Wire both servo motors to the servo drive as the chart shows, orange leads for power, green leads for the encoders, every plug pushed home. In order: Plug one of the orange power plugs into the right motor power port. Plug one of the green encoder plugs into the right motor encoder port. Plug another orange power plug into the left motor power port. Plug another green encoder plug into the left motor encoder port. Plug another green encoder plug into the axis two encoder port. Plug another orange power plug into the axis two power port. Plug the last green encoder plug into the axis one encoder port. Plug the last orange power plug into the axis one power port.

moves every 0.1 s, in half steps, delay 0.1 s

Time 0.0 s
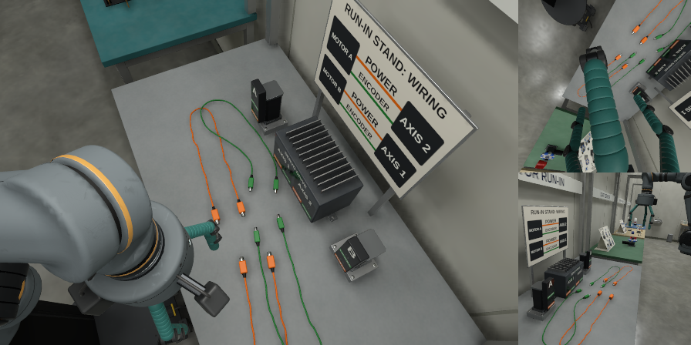C563 R475627267500600500479500598128e416560265

hold
B505500500
B519500500
B533500500
B541500500
B537500500
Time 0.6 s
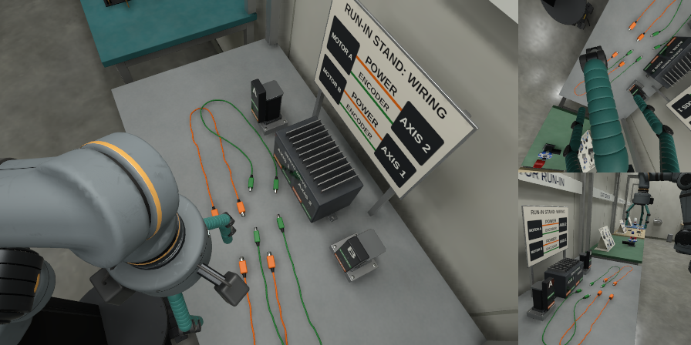C563 R483627271500600500479500598128e422560268

B523500500
hold
hold
hold
hold
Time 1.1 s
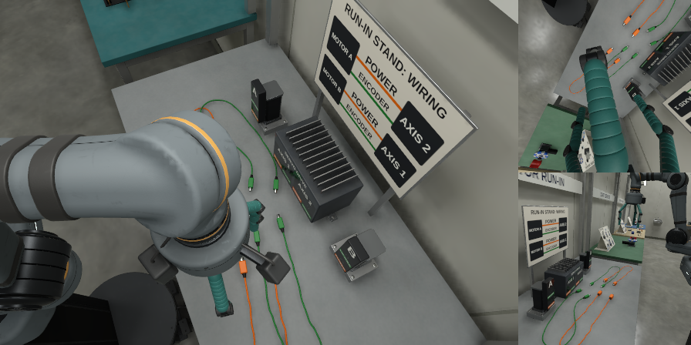C563 R490627275500600500479500598128e432561273

hold
hold
hold
hold
R502502498
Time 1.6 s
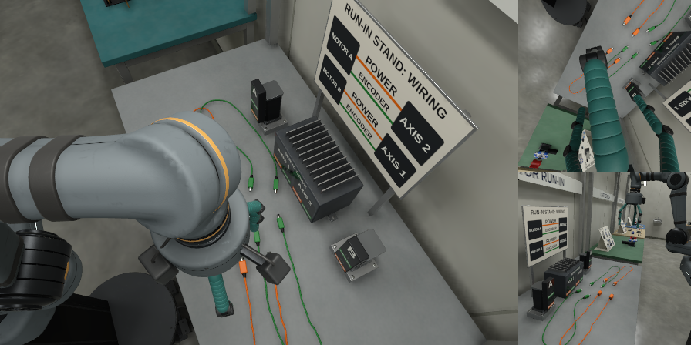C563 R490627275500600500479500598128e432560272

R507506495498500500500
R511512487494498499500
R518516480492498497500
R525522475491498495500
R530526469487496494500
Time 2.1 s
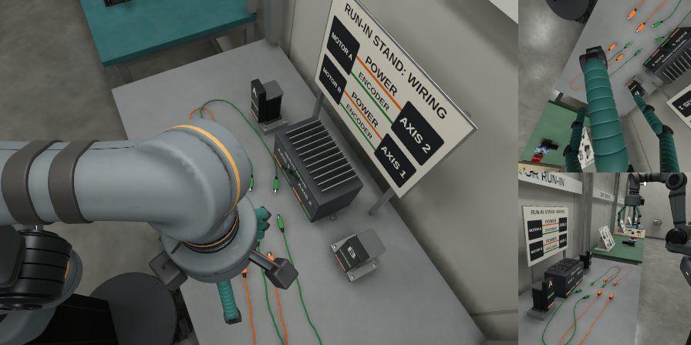C563 R494630272501600495478505597128e433561273

R534530464485494494500
R541534458483492494500
R547538455483490492500
R552542453481490490500e523510513
R554544454481486490500e524512515
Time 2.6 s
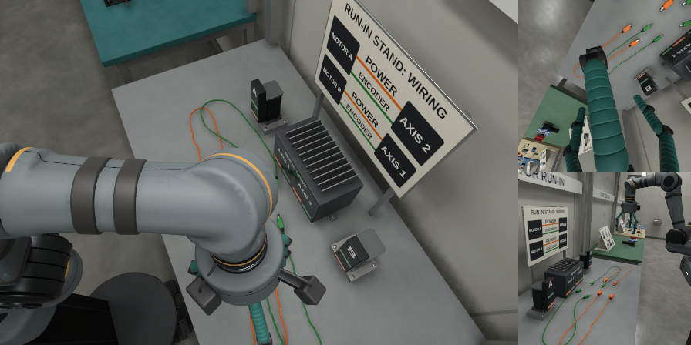C563 R506640259508598479471522593128e441563274

R555546458479484490500
R561550459479482488500
R565556463481478488500
R564560471483474486500e529518509
R563564481487472487500e529520511
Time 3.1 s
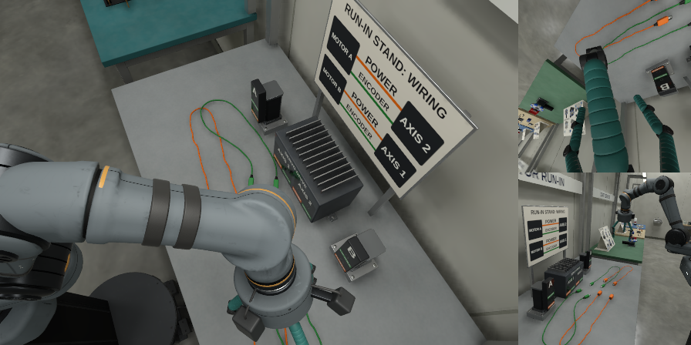C563 R522655249522591466458540581128e450568276

R561568497489468487500
R557572508493466487500
R552578522499464488500
R544584537503462488500
R532588554507462489500
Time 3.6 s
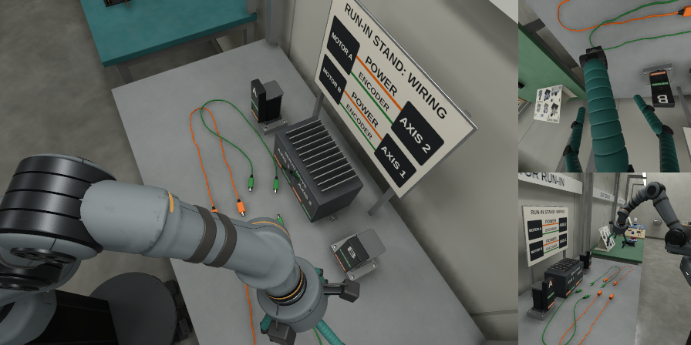C563 R536676252540587472439548563128e459575276

R518590572513460489500
R504590589521460490500
R489586601527460493500
R473582612531460495500
R463570619533458496500e523544493
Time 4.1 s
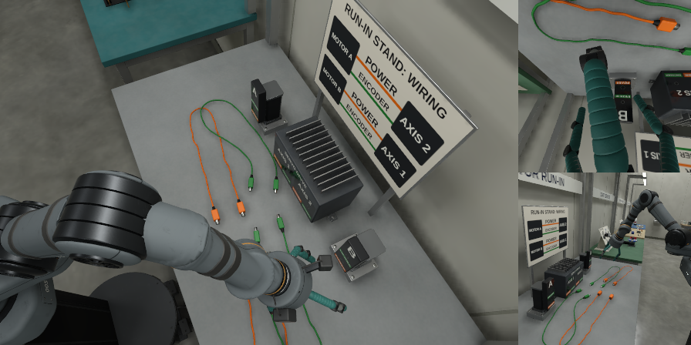C563 R536699276551586506423543547128e467586276

R464552621533452492500e521548488
R483526615530438483500e525552475
R517498580519424472500e533554455
R536482538504416464500e535548443
R536480506495414459500e533544435
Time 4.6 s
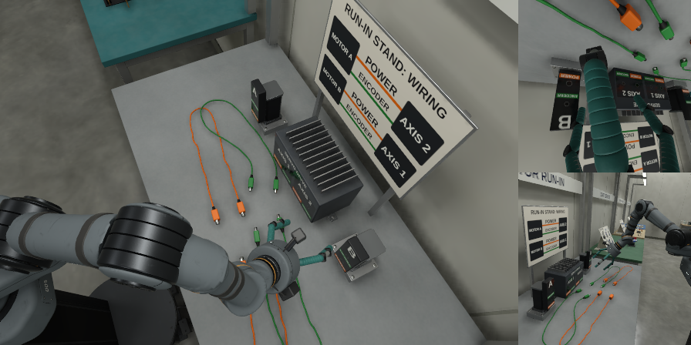C563 R535705300548574547414550511128e472597272

R521484490495414459500e532548429
R504490482498422464500e532550427
R492494479502434468500e528546433
R483496476505444470500e523544434
R473498473507448475500e517542438
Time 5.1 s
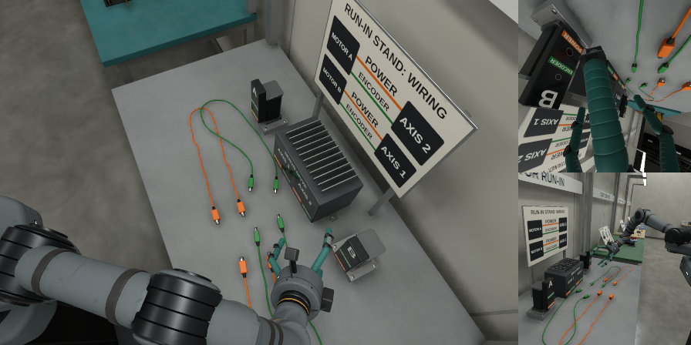C563 R537702296526561575452575455128e482611252

R463502470504452478500e512538445
R457506467504456480500e508536449
R456508465504460482500e503534454
R456508463504464486500e500532460
R458508465503468488500e500530464
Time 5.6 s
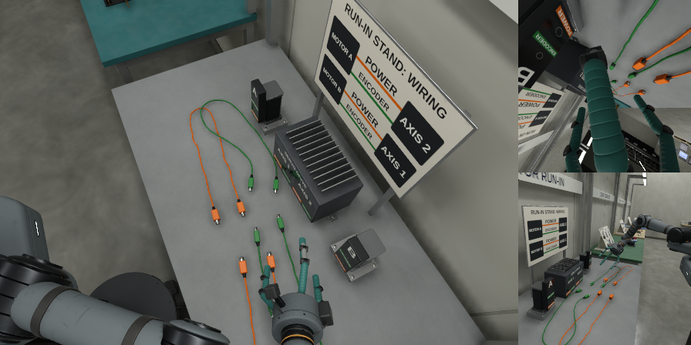C563 R525703287504556583487582445128e483620239

R459508467503472490500e498524466
R463508470503476490500e495518471
R469506474501480492500e498516478
R476506479501484494500e498514486
R481504486500488498500e499514488
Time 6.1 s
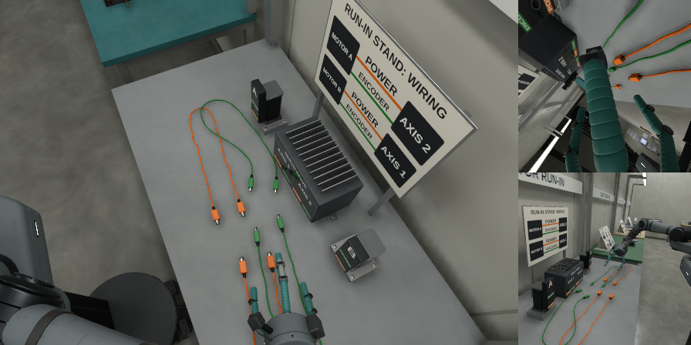C563 R516705279490555583506584446128e482625232

R487504490500492498500
hold
hold
hold
hold
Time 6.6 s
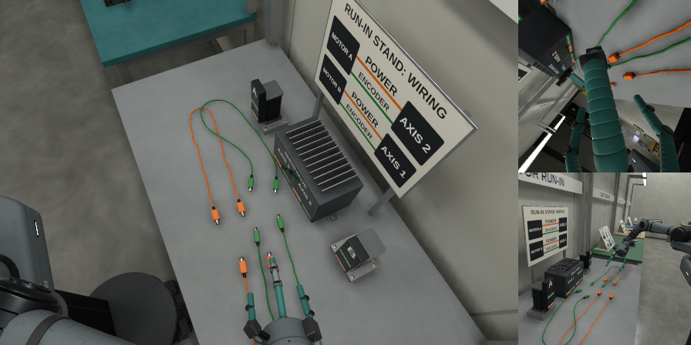C563 R515706278488555583508584446128e482626231

R500502500500500500460
R499518510500500500460
R498536520500500500460
R497548528500500502460
R497548526500500502460
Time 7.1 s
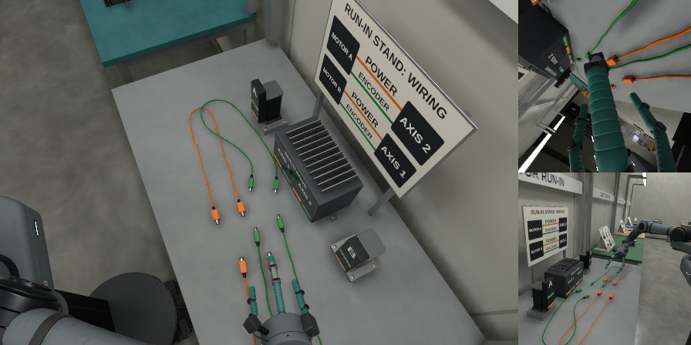C563 R514712282487554583508584446104e483631233

R496542522500500500460
R498532516500502498460
R501518510500502500460
R500506502498500500468
hold
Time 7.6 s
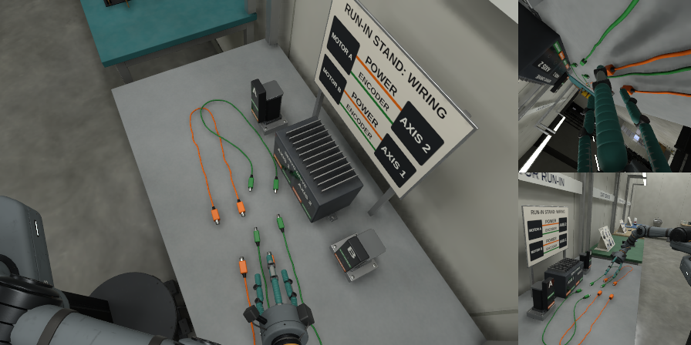C563 R513719286487554583508584446059e483637235

R500500500
hold
R502502502
R503508510500504500500
R504516519502508500500
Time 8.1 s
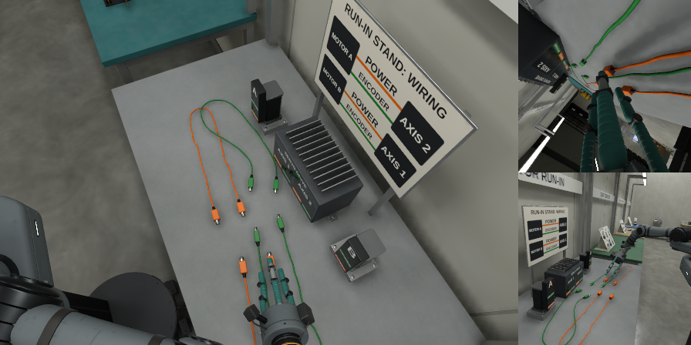C563 R514720286488555583507584446045e484636236

R506522521502508500500
R504524519500506500500
R502522516
R498520514
R499516508
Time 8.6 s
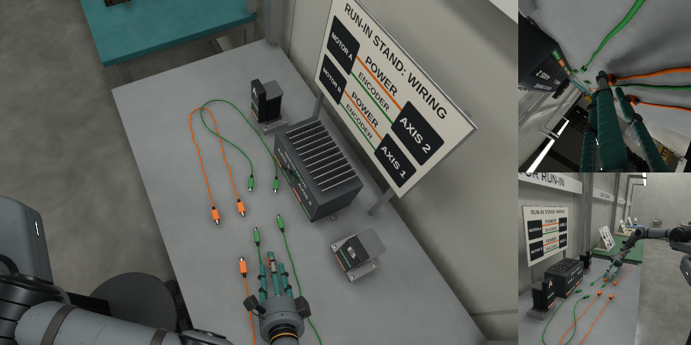C563 R514725291492554584505584446045e484640238

R500512502
R502510500
R504512500
hold
R506512503498502498460
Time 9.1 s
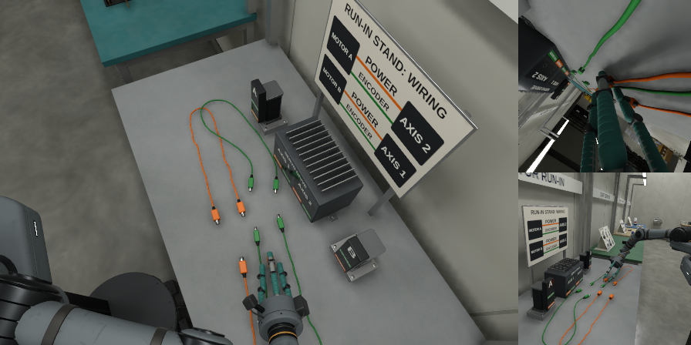C563 R513727291491554584504584446044e484643239

R506514503498502498460
R508514503498502498460
R506514503500500498460
R502510502500500498465
hold
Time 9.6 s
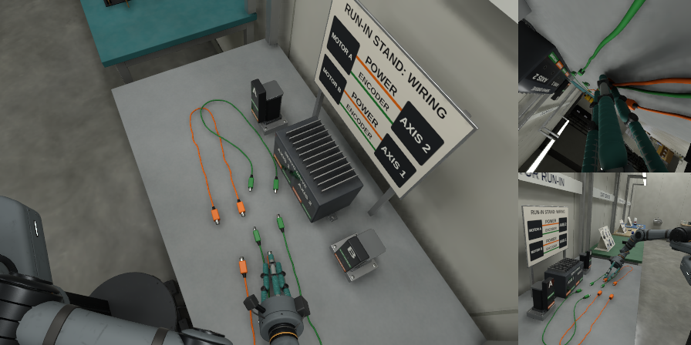C563 R514728291492554584505584447027e483644239

hold
R498512502
R498510502
R498490502
R498470502
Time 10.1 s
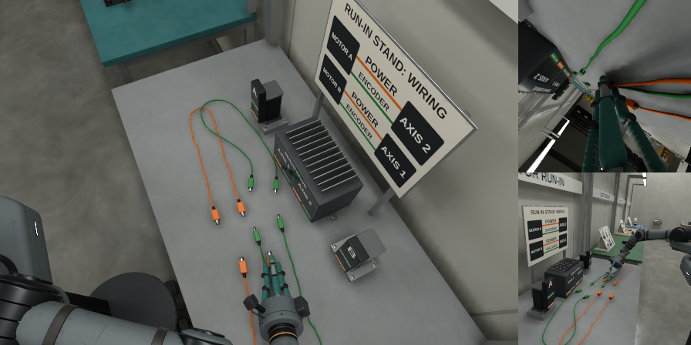C563 R514727291492554584505584446024e484642239

R500456502
R498458500
R498474500
hold
hold
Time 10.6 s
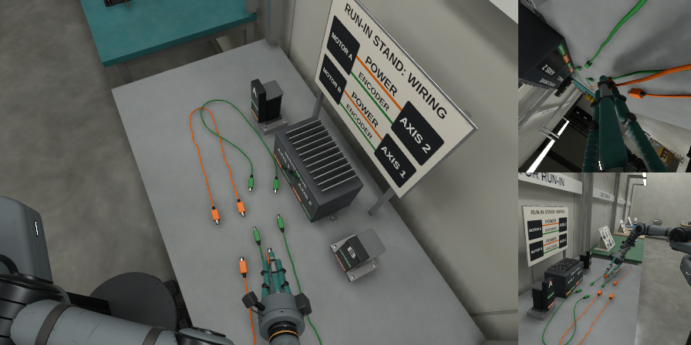C563 R514719292492554583505584446024e485633239

hold
hold
hold
hold
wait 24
R506494499500510500500
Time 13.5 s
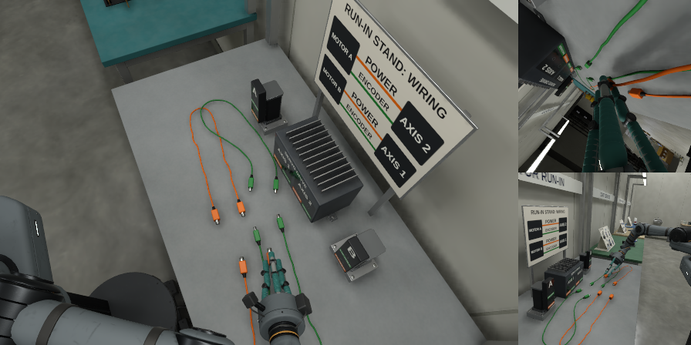C563 R514719292492554584505584446024e485633239

R515486496500520500500
R519480492500528500500
R521478492500534500500
R523476493500538500500
R523476491500538500500
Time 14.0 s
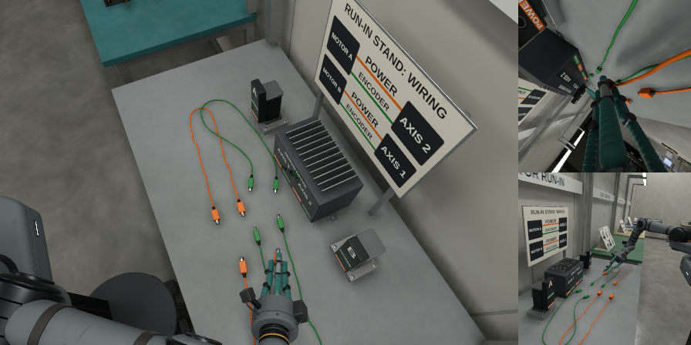C563 R520714290516554583490584447024e483621236

R523478491500536500500
R525480489500536500500
R523484491502538500500
R523486491502538500500
R523490491500538500500
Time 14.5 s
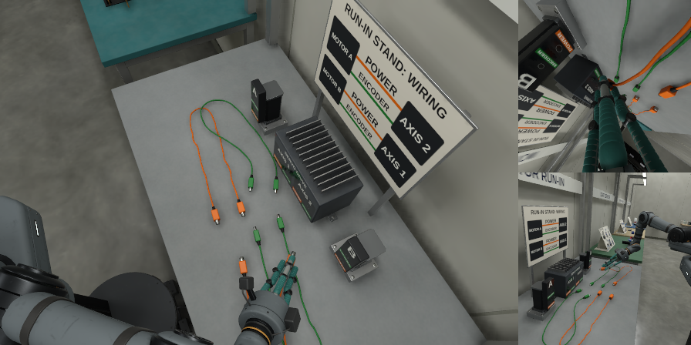C563 R526709287544554572472584454024e481612238

R525492489500538500500
R523498489500538500500
R523500489500538500500
R523502489500538500500
R525504489500538500500
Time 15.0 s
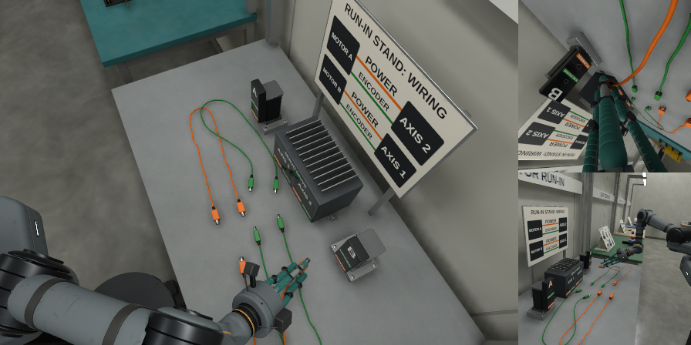C563 R532709284564554555459584465024e482609244

R525504491500538500500
R527504493500536500500
R534506500500530500500
R544508507500524498500
R547508515
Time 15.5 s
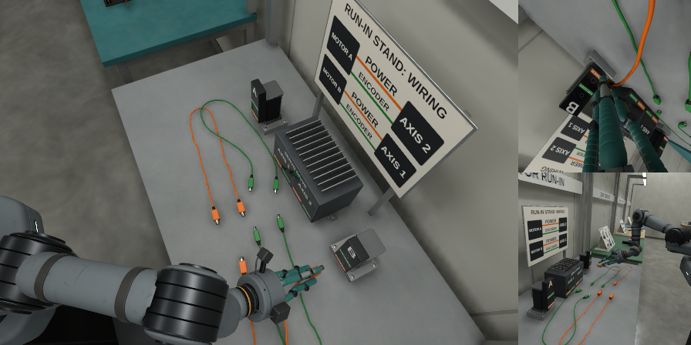C563 R540710283577554533450584479024e483610257

R542506519
R525502513500502500500
hold
R500498500500500500500
hold
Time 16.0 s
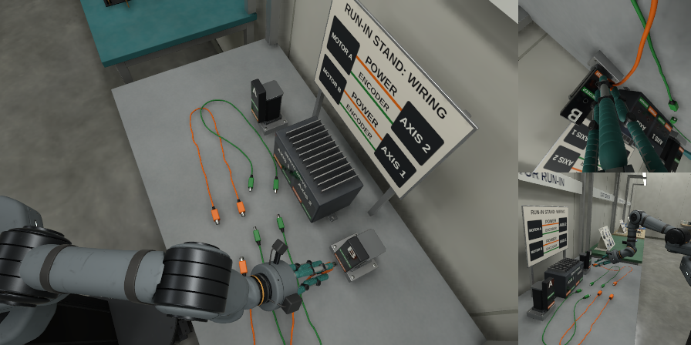C563 R546711285579554529449584481024e484612265

hold
hold
hold
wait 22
R510500503
R517500506
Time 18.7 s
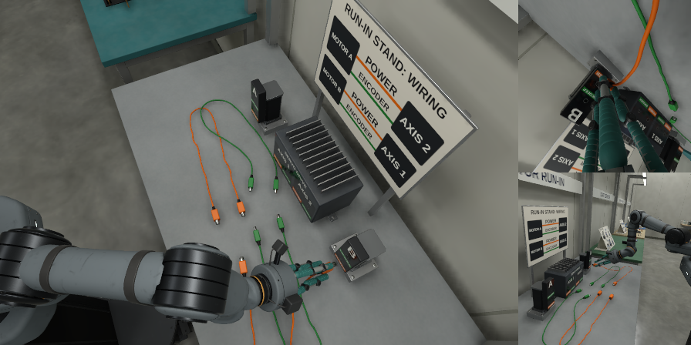C563 R547711285579554530449584481024e484612264

R515500506
R510498503500498500500
R508498503
R510498503500500500500
R511500505
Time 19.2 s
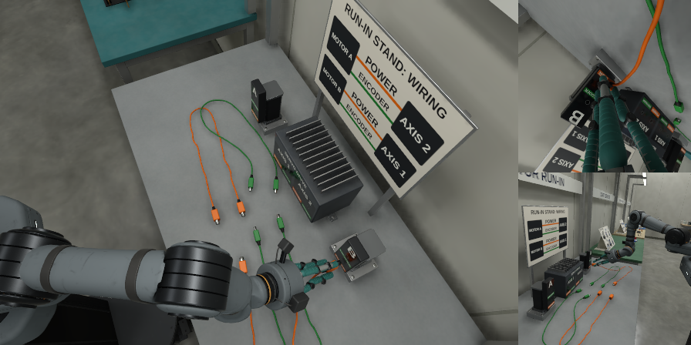C563 R550711287578554530449584481024e484612266

R511500507
R513500506
R515500506
R513500506
hold
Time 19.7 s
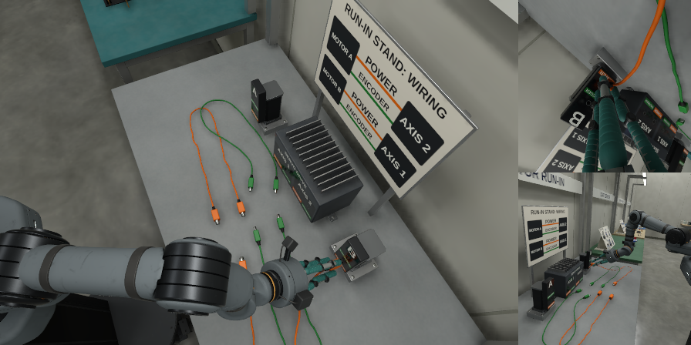C563 R552711288578555530449584481024e484612267

hold
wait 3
R517498506
R525498511500500496500
R531496514
R536494516501500494500
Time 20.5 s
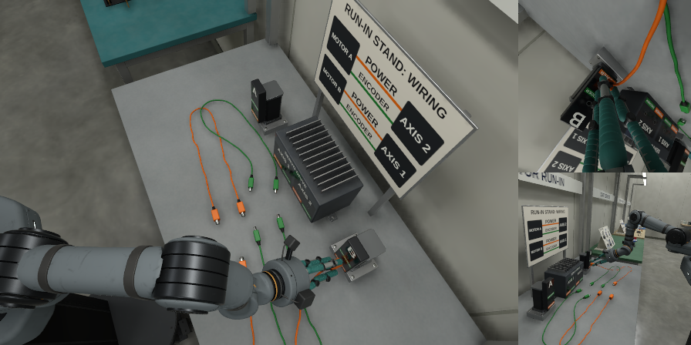C563 R553711288578555530448583481024e484612268

R536494516501500492500
R536494516
hold
R535494514
R519496508501498492500
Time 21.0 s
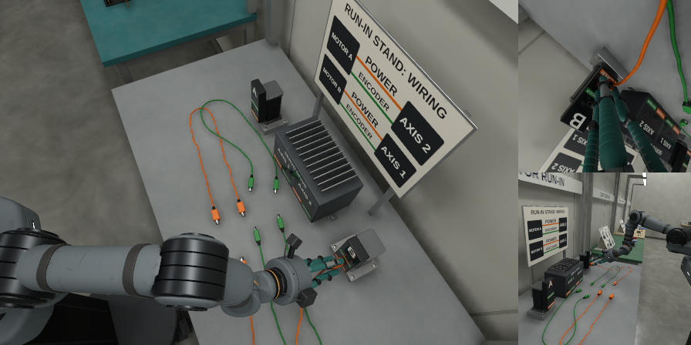C563 R554711288578556529447583481024e484612268

R504500500501498494500
R498500498
R496500498500500498500
R496500498
hold
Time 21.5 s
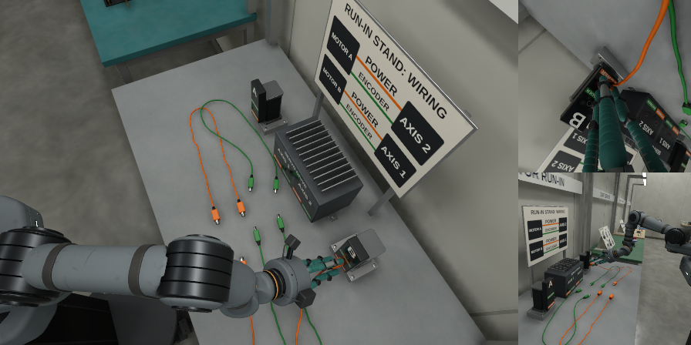C563 R554711288578554530449584481024e484613267

hold
hold
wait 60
R494500497500500500514
hold
hold
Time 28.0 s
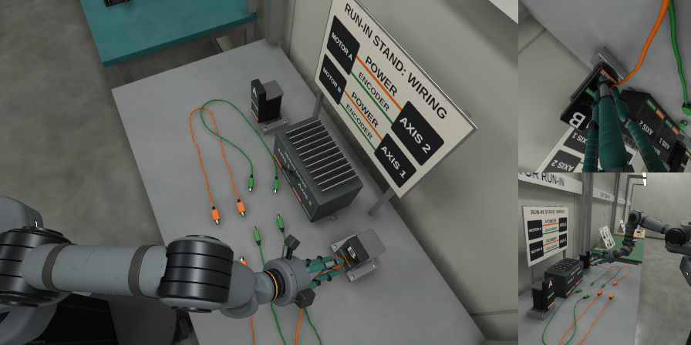C563 R553711288579554530450584480028e484613267

hold
hold
R487490494
R465474486
R444462480500496500500
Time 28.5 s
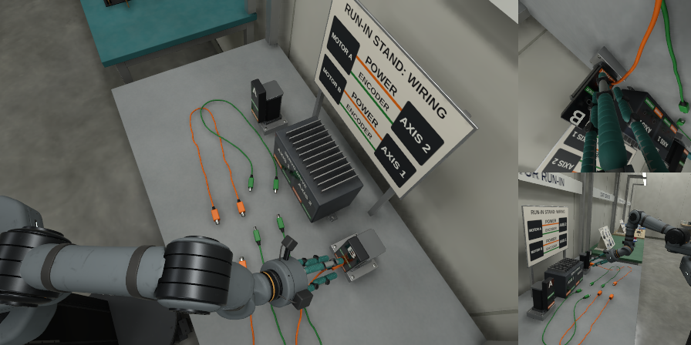C563 R550709287579554530449584480038e483610266

R430458480500490500500
R440472495500480500500
R456492515502468500506
R471506527502460500500
R479510530500460500500
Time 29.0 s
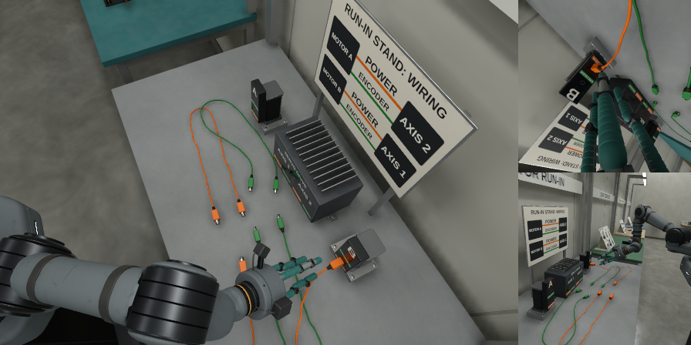C563 R536703287571554546455584470044e481604255

R481512530500460500500
R480512532502460500500
R481512530502460500500
R481512528500460500500
R479512528500460500500
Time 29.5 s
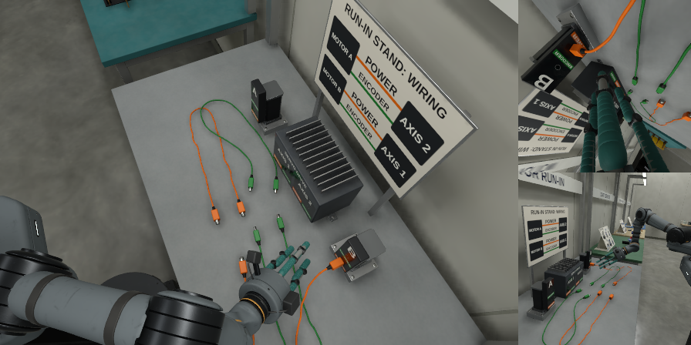C563 R531706295552553567467585458044e482607249

R479512530500462500500
R481512530500462500500
R481510530500462500500
R481510528500462500500
R479512528500462500500
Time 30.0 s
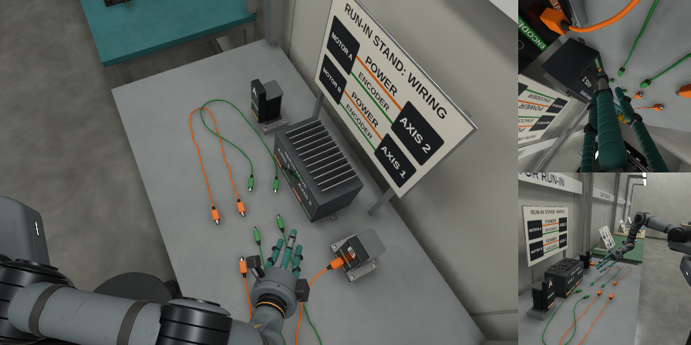C563 R526709303525553581484585449044e484614247

R479512528500462500500
R481512528500462500500
R483518530500466500500
R483528530500470500500
R486536531500480500500
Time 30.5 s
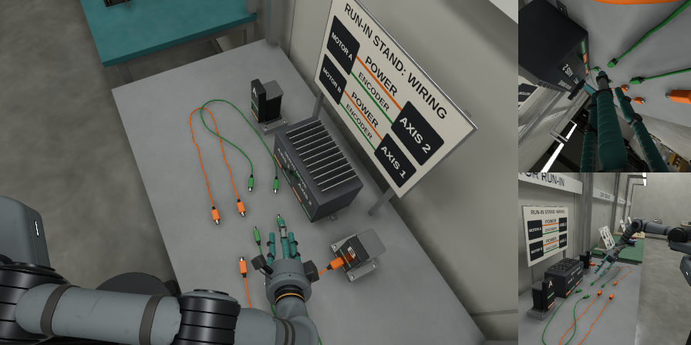C563 R520713310496553584502584447044e487626251

R493542525500492498500
R498530516
hold
R502500500500500500500
hold
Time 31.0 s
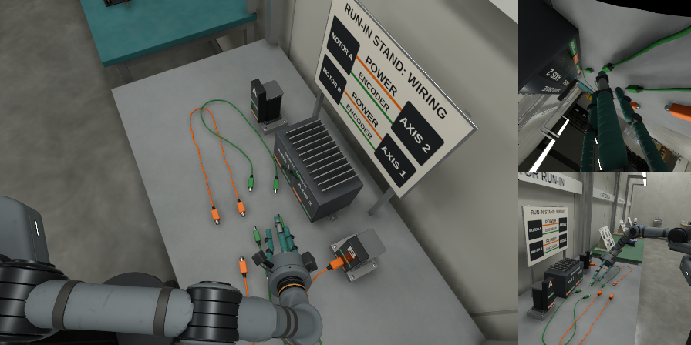C563 R519720315490553584506585447044e487636256

hold
R503504506500506500500
R507506511500512500500
R509508513500514500500
R509510511500514500500
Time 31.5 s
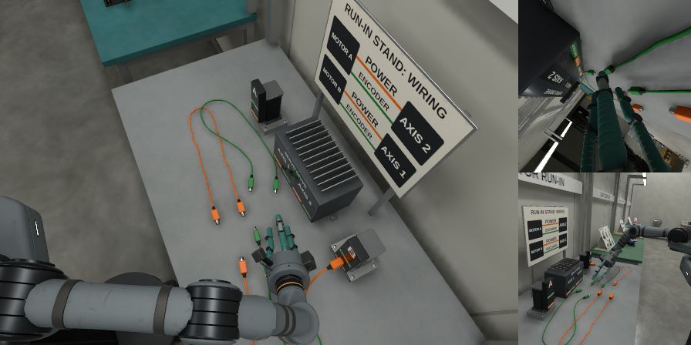C563 R520721317496553585502585447044e487635257

R509512513500514500500
R509516513498512500500
R504520515498508500500
R502524514
R501520510
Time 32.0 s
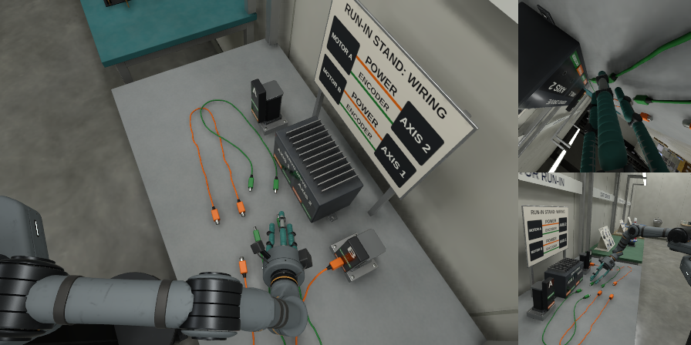C563 R522726320503554584498584446044e487637260

R502512504
R500506500
R498506500
R500508500
R500508500500500500460
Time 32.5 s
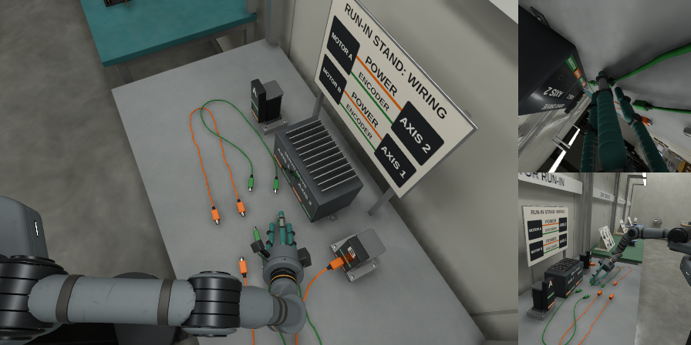C563 R522728321503554584498584446044e487639260

R500512500500500500460
R500514500498500500460
R504514500498500500460
hold
hold
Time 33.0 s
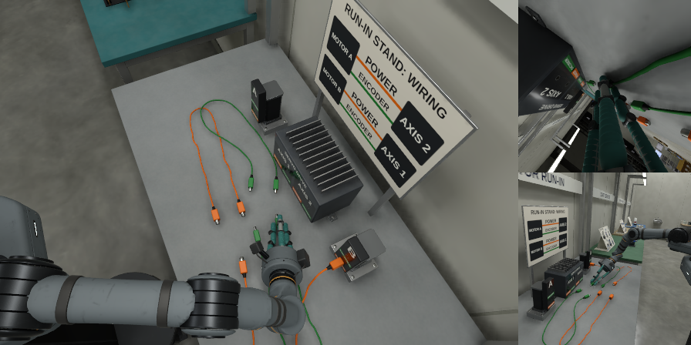C563 R521729321502553585498585447021e487641259

hold
hold
R504502502
R504484502
R502462502
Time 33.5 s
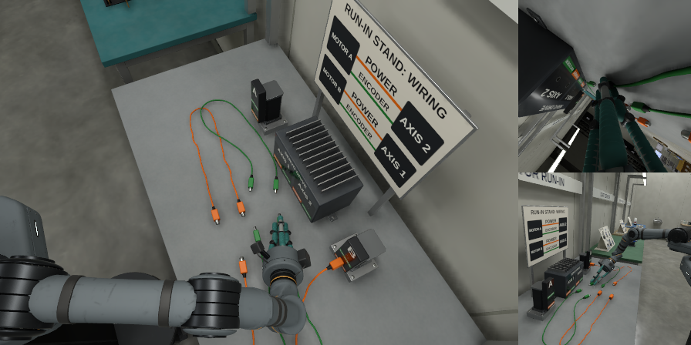C563 R522729321503553584498585447019e487640260

R500452500
R498458500
R500476500
hold
hold
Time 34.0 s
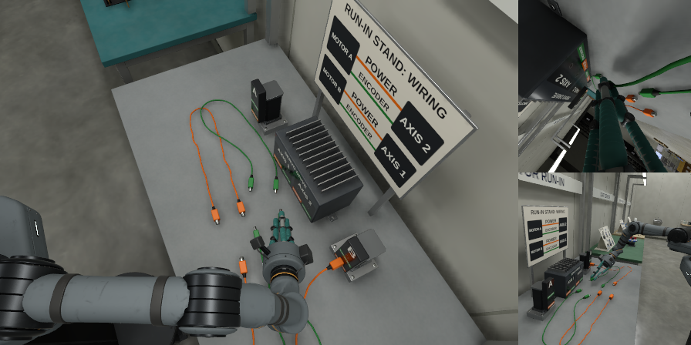C563 R522720321503554584498584446019e487630260

hold
hold
hold
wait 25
R503494492500508500500
R508488483500516500500
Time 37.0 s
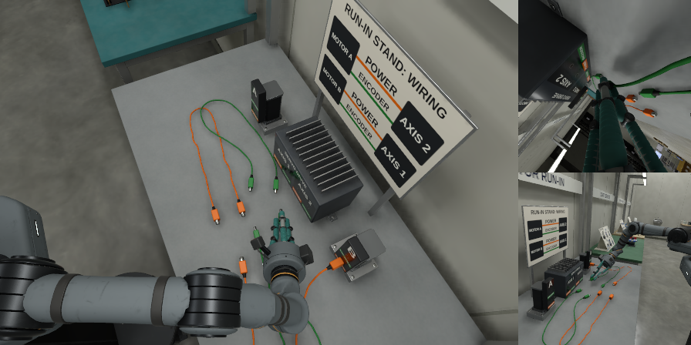C563 R522720321503554584498584446019e487630260

R511484471500524500500
R514480465500528500500
R514476461500532500500
R514476461500534502500
R517476460502534500500
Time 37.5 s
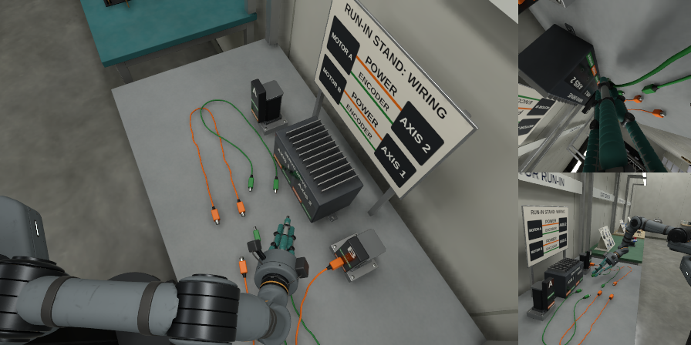C563 R525714312525554581485584449019e486618255

R517476458502534500500
R517476458500534500500
R517474460500534500500
R517474460500534500500
R517476458500536500500
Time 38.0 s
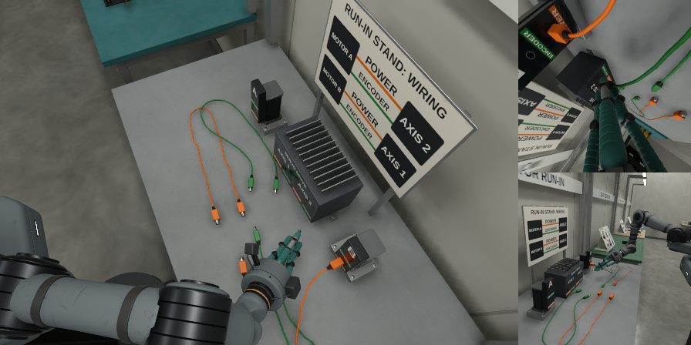C563 R529708302548553570470585456019e484610252

R517476458500536500500
R517476458500534500500
R517476458500536500500
R517476458502536500500
R518478462500534500500
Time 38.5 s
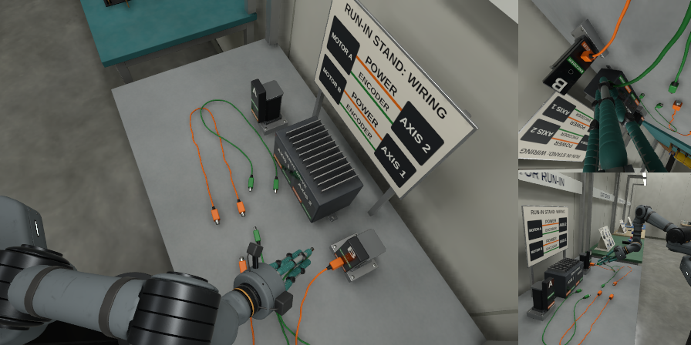C563 R534701289569554548456584470019e480601255

R522480466500530500500
R531486479500526500500
R539492492500520498500
R542498507
R539504514500504500500
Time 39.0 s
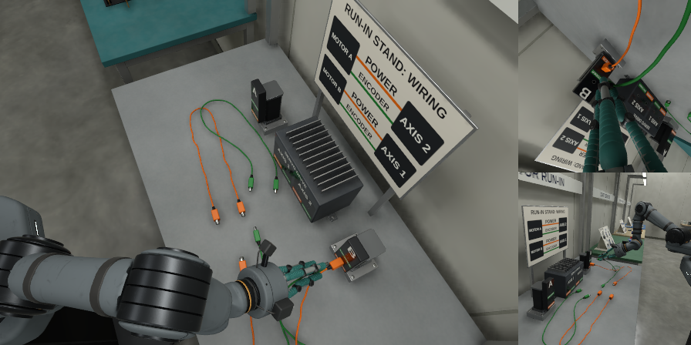C563 R542697283579553531450585481019e479599262

R523504511
R508500505
hold
hold
hold
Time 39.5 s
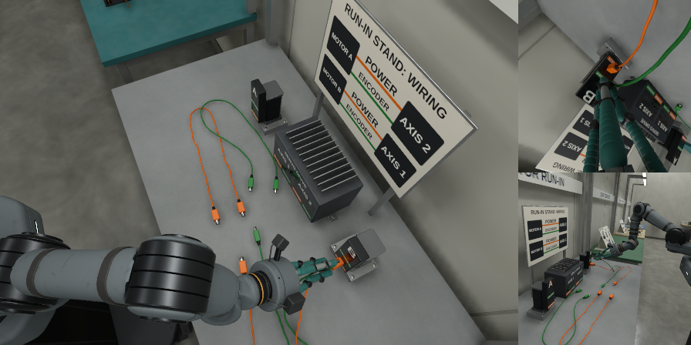C563 R546697285579553530450585481019e480599264

hold
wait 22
R509500505
R519498510498498500500
R519498510
R513498506
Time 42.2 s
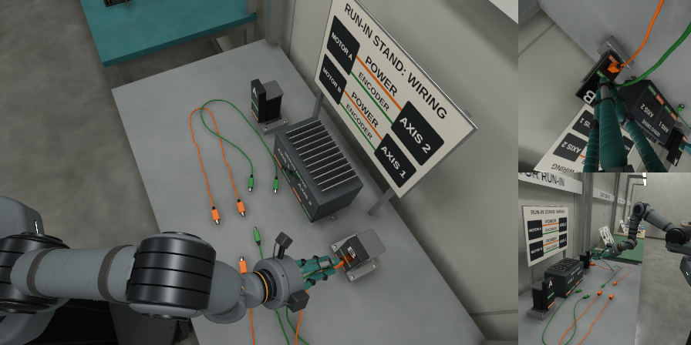C563 R549697286579553531450585480019e480600265

R510500503
R509500505
R509500505
R511500505
R511500505
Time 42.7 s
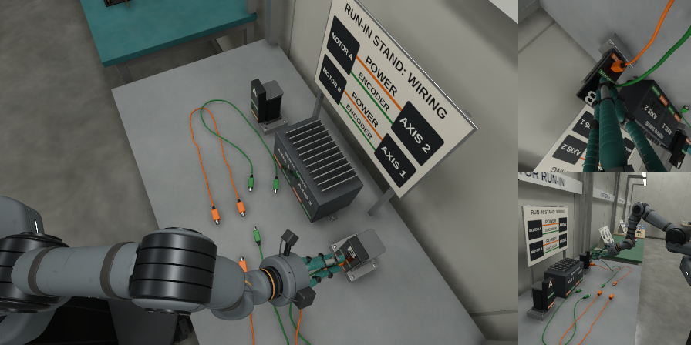C563 R552697288579553531450585480019e480600266

R511498505
R515498508
R519496510502500496500
R521496510
R525494511
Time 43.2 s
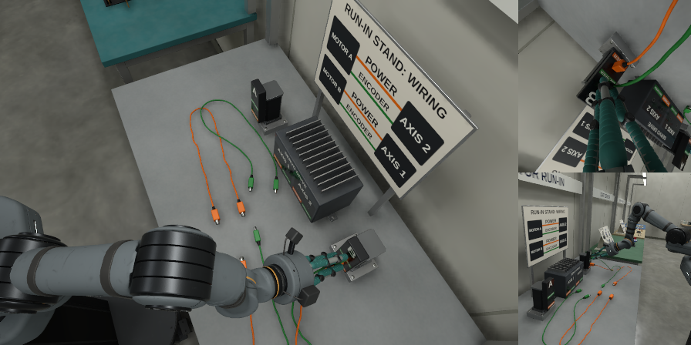C563 R553697288579554530450584481019e480600267

R527494513501498494500
R521494510
hold
hold
R511496505500500496500
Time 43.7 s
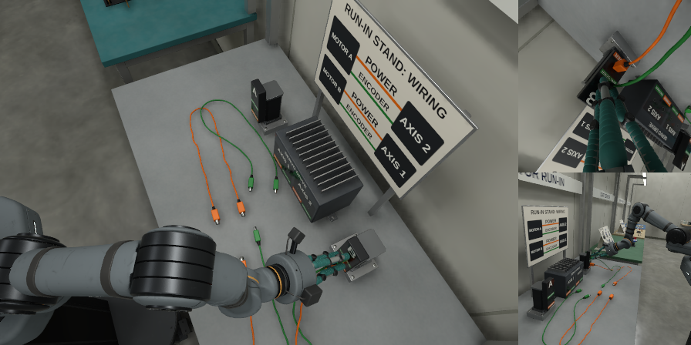C563 R554697289578554531450584480019e481601267

R502498502
R498498500
R494498499500500498500
hold
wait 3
R494498497
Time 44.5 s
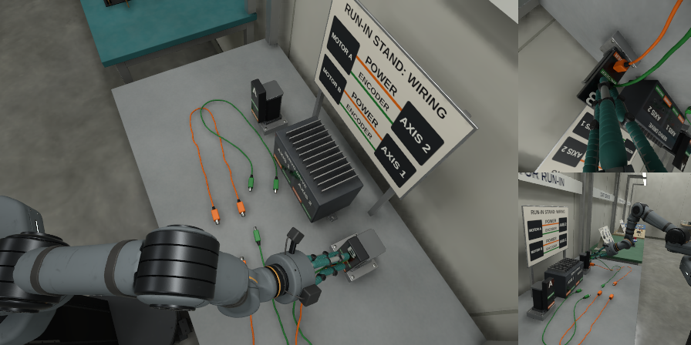C563 R554698289579553531451585480019e481601267

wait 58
R498498500
hold
hold
hold
R498498500500500500514
hold
hold
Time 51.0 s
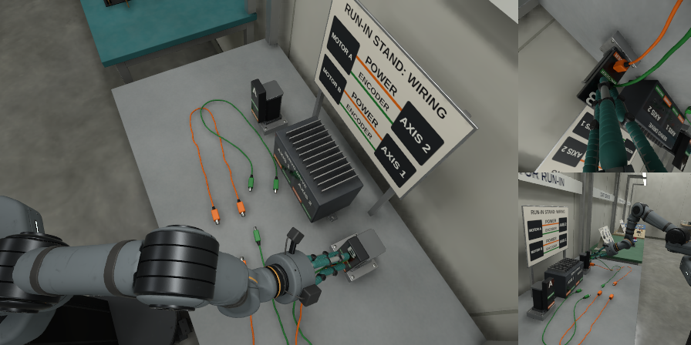C563 R554697289579553531451585480021e481601267

hold
hold
hold
R498500498
R483488492
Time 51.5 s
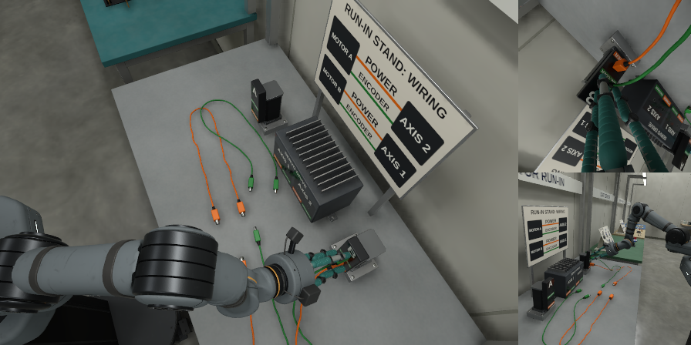C563 R554697289579553531451585480033e481601267

R464474484
R442464481500496500500
R429464488500492500500
R434482515500482500500
R448506547500470500507
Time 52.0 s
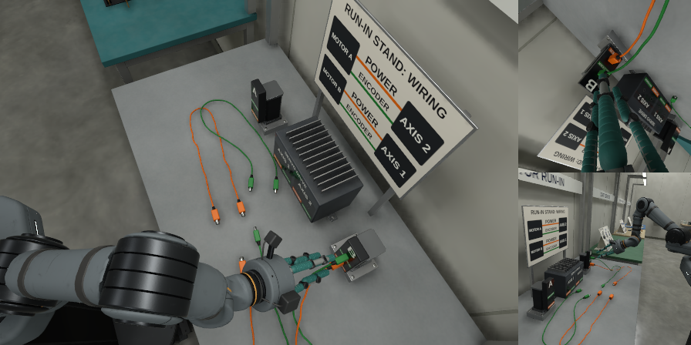C563 R541690286578553534452585478033e476592263

R460522566500462500500
R466530571500462502500
R470530571502462500500
R470530573502462500500
R468530571500462500500
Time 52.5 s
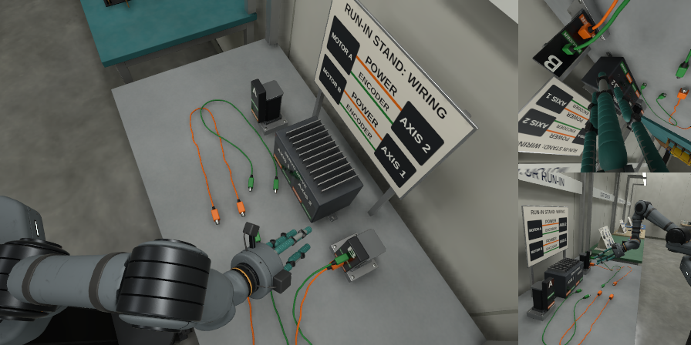C563 R530697306560553560463585463040e480599262

R468530569500462500500
R468530569500462500500
R470528569500462500500
R470528569500462502500
R468530567500464500500
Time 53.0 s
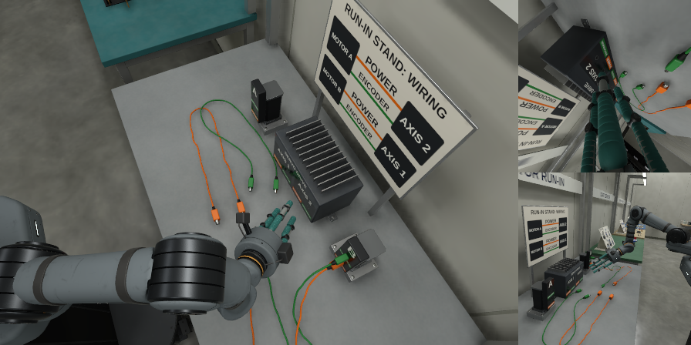C563 R522705324536553577478585452040e484607268

R468530567500464500500
R470530567500466500500
R473536563500468500500
R477542560500474500500
R487542545500484500500
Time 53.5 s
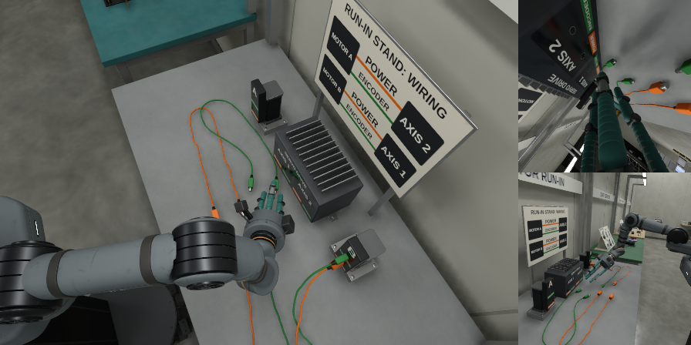C563 R515713340512553584492585448040e486617275

R497540530
R500526514
hold
R502500498
hold
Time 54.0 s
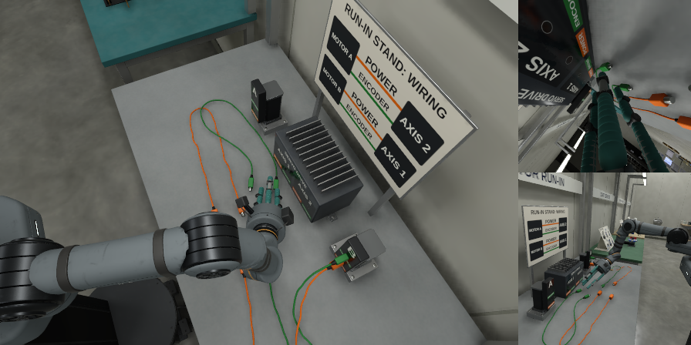C563 R514720346508553585495585448040e486626280

R502500500
R511506505500502500500
R521514510500504500500
R523520513
R519522514500502500500
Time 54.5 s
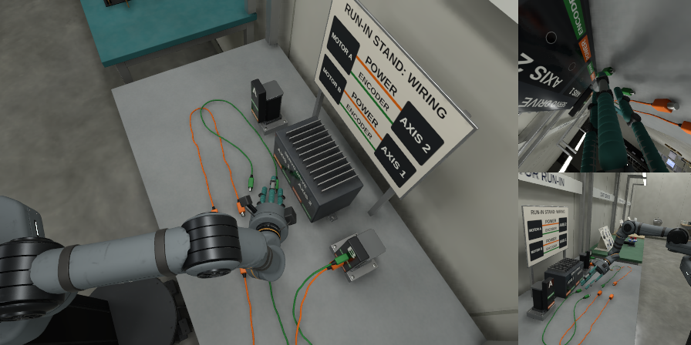C563 R517723348510553584494585448040e486630281

R510522515
R504520515
R501516508
R500512502
R502508498
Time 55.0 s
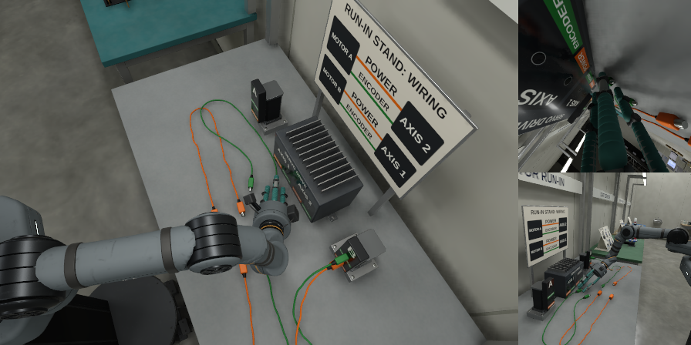C563 R519727351510553584493585448040e486635283

R500508498
R500508498
R502508498498502500460
R502510498
R502514500
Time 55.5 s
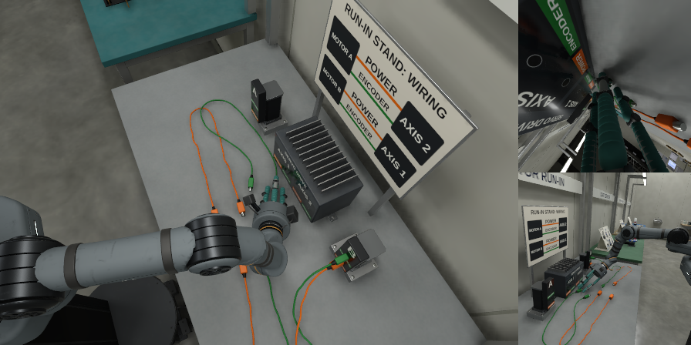C563 R518728350510553584493585448034e486636283

hold
hold
R508506501
hold
hold
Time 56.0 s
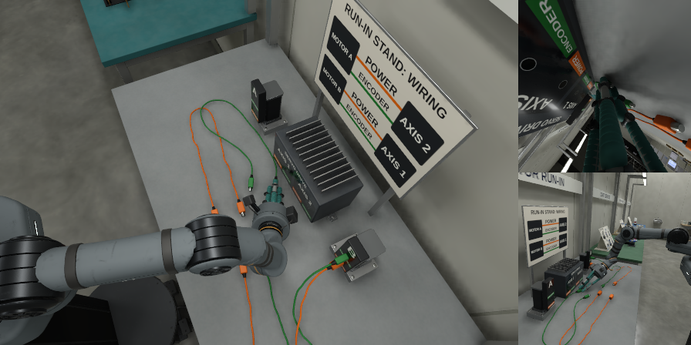C563 R518729350510553584493585448019e486637283

R506504501
R506492501
R504480500
R500480500
hold
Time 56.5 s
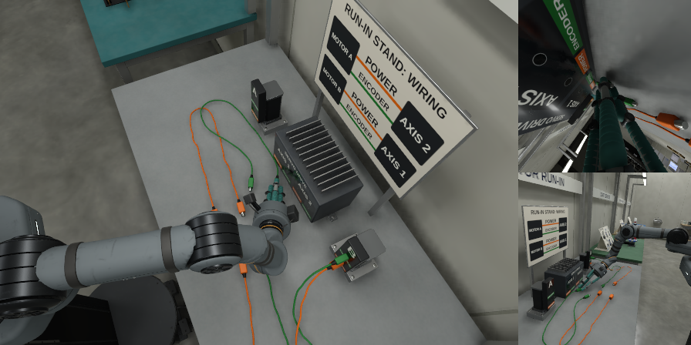C563 R519726350511553584493585447019e486633284

hold
hold
hold
hold
hold
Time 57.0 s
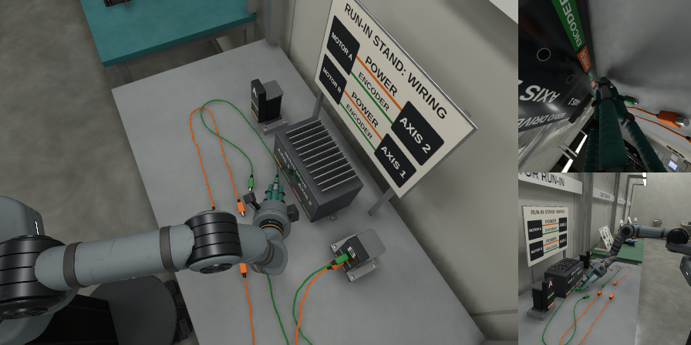C563 R519726350511553584493585447019e486633284

hold
hold
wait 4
R496498479500492500500
R493498455500482500500
R490498430502472500500
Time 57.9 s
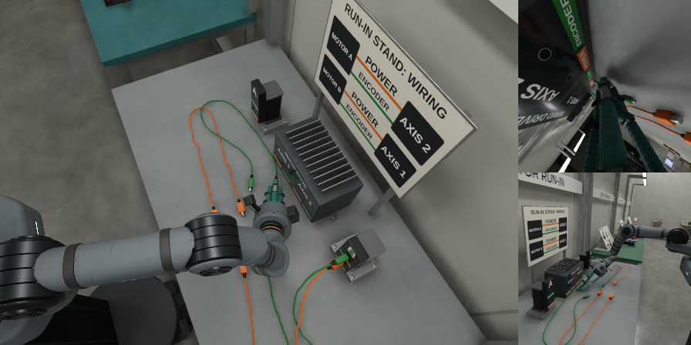C563 R518726346506553584497585447019e487634279

R485498418502468500500
R485500420500470500500
R486502432500472500500
R491514455500480500500
R496524477
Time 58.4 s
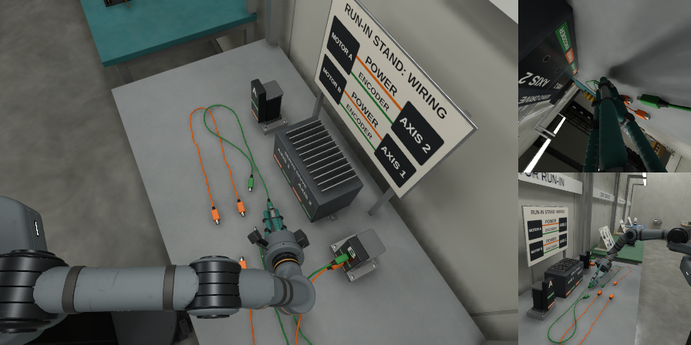C563 R515726328485553584510585448019e487641267

R496520496500498500500
hold
hold
hold
R502500500
hold
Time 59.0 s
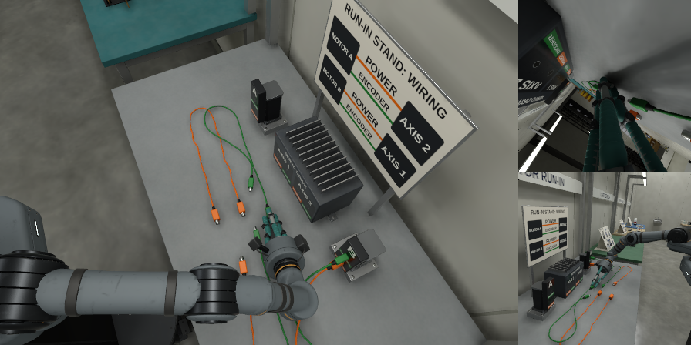C563 R514729327483553583511585448019e486647265

hold
hold
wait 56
R500500500500500500514
hold
hold
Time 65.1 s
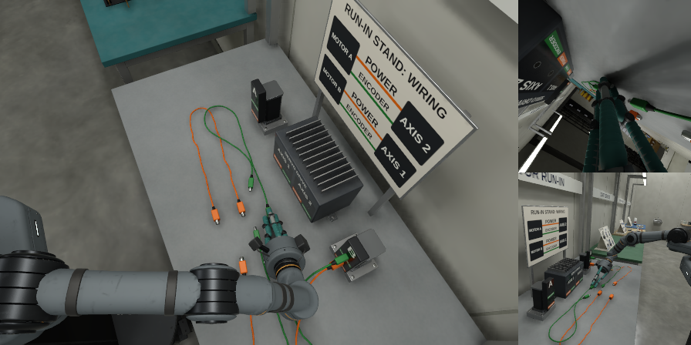C563 R514729327483553583511585448022e486647265

hold
hold
hold
R501496490
R505482472
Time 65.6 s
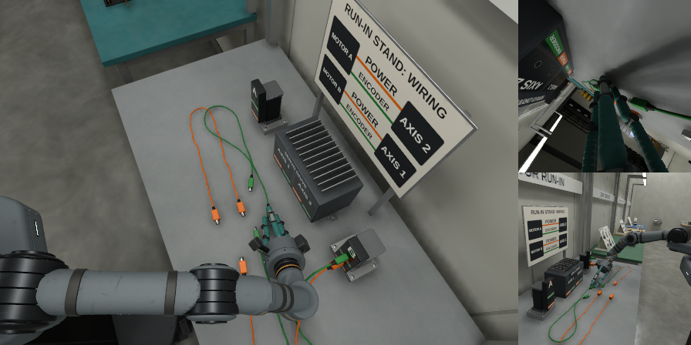C563 R514729326483552583511585449032e486647265

R512466451500502500500
R513454437500506500500
R508454445500514500500
R499466474500526500500
R492478503500534500514
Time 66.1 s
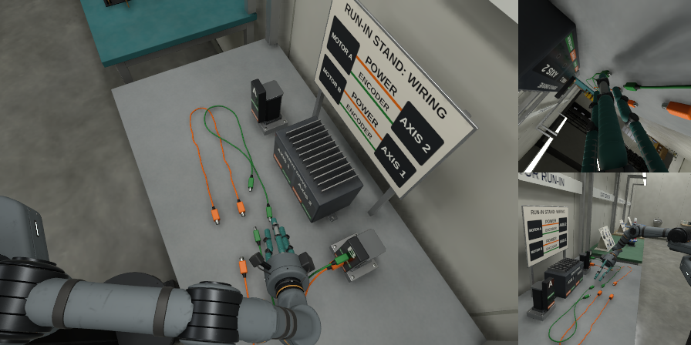C563 R517718314494553585505585448033e487631255

R488486517500538502500
R486490519500538502500
R486490517500536502500
R486490519500536500500
R488490519500536500500
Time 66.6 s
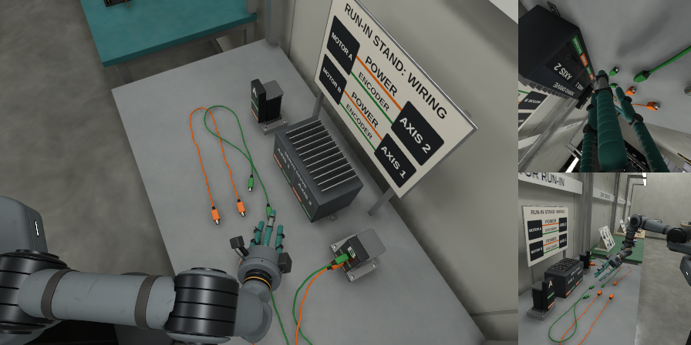C563 R514715318521553582487585449047e486619258

R488490521500538502500
R490490519502538502500
R488492517500538500500
R490492517500538500500
R490492519500538500500
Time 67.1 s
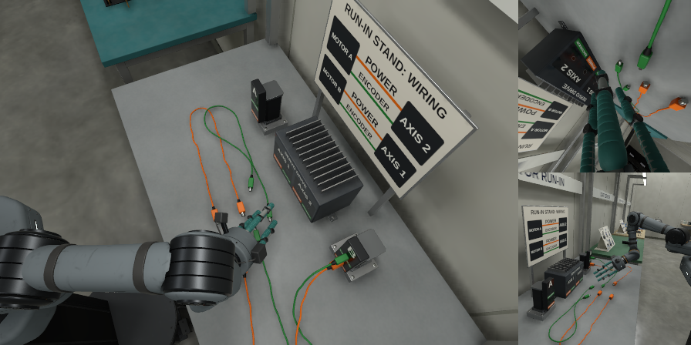C563 R511712323548554569470584456047e485614270

R490492519500538500500
R488492517500540500500
R488494517502540498500
R488494519502540498500
R490496519500540500500
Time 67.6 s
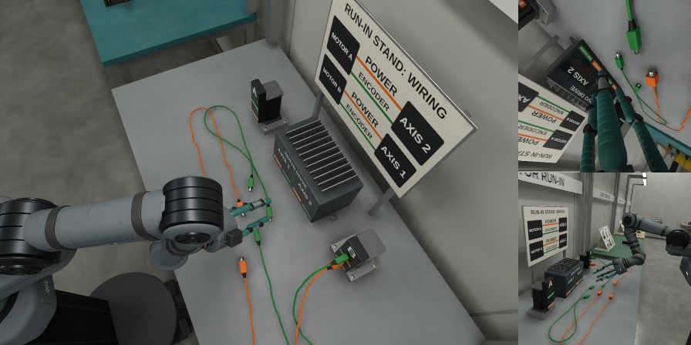C563 R507710327569554548456584469047e480616292

R490496519500540500500
R488496517502540498500
R488496517502540498500
R488496519500540498500
R488496519500542500500
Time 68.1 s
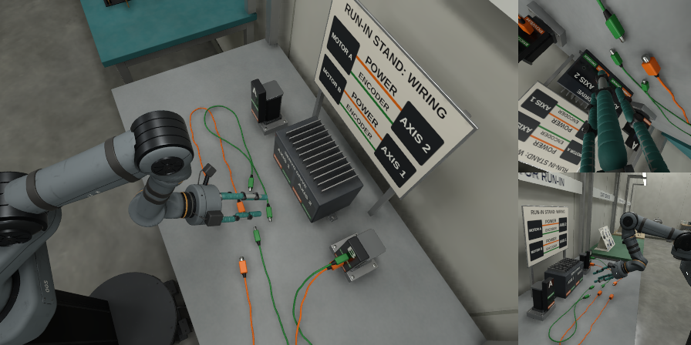C563 R504710331581554521448584486047e465614320

R486498519500542500500
R486500521502540498500
R486500521502540498500
R486502521502540500500
R483504522502540500500
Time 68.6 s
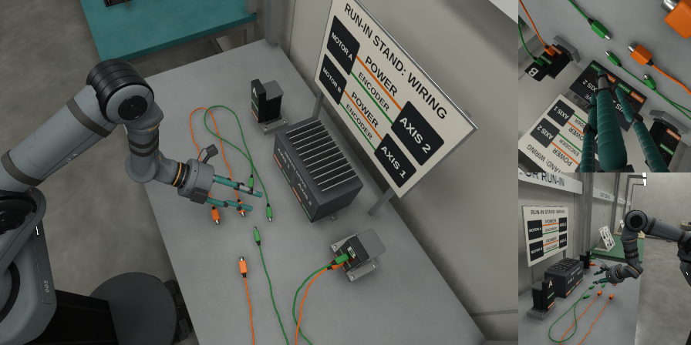C563 R500709335583554487447584507047e441610348

R483504522502540500500
R483504522502540500500
R483506522502540500500
R484506520502540500500
R482506518502538502500
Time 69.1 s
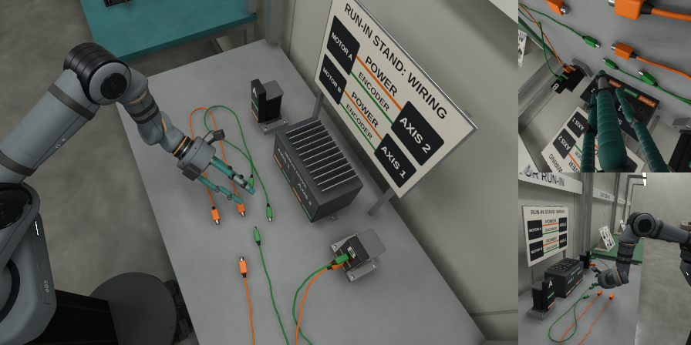C563 R495710340573554458454584527047e430614358

R482506518502538502500
R482504516502538500500
R482506514502538500500
R485510512500536500500
R487518509500534500500
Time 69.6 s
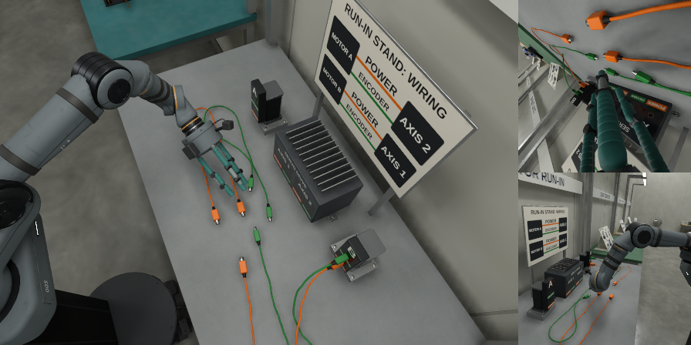C563 R491711344556555437464584541047e428622361

R492530503502526500500
R503540492502514500500
R510536487
R507520491
hold
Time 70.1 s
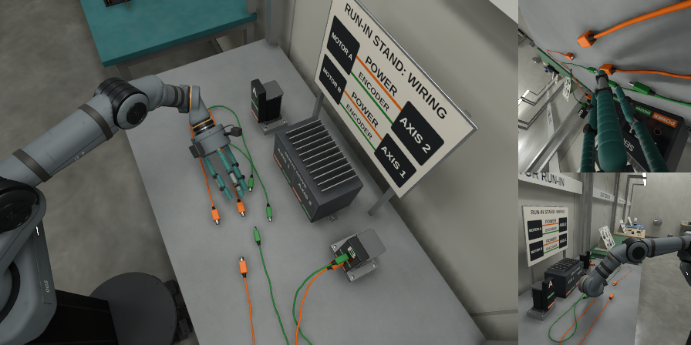C563 R491720343545555429470584546047e432639360

hold
hold
R501508488500504500500
R501516476500508500500
R501522472500508500500
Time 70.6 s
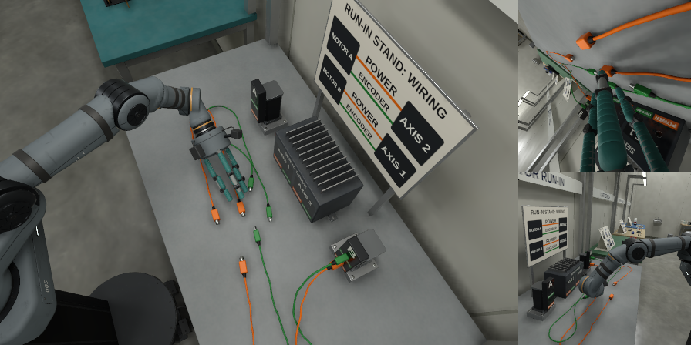C563 R490721340543555428472584547047e433640359

R503522476502506500500
R504522480
R506520487500502500500
R505516494
R502512498
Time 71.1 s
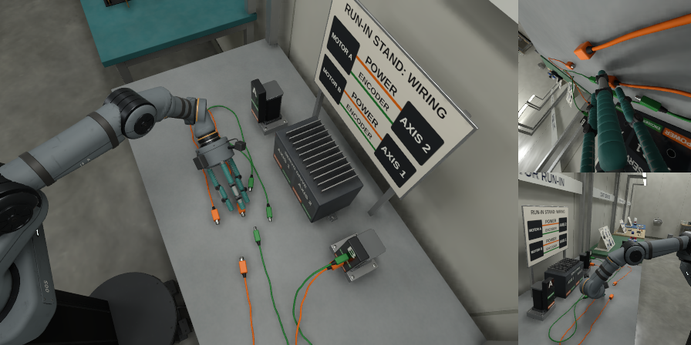C563 R491727336540555427473584548047e435644357

R500510500
R500510500
R500512500
R500514500502500500460
R500516500502500500460
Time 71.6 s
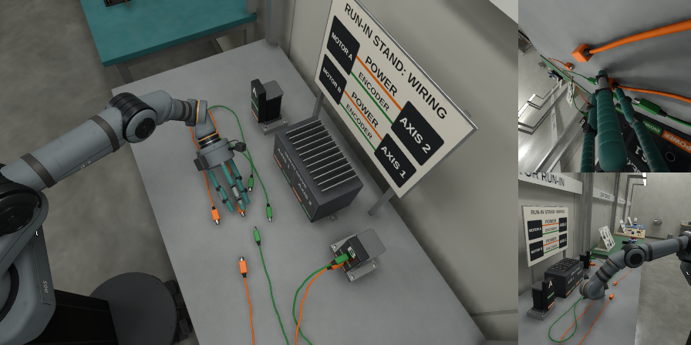C563 R491727336541554427474584547047e435646357

R500518500502500500460
R502518500502500500460
R506516501502500500461
hold
hold
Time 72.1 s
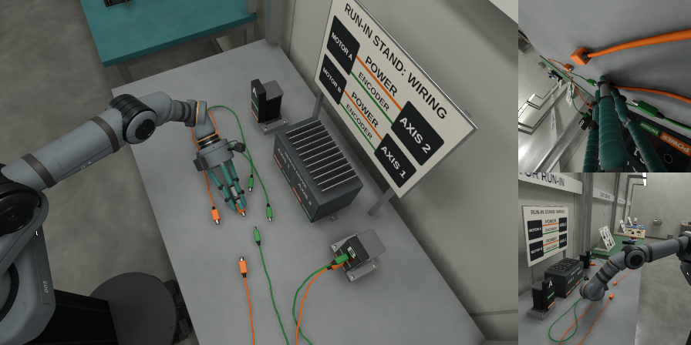C563 R491728336541554427473584547024e434648357

hold
R504506498
R504488496
R502466496
R500454500
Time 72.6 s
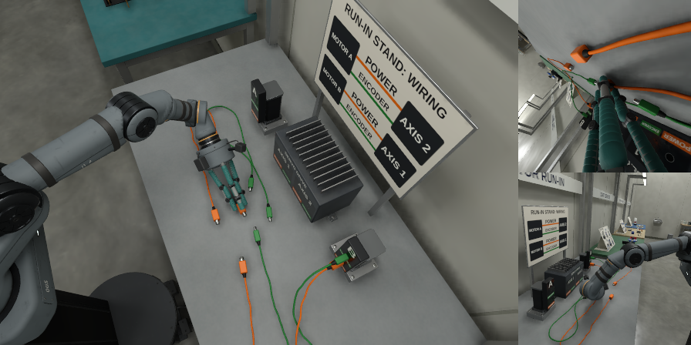C563 R492727336541555427473584548024e435646357

R498458500
R498476500
R500492498
hold
R500500500
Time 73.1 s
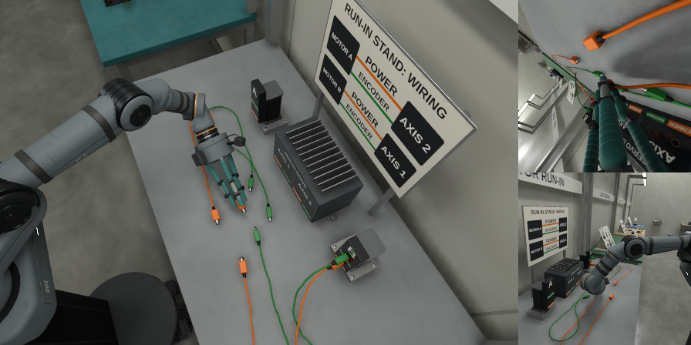C563 R492720336541555427473584548024e435637358

hold
hold
hold
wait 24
R498496514500490500500
R495490528500480500500
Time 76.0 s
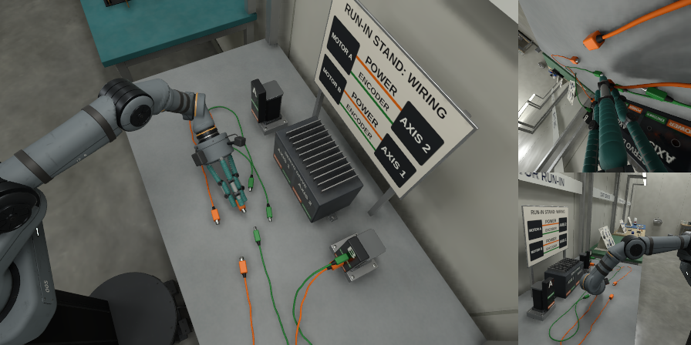C563 R492720337543555428472584547024e434636359

R491482541500472500500
R490480549500468500500
R490480555500466500500
R490478555500464500500
R490478555500462500500
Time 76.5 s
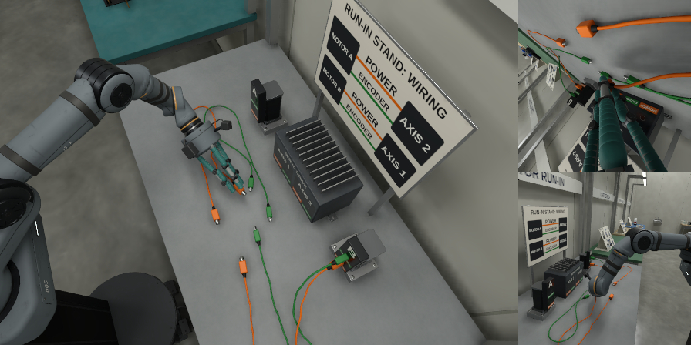C563 R490715348560555442461584538024e427627363

R490480555500462500500
R488482557500464500500
R490484557500464500500
R490486555500464500500
R490490555500464500500
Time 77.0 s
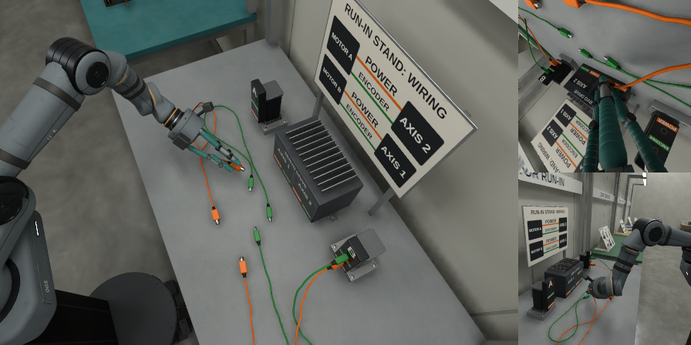C563 R487710364577555466450584522024e418617366

R488492555500462500500
R488494557500462500500
R488494557500464500500
R488498555500464500500
R488500555500462500500
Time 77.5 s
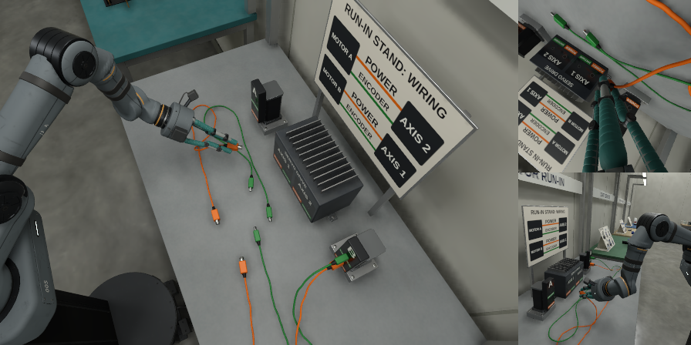C563 R483708380584555497445584502024e413611367

R488502557502462500500
R488502557502462500500
R490504555500464500500
R492504555500464500500
R496504552500466500500
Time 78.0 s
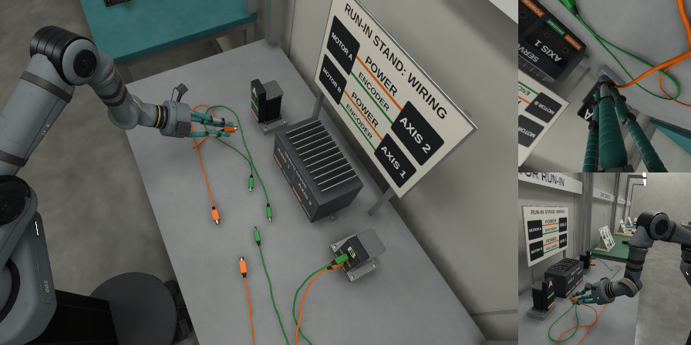C563 R480709396580554526448584483024e415611366

R511506547500472500500
R523506545500478500500
R534506534
R538506522
R525504511
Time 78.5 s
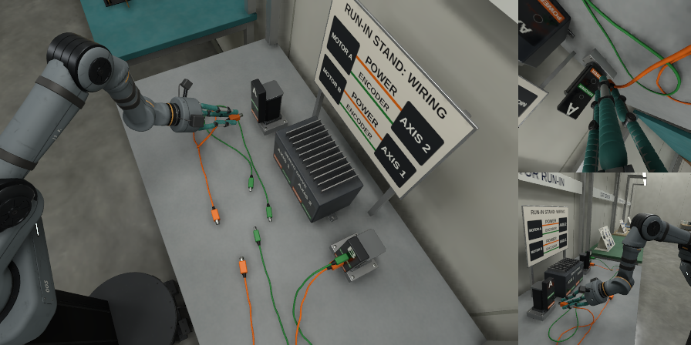C563 R485711406575555538451584475024e421613364

R510500503
hold
hold
hold
hold
hold
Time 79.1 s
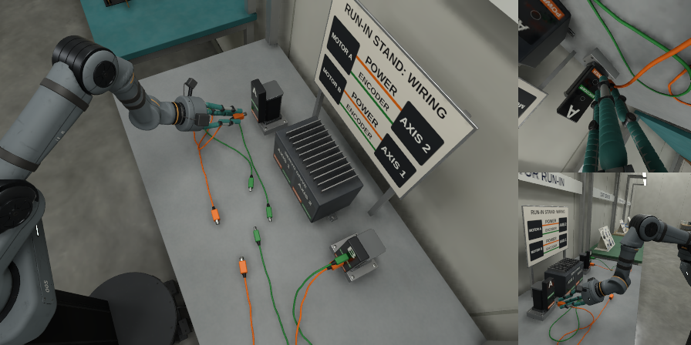C563 R487711406575555538451584475024e423614364

hold
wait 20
R512500503500498502500
R523500509
R523502507
R517502506
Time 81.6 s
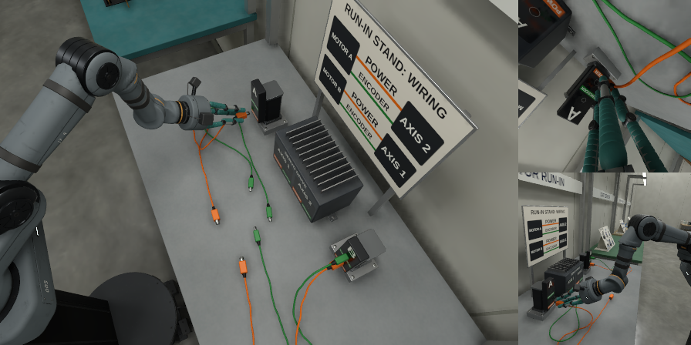C563 R491711408574555538451583475024e425614363

R511500505
R506500503500498500500
R506500503
R509500505
R511500505
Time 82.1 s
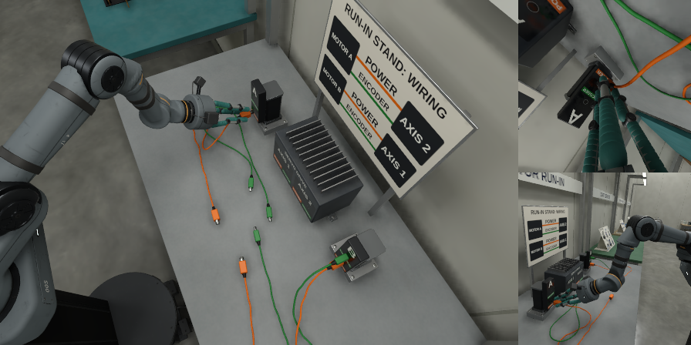C563 R494712409574555539451583474024e428615362

R511500505
R511500505
R513500508
R511500507
hold
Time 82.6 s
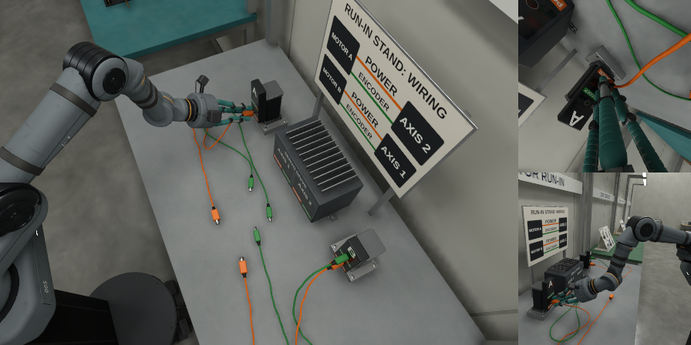C563 R496711409574556538451583474024e428616361

hold
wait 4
R504500502502500498510
R502500502502500498506
R498502500
R492500497500500500471
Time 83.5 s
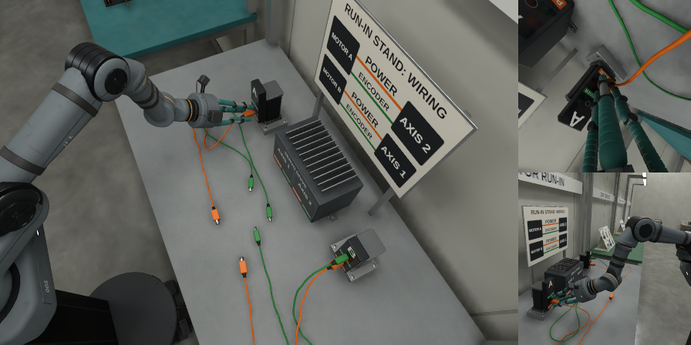C563 R496712410574555539451584475030e429616361

hold
R496500498
hold
hold
hold
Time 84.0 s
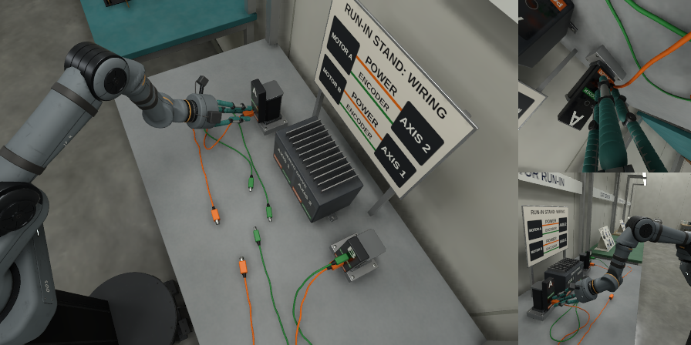C563 R495712409574555539451584475024e428616362

hold
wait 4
R508498505500500500500
R517496510
R529494513502500498500
R536492518505498494500
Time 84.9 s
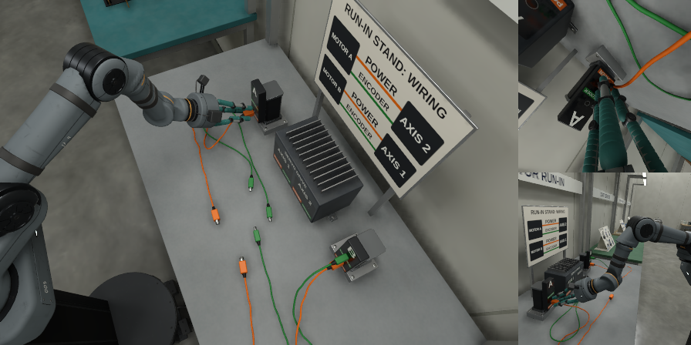C563 R496711410574556538450583474024e428616362

R540492521
R536490518
R536490518505500492500
R534490518
R519494510503498494500
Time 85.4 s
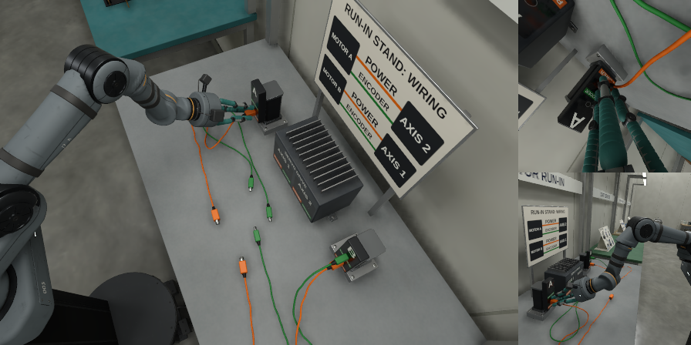C563 R497712410573556538450583474024e429617361

R504498502502498496500
R498500500502500498500
R496500498
R496500498
hold
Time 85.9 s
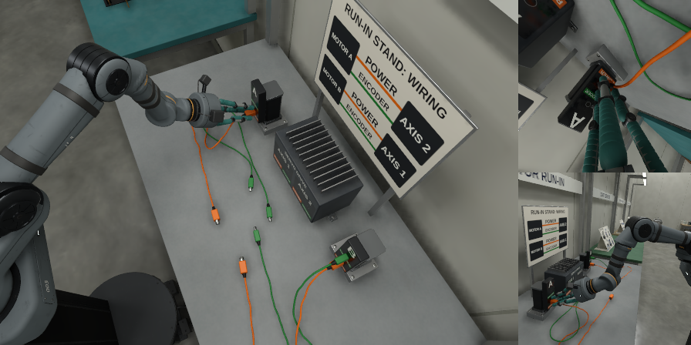C563 R497712410574555539451583475024e429616361

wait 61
R498498500500500500500
hold
hold
hold
hold
R498500500500500500514
hold
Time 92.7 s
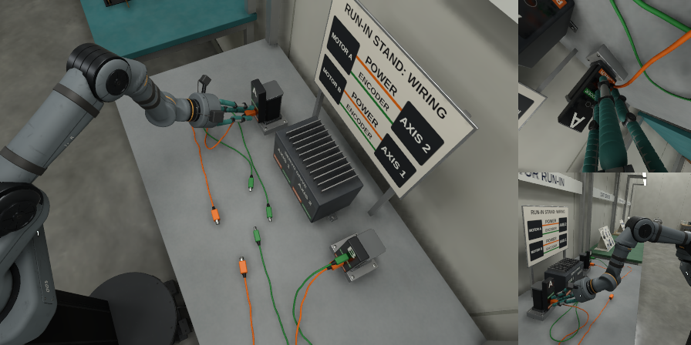C563 R497712410574555539451584475024e429617361

hold
hold
R502498500
hold
R492494495
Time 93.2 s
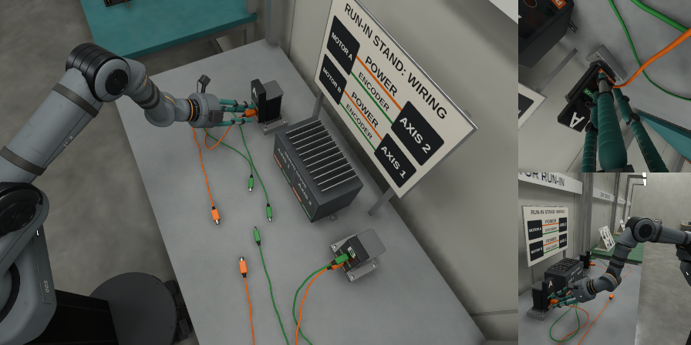C563 R496712410574555539451584475037e429617361

R476482485
R457468475
R444460462500504500500
R453466450498514500500
R483482440498526500500
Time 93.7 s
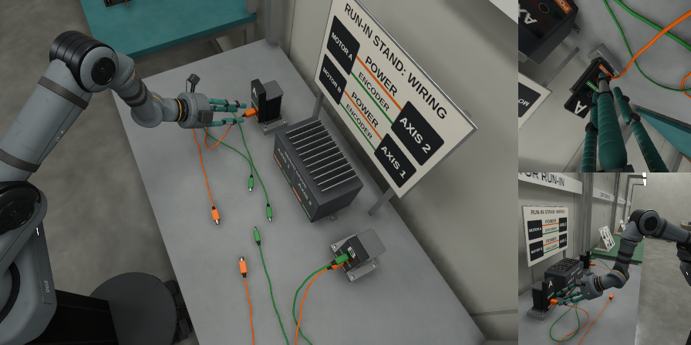C563 R488705405574555539451584476038e424608361

R507498436500534500516
R521506436500538500500
R527510439498540498500
R527510441498540498500
R525510440498538500500
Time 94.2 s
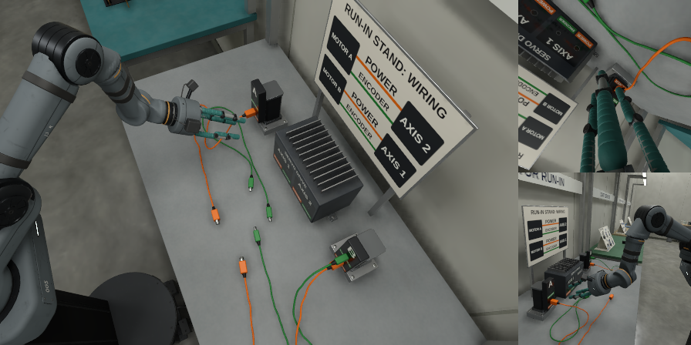C563 R489704389582555516446584491051e420606362

R527512441500538500500
R527512441500538500500
R525510440500538500500
R525508442498538498500
R525510442498536498500
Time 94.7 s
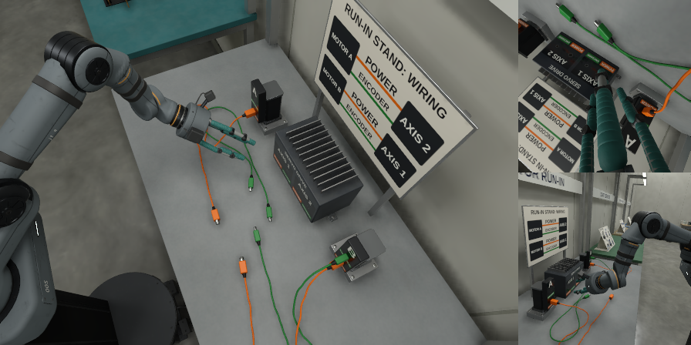C563 R497707371582555483447584511054e423613363

R527510443500536500500
R527510441500538500500
R525510442500538500500
R524510444500536500500
R524510444500536500500
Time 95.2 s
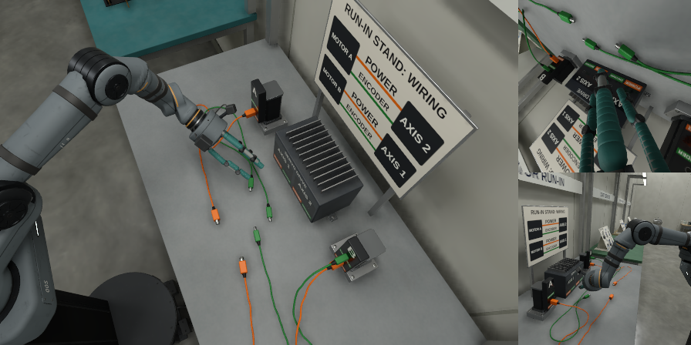C563 R503709357573554458453584527054e429620361

R522510444500534500500
R524514444498532498500
R524522446498530498500
R523532454500524500500
R520538468
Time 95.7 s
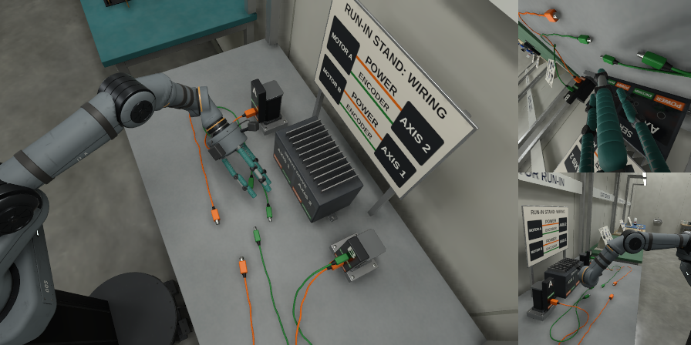C563 R509713342556553437464584540054e439633356

R514534483
R505518494
hold
R500500502500500500500
hold
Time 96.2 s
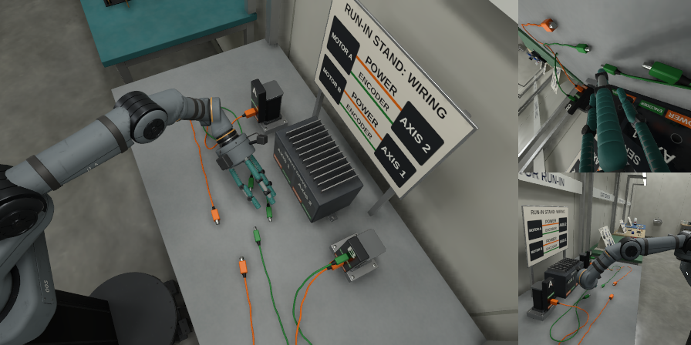C563 R512719337553554434466584542054e442641353

R502500500
hold
hold
R501508490500500498503
R502516480500502498500
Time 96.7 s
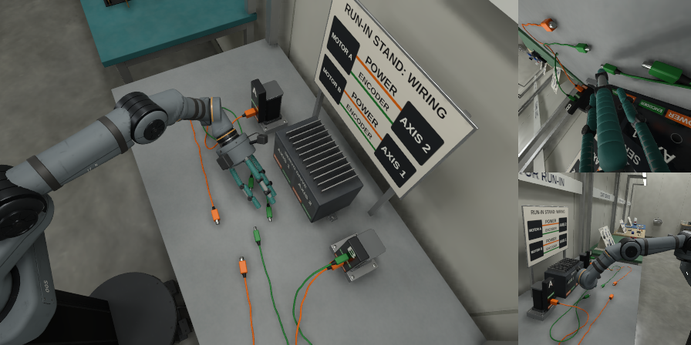C563 R512720337553553434467585542054e442641353

R503520476
R506522481
R508522487
R507520491
R505516494
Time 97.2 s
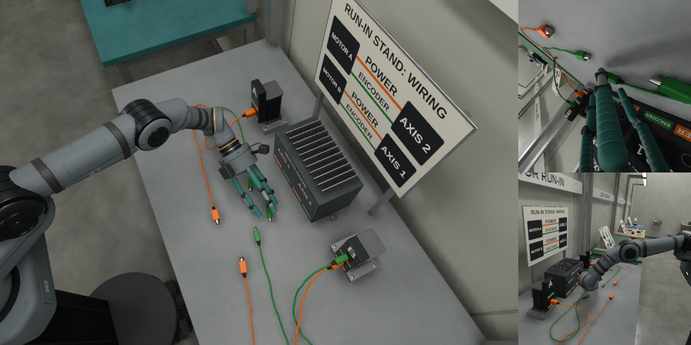C563 R513725332553553434467585542057e444645351

R502512498
R500508502
R498508500
R500508500
R500510500502500500460
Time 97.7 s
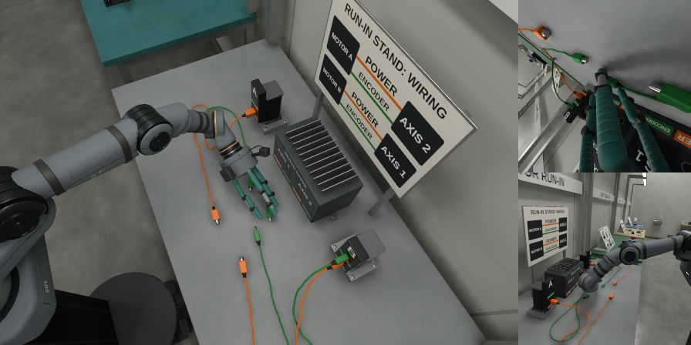C563 R514727332553553433467585542057e444648350

R500512500502500502460
R500514500502502502460
R504516502502502500460
R504516498502500500460
R502514496502500500465
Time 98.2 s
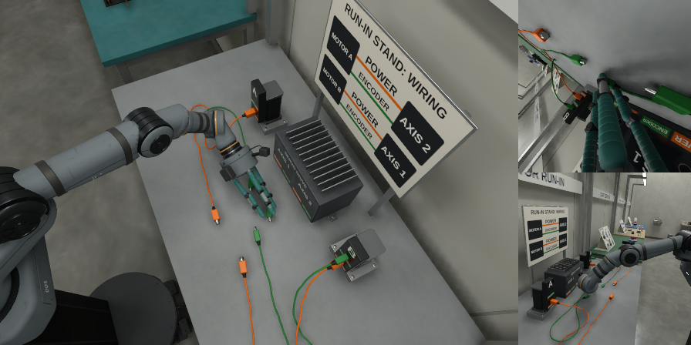C563 R513728332552553433467585542027e444650349

hold
hold
hold
hold
R502504496
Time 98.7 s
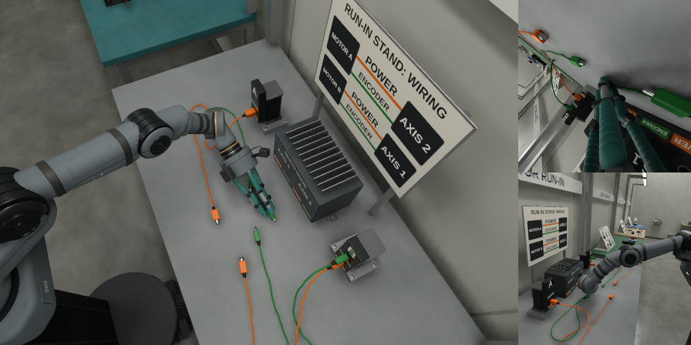C563 R513729332552553433467585542020e444651349

R502484496
R502464496
R500452500
R498458500
R498476500
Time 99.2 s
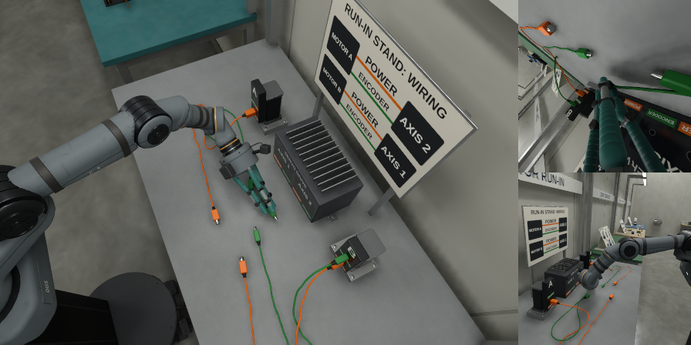C563 R513721332552554434467584543019e445639351

R500492498
hold
hold
hold
hold
hold
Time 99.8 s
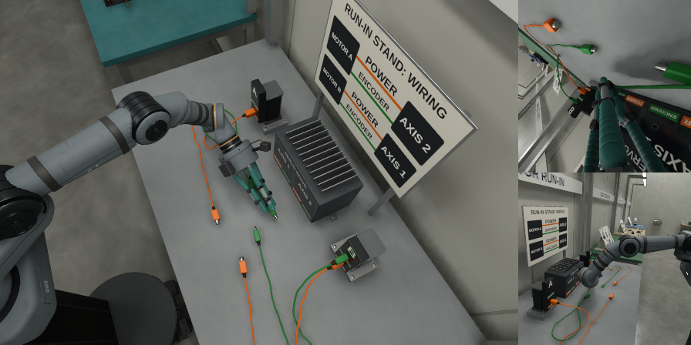C563 R514720332552554434467584542019e445639351

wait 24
R495496511500494500500
R489492523500486500500
R480488536500478500500
R477484546500472500500
R474480553500468500500
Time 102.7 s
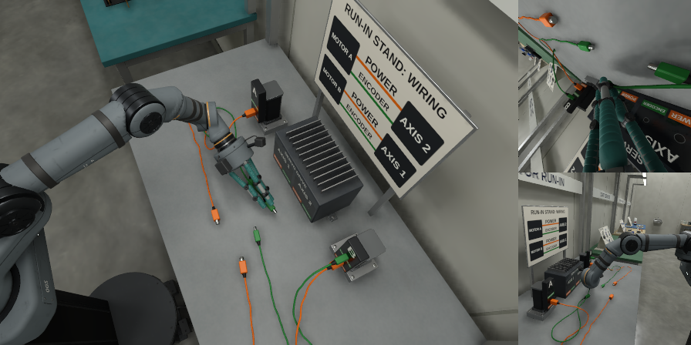C563 R512718336558554439463584539019e442633353

R471480557500466500500
R469480559500464500500
R467480561498464500500
R469480559498466500500
R469478561500466500500
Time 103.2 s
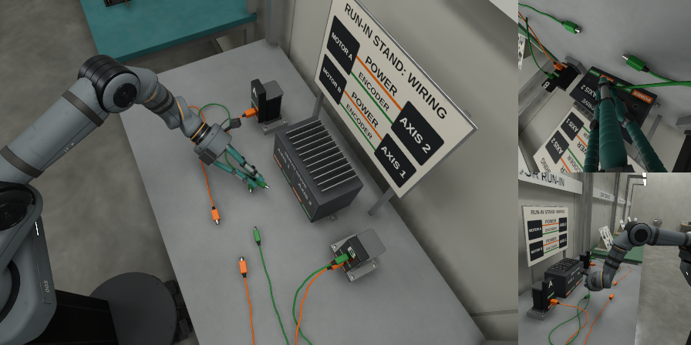C563 R504713352575554461453584525019e431621359

R469480561500464500500
R469480559500464500500
R469480559500464500500
R471480561500464500500
R469480561500464500500
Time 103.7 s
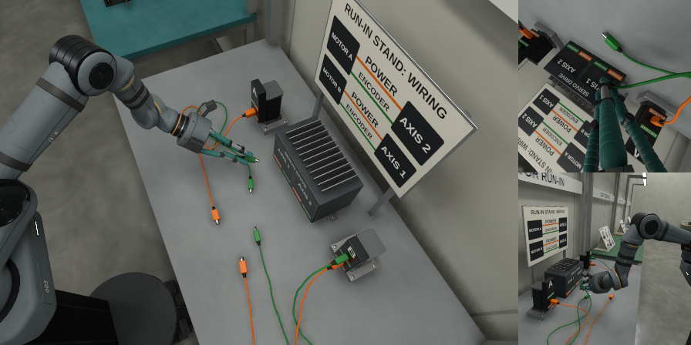C563 R496707368584553488447585508019e423612362

R467480561500464500500
R467480561500464500500
R469478561500464500500
R469480561500464500500
R471480559500464500500
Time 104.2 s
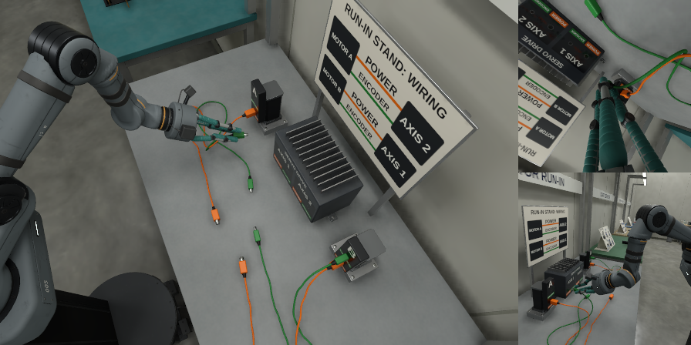C563 R487702385583553517448585490019e418605362

R473480559500466500500
R480484556500468502500
R496488552500472500500
R515494546500480500500
R530502536500488502500
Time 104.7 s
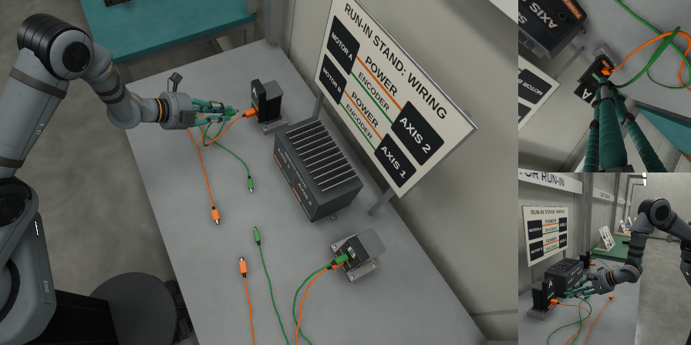C563 R481697400574553540453585474019e419600359

R536504524
R523502511
hold
hold
hold
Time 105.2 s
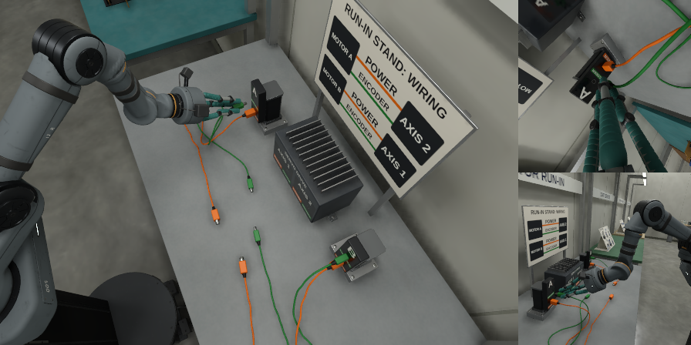C563 R487698406572554544454584472019e424601358

hold
hold
hold
hold
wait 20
R513498506
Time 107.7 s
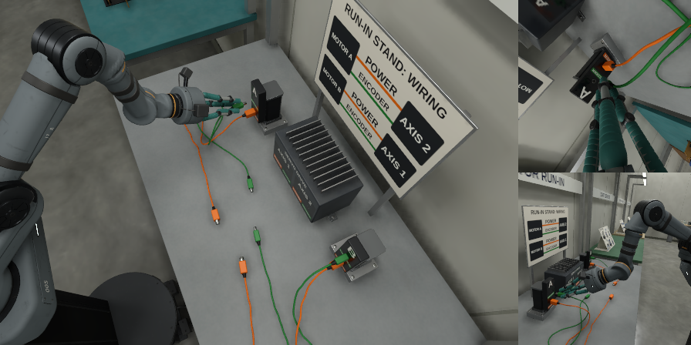C563 R487698406572554544454584472019e424601358

R523498511500502498500
R521498508
R513498506
R510500503
R509500505
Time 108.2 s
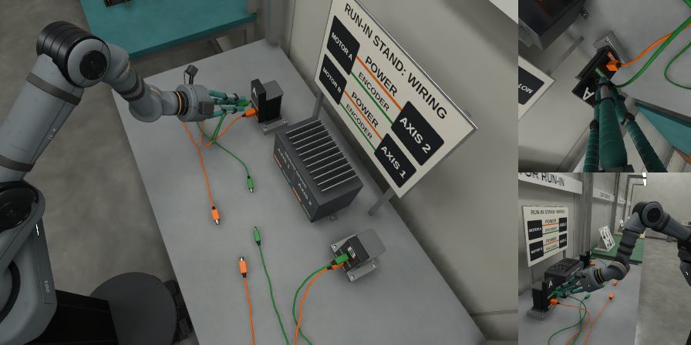C563 R491697408573553543454585472019e425602358

R511500505
R511500505
R511500505
R511498505
R515496510
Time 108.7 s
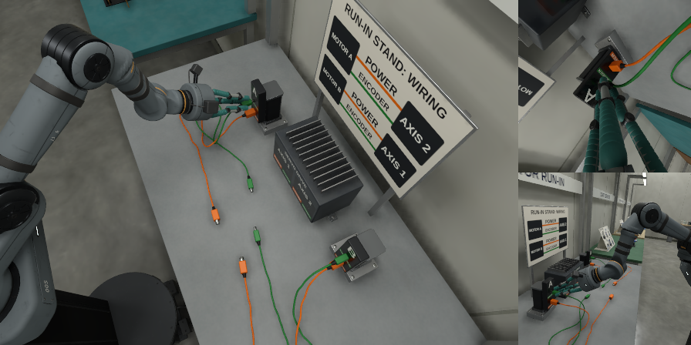C563 R494698409573554543454584472019e427603358

R517496512502498498500
R519494512
R521494514502498496500
R523492515
R523492515505500494500
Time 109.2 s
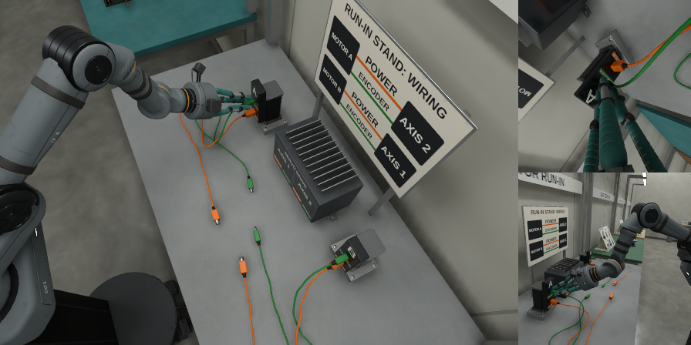C563 R496697409572555543453584472019e428604357

R519492512
R517492512
R509494507502498496500
R500496504
R494498501
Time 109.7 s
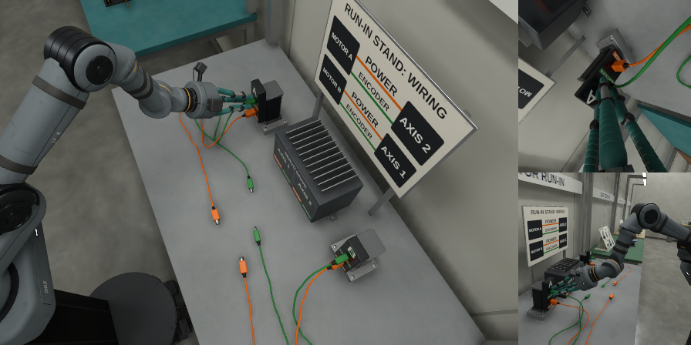C563 R496697410572554543453584472019e428604357

R492498499
R492498499500498500500
hold
hold
hold
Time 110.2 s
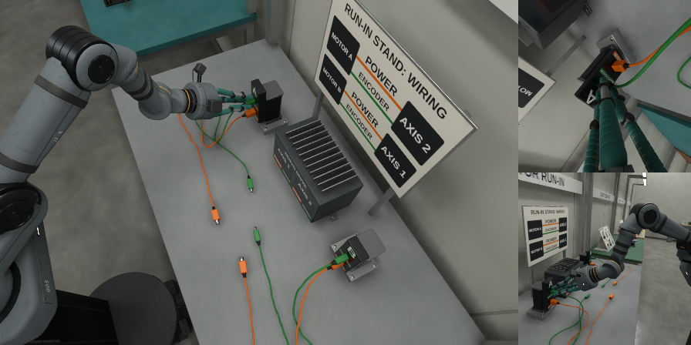C563 R496698410573553543454585472019e428604357

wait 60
R498498500500500500500
hold
hold
hold
R498498500500500500514
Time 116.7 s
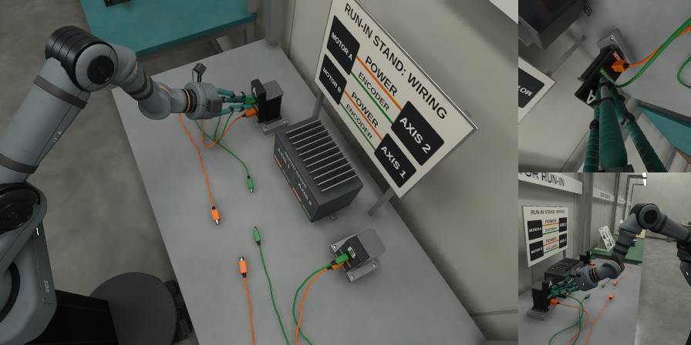C563 R496697410573553543454585472019e428604357

hold
hold
hold
R498500498
R483488490500498500500
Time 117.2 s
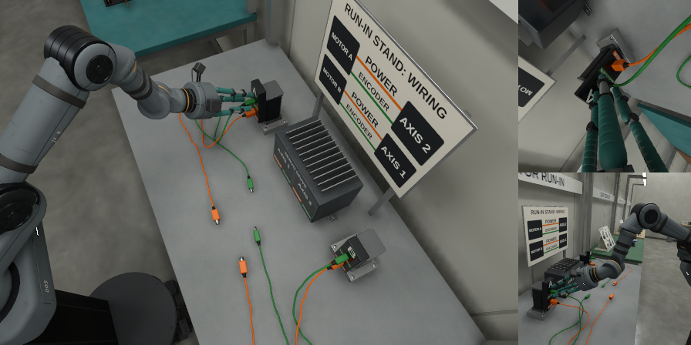C563 R496697410573553543454585472033e428604357

R462474480
R447462466500502500500
R443462455500510500500
R461482451500522500500
R485504452500532500523
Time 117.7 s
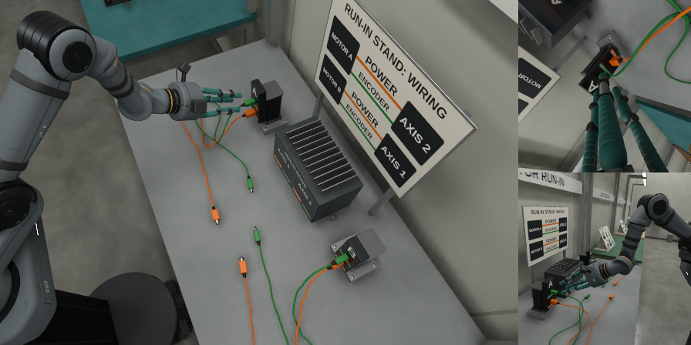C563 R485689401574553541453585475033e419594356

R505520454498538500500
R513524459498540500500
R513526459500540500500
R513526459500538500500
R513526459500538500500
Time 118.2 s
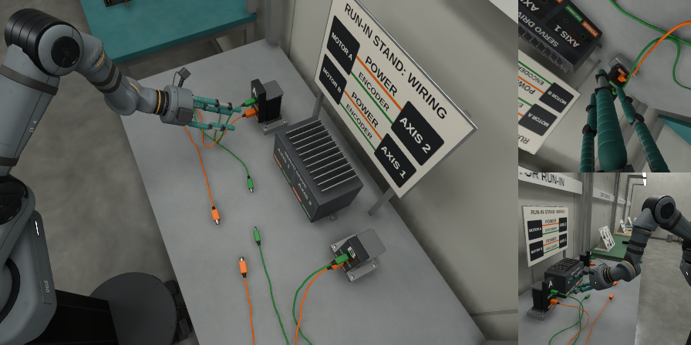C563 R486695390583554514447584492056e414600362

R512526461500538500500
R512528461500538500500
R512526461500538500500
R512524461500538500500
R512526461500538500500
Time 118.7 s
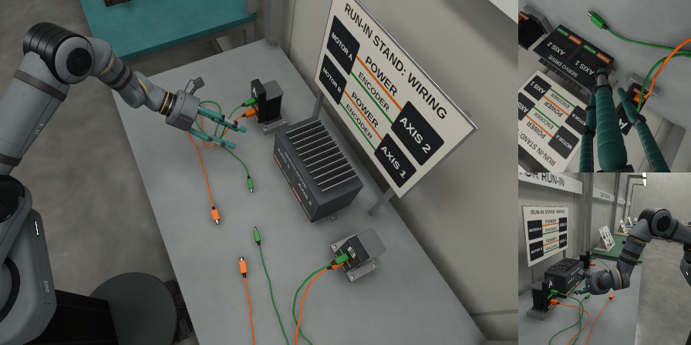C563 R490701379583554484448584511056e415611365

R510526461500538500500
R510526461500538500500
R512526461500536500500
R512528461500534500500
R512534463500532500500
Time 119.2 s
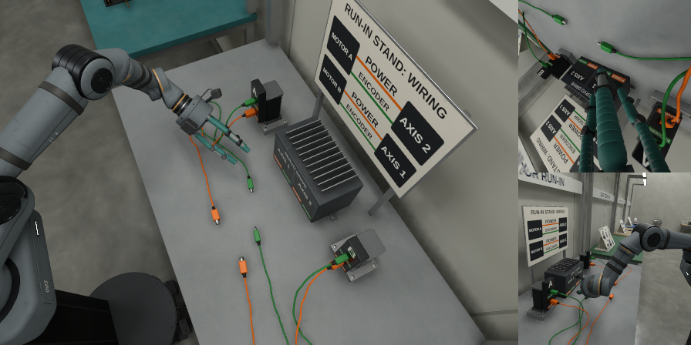C563 R493708368572554456454584528056e420627366

R514538463500528500500
R517542472500518500500
R518542482
R511528491
R504510498
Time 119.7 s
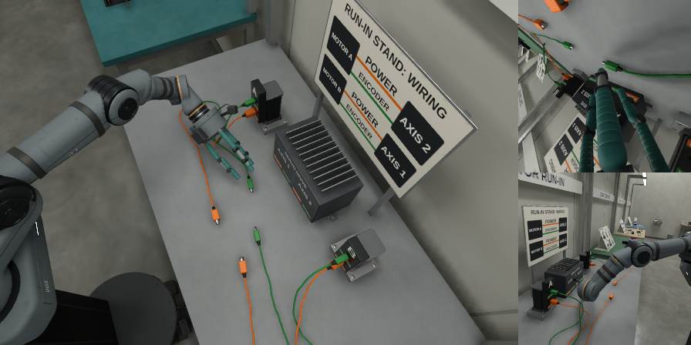C563 R497719360563554443460584535056e425642363

R500500502502500500500
hold
hold
R505508489500496500500
R509514477500492500500
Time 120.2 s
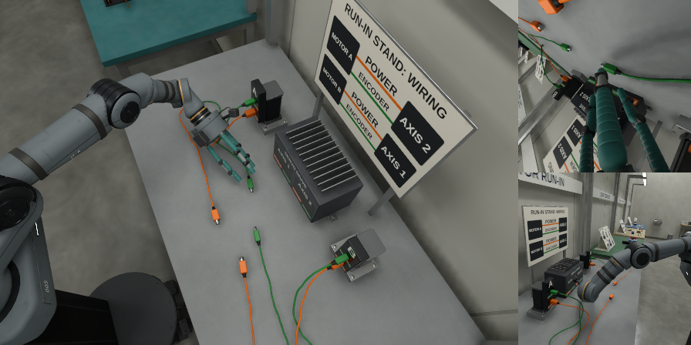C563 R497719360563554444460584536056e426642363

R511518475500492500500
R510520479
R510522485500498500500
R511522489
R507518495
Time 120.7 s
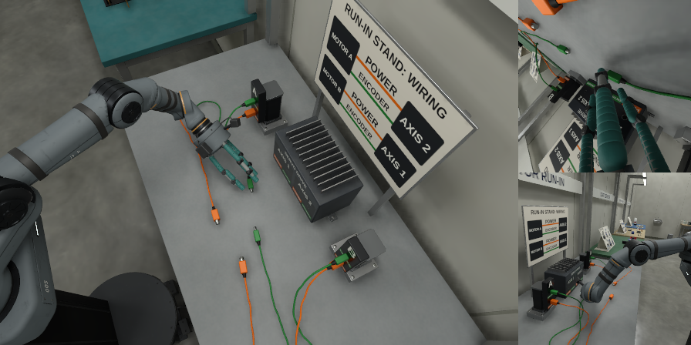C563 R499724355566554447458584534056e428640362

R502510498
R500508502
R500508502
R500508500
R500510500500500500460
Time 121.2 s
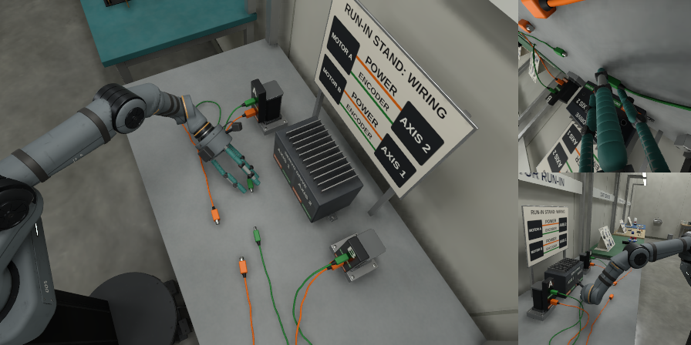C563 R500727354566553447458585533056e429644361

R500512500502500500460
R500514500502500502460
R504516500502500502460
R506514501502500500460
R503512494500500500468
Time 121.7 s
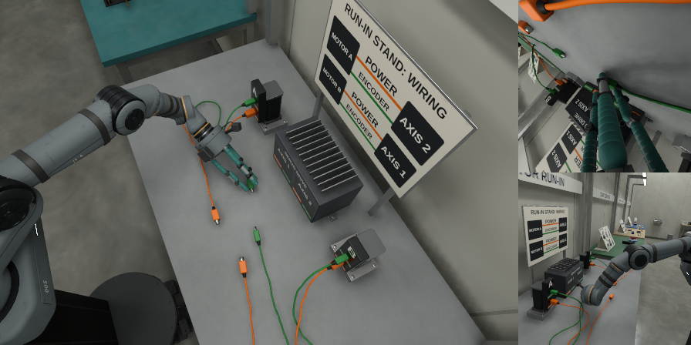C563 R500728355566554447458584533032e428645361

R502508496
hold
R502506496
hold
R502502496
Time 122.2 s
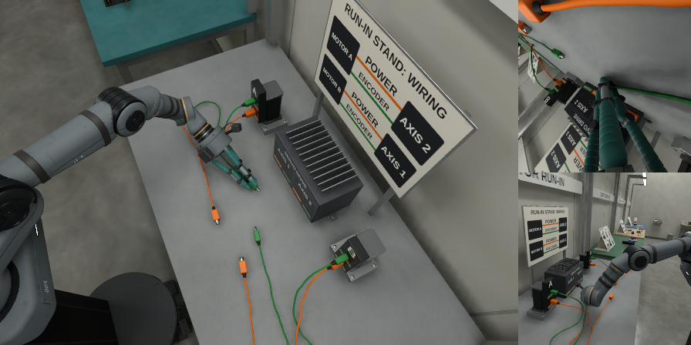C563 R500729355566553447458585533019e428646361

R502484496
R502462496
R500452500
R496458500
R498476498
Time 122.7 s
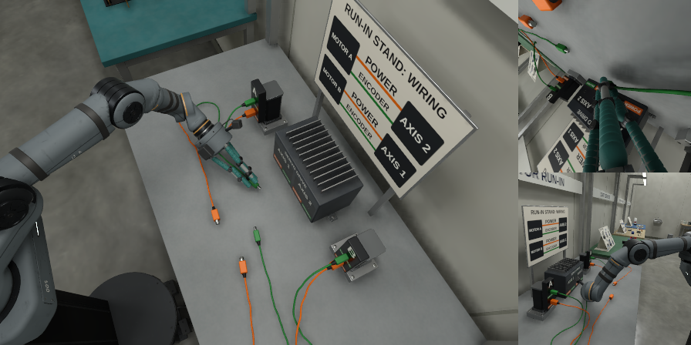C563 R500722354566554448458584534019e429636362

hold
hold
hold
hold
hold
hold
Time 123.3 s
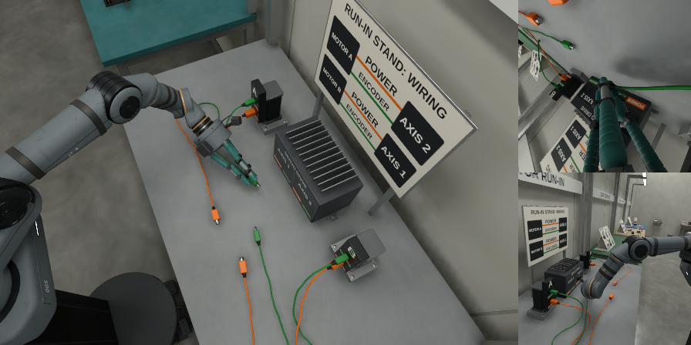C563 R500720354566554447458584533019e429635362

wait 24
R507494491500492500500
R512486481500482500500
R517478472500474500500
R518476466500468500500
R520476462500466500500
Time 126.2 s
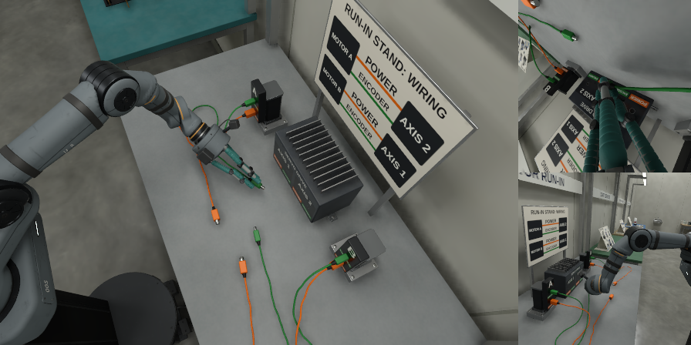C563 R504716349575553460453584525019e432623358

R518476462498466500500
R520478462498466500500
R520482462498464500500
R520488462500464500500
R520492464500464500500
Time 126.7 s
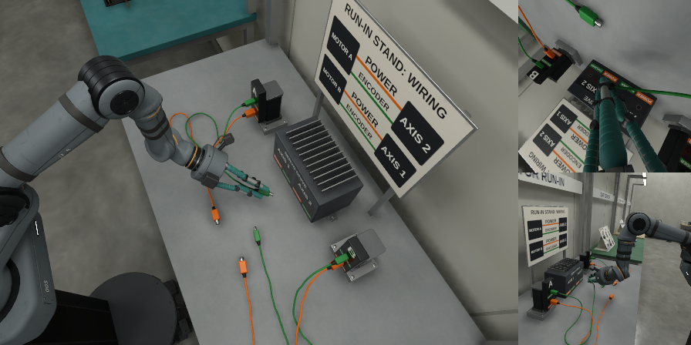C563 R508710339583554487447584508019e442612345

R522496464500462500500
R522500466500462500500
R522504464500462500500
R520508464500462500500
R520512464500462500500
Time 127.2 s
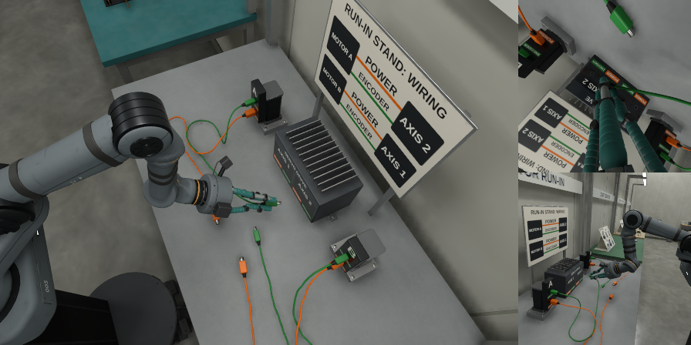C563 R513711329583554515447584491019e460612321

R522514464500462500500
R524516466500464500500
R525514471500466498500
R532514481498472498500
R541512495498480500500
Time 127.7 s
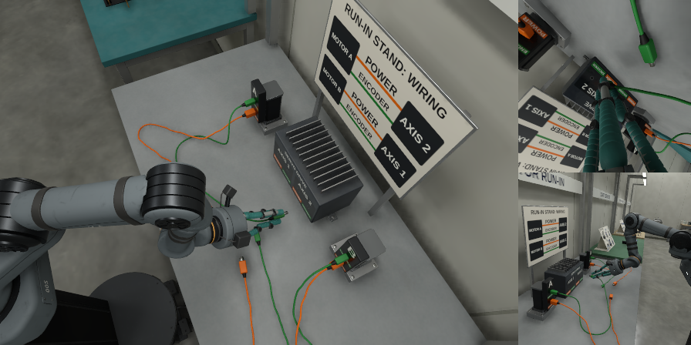C563 R518714322576554537451584477019e473616297

R545510507500488500500
R541506513
R523502509
R508500503
hold
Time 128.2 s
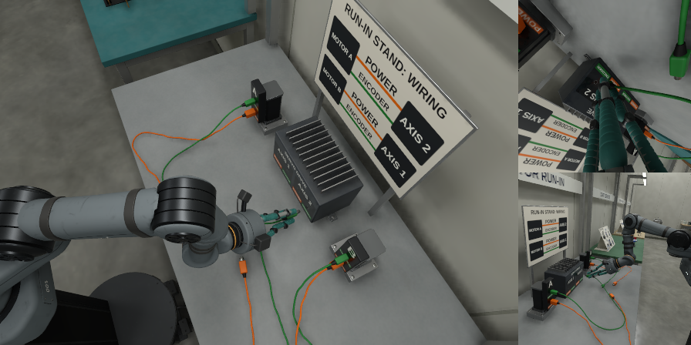C563 R527716324573554543453584473019e477617292

hold
hold
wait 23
R513500508498500500500
R525500513498498500500
R523500513
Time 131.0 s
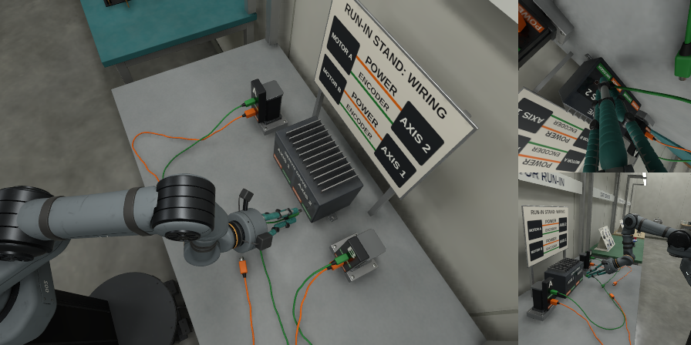C563 R530716325573554543454584472019e477617294

R513500508
R509500505
R509500505
R511500505
R511500507
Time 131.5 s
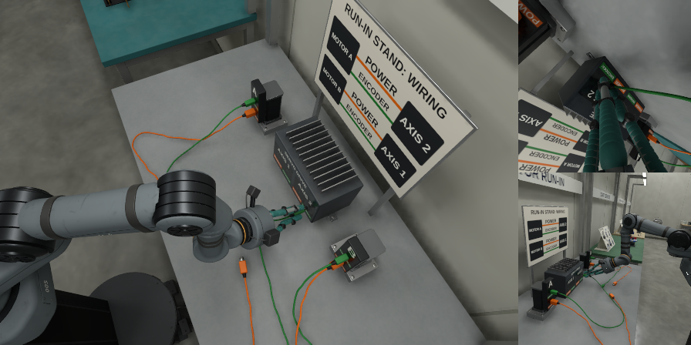C563 R533716327572554543454584472019e477617295

R511500505
R511500507
R515498510
R519498510
R521496512500498496500
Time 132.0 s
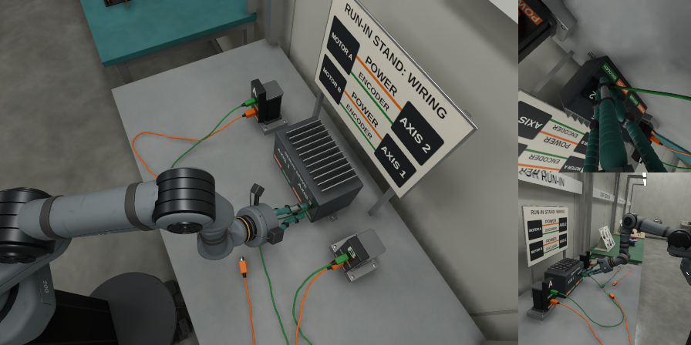C563 R535716327572555543453584472019e477617296

R525496513
R526496515503500494500
R523494513
hold
R521496512
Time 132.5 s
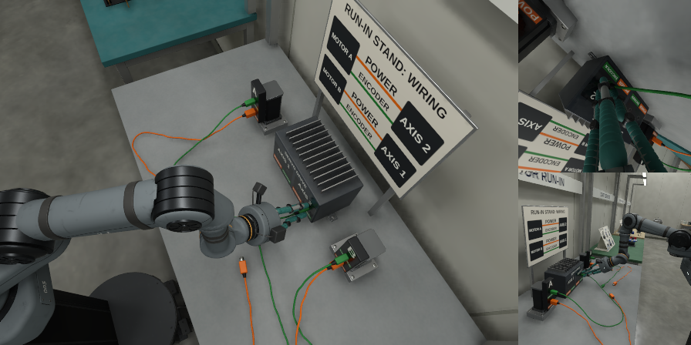C563 R536716328572555542452583472019e477617297

R513498508501498494500
R504498502500498496500
R500500502
R496500500500498498500
hold
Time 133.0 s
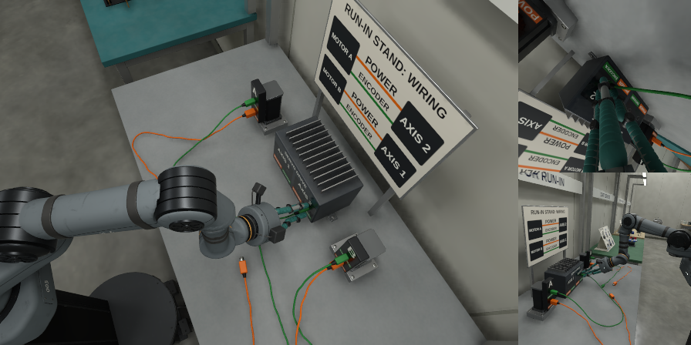C563 R536716328573554542453584472019e477617296

hold
hold
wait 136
R496500500500498500514
hold
hold
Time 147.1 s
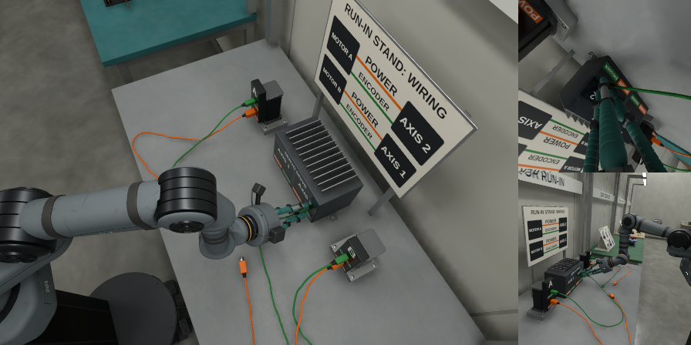C563 R536716328572554543454584472021e477617296

hold
hold
hold
R494494495
R479482488
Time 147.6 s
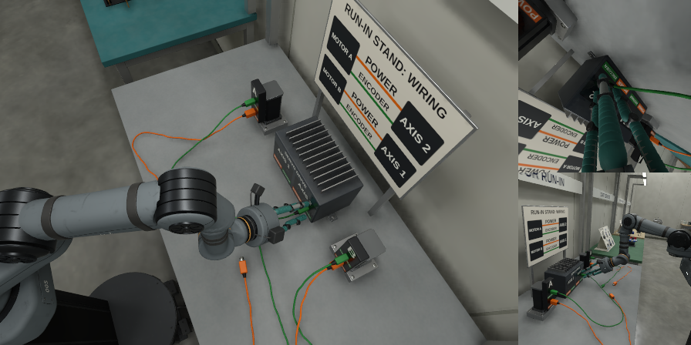C563 R535716328572554543454584472033e477617296

R460470477500502500500
R441460469500504500500
R426462474500508500500
R417478489500520500500
R411494506502532500512
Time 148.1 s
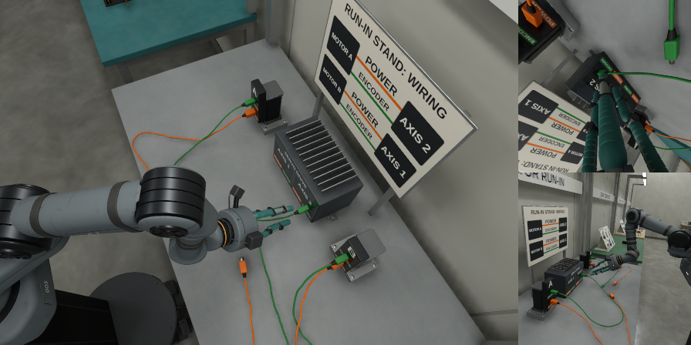C563 R521708321574554539452584474033e474609292

R411504518500538502500
R417508521500538502500
R419508519500538500500
R420510517498540500500
R419510519498540500500
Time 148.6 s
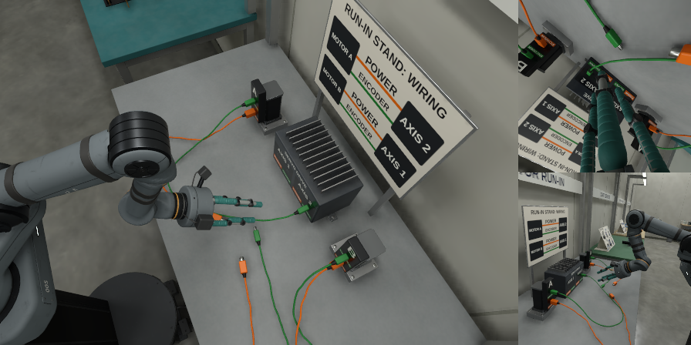C563 R496709326583555511445583493045e452612324

R417508523500540500500
R417508521500540500500
R417508519500540502500
R417508519500538502500
R419512521500538502500
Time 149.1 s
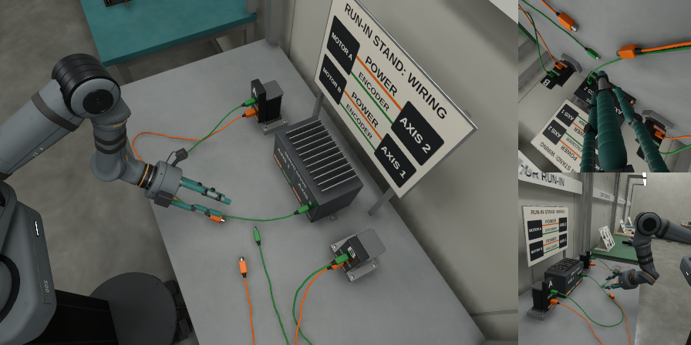C563 R477711331582556485445583511045e428612348

R430522518500536502500
R448532512500528502500
R481540504502516500500
R504538496
R509522495
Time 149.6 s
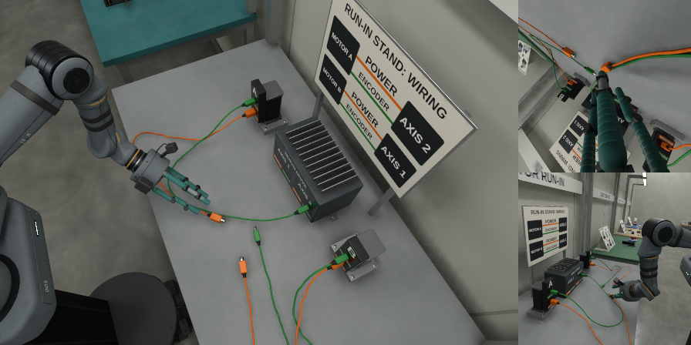C563 R465719333576556466449583524045e411618362

hold
hold
hold
R509504489498496502500
R519508478498492502500
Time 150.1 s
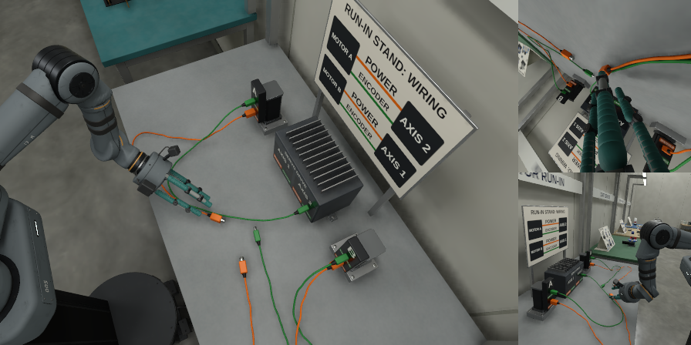C563 R465720333576556467449583523045e412619362

R521512476500492502500
R516514480500494500500
R516518486500496500500
R515520492
R508516497
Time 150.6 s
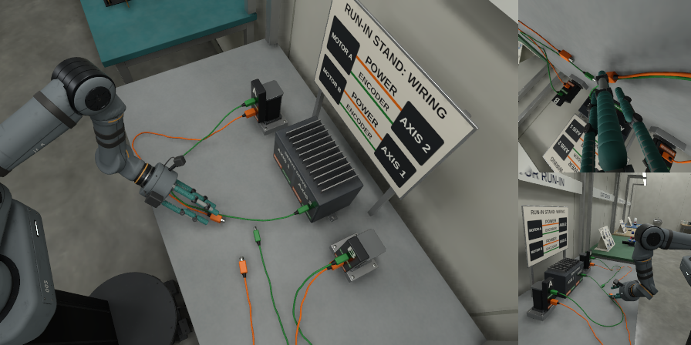C563 R470723328577557470447582520045e420623358

R502512500
R498510500
R500510500
R502508502
R500506500500500500460
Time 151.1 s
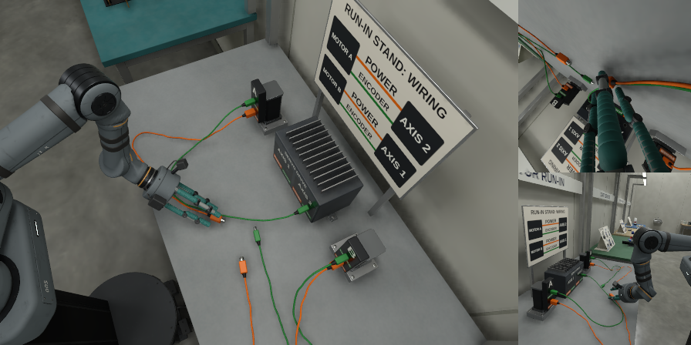C563 R471727327577557470447582520045e421626358

R498504500500500500460
R500504500500500500460
R500504500500500500460
hold
hold
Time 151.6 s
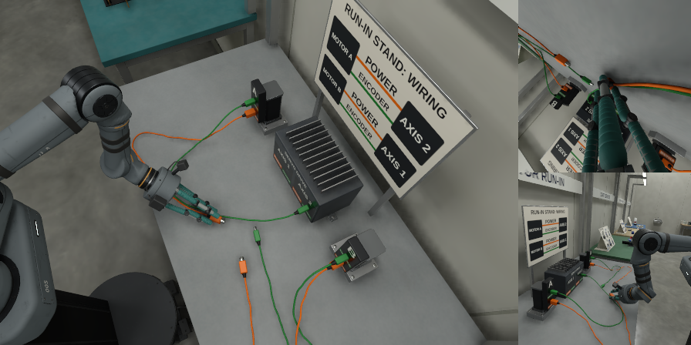C563 R471728327577557470447582520027e421628358

hold
hold
R500496500
R500478500
R500460500
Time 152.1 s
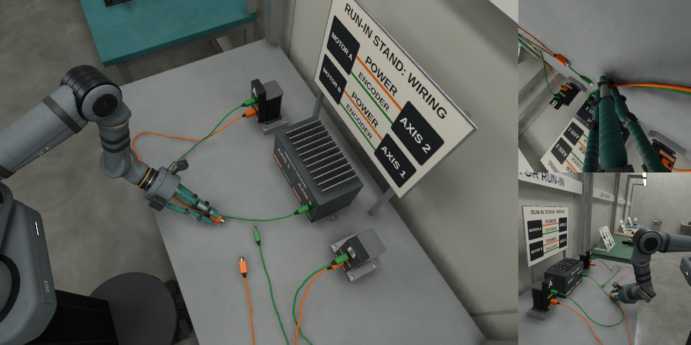C563 R471727327577557470447582520024e421627358

R500454500
R500460498
R500476498
R500492500
hold
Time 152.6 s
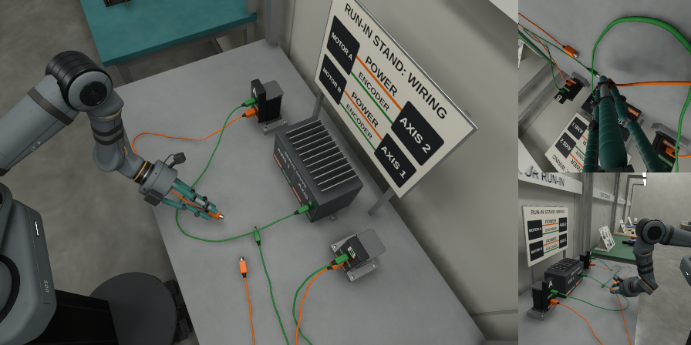C563 R471718327577557470447582520024e420617356

hold
hold
hold
hold
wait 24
R518492502500490500500
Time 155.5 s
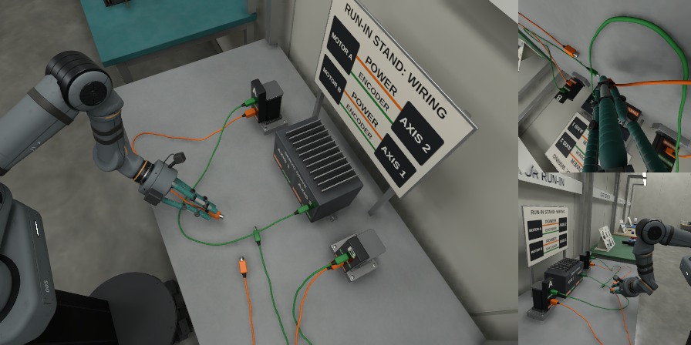C563 R471718327577557470447582520024e420617357

R536482504500480500500
R552476506500472500500
R560472507500466500500
R561472509500464500500
R563476511502462498500
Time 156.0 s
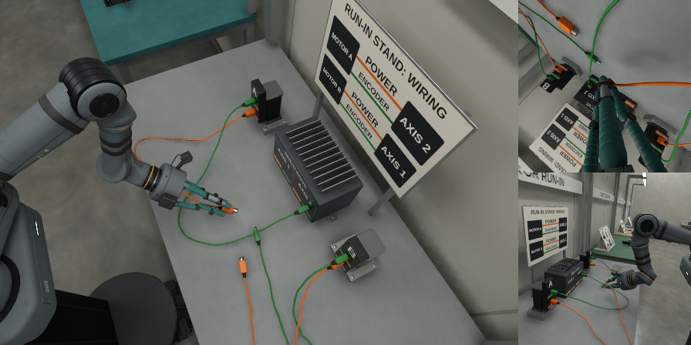C563 R484712329582557491443582505024e434612344

R565486509502462498500
R565496509500462500500
R565504509500460500500
R563510511502460500500
R561516511502462500500
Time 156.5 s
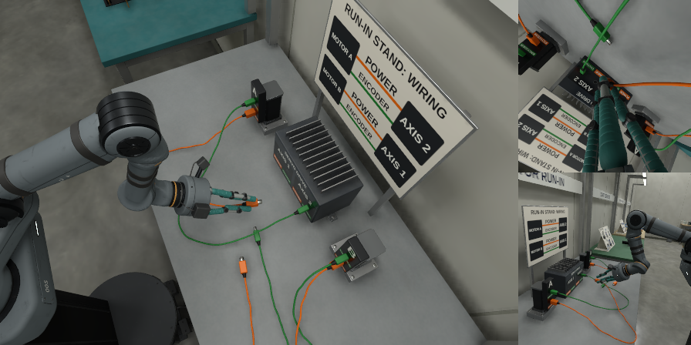C563 R499711332581556516445583488024e451611327

R561518511500466500500
R561516515500474500500
R558514519500480500500
R552510520
R542506519
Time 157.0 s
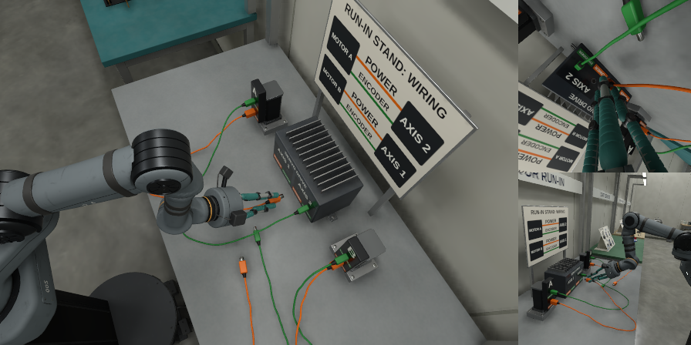C563 R517715336575556536450583475024e467615311

R523504513
hold
hold
hold
hold
hold
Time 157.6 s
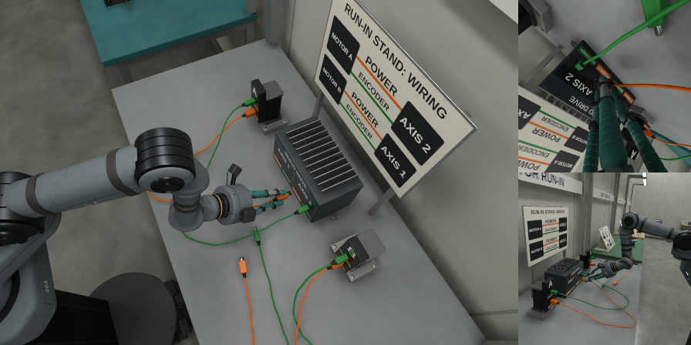C563 R520716338575556536450583475024e467615312

hold
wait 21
R514500504502498500500
R523500509502496500500
R521500506
R514500504
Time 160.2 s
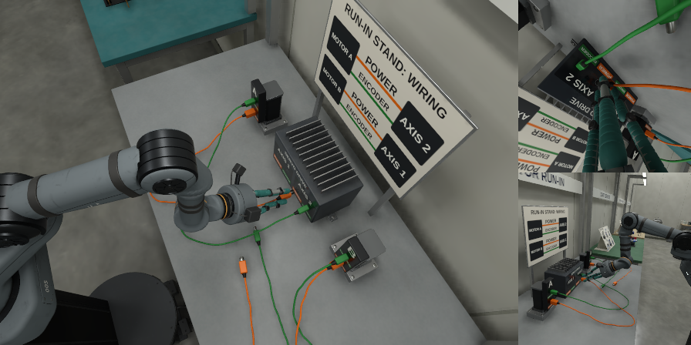C563 R523716339574556537450583475024e468615312

R509498505
R509498505
R511500505
R513500506
R511500505
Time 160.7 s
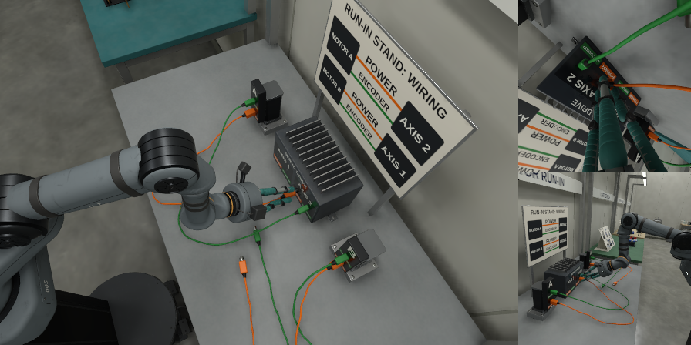C563 R526716340574556537450583475024e469615312

R513498508
R519498510
R527496513
R530494515502498496500
R536492518503498492500
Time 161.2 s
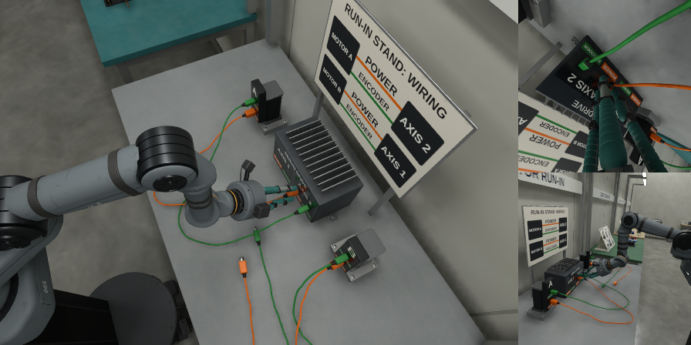C563 R528715341573558537448582475024e469614313

R536492518
R536490518
hold
R534492518
R519494510503498492500
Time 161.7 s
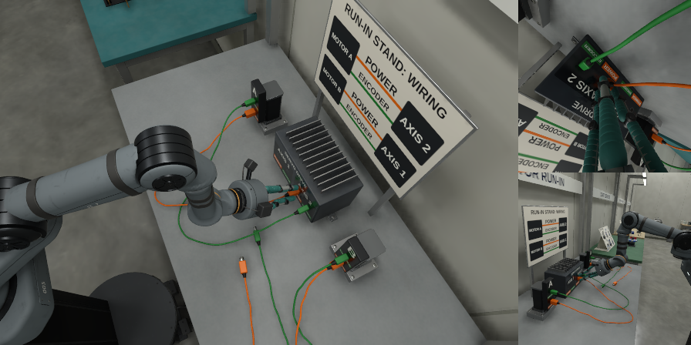C563 R529716341573558537448581475024e469614313

R504498502501498494500
R498498500
R496498498
R496498498
hold
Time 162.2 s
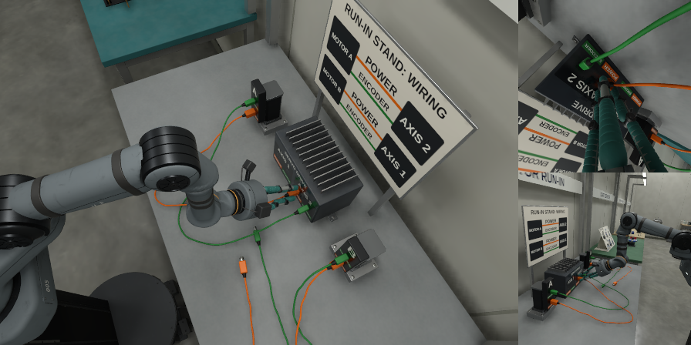C563 R529716341574556537450583475024e469615313

hold
R496498498500500500500
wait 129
R498498500
hold
hold
hold
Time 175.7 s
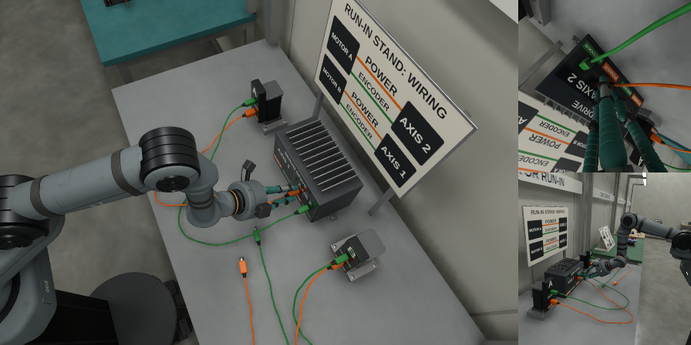C563 R529716341574557537449583475024e469615313

R498500500500500500514
hold
hold
hold
R498498498
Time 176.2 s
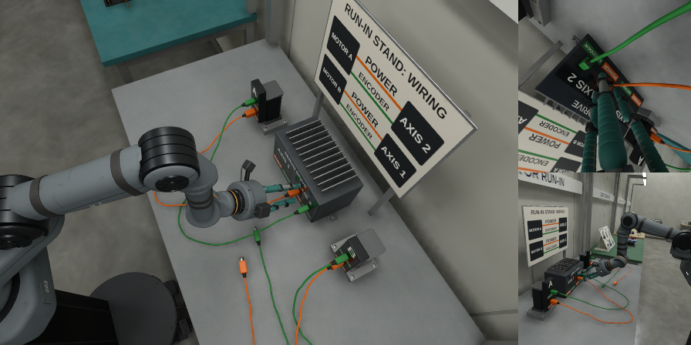C563 R528716341574556537450583475038e469615313

R483486490
R462472480
R445460470500496500500
R438460463500492500500
R452474460500480500500
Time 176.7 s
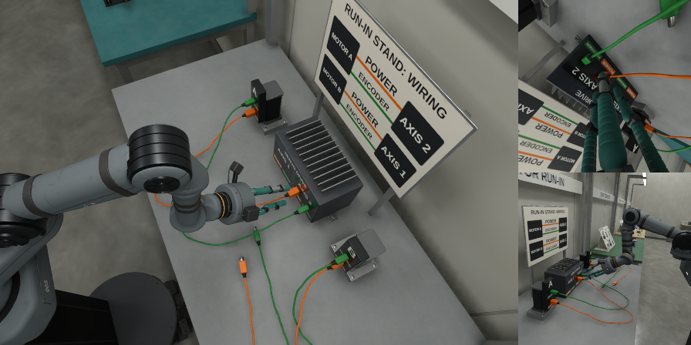C563 R517708335573557539450582473038e467607307

R470490460500468500503
R486500462502462500500
R490504465502462500500
R489506469502462500500
R489508471500460500500
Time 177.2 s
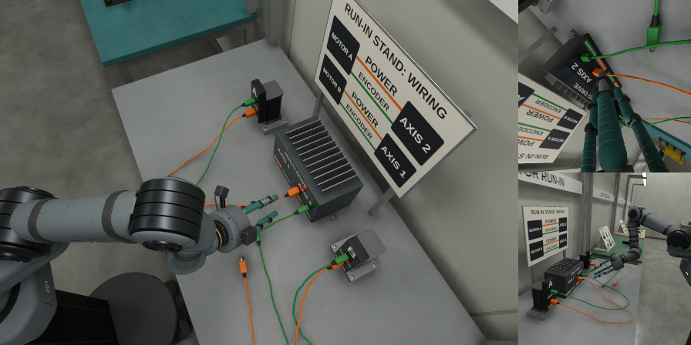C563 R512707327559556558460583461041e474606286

R491508469500460500500
R494508467502462500500
R492508467502462500500
R492506467500462500500
R492506467500462500500
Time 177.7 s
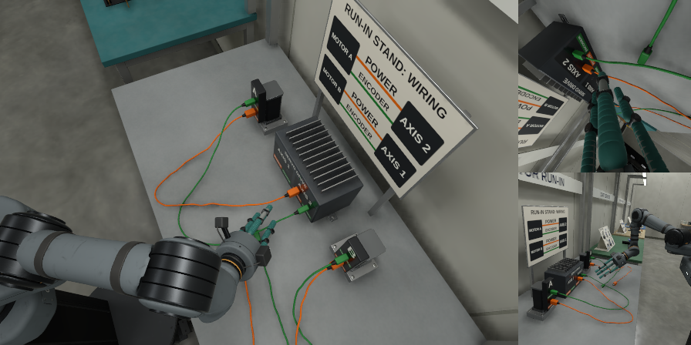C563 R510709319536555576476584450041e480609266

R492508467500462500500
R492508467500462500500
R489506469500464500500
R489506469500464500500
R491506469500464500500
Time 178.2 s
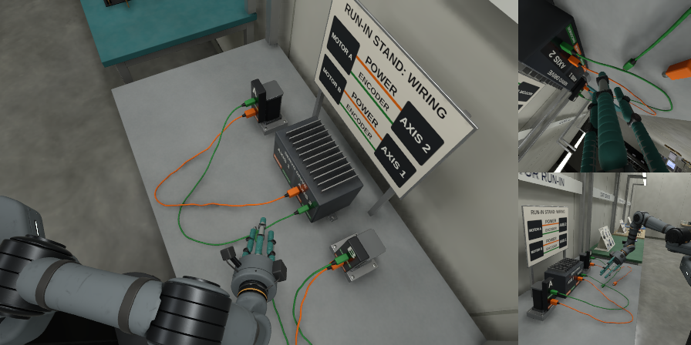C563 R507711310508555583495584446041e483613254

R491508469500464500500
R491510471500464500500
R491516477500468500500
R490526485500472498500
R490536501500484498500
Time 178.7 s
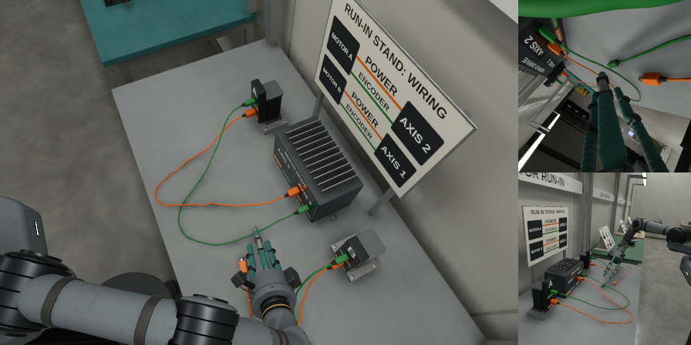C563 R505714302480554582512584447041e486624249

R494538513500494500500
R496524514
R499508506
hold
hold
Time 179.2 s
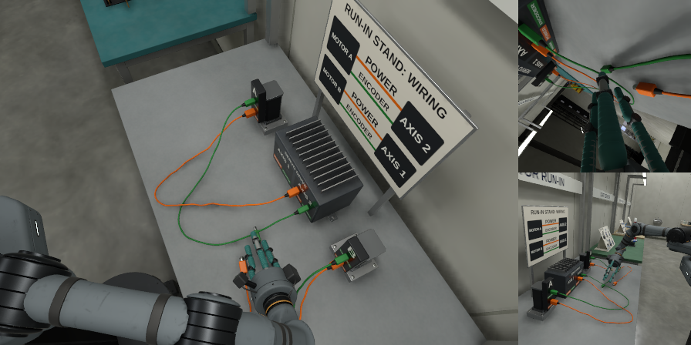C563 R503720304476554580515584448041e487632251

R507504511498504498500
R511510523
R509514525498504500500
R504518521500504500500
R500520516
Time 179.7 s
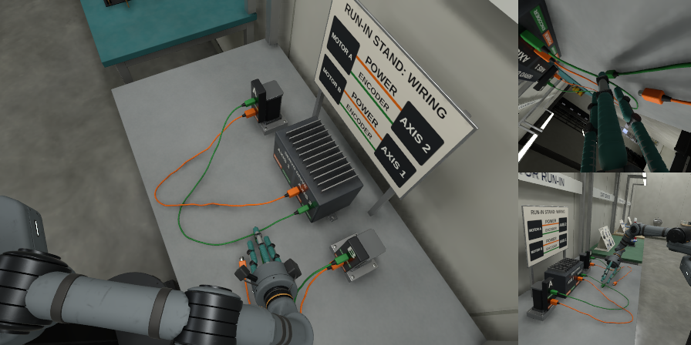C563 R505722308479555580515583447041e487633254

R499520512
R499514508
R502510502
R502508500
R500506498
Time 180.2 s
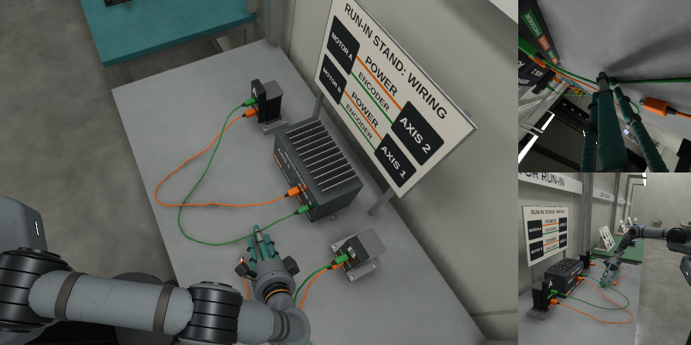C563 R505727310479555581514583447041e487637255

R500506498
R500504500500500500460
R500504500
R500506500
hold
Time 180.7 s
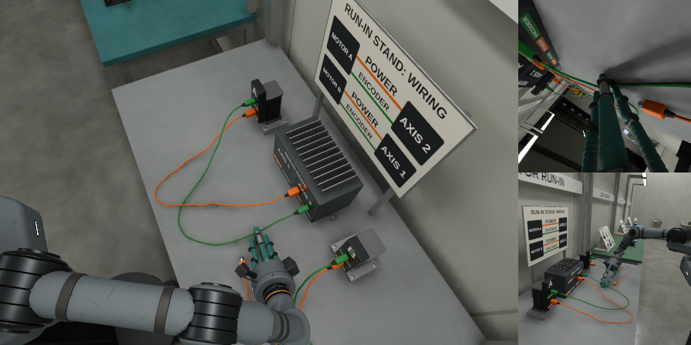C563 R505728310479555581514584447025e487639255

hold
hold
hold
hold
R500500498
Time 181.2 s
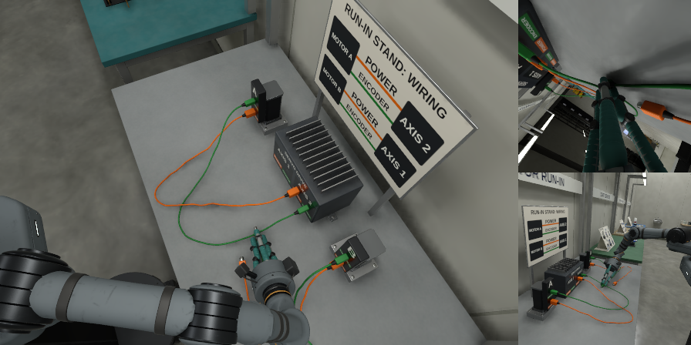C563 R505728310479555581514583447019e487639255

R504498482
R510496467
R513494459
R508492461
R508490461
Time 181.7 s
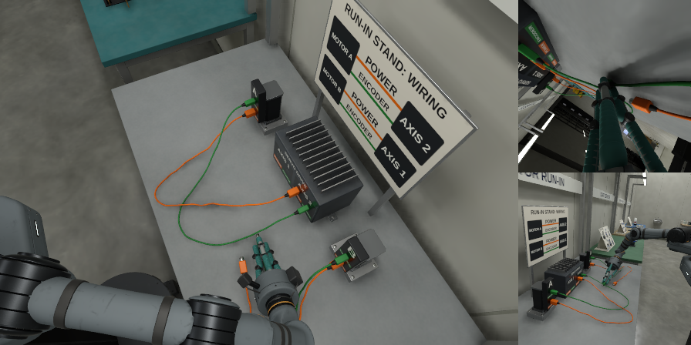C563 R507727302479555581514584447019e486640250

R510486465
R507474477
R503466490
R500474498
hold
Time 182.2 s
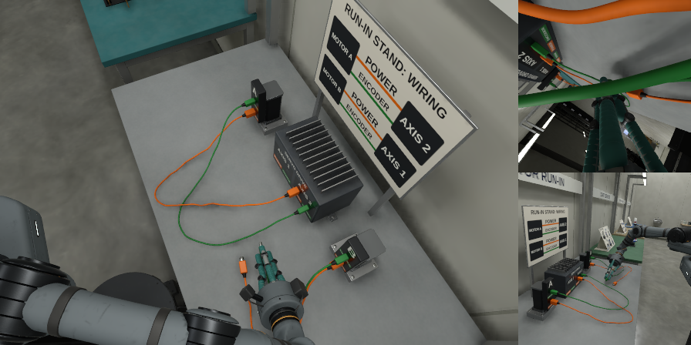C563 R509721297480555581514583447019e486636246

hold
hold
hold
hold
hold
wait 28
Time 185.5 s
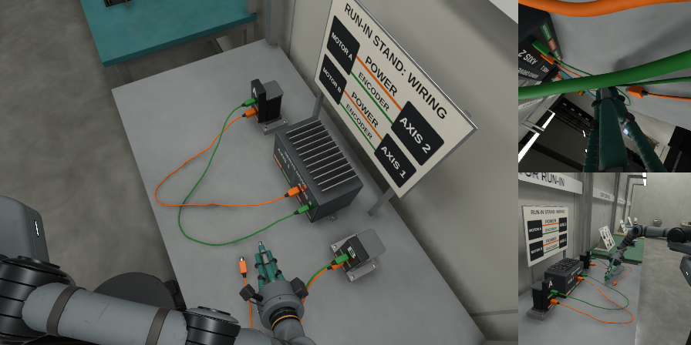C563 R508721297479555581514583447019e486635246

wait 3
R499494512500510500500
R499488526500520500500
R498480540500528500500
R497478546500532500500
R495476548500534500500
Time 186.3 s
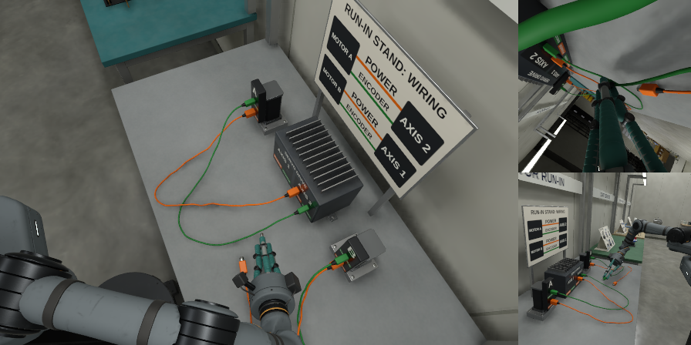C563 R508718304493555583506584445019e486627248

R492476549500534502500
R494478550500534502500
R494480550502536502500
R494482550502536500500
R494486550502536500500
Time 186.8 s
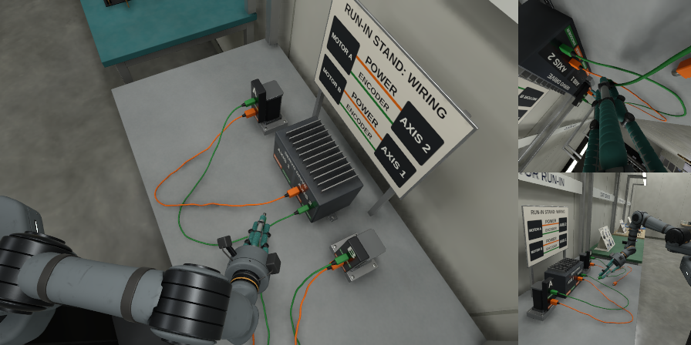C563 R507712317521555581486583447019e484613258

R494490550500536500500
R496494550500536500500
R497498548502538500500e475504578
R497502548502538500500
R495506548500538500500
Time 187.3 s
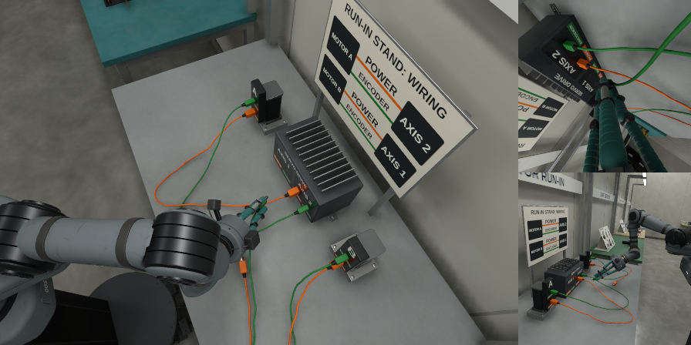C563 R506710331549555568468584456019e478610281

R497510548500538500500
R497510548500538500500
R497512548500538498500
R499512548500536498500
R503510547500534498500
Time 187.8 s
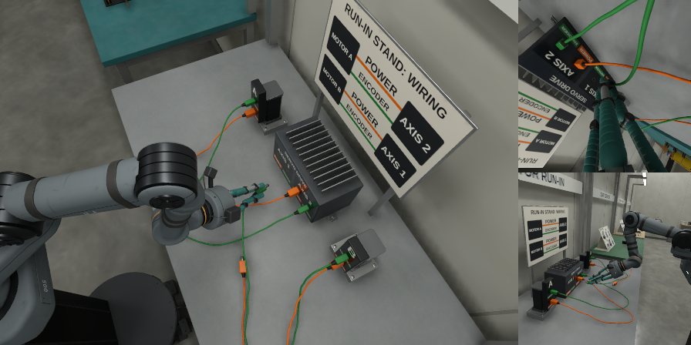C563 R505713344568555548455583468019e466614311

R515510544500528500500
R530510542500522500500
R539508533502512500500
R538506524
R525502513
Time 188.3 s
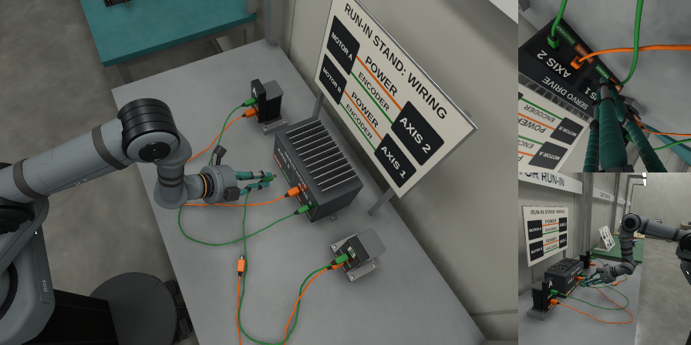C563 R512716353575555536451584476019e458616327

R509500505500500500500
hold
hold
hold
hold
hold
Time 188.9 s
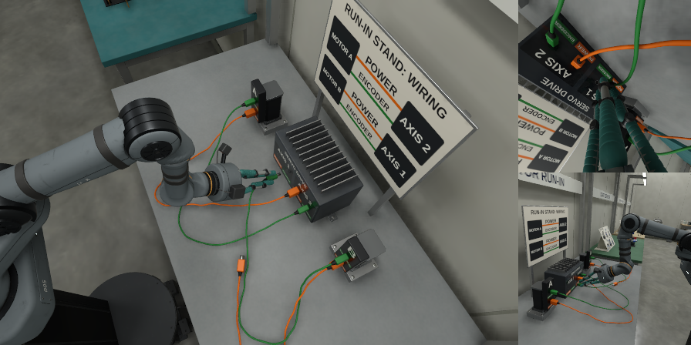C563 R513716354575555536451584476019e458616328

hold
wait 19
R512500503
R521500508500498500500
R519500508
R513498506
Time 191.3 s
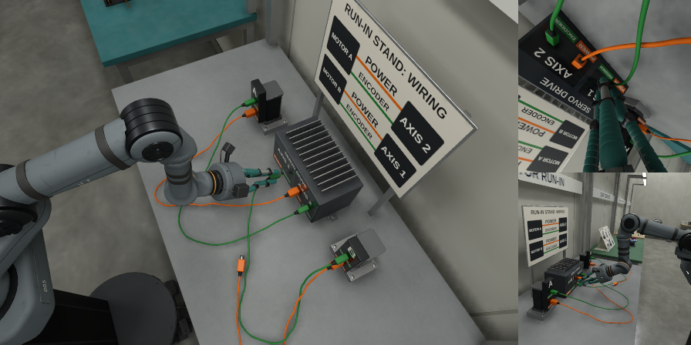C563 R516716355575555537451584476019e459616327

R509498505
R509498505
R511500505
R511500505
R511500505
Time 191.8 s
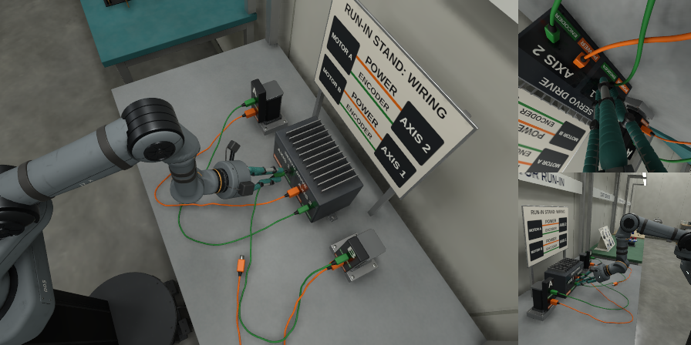C563 R519716356575555537451584476019e460616327

R511500505
R511500505
hold
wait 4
R511498505502500498500
R517498508
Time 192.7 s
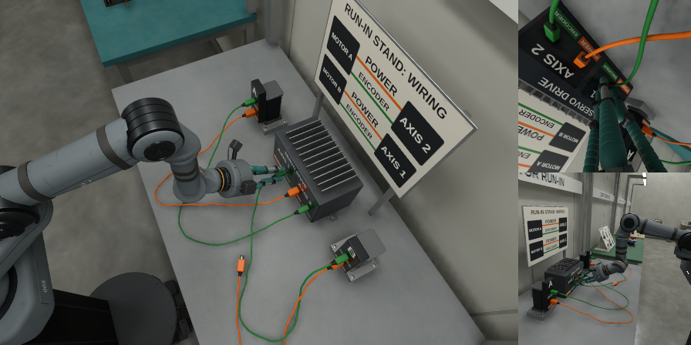C563 R520716356575555537450583476019e460616328

R521496510502500496500
R525496513
R527496513
R523494511
hold
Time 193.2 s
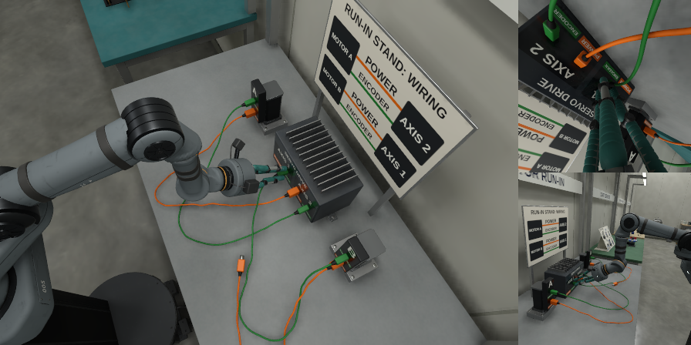C563 R521716357574556537450583476019e460616328

R521496510
R513498506
R504498502500500496500
R498500500
R496500498
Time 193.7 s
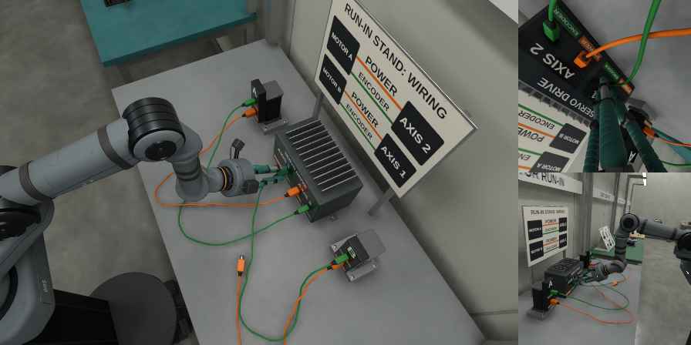C563 R521716357575555537450583476019e460616328

R496500498
hold
hold
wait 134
R496500498500500502514
hold
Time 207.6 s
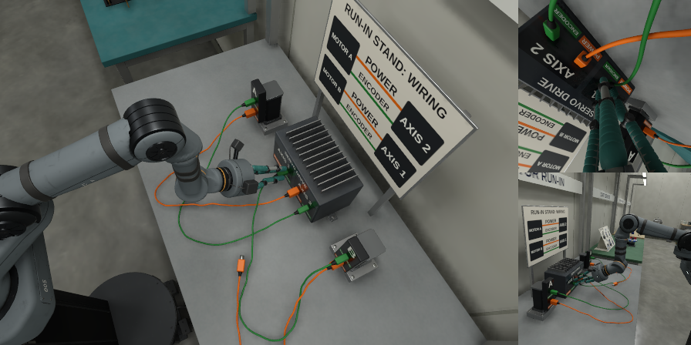C563 R521716357575554537451584476019e460616328

R496500498500500500500
hold
hold
R489490495
R471478487
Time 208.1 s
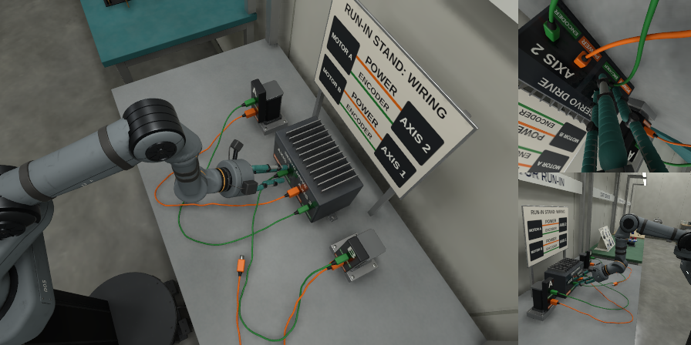C563 R521715357575555537451584476033e460616328

R455466475
R442460465500498500500
R444468447500488500500
R454482426500476500512
R470496412500468500500
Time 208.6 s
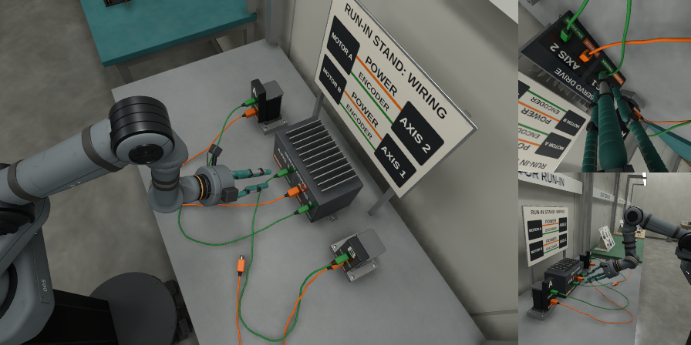C563 R507707347573555541452584473033e459608321

R478504411500464502500
R478508413502462502500
R477508415502462500500
R478508413500462500500
R478508413500462502500
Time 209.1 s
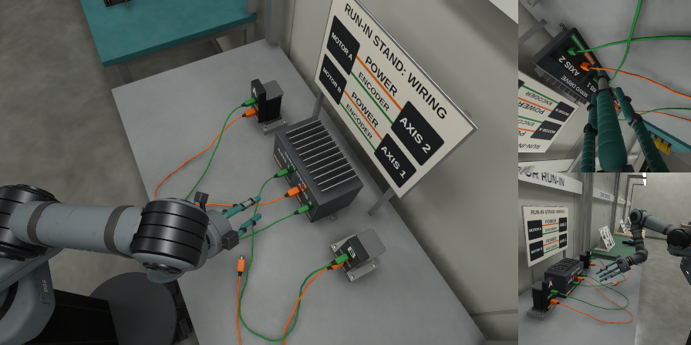C563 R500708322554555563464583458045e476611271

R478508413500462502500
R478508413500462502500
R478510411500462502500
R478510409498462502500
R478510411498464500500
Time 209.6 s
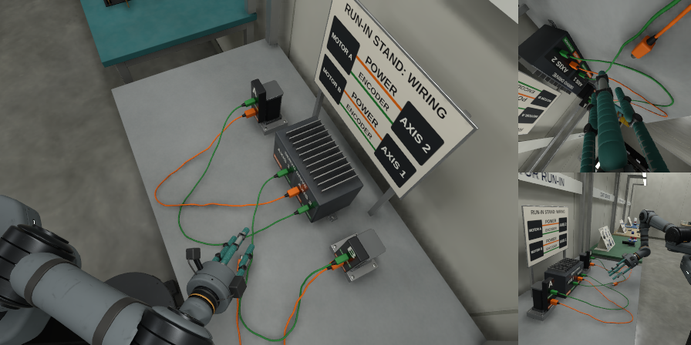C563 R494710301533555577478584450045e478610244

R478510411498464500500
R481518421498466502500
R483528434498470502500
R488536464498480502500
R496540498498490500500
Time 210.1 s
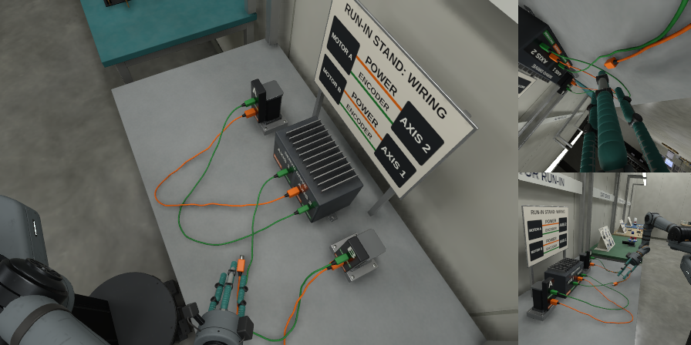C563 R489714281508555583494583445045e476614225

R501530512
R501514508
hold
hold
R511502509500504500500
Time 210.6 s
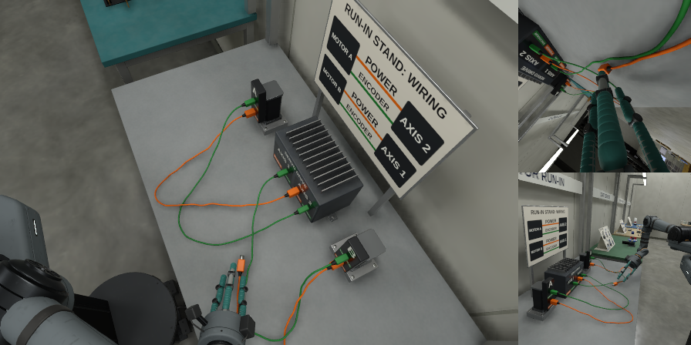C563 R488719282506556583496583444045e478619225

R520506518500506500500
R520512522498506500500
R514516520
R508518517500502500500
R505520513
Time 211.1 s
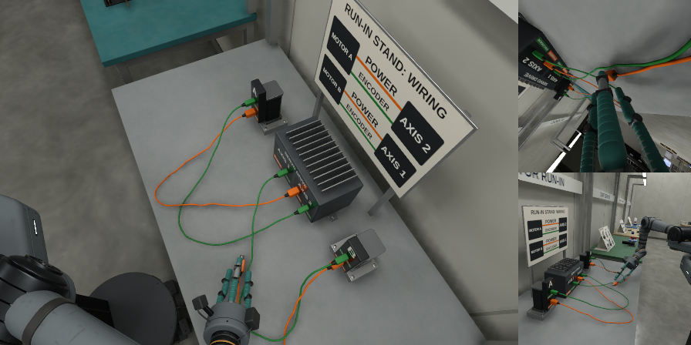C563 R493723287509556582493583444045e480622230

R501516506
R500510502
R500508500
R500508500
R500506500
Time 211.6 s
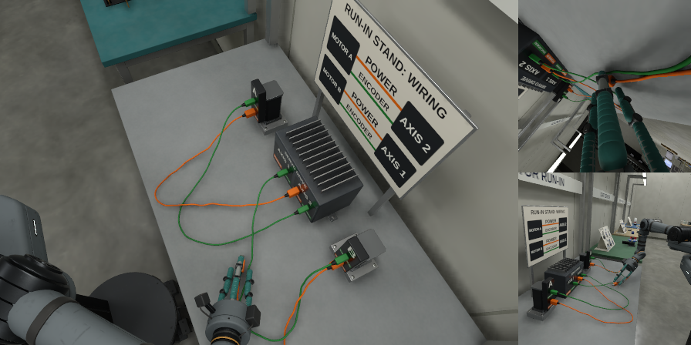C563 R493726288509556582493583444045e480625230

R500504500500500500460
R500504500500500500460
R500504500500500500460
R500504500500500500463
hold
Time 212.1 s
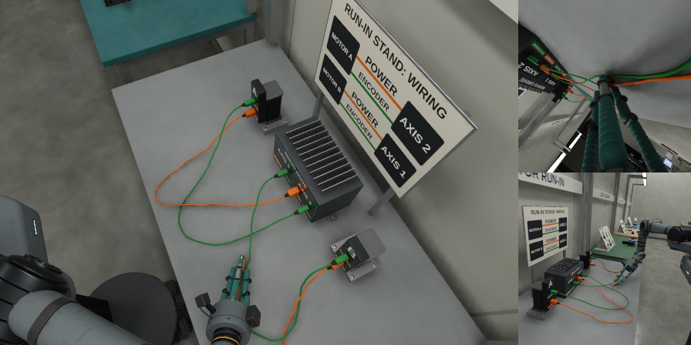C563 R493727288509556582493583444025e481627230

hold
hold
hold
R500498500
R500478500
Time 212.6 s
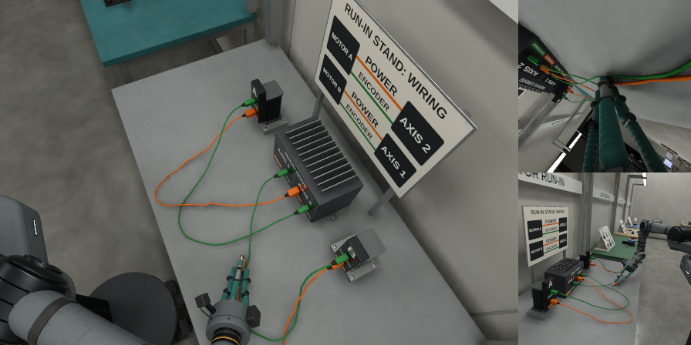C563 R493727288509556582493583444024e480627230

R500458500
R500454500
R498460502
R500476502
R500492500
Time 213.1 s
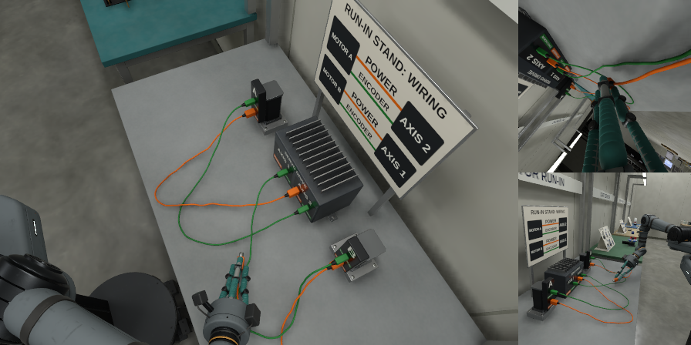C563 R493717288510557582493582444024e480617231

hold
hold
hold
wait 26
R502494522500510500500
R503488549500520500500
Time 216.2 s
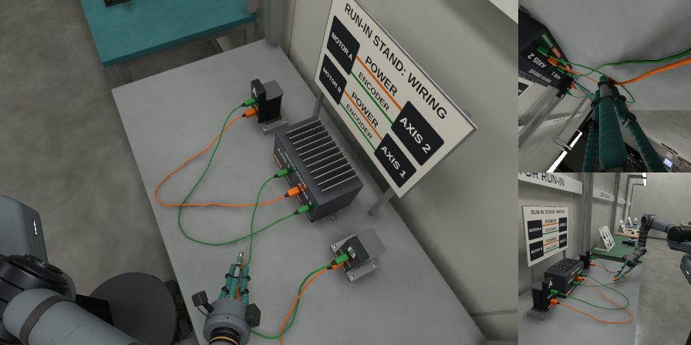C563 R493717289510556582493583444024e480616232

R504482571500526500500
R505478581500530500500
R504478587500534498500
R504480589502536498500
R504484589502536500500
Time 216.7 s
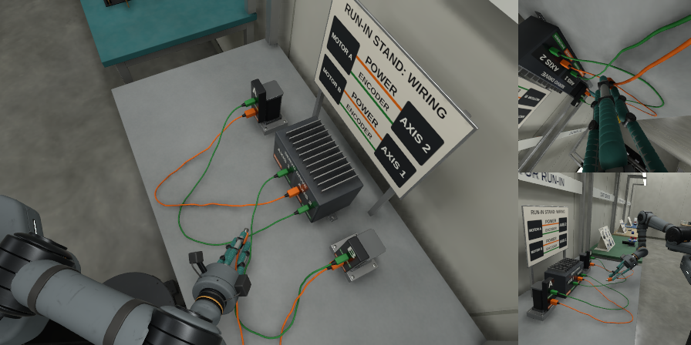C563 R494712307530557577480582447024e480612247

R504486589502534500500
R506492589500534498500
R506496589500536498500
R504500589500538498500
R504504589502538498500
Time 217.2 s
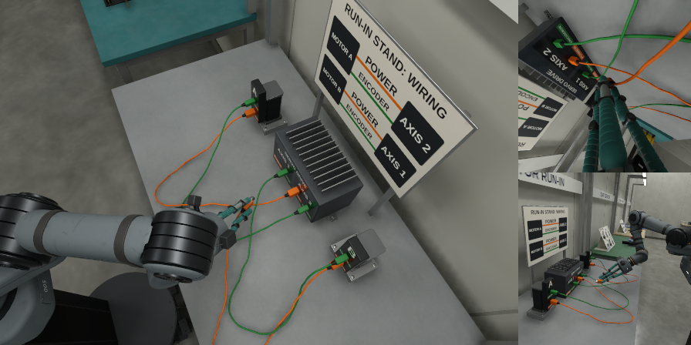C563 R496710330552557564464582456024e477612281

R506508591502538498500
R506512589500536498500
R508512587500536498500
R512510586500534498500
R522508571502526498500
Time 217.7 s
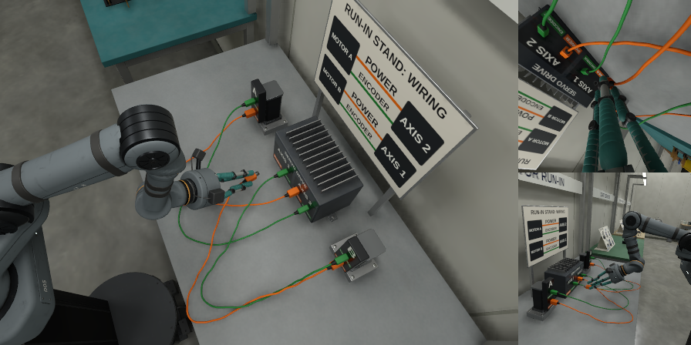C563 R497713356572556541451583472024e452613333

R532508556502516500500
R540506537
R538504522
R523502513
R508500505
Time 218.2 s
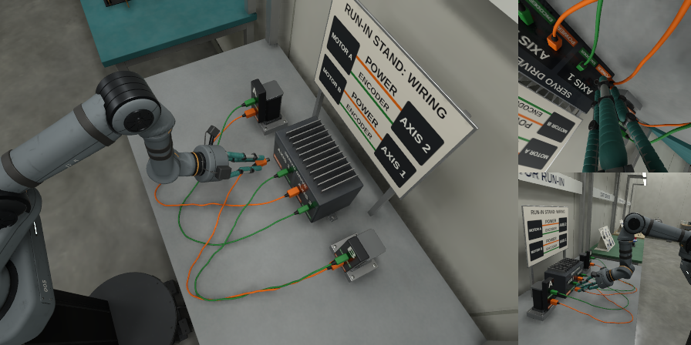C563 R505715366576556534449583477024e448614341

R502500500
hold
hold
hold
hold
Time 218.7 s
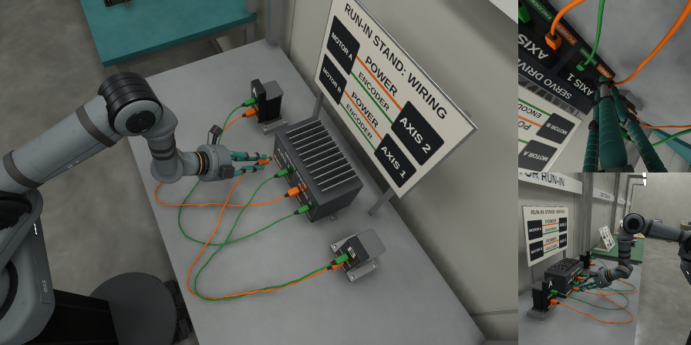C563 R506715367575556534449583477024e448615340

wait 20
R502498502
R509498505
R517498508
R517500508
R511500505
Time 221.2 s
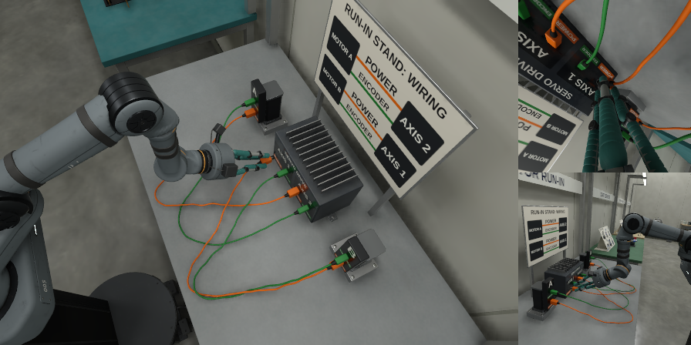C563 R509715368576556534449583477024e449614340

R510500503
R509500505
R511500505
R511500505
R511498505
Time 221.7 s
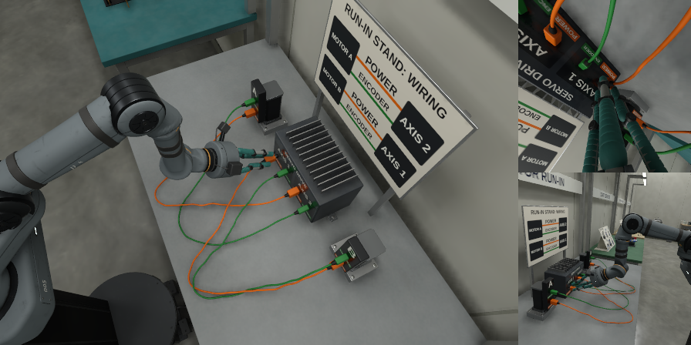C563 R512715369576556534449583477024e450615340

R511498507
R519496510502500498500
R525494513502500496500
R530494515503500494500
R536492518
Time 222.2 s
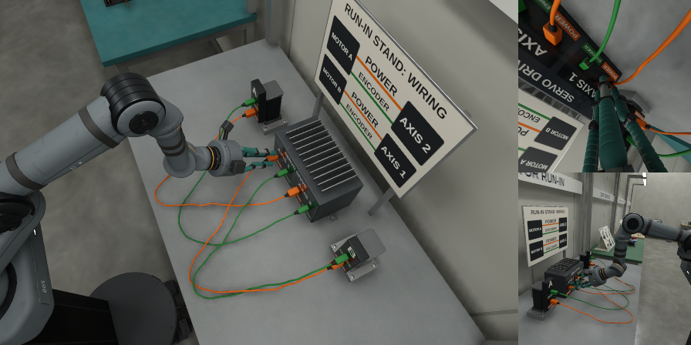C563 R514715370575557533448582477024e450615340

R538492518
R534490518503500492500
R536490518505500491500
R532490516
R519492510503500492500
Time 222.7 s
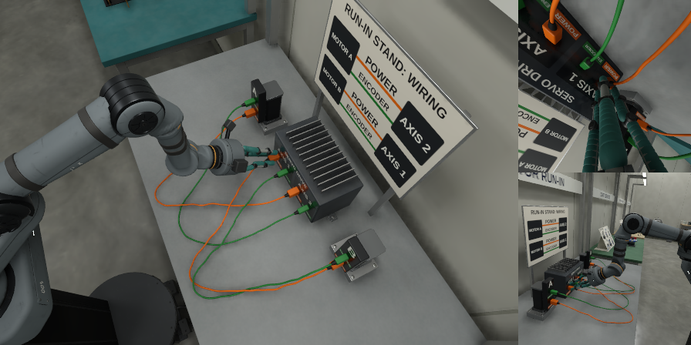C563 R514715370575557533448582477024e451615340

R504496502503500494500
R498498500502500496500
R494498497
hold
hold
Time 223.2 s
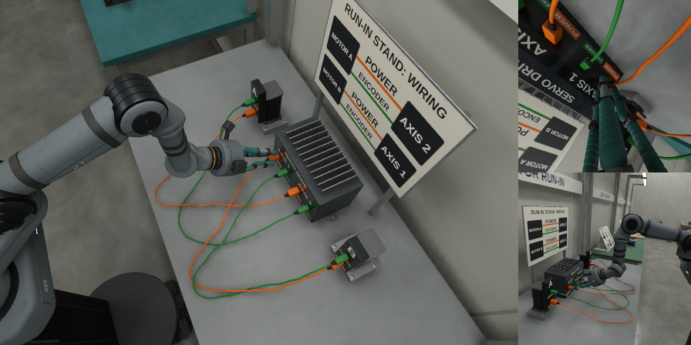C563 R514715370576556534449583477024e450615340

hold
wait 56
R498498500
hold
hold
hold
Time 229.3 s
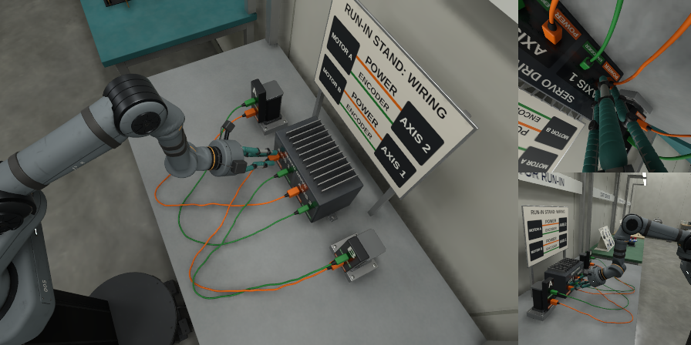C563 R514715370576556534449583477024e450615340

hold
R498498500500500500514
hold
hold
hold
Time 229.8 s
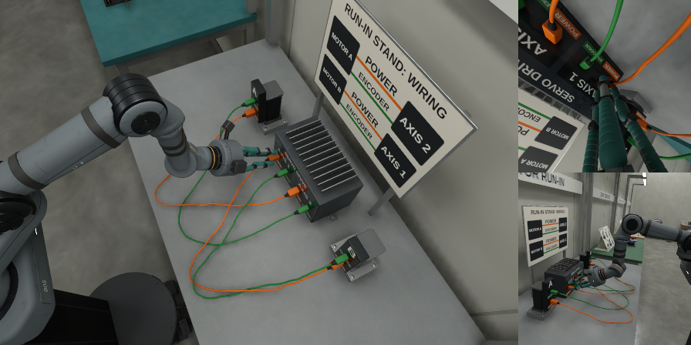C563 R514715370576556534449583477029e450615340

hold
hold
R491494495
R471480487
R450466478
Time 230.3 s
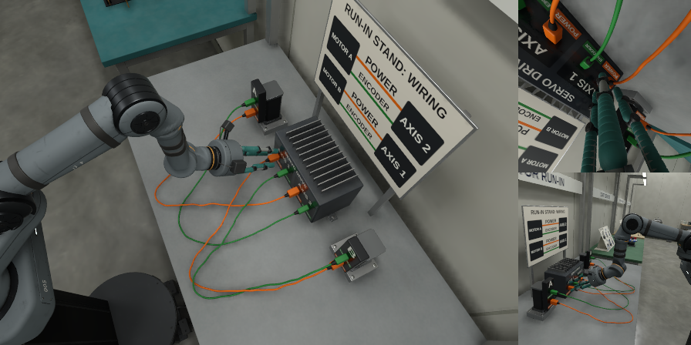C563 R513714370576556534449583478038e449613340

R437456471
R431446468
R429438468
R431432468500500500537
R437432471
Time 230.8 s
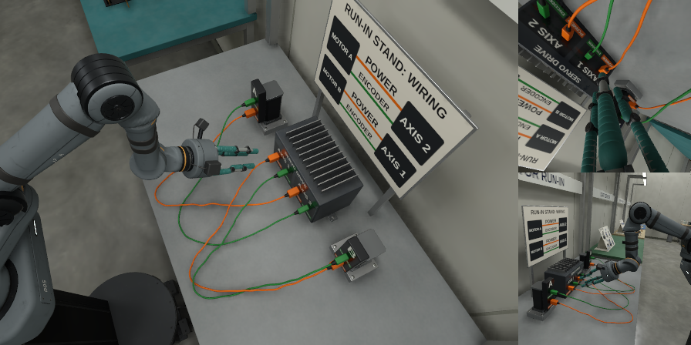C563 R497701363576556534449583478038e442601339

R447442474
R460456481
R477472489
Re467488486
Re475498489
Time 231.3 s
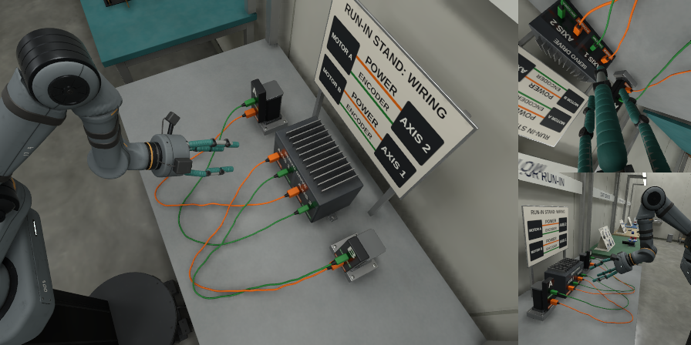C563 R484688357575556534449583477070e433587335

R500500500
Re477500489
Re477500489
hold
hold
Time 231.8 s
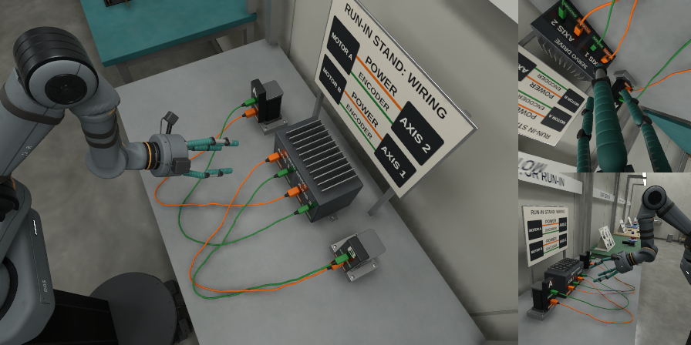C563 R484687357576556534449583477075e433587335

hold
hold
hold
hold
hold
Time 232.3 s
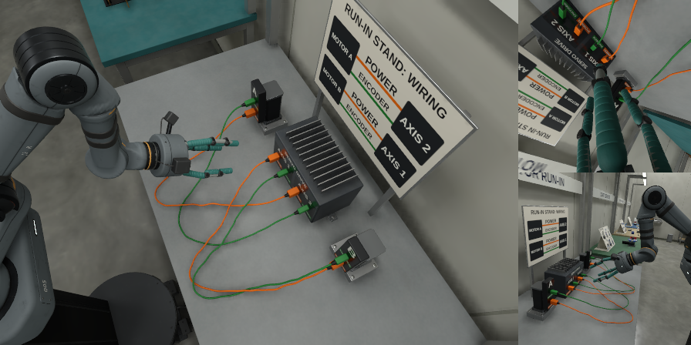C563 R484687357576556534449583477075e433587335

hold
hold
hold
hold
hold
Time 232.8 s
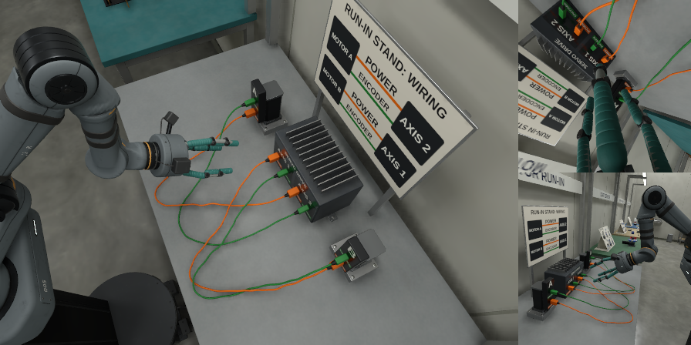C563 R484687357576556534449583477075e433587335

done
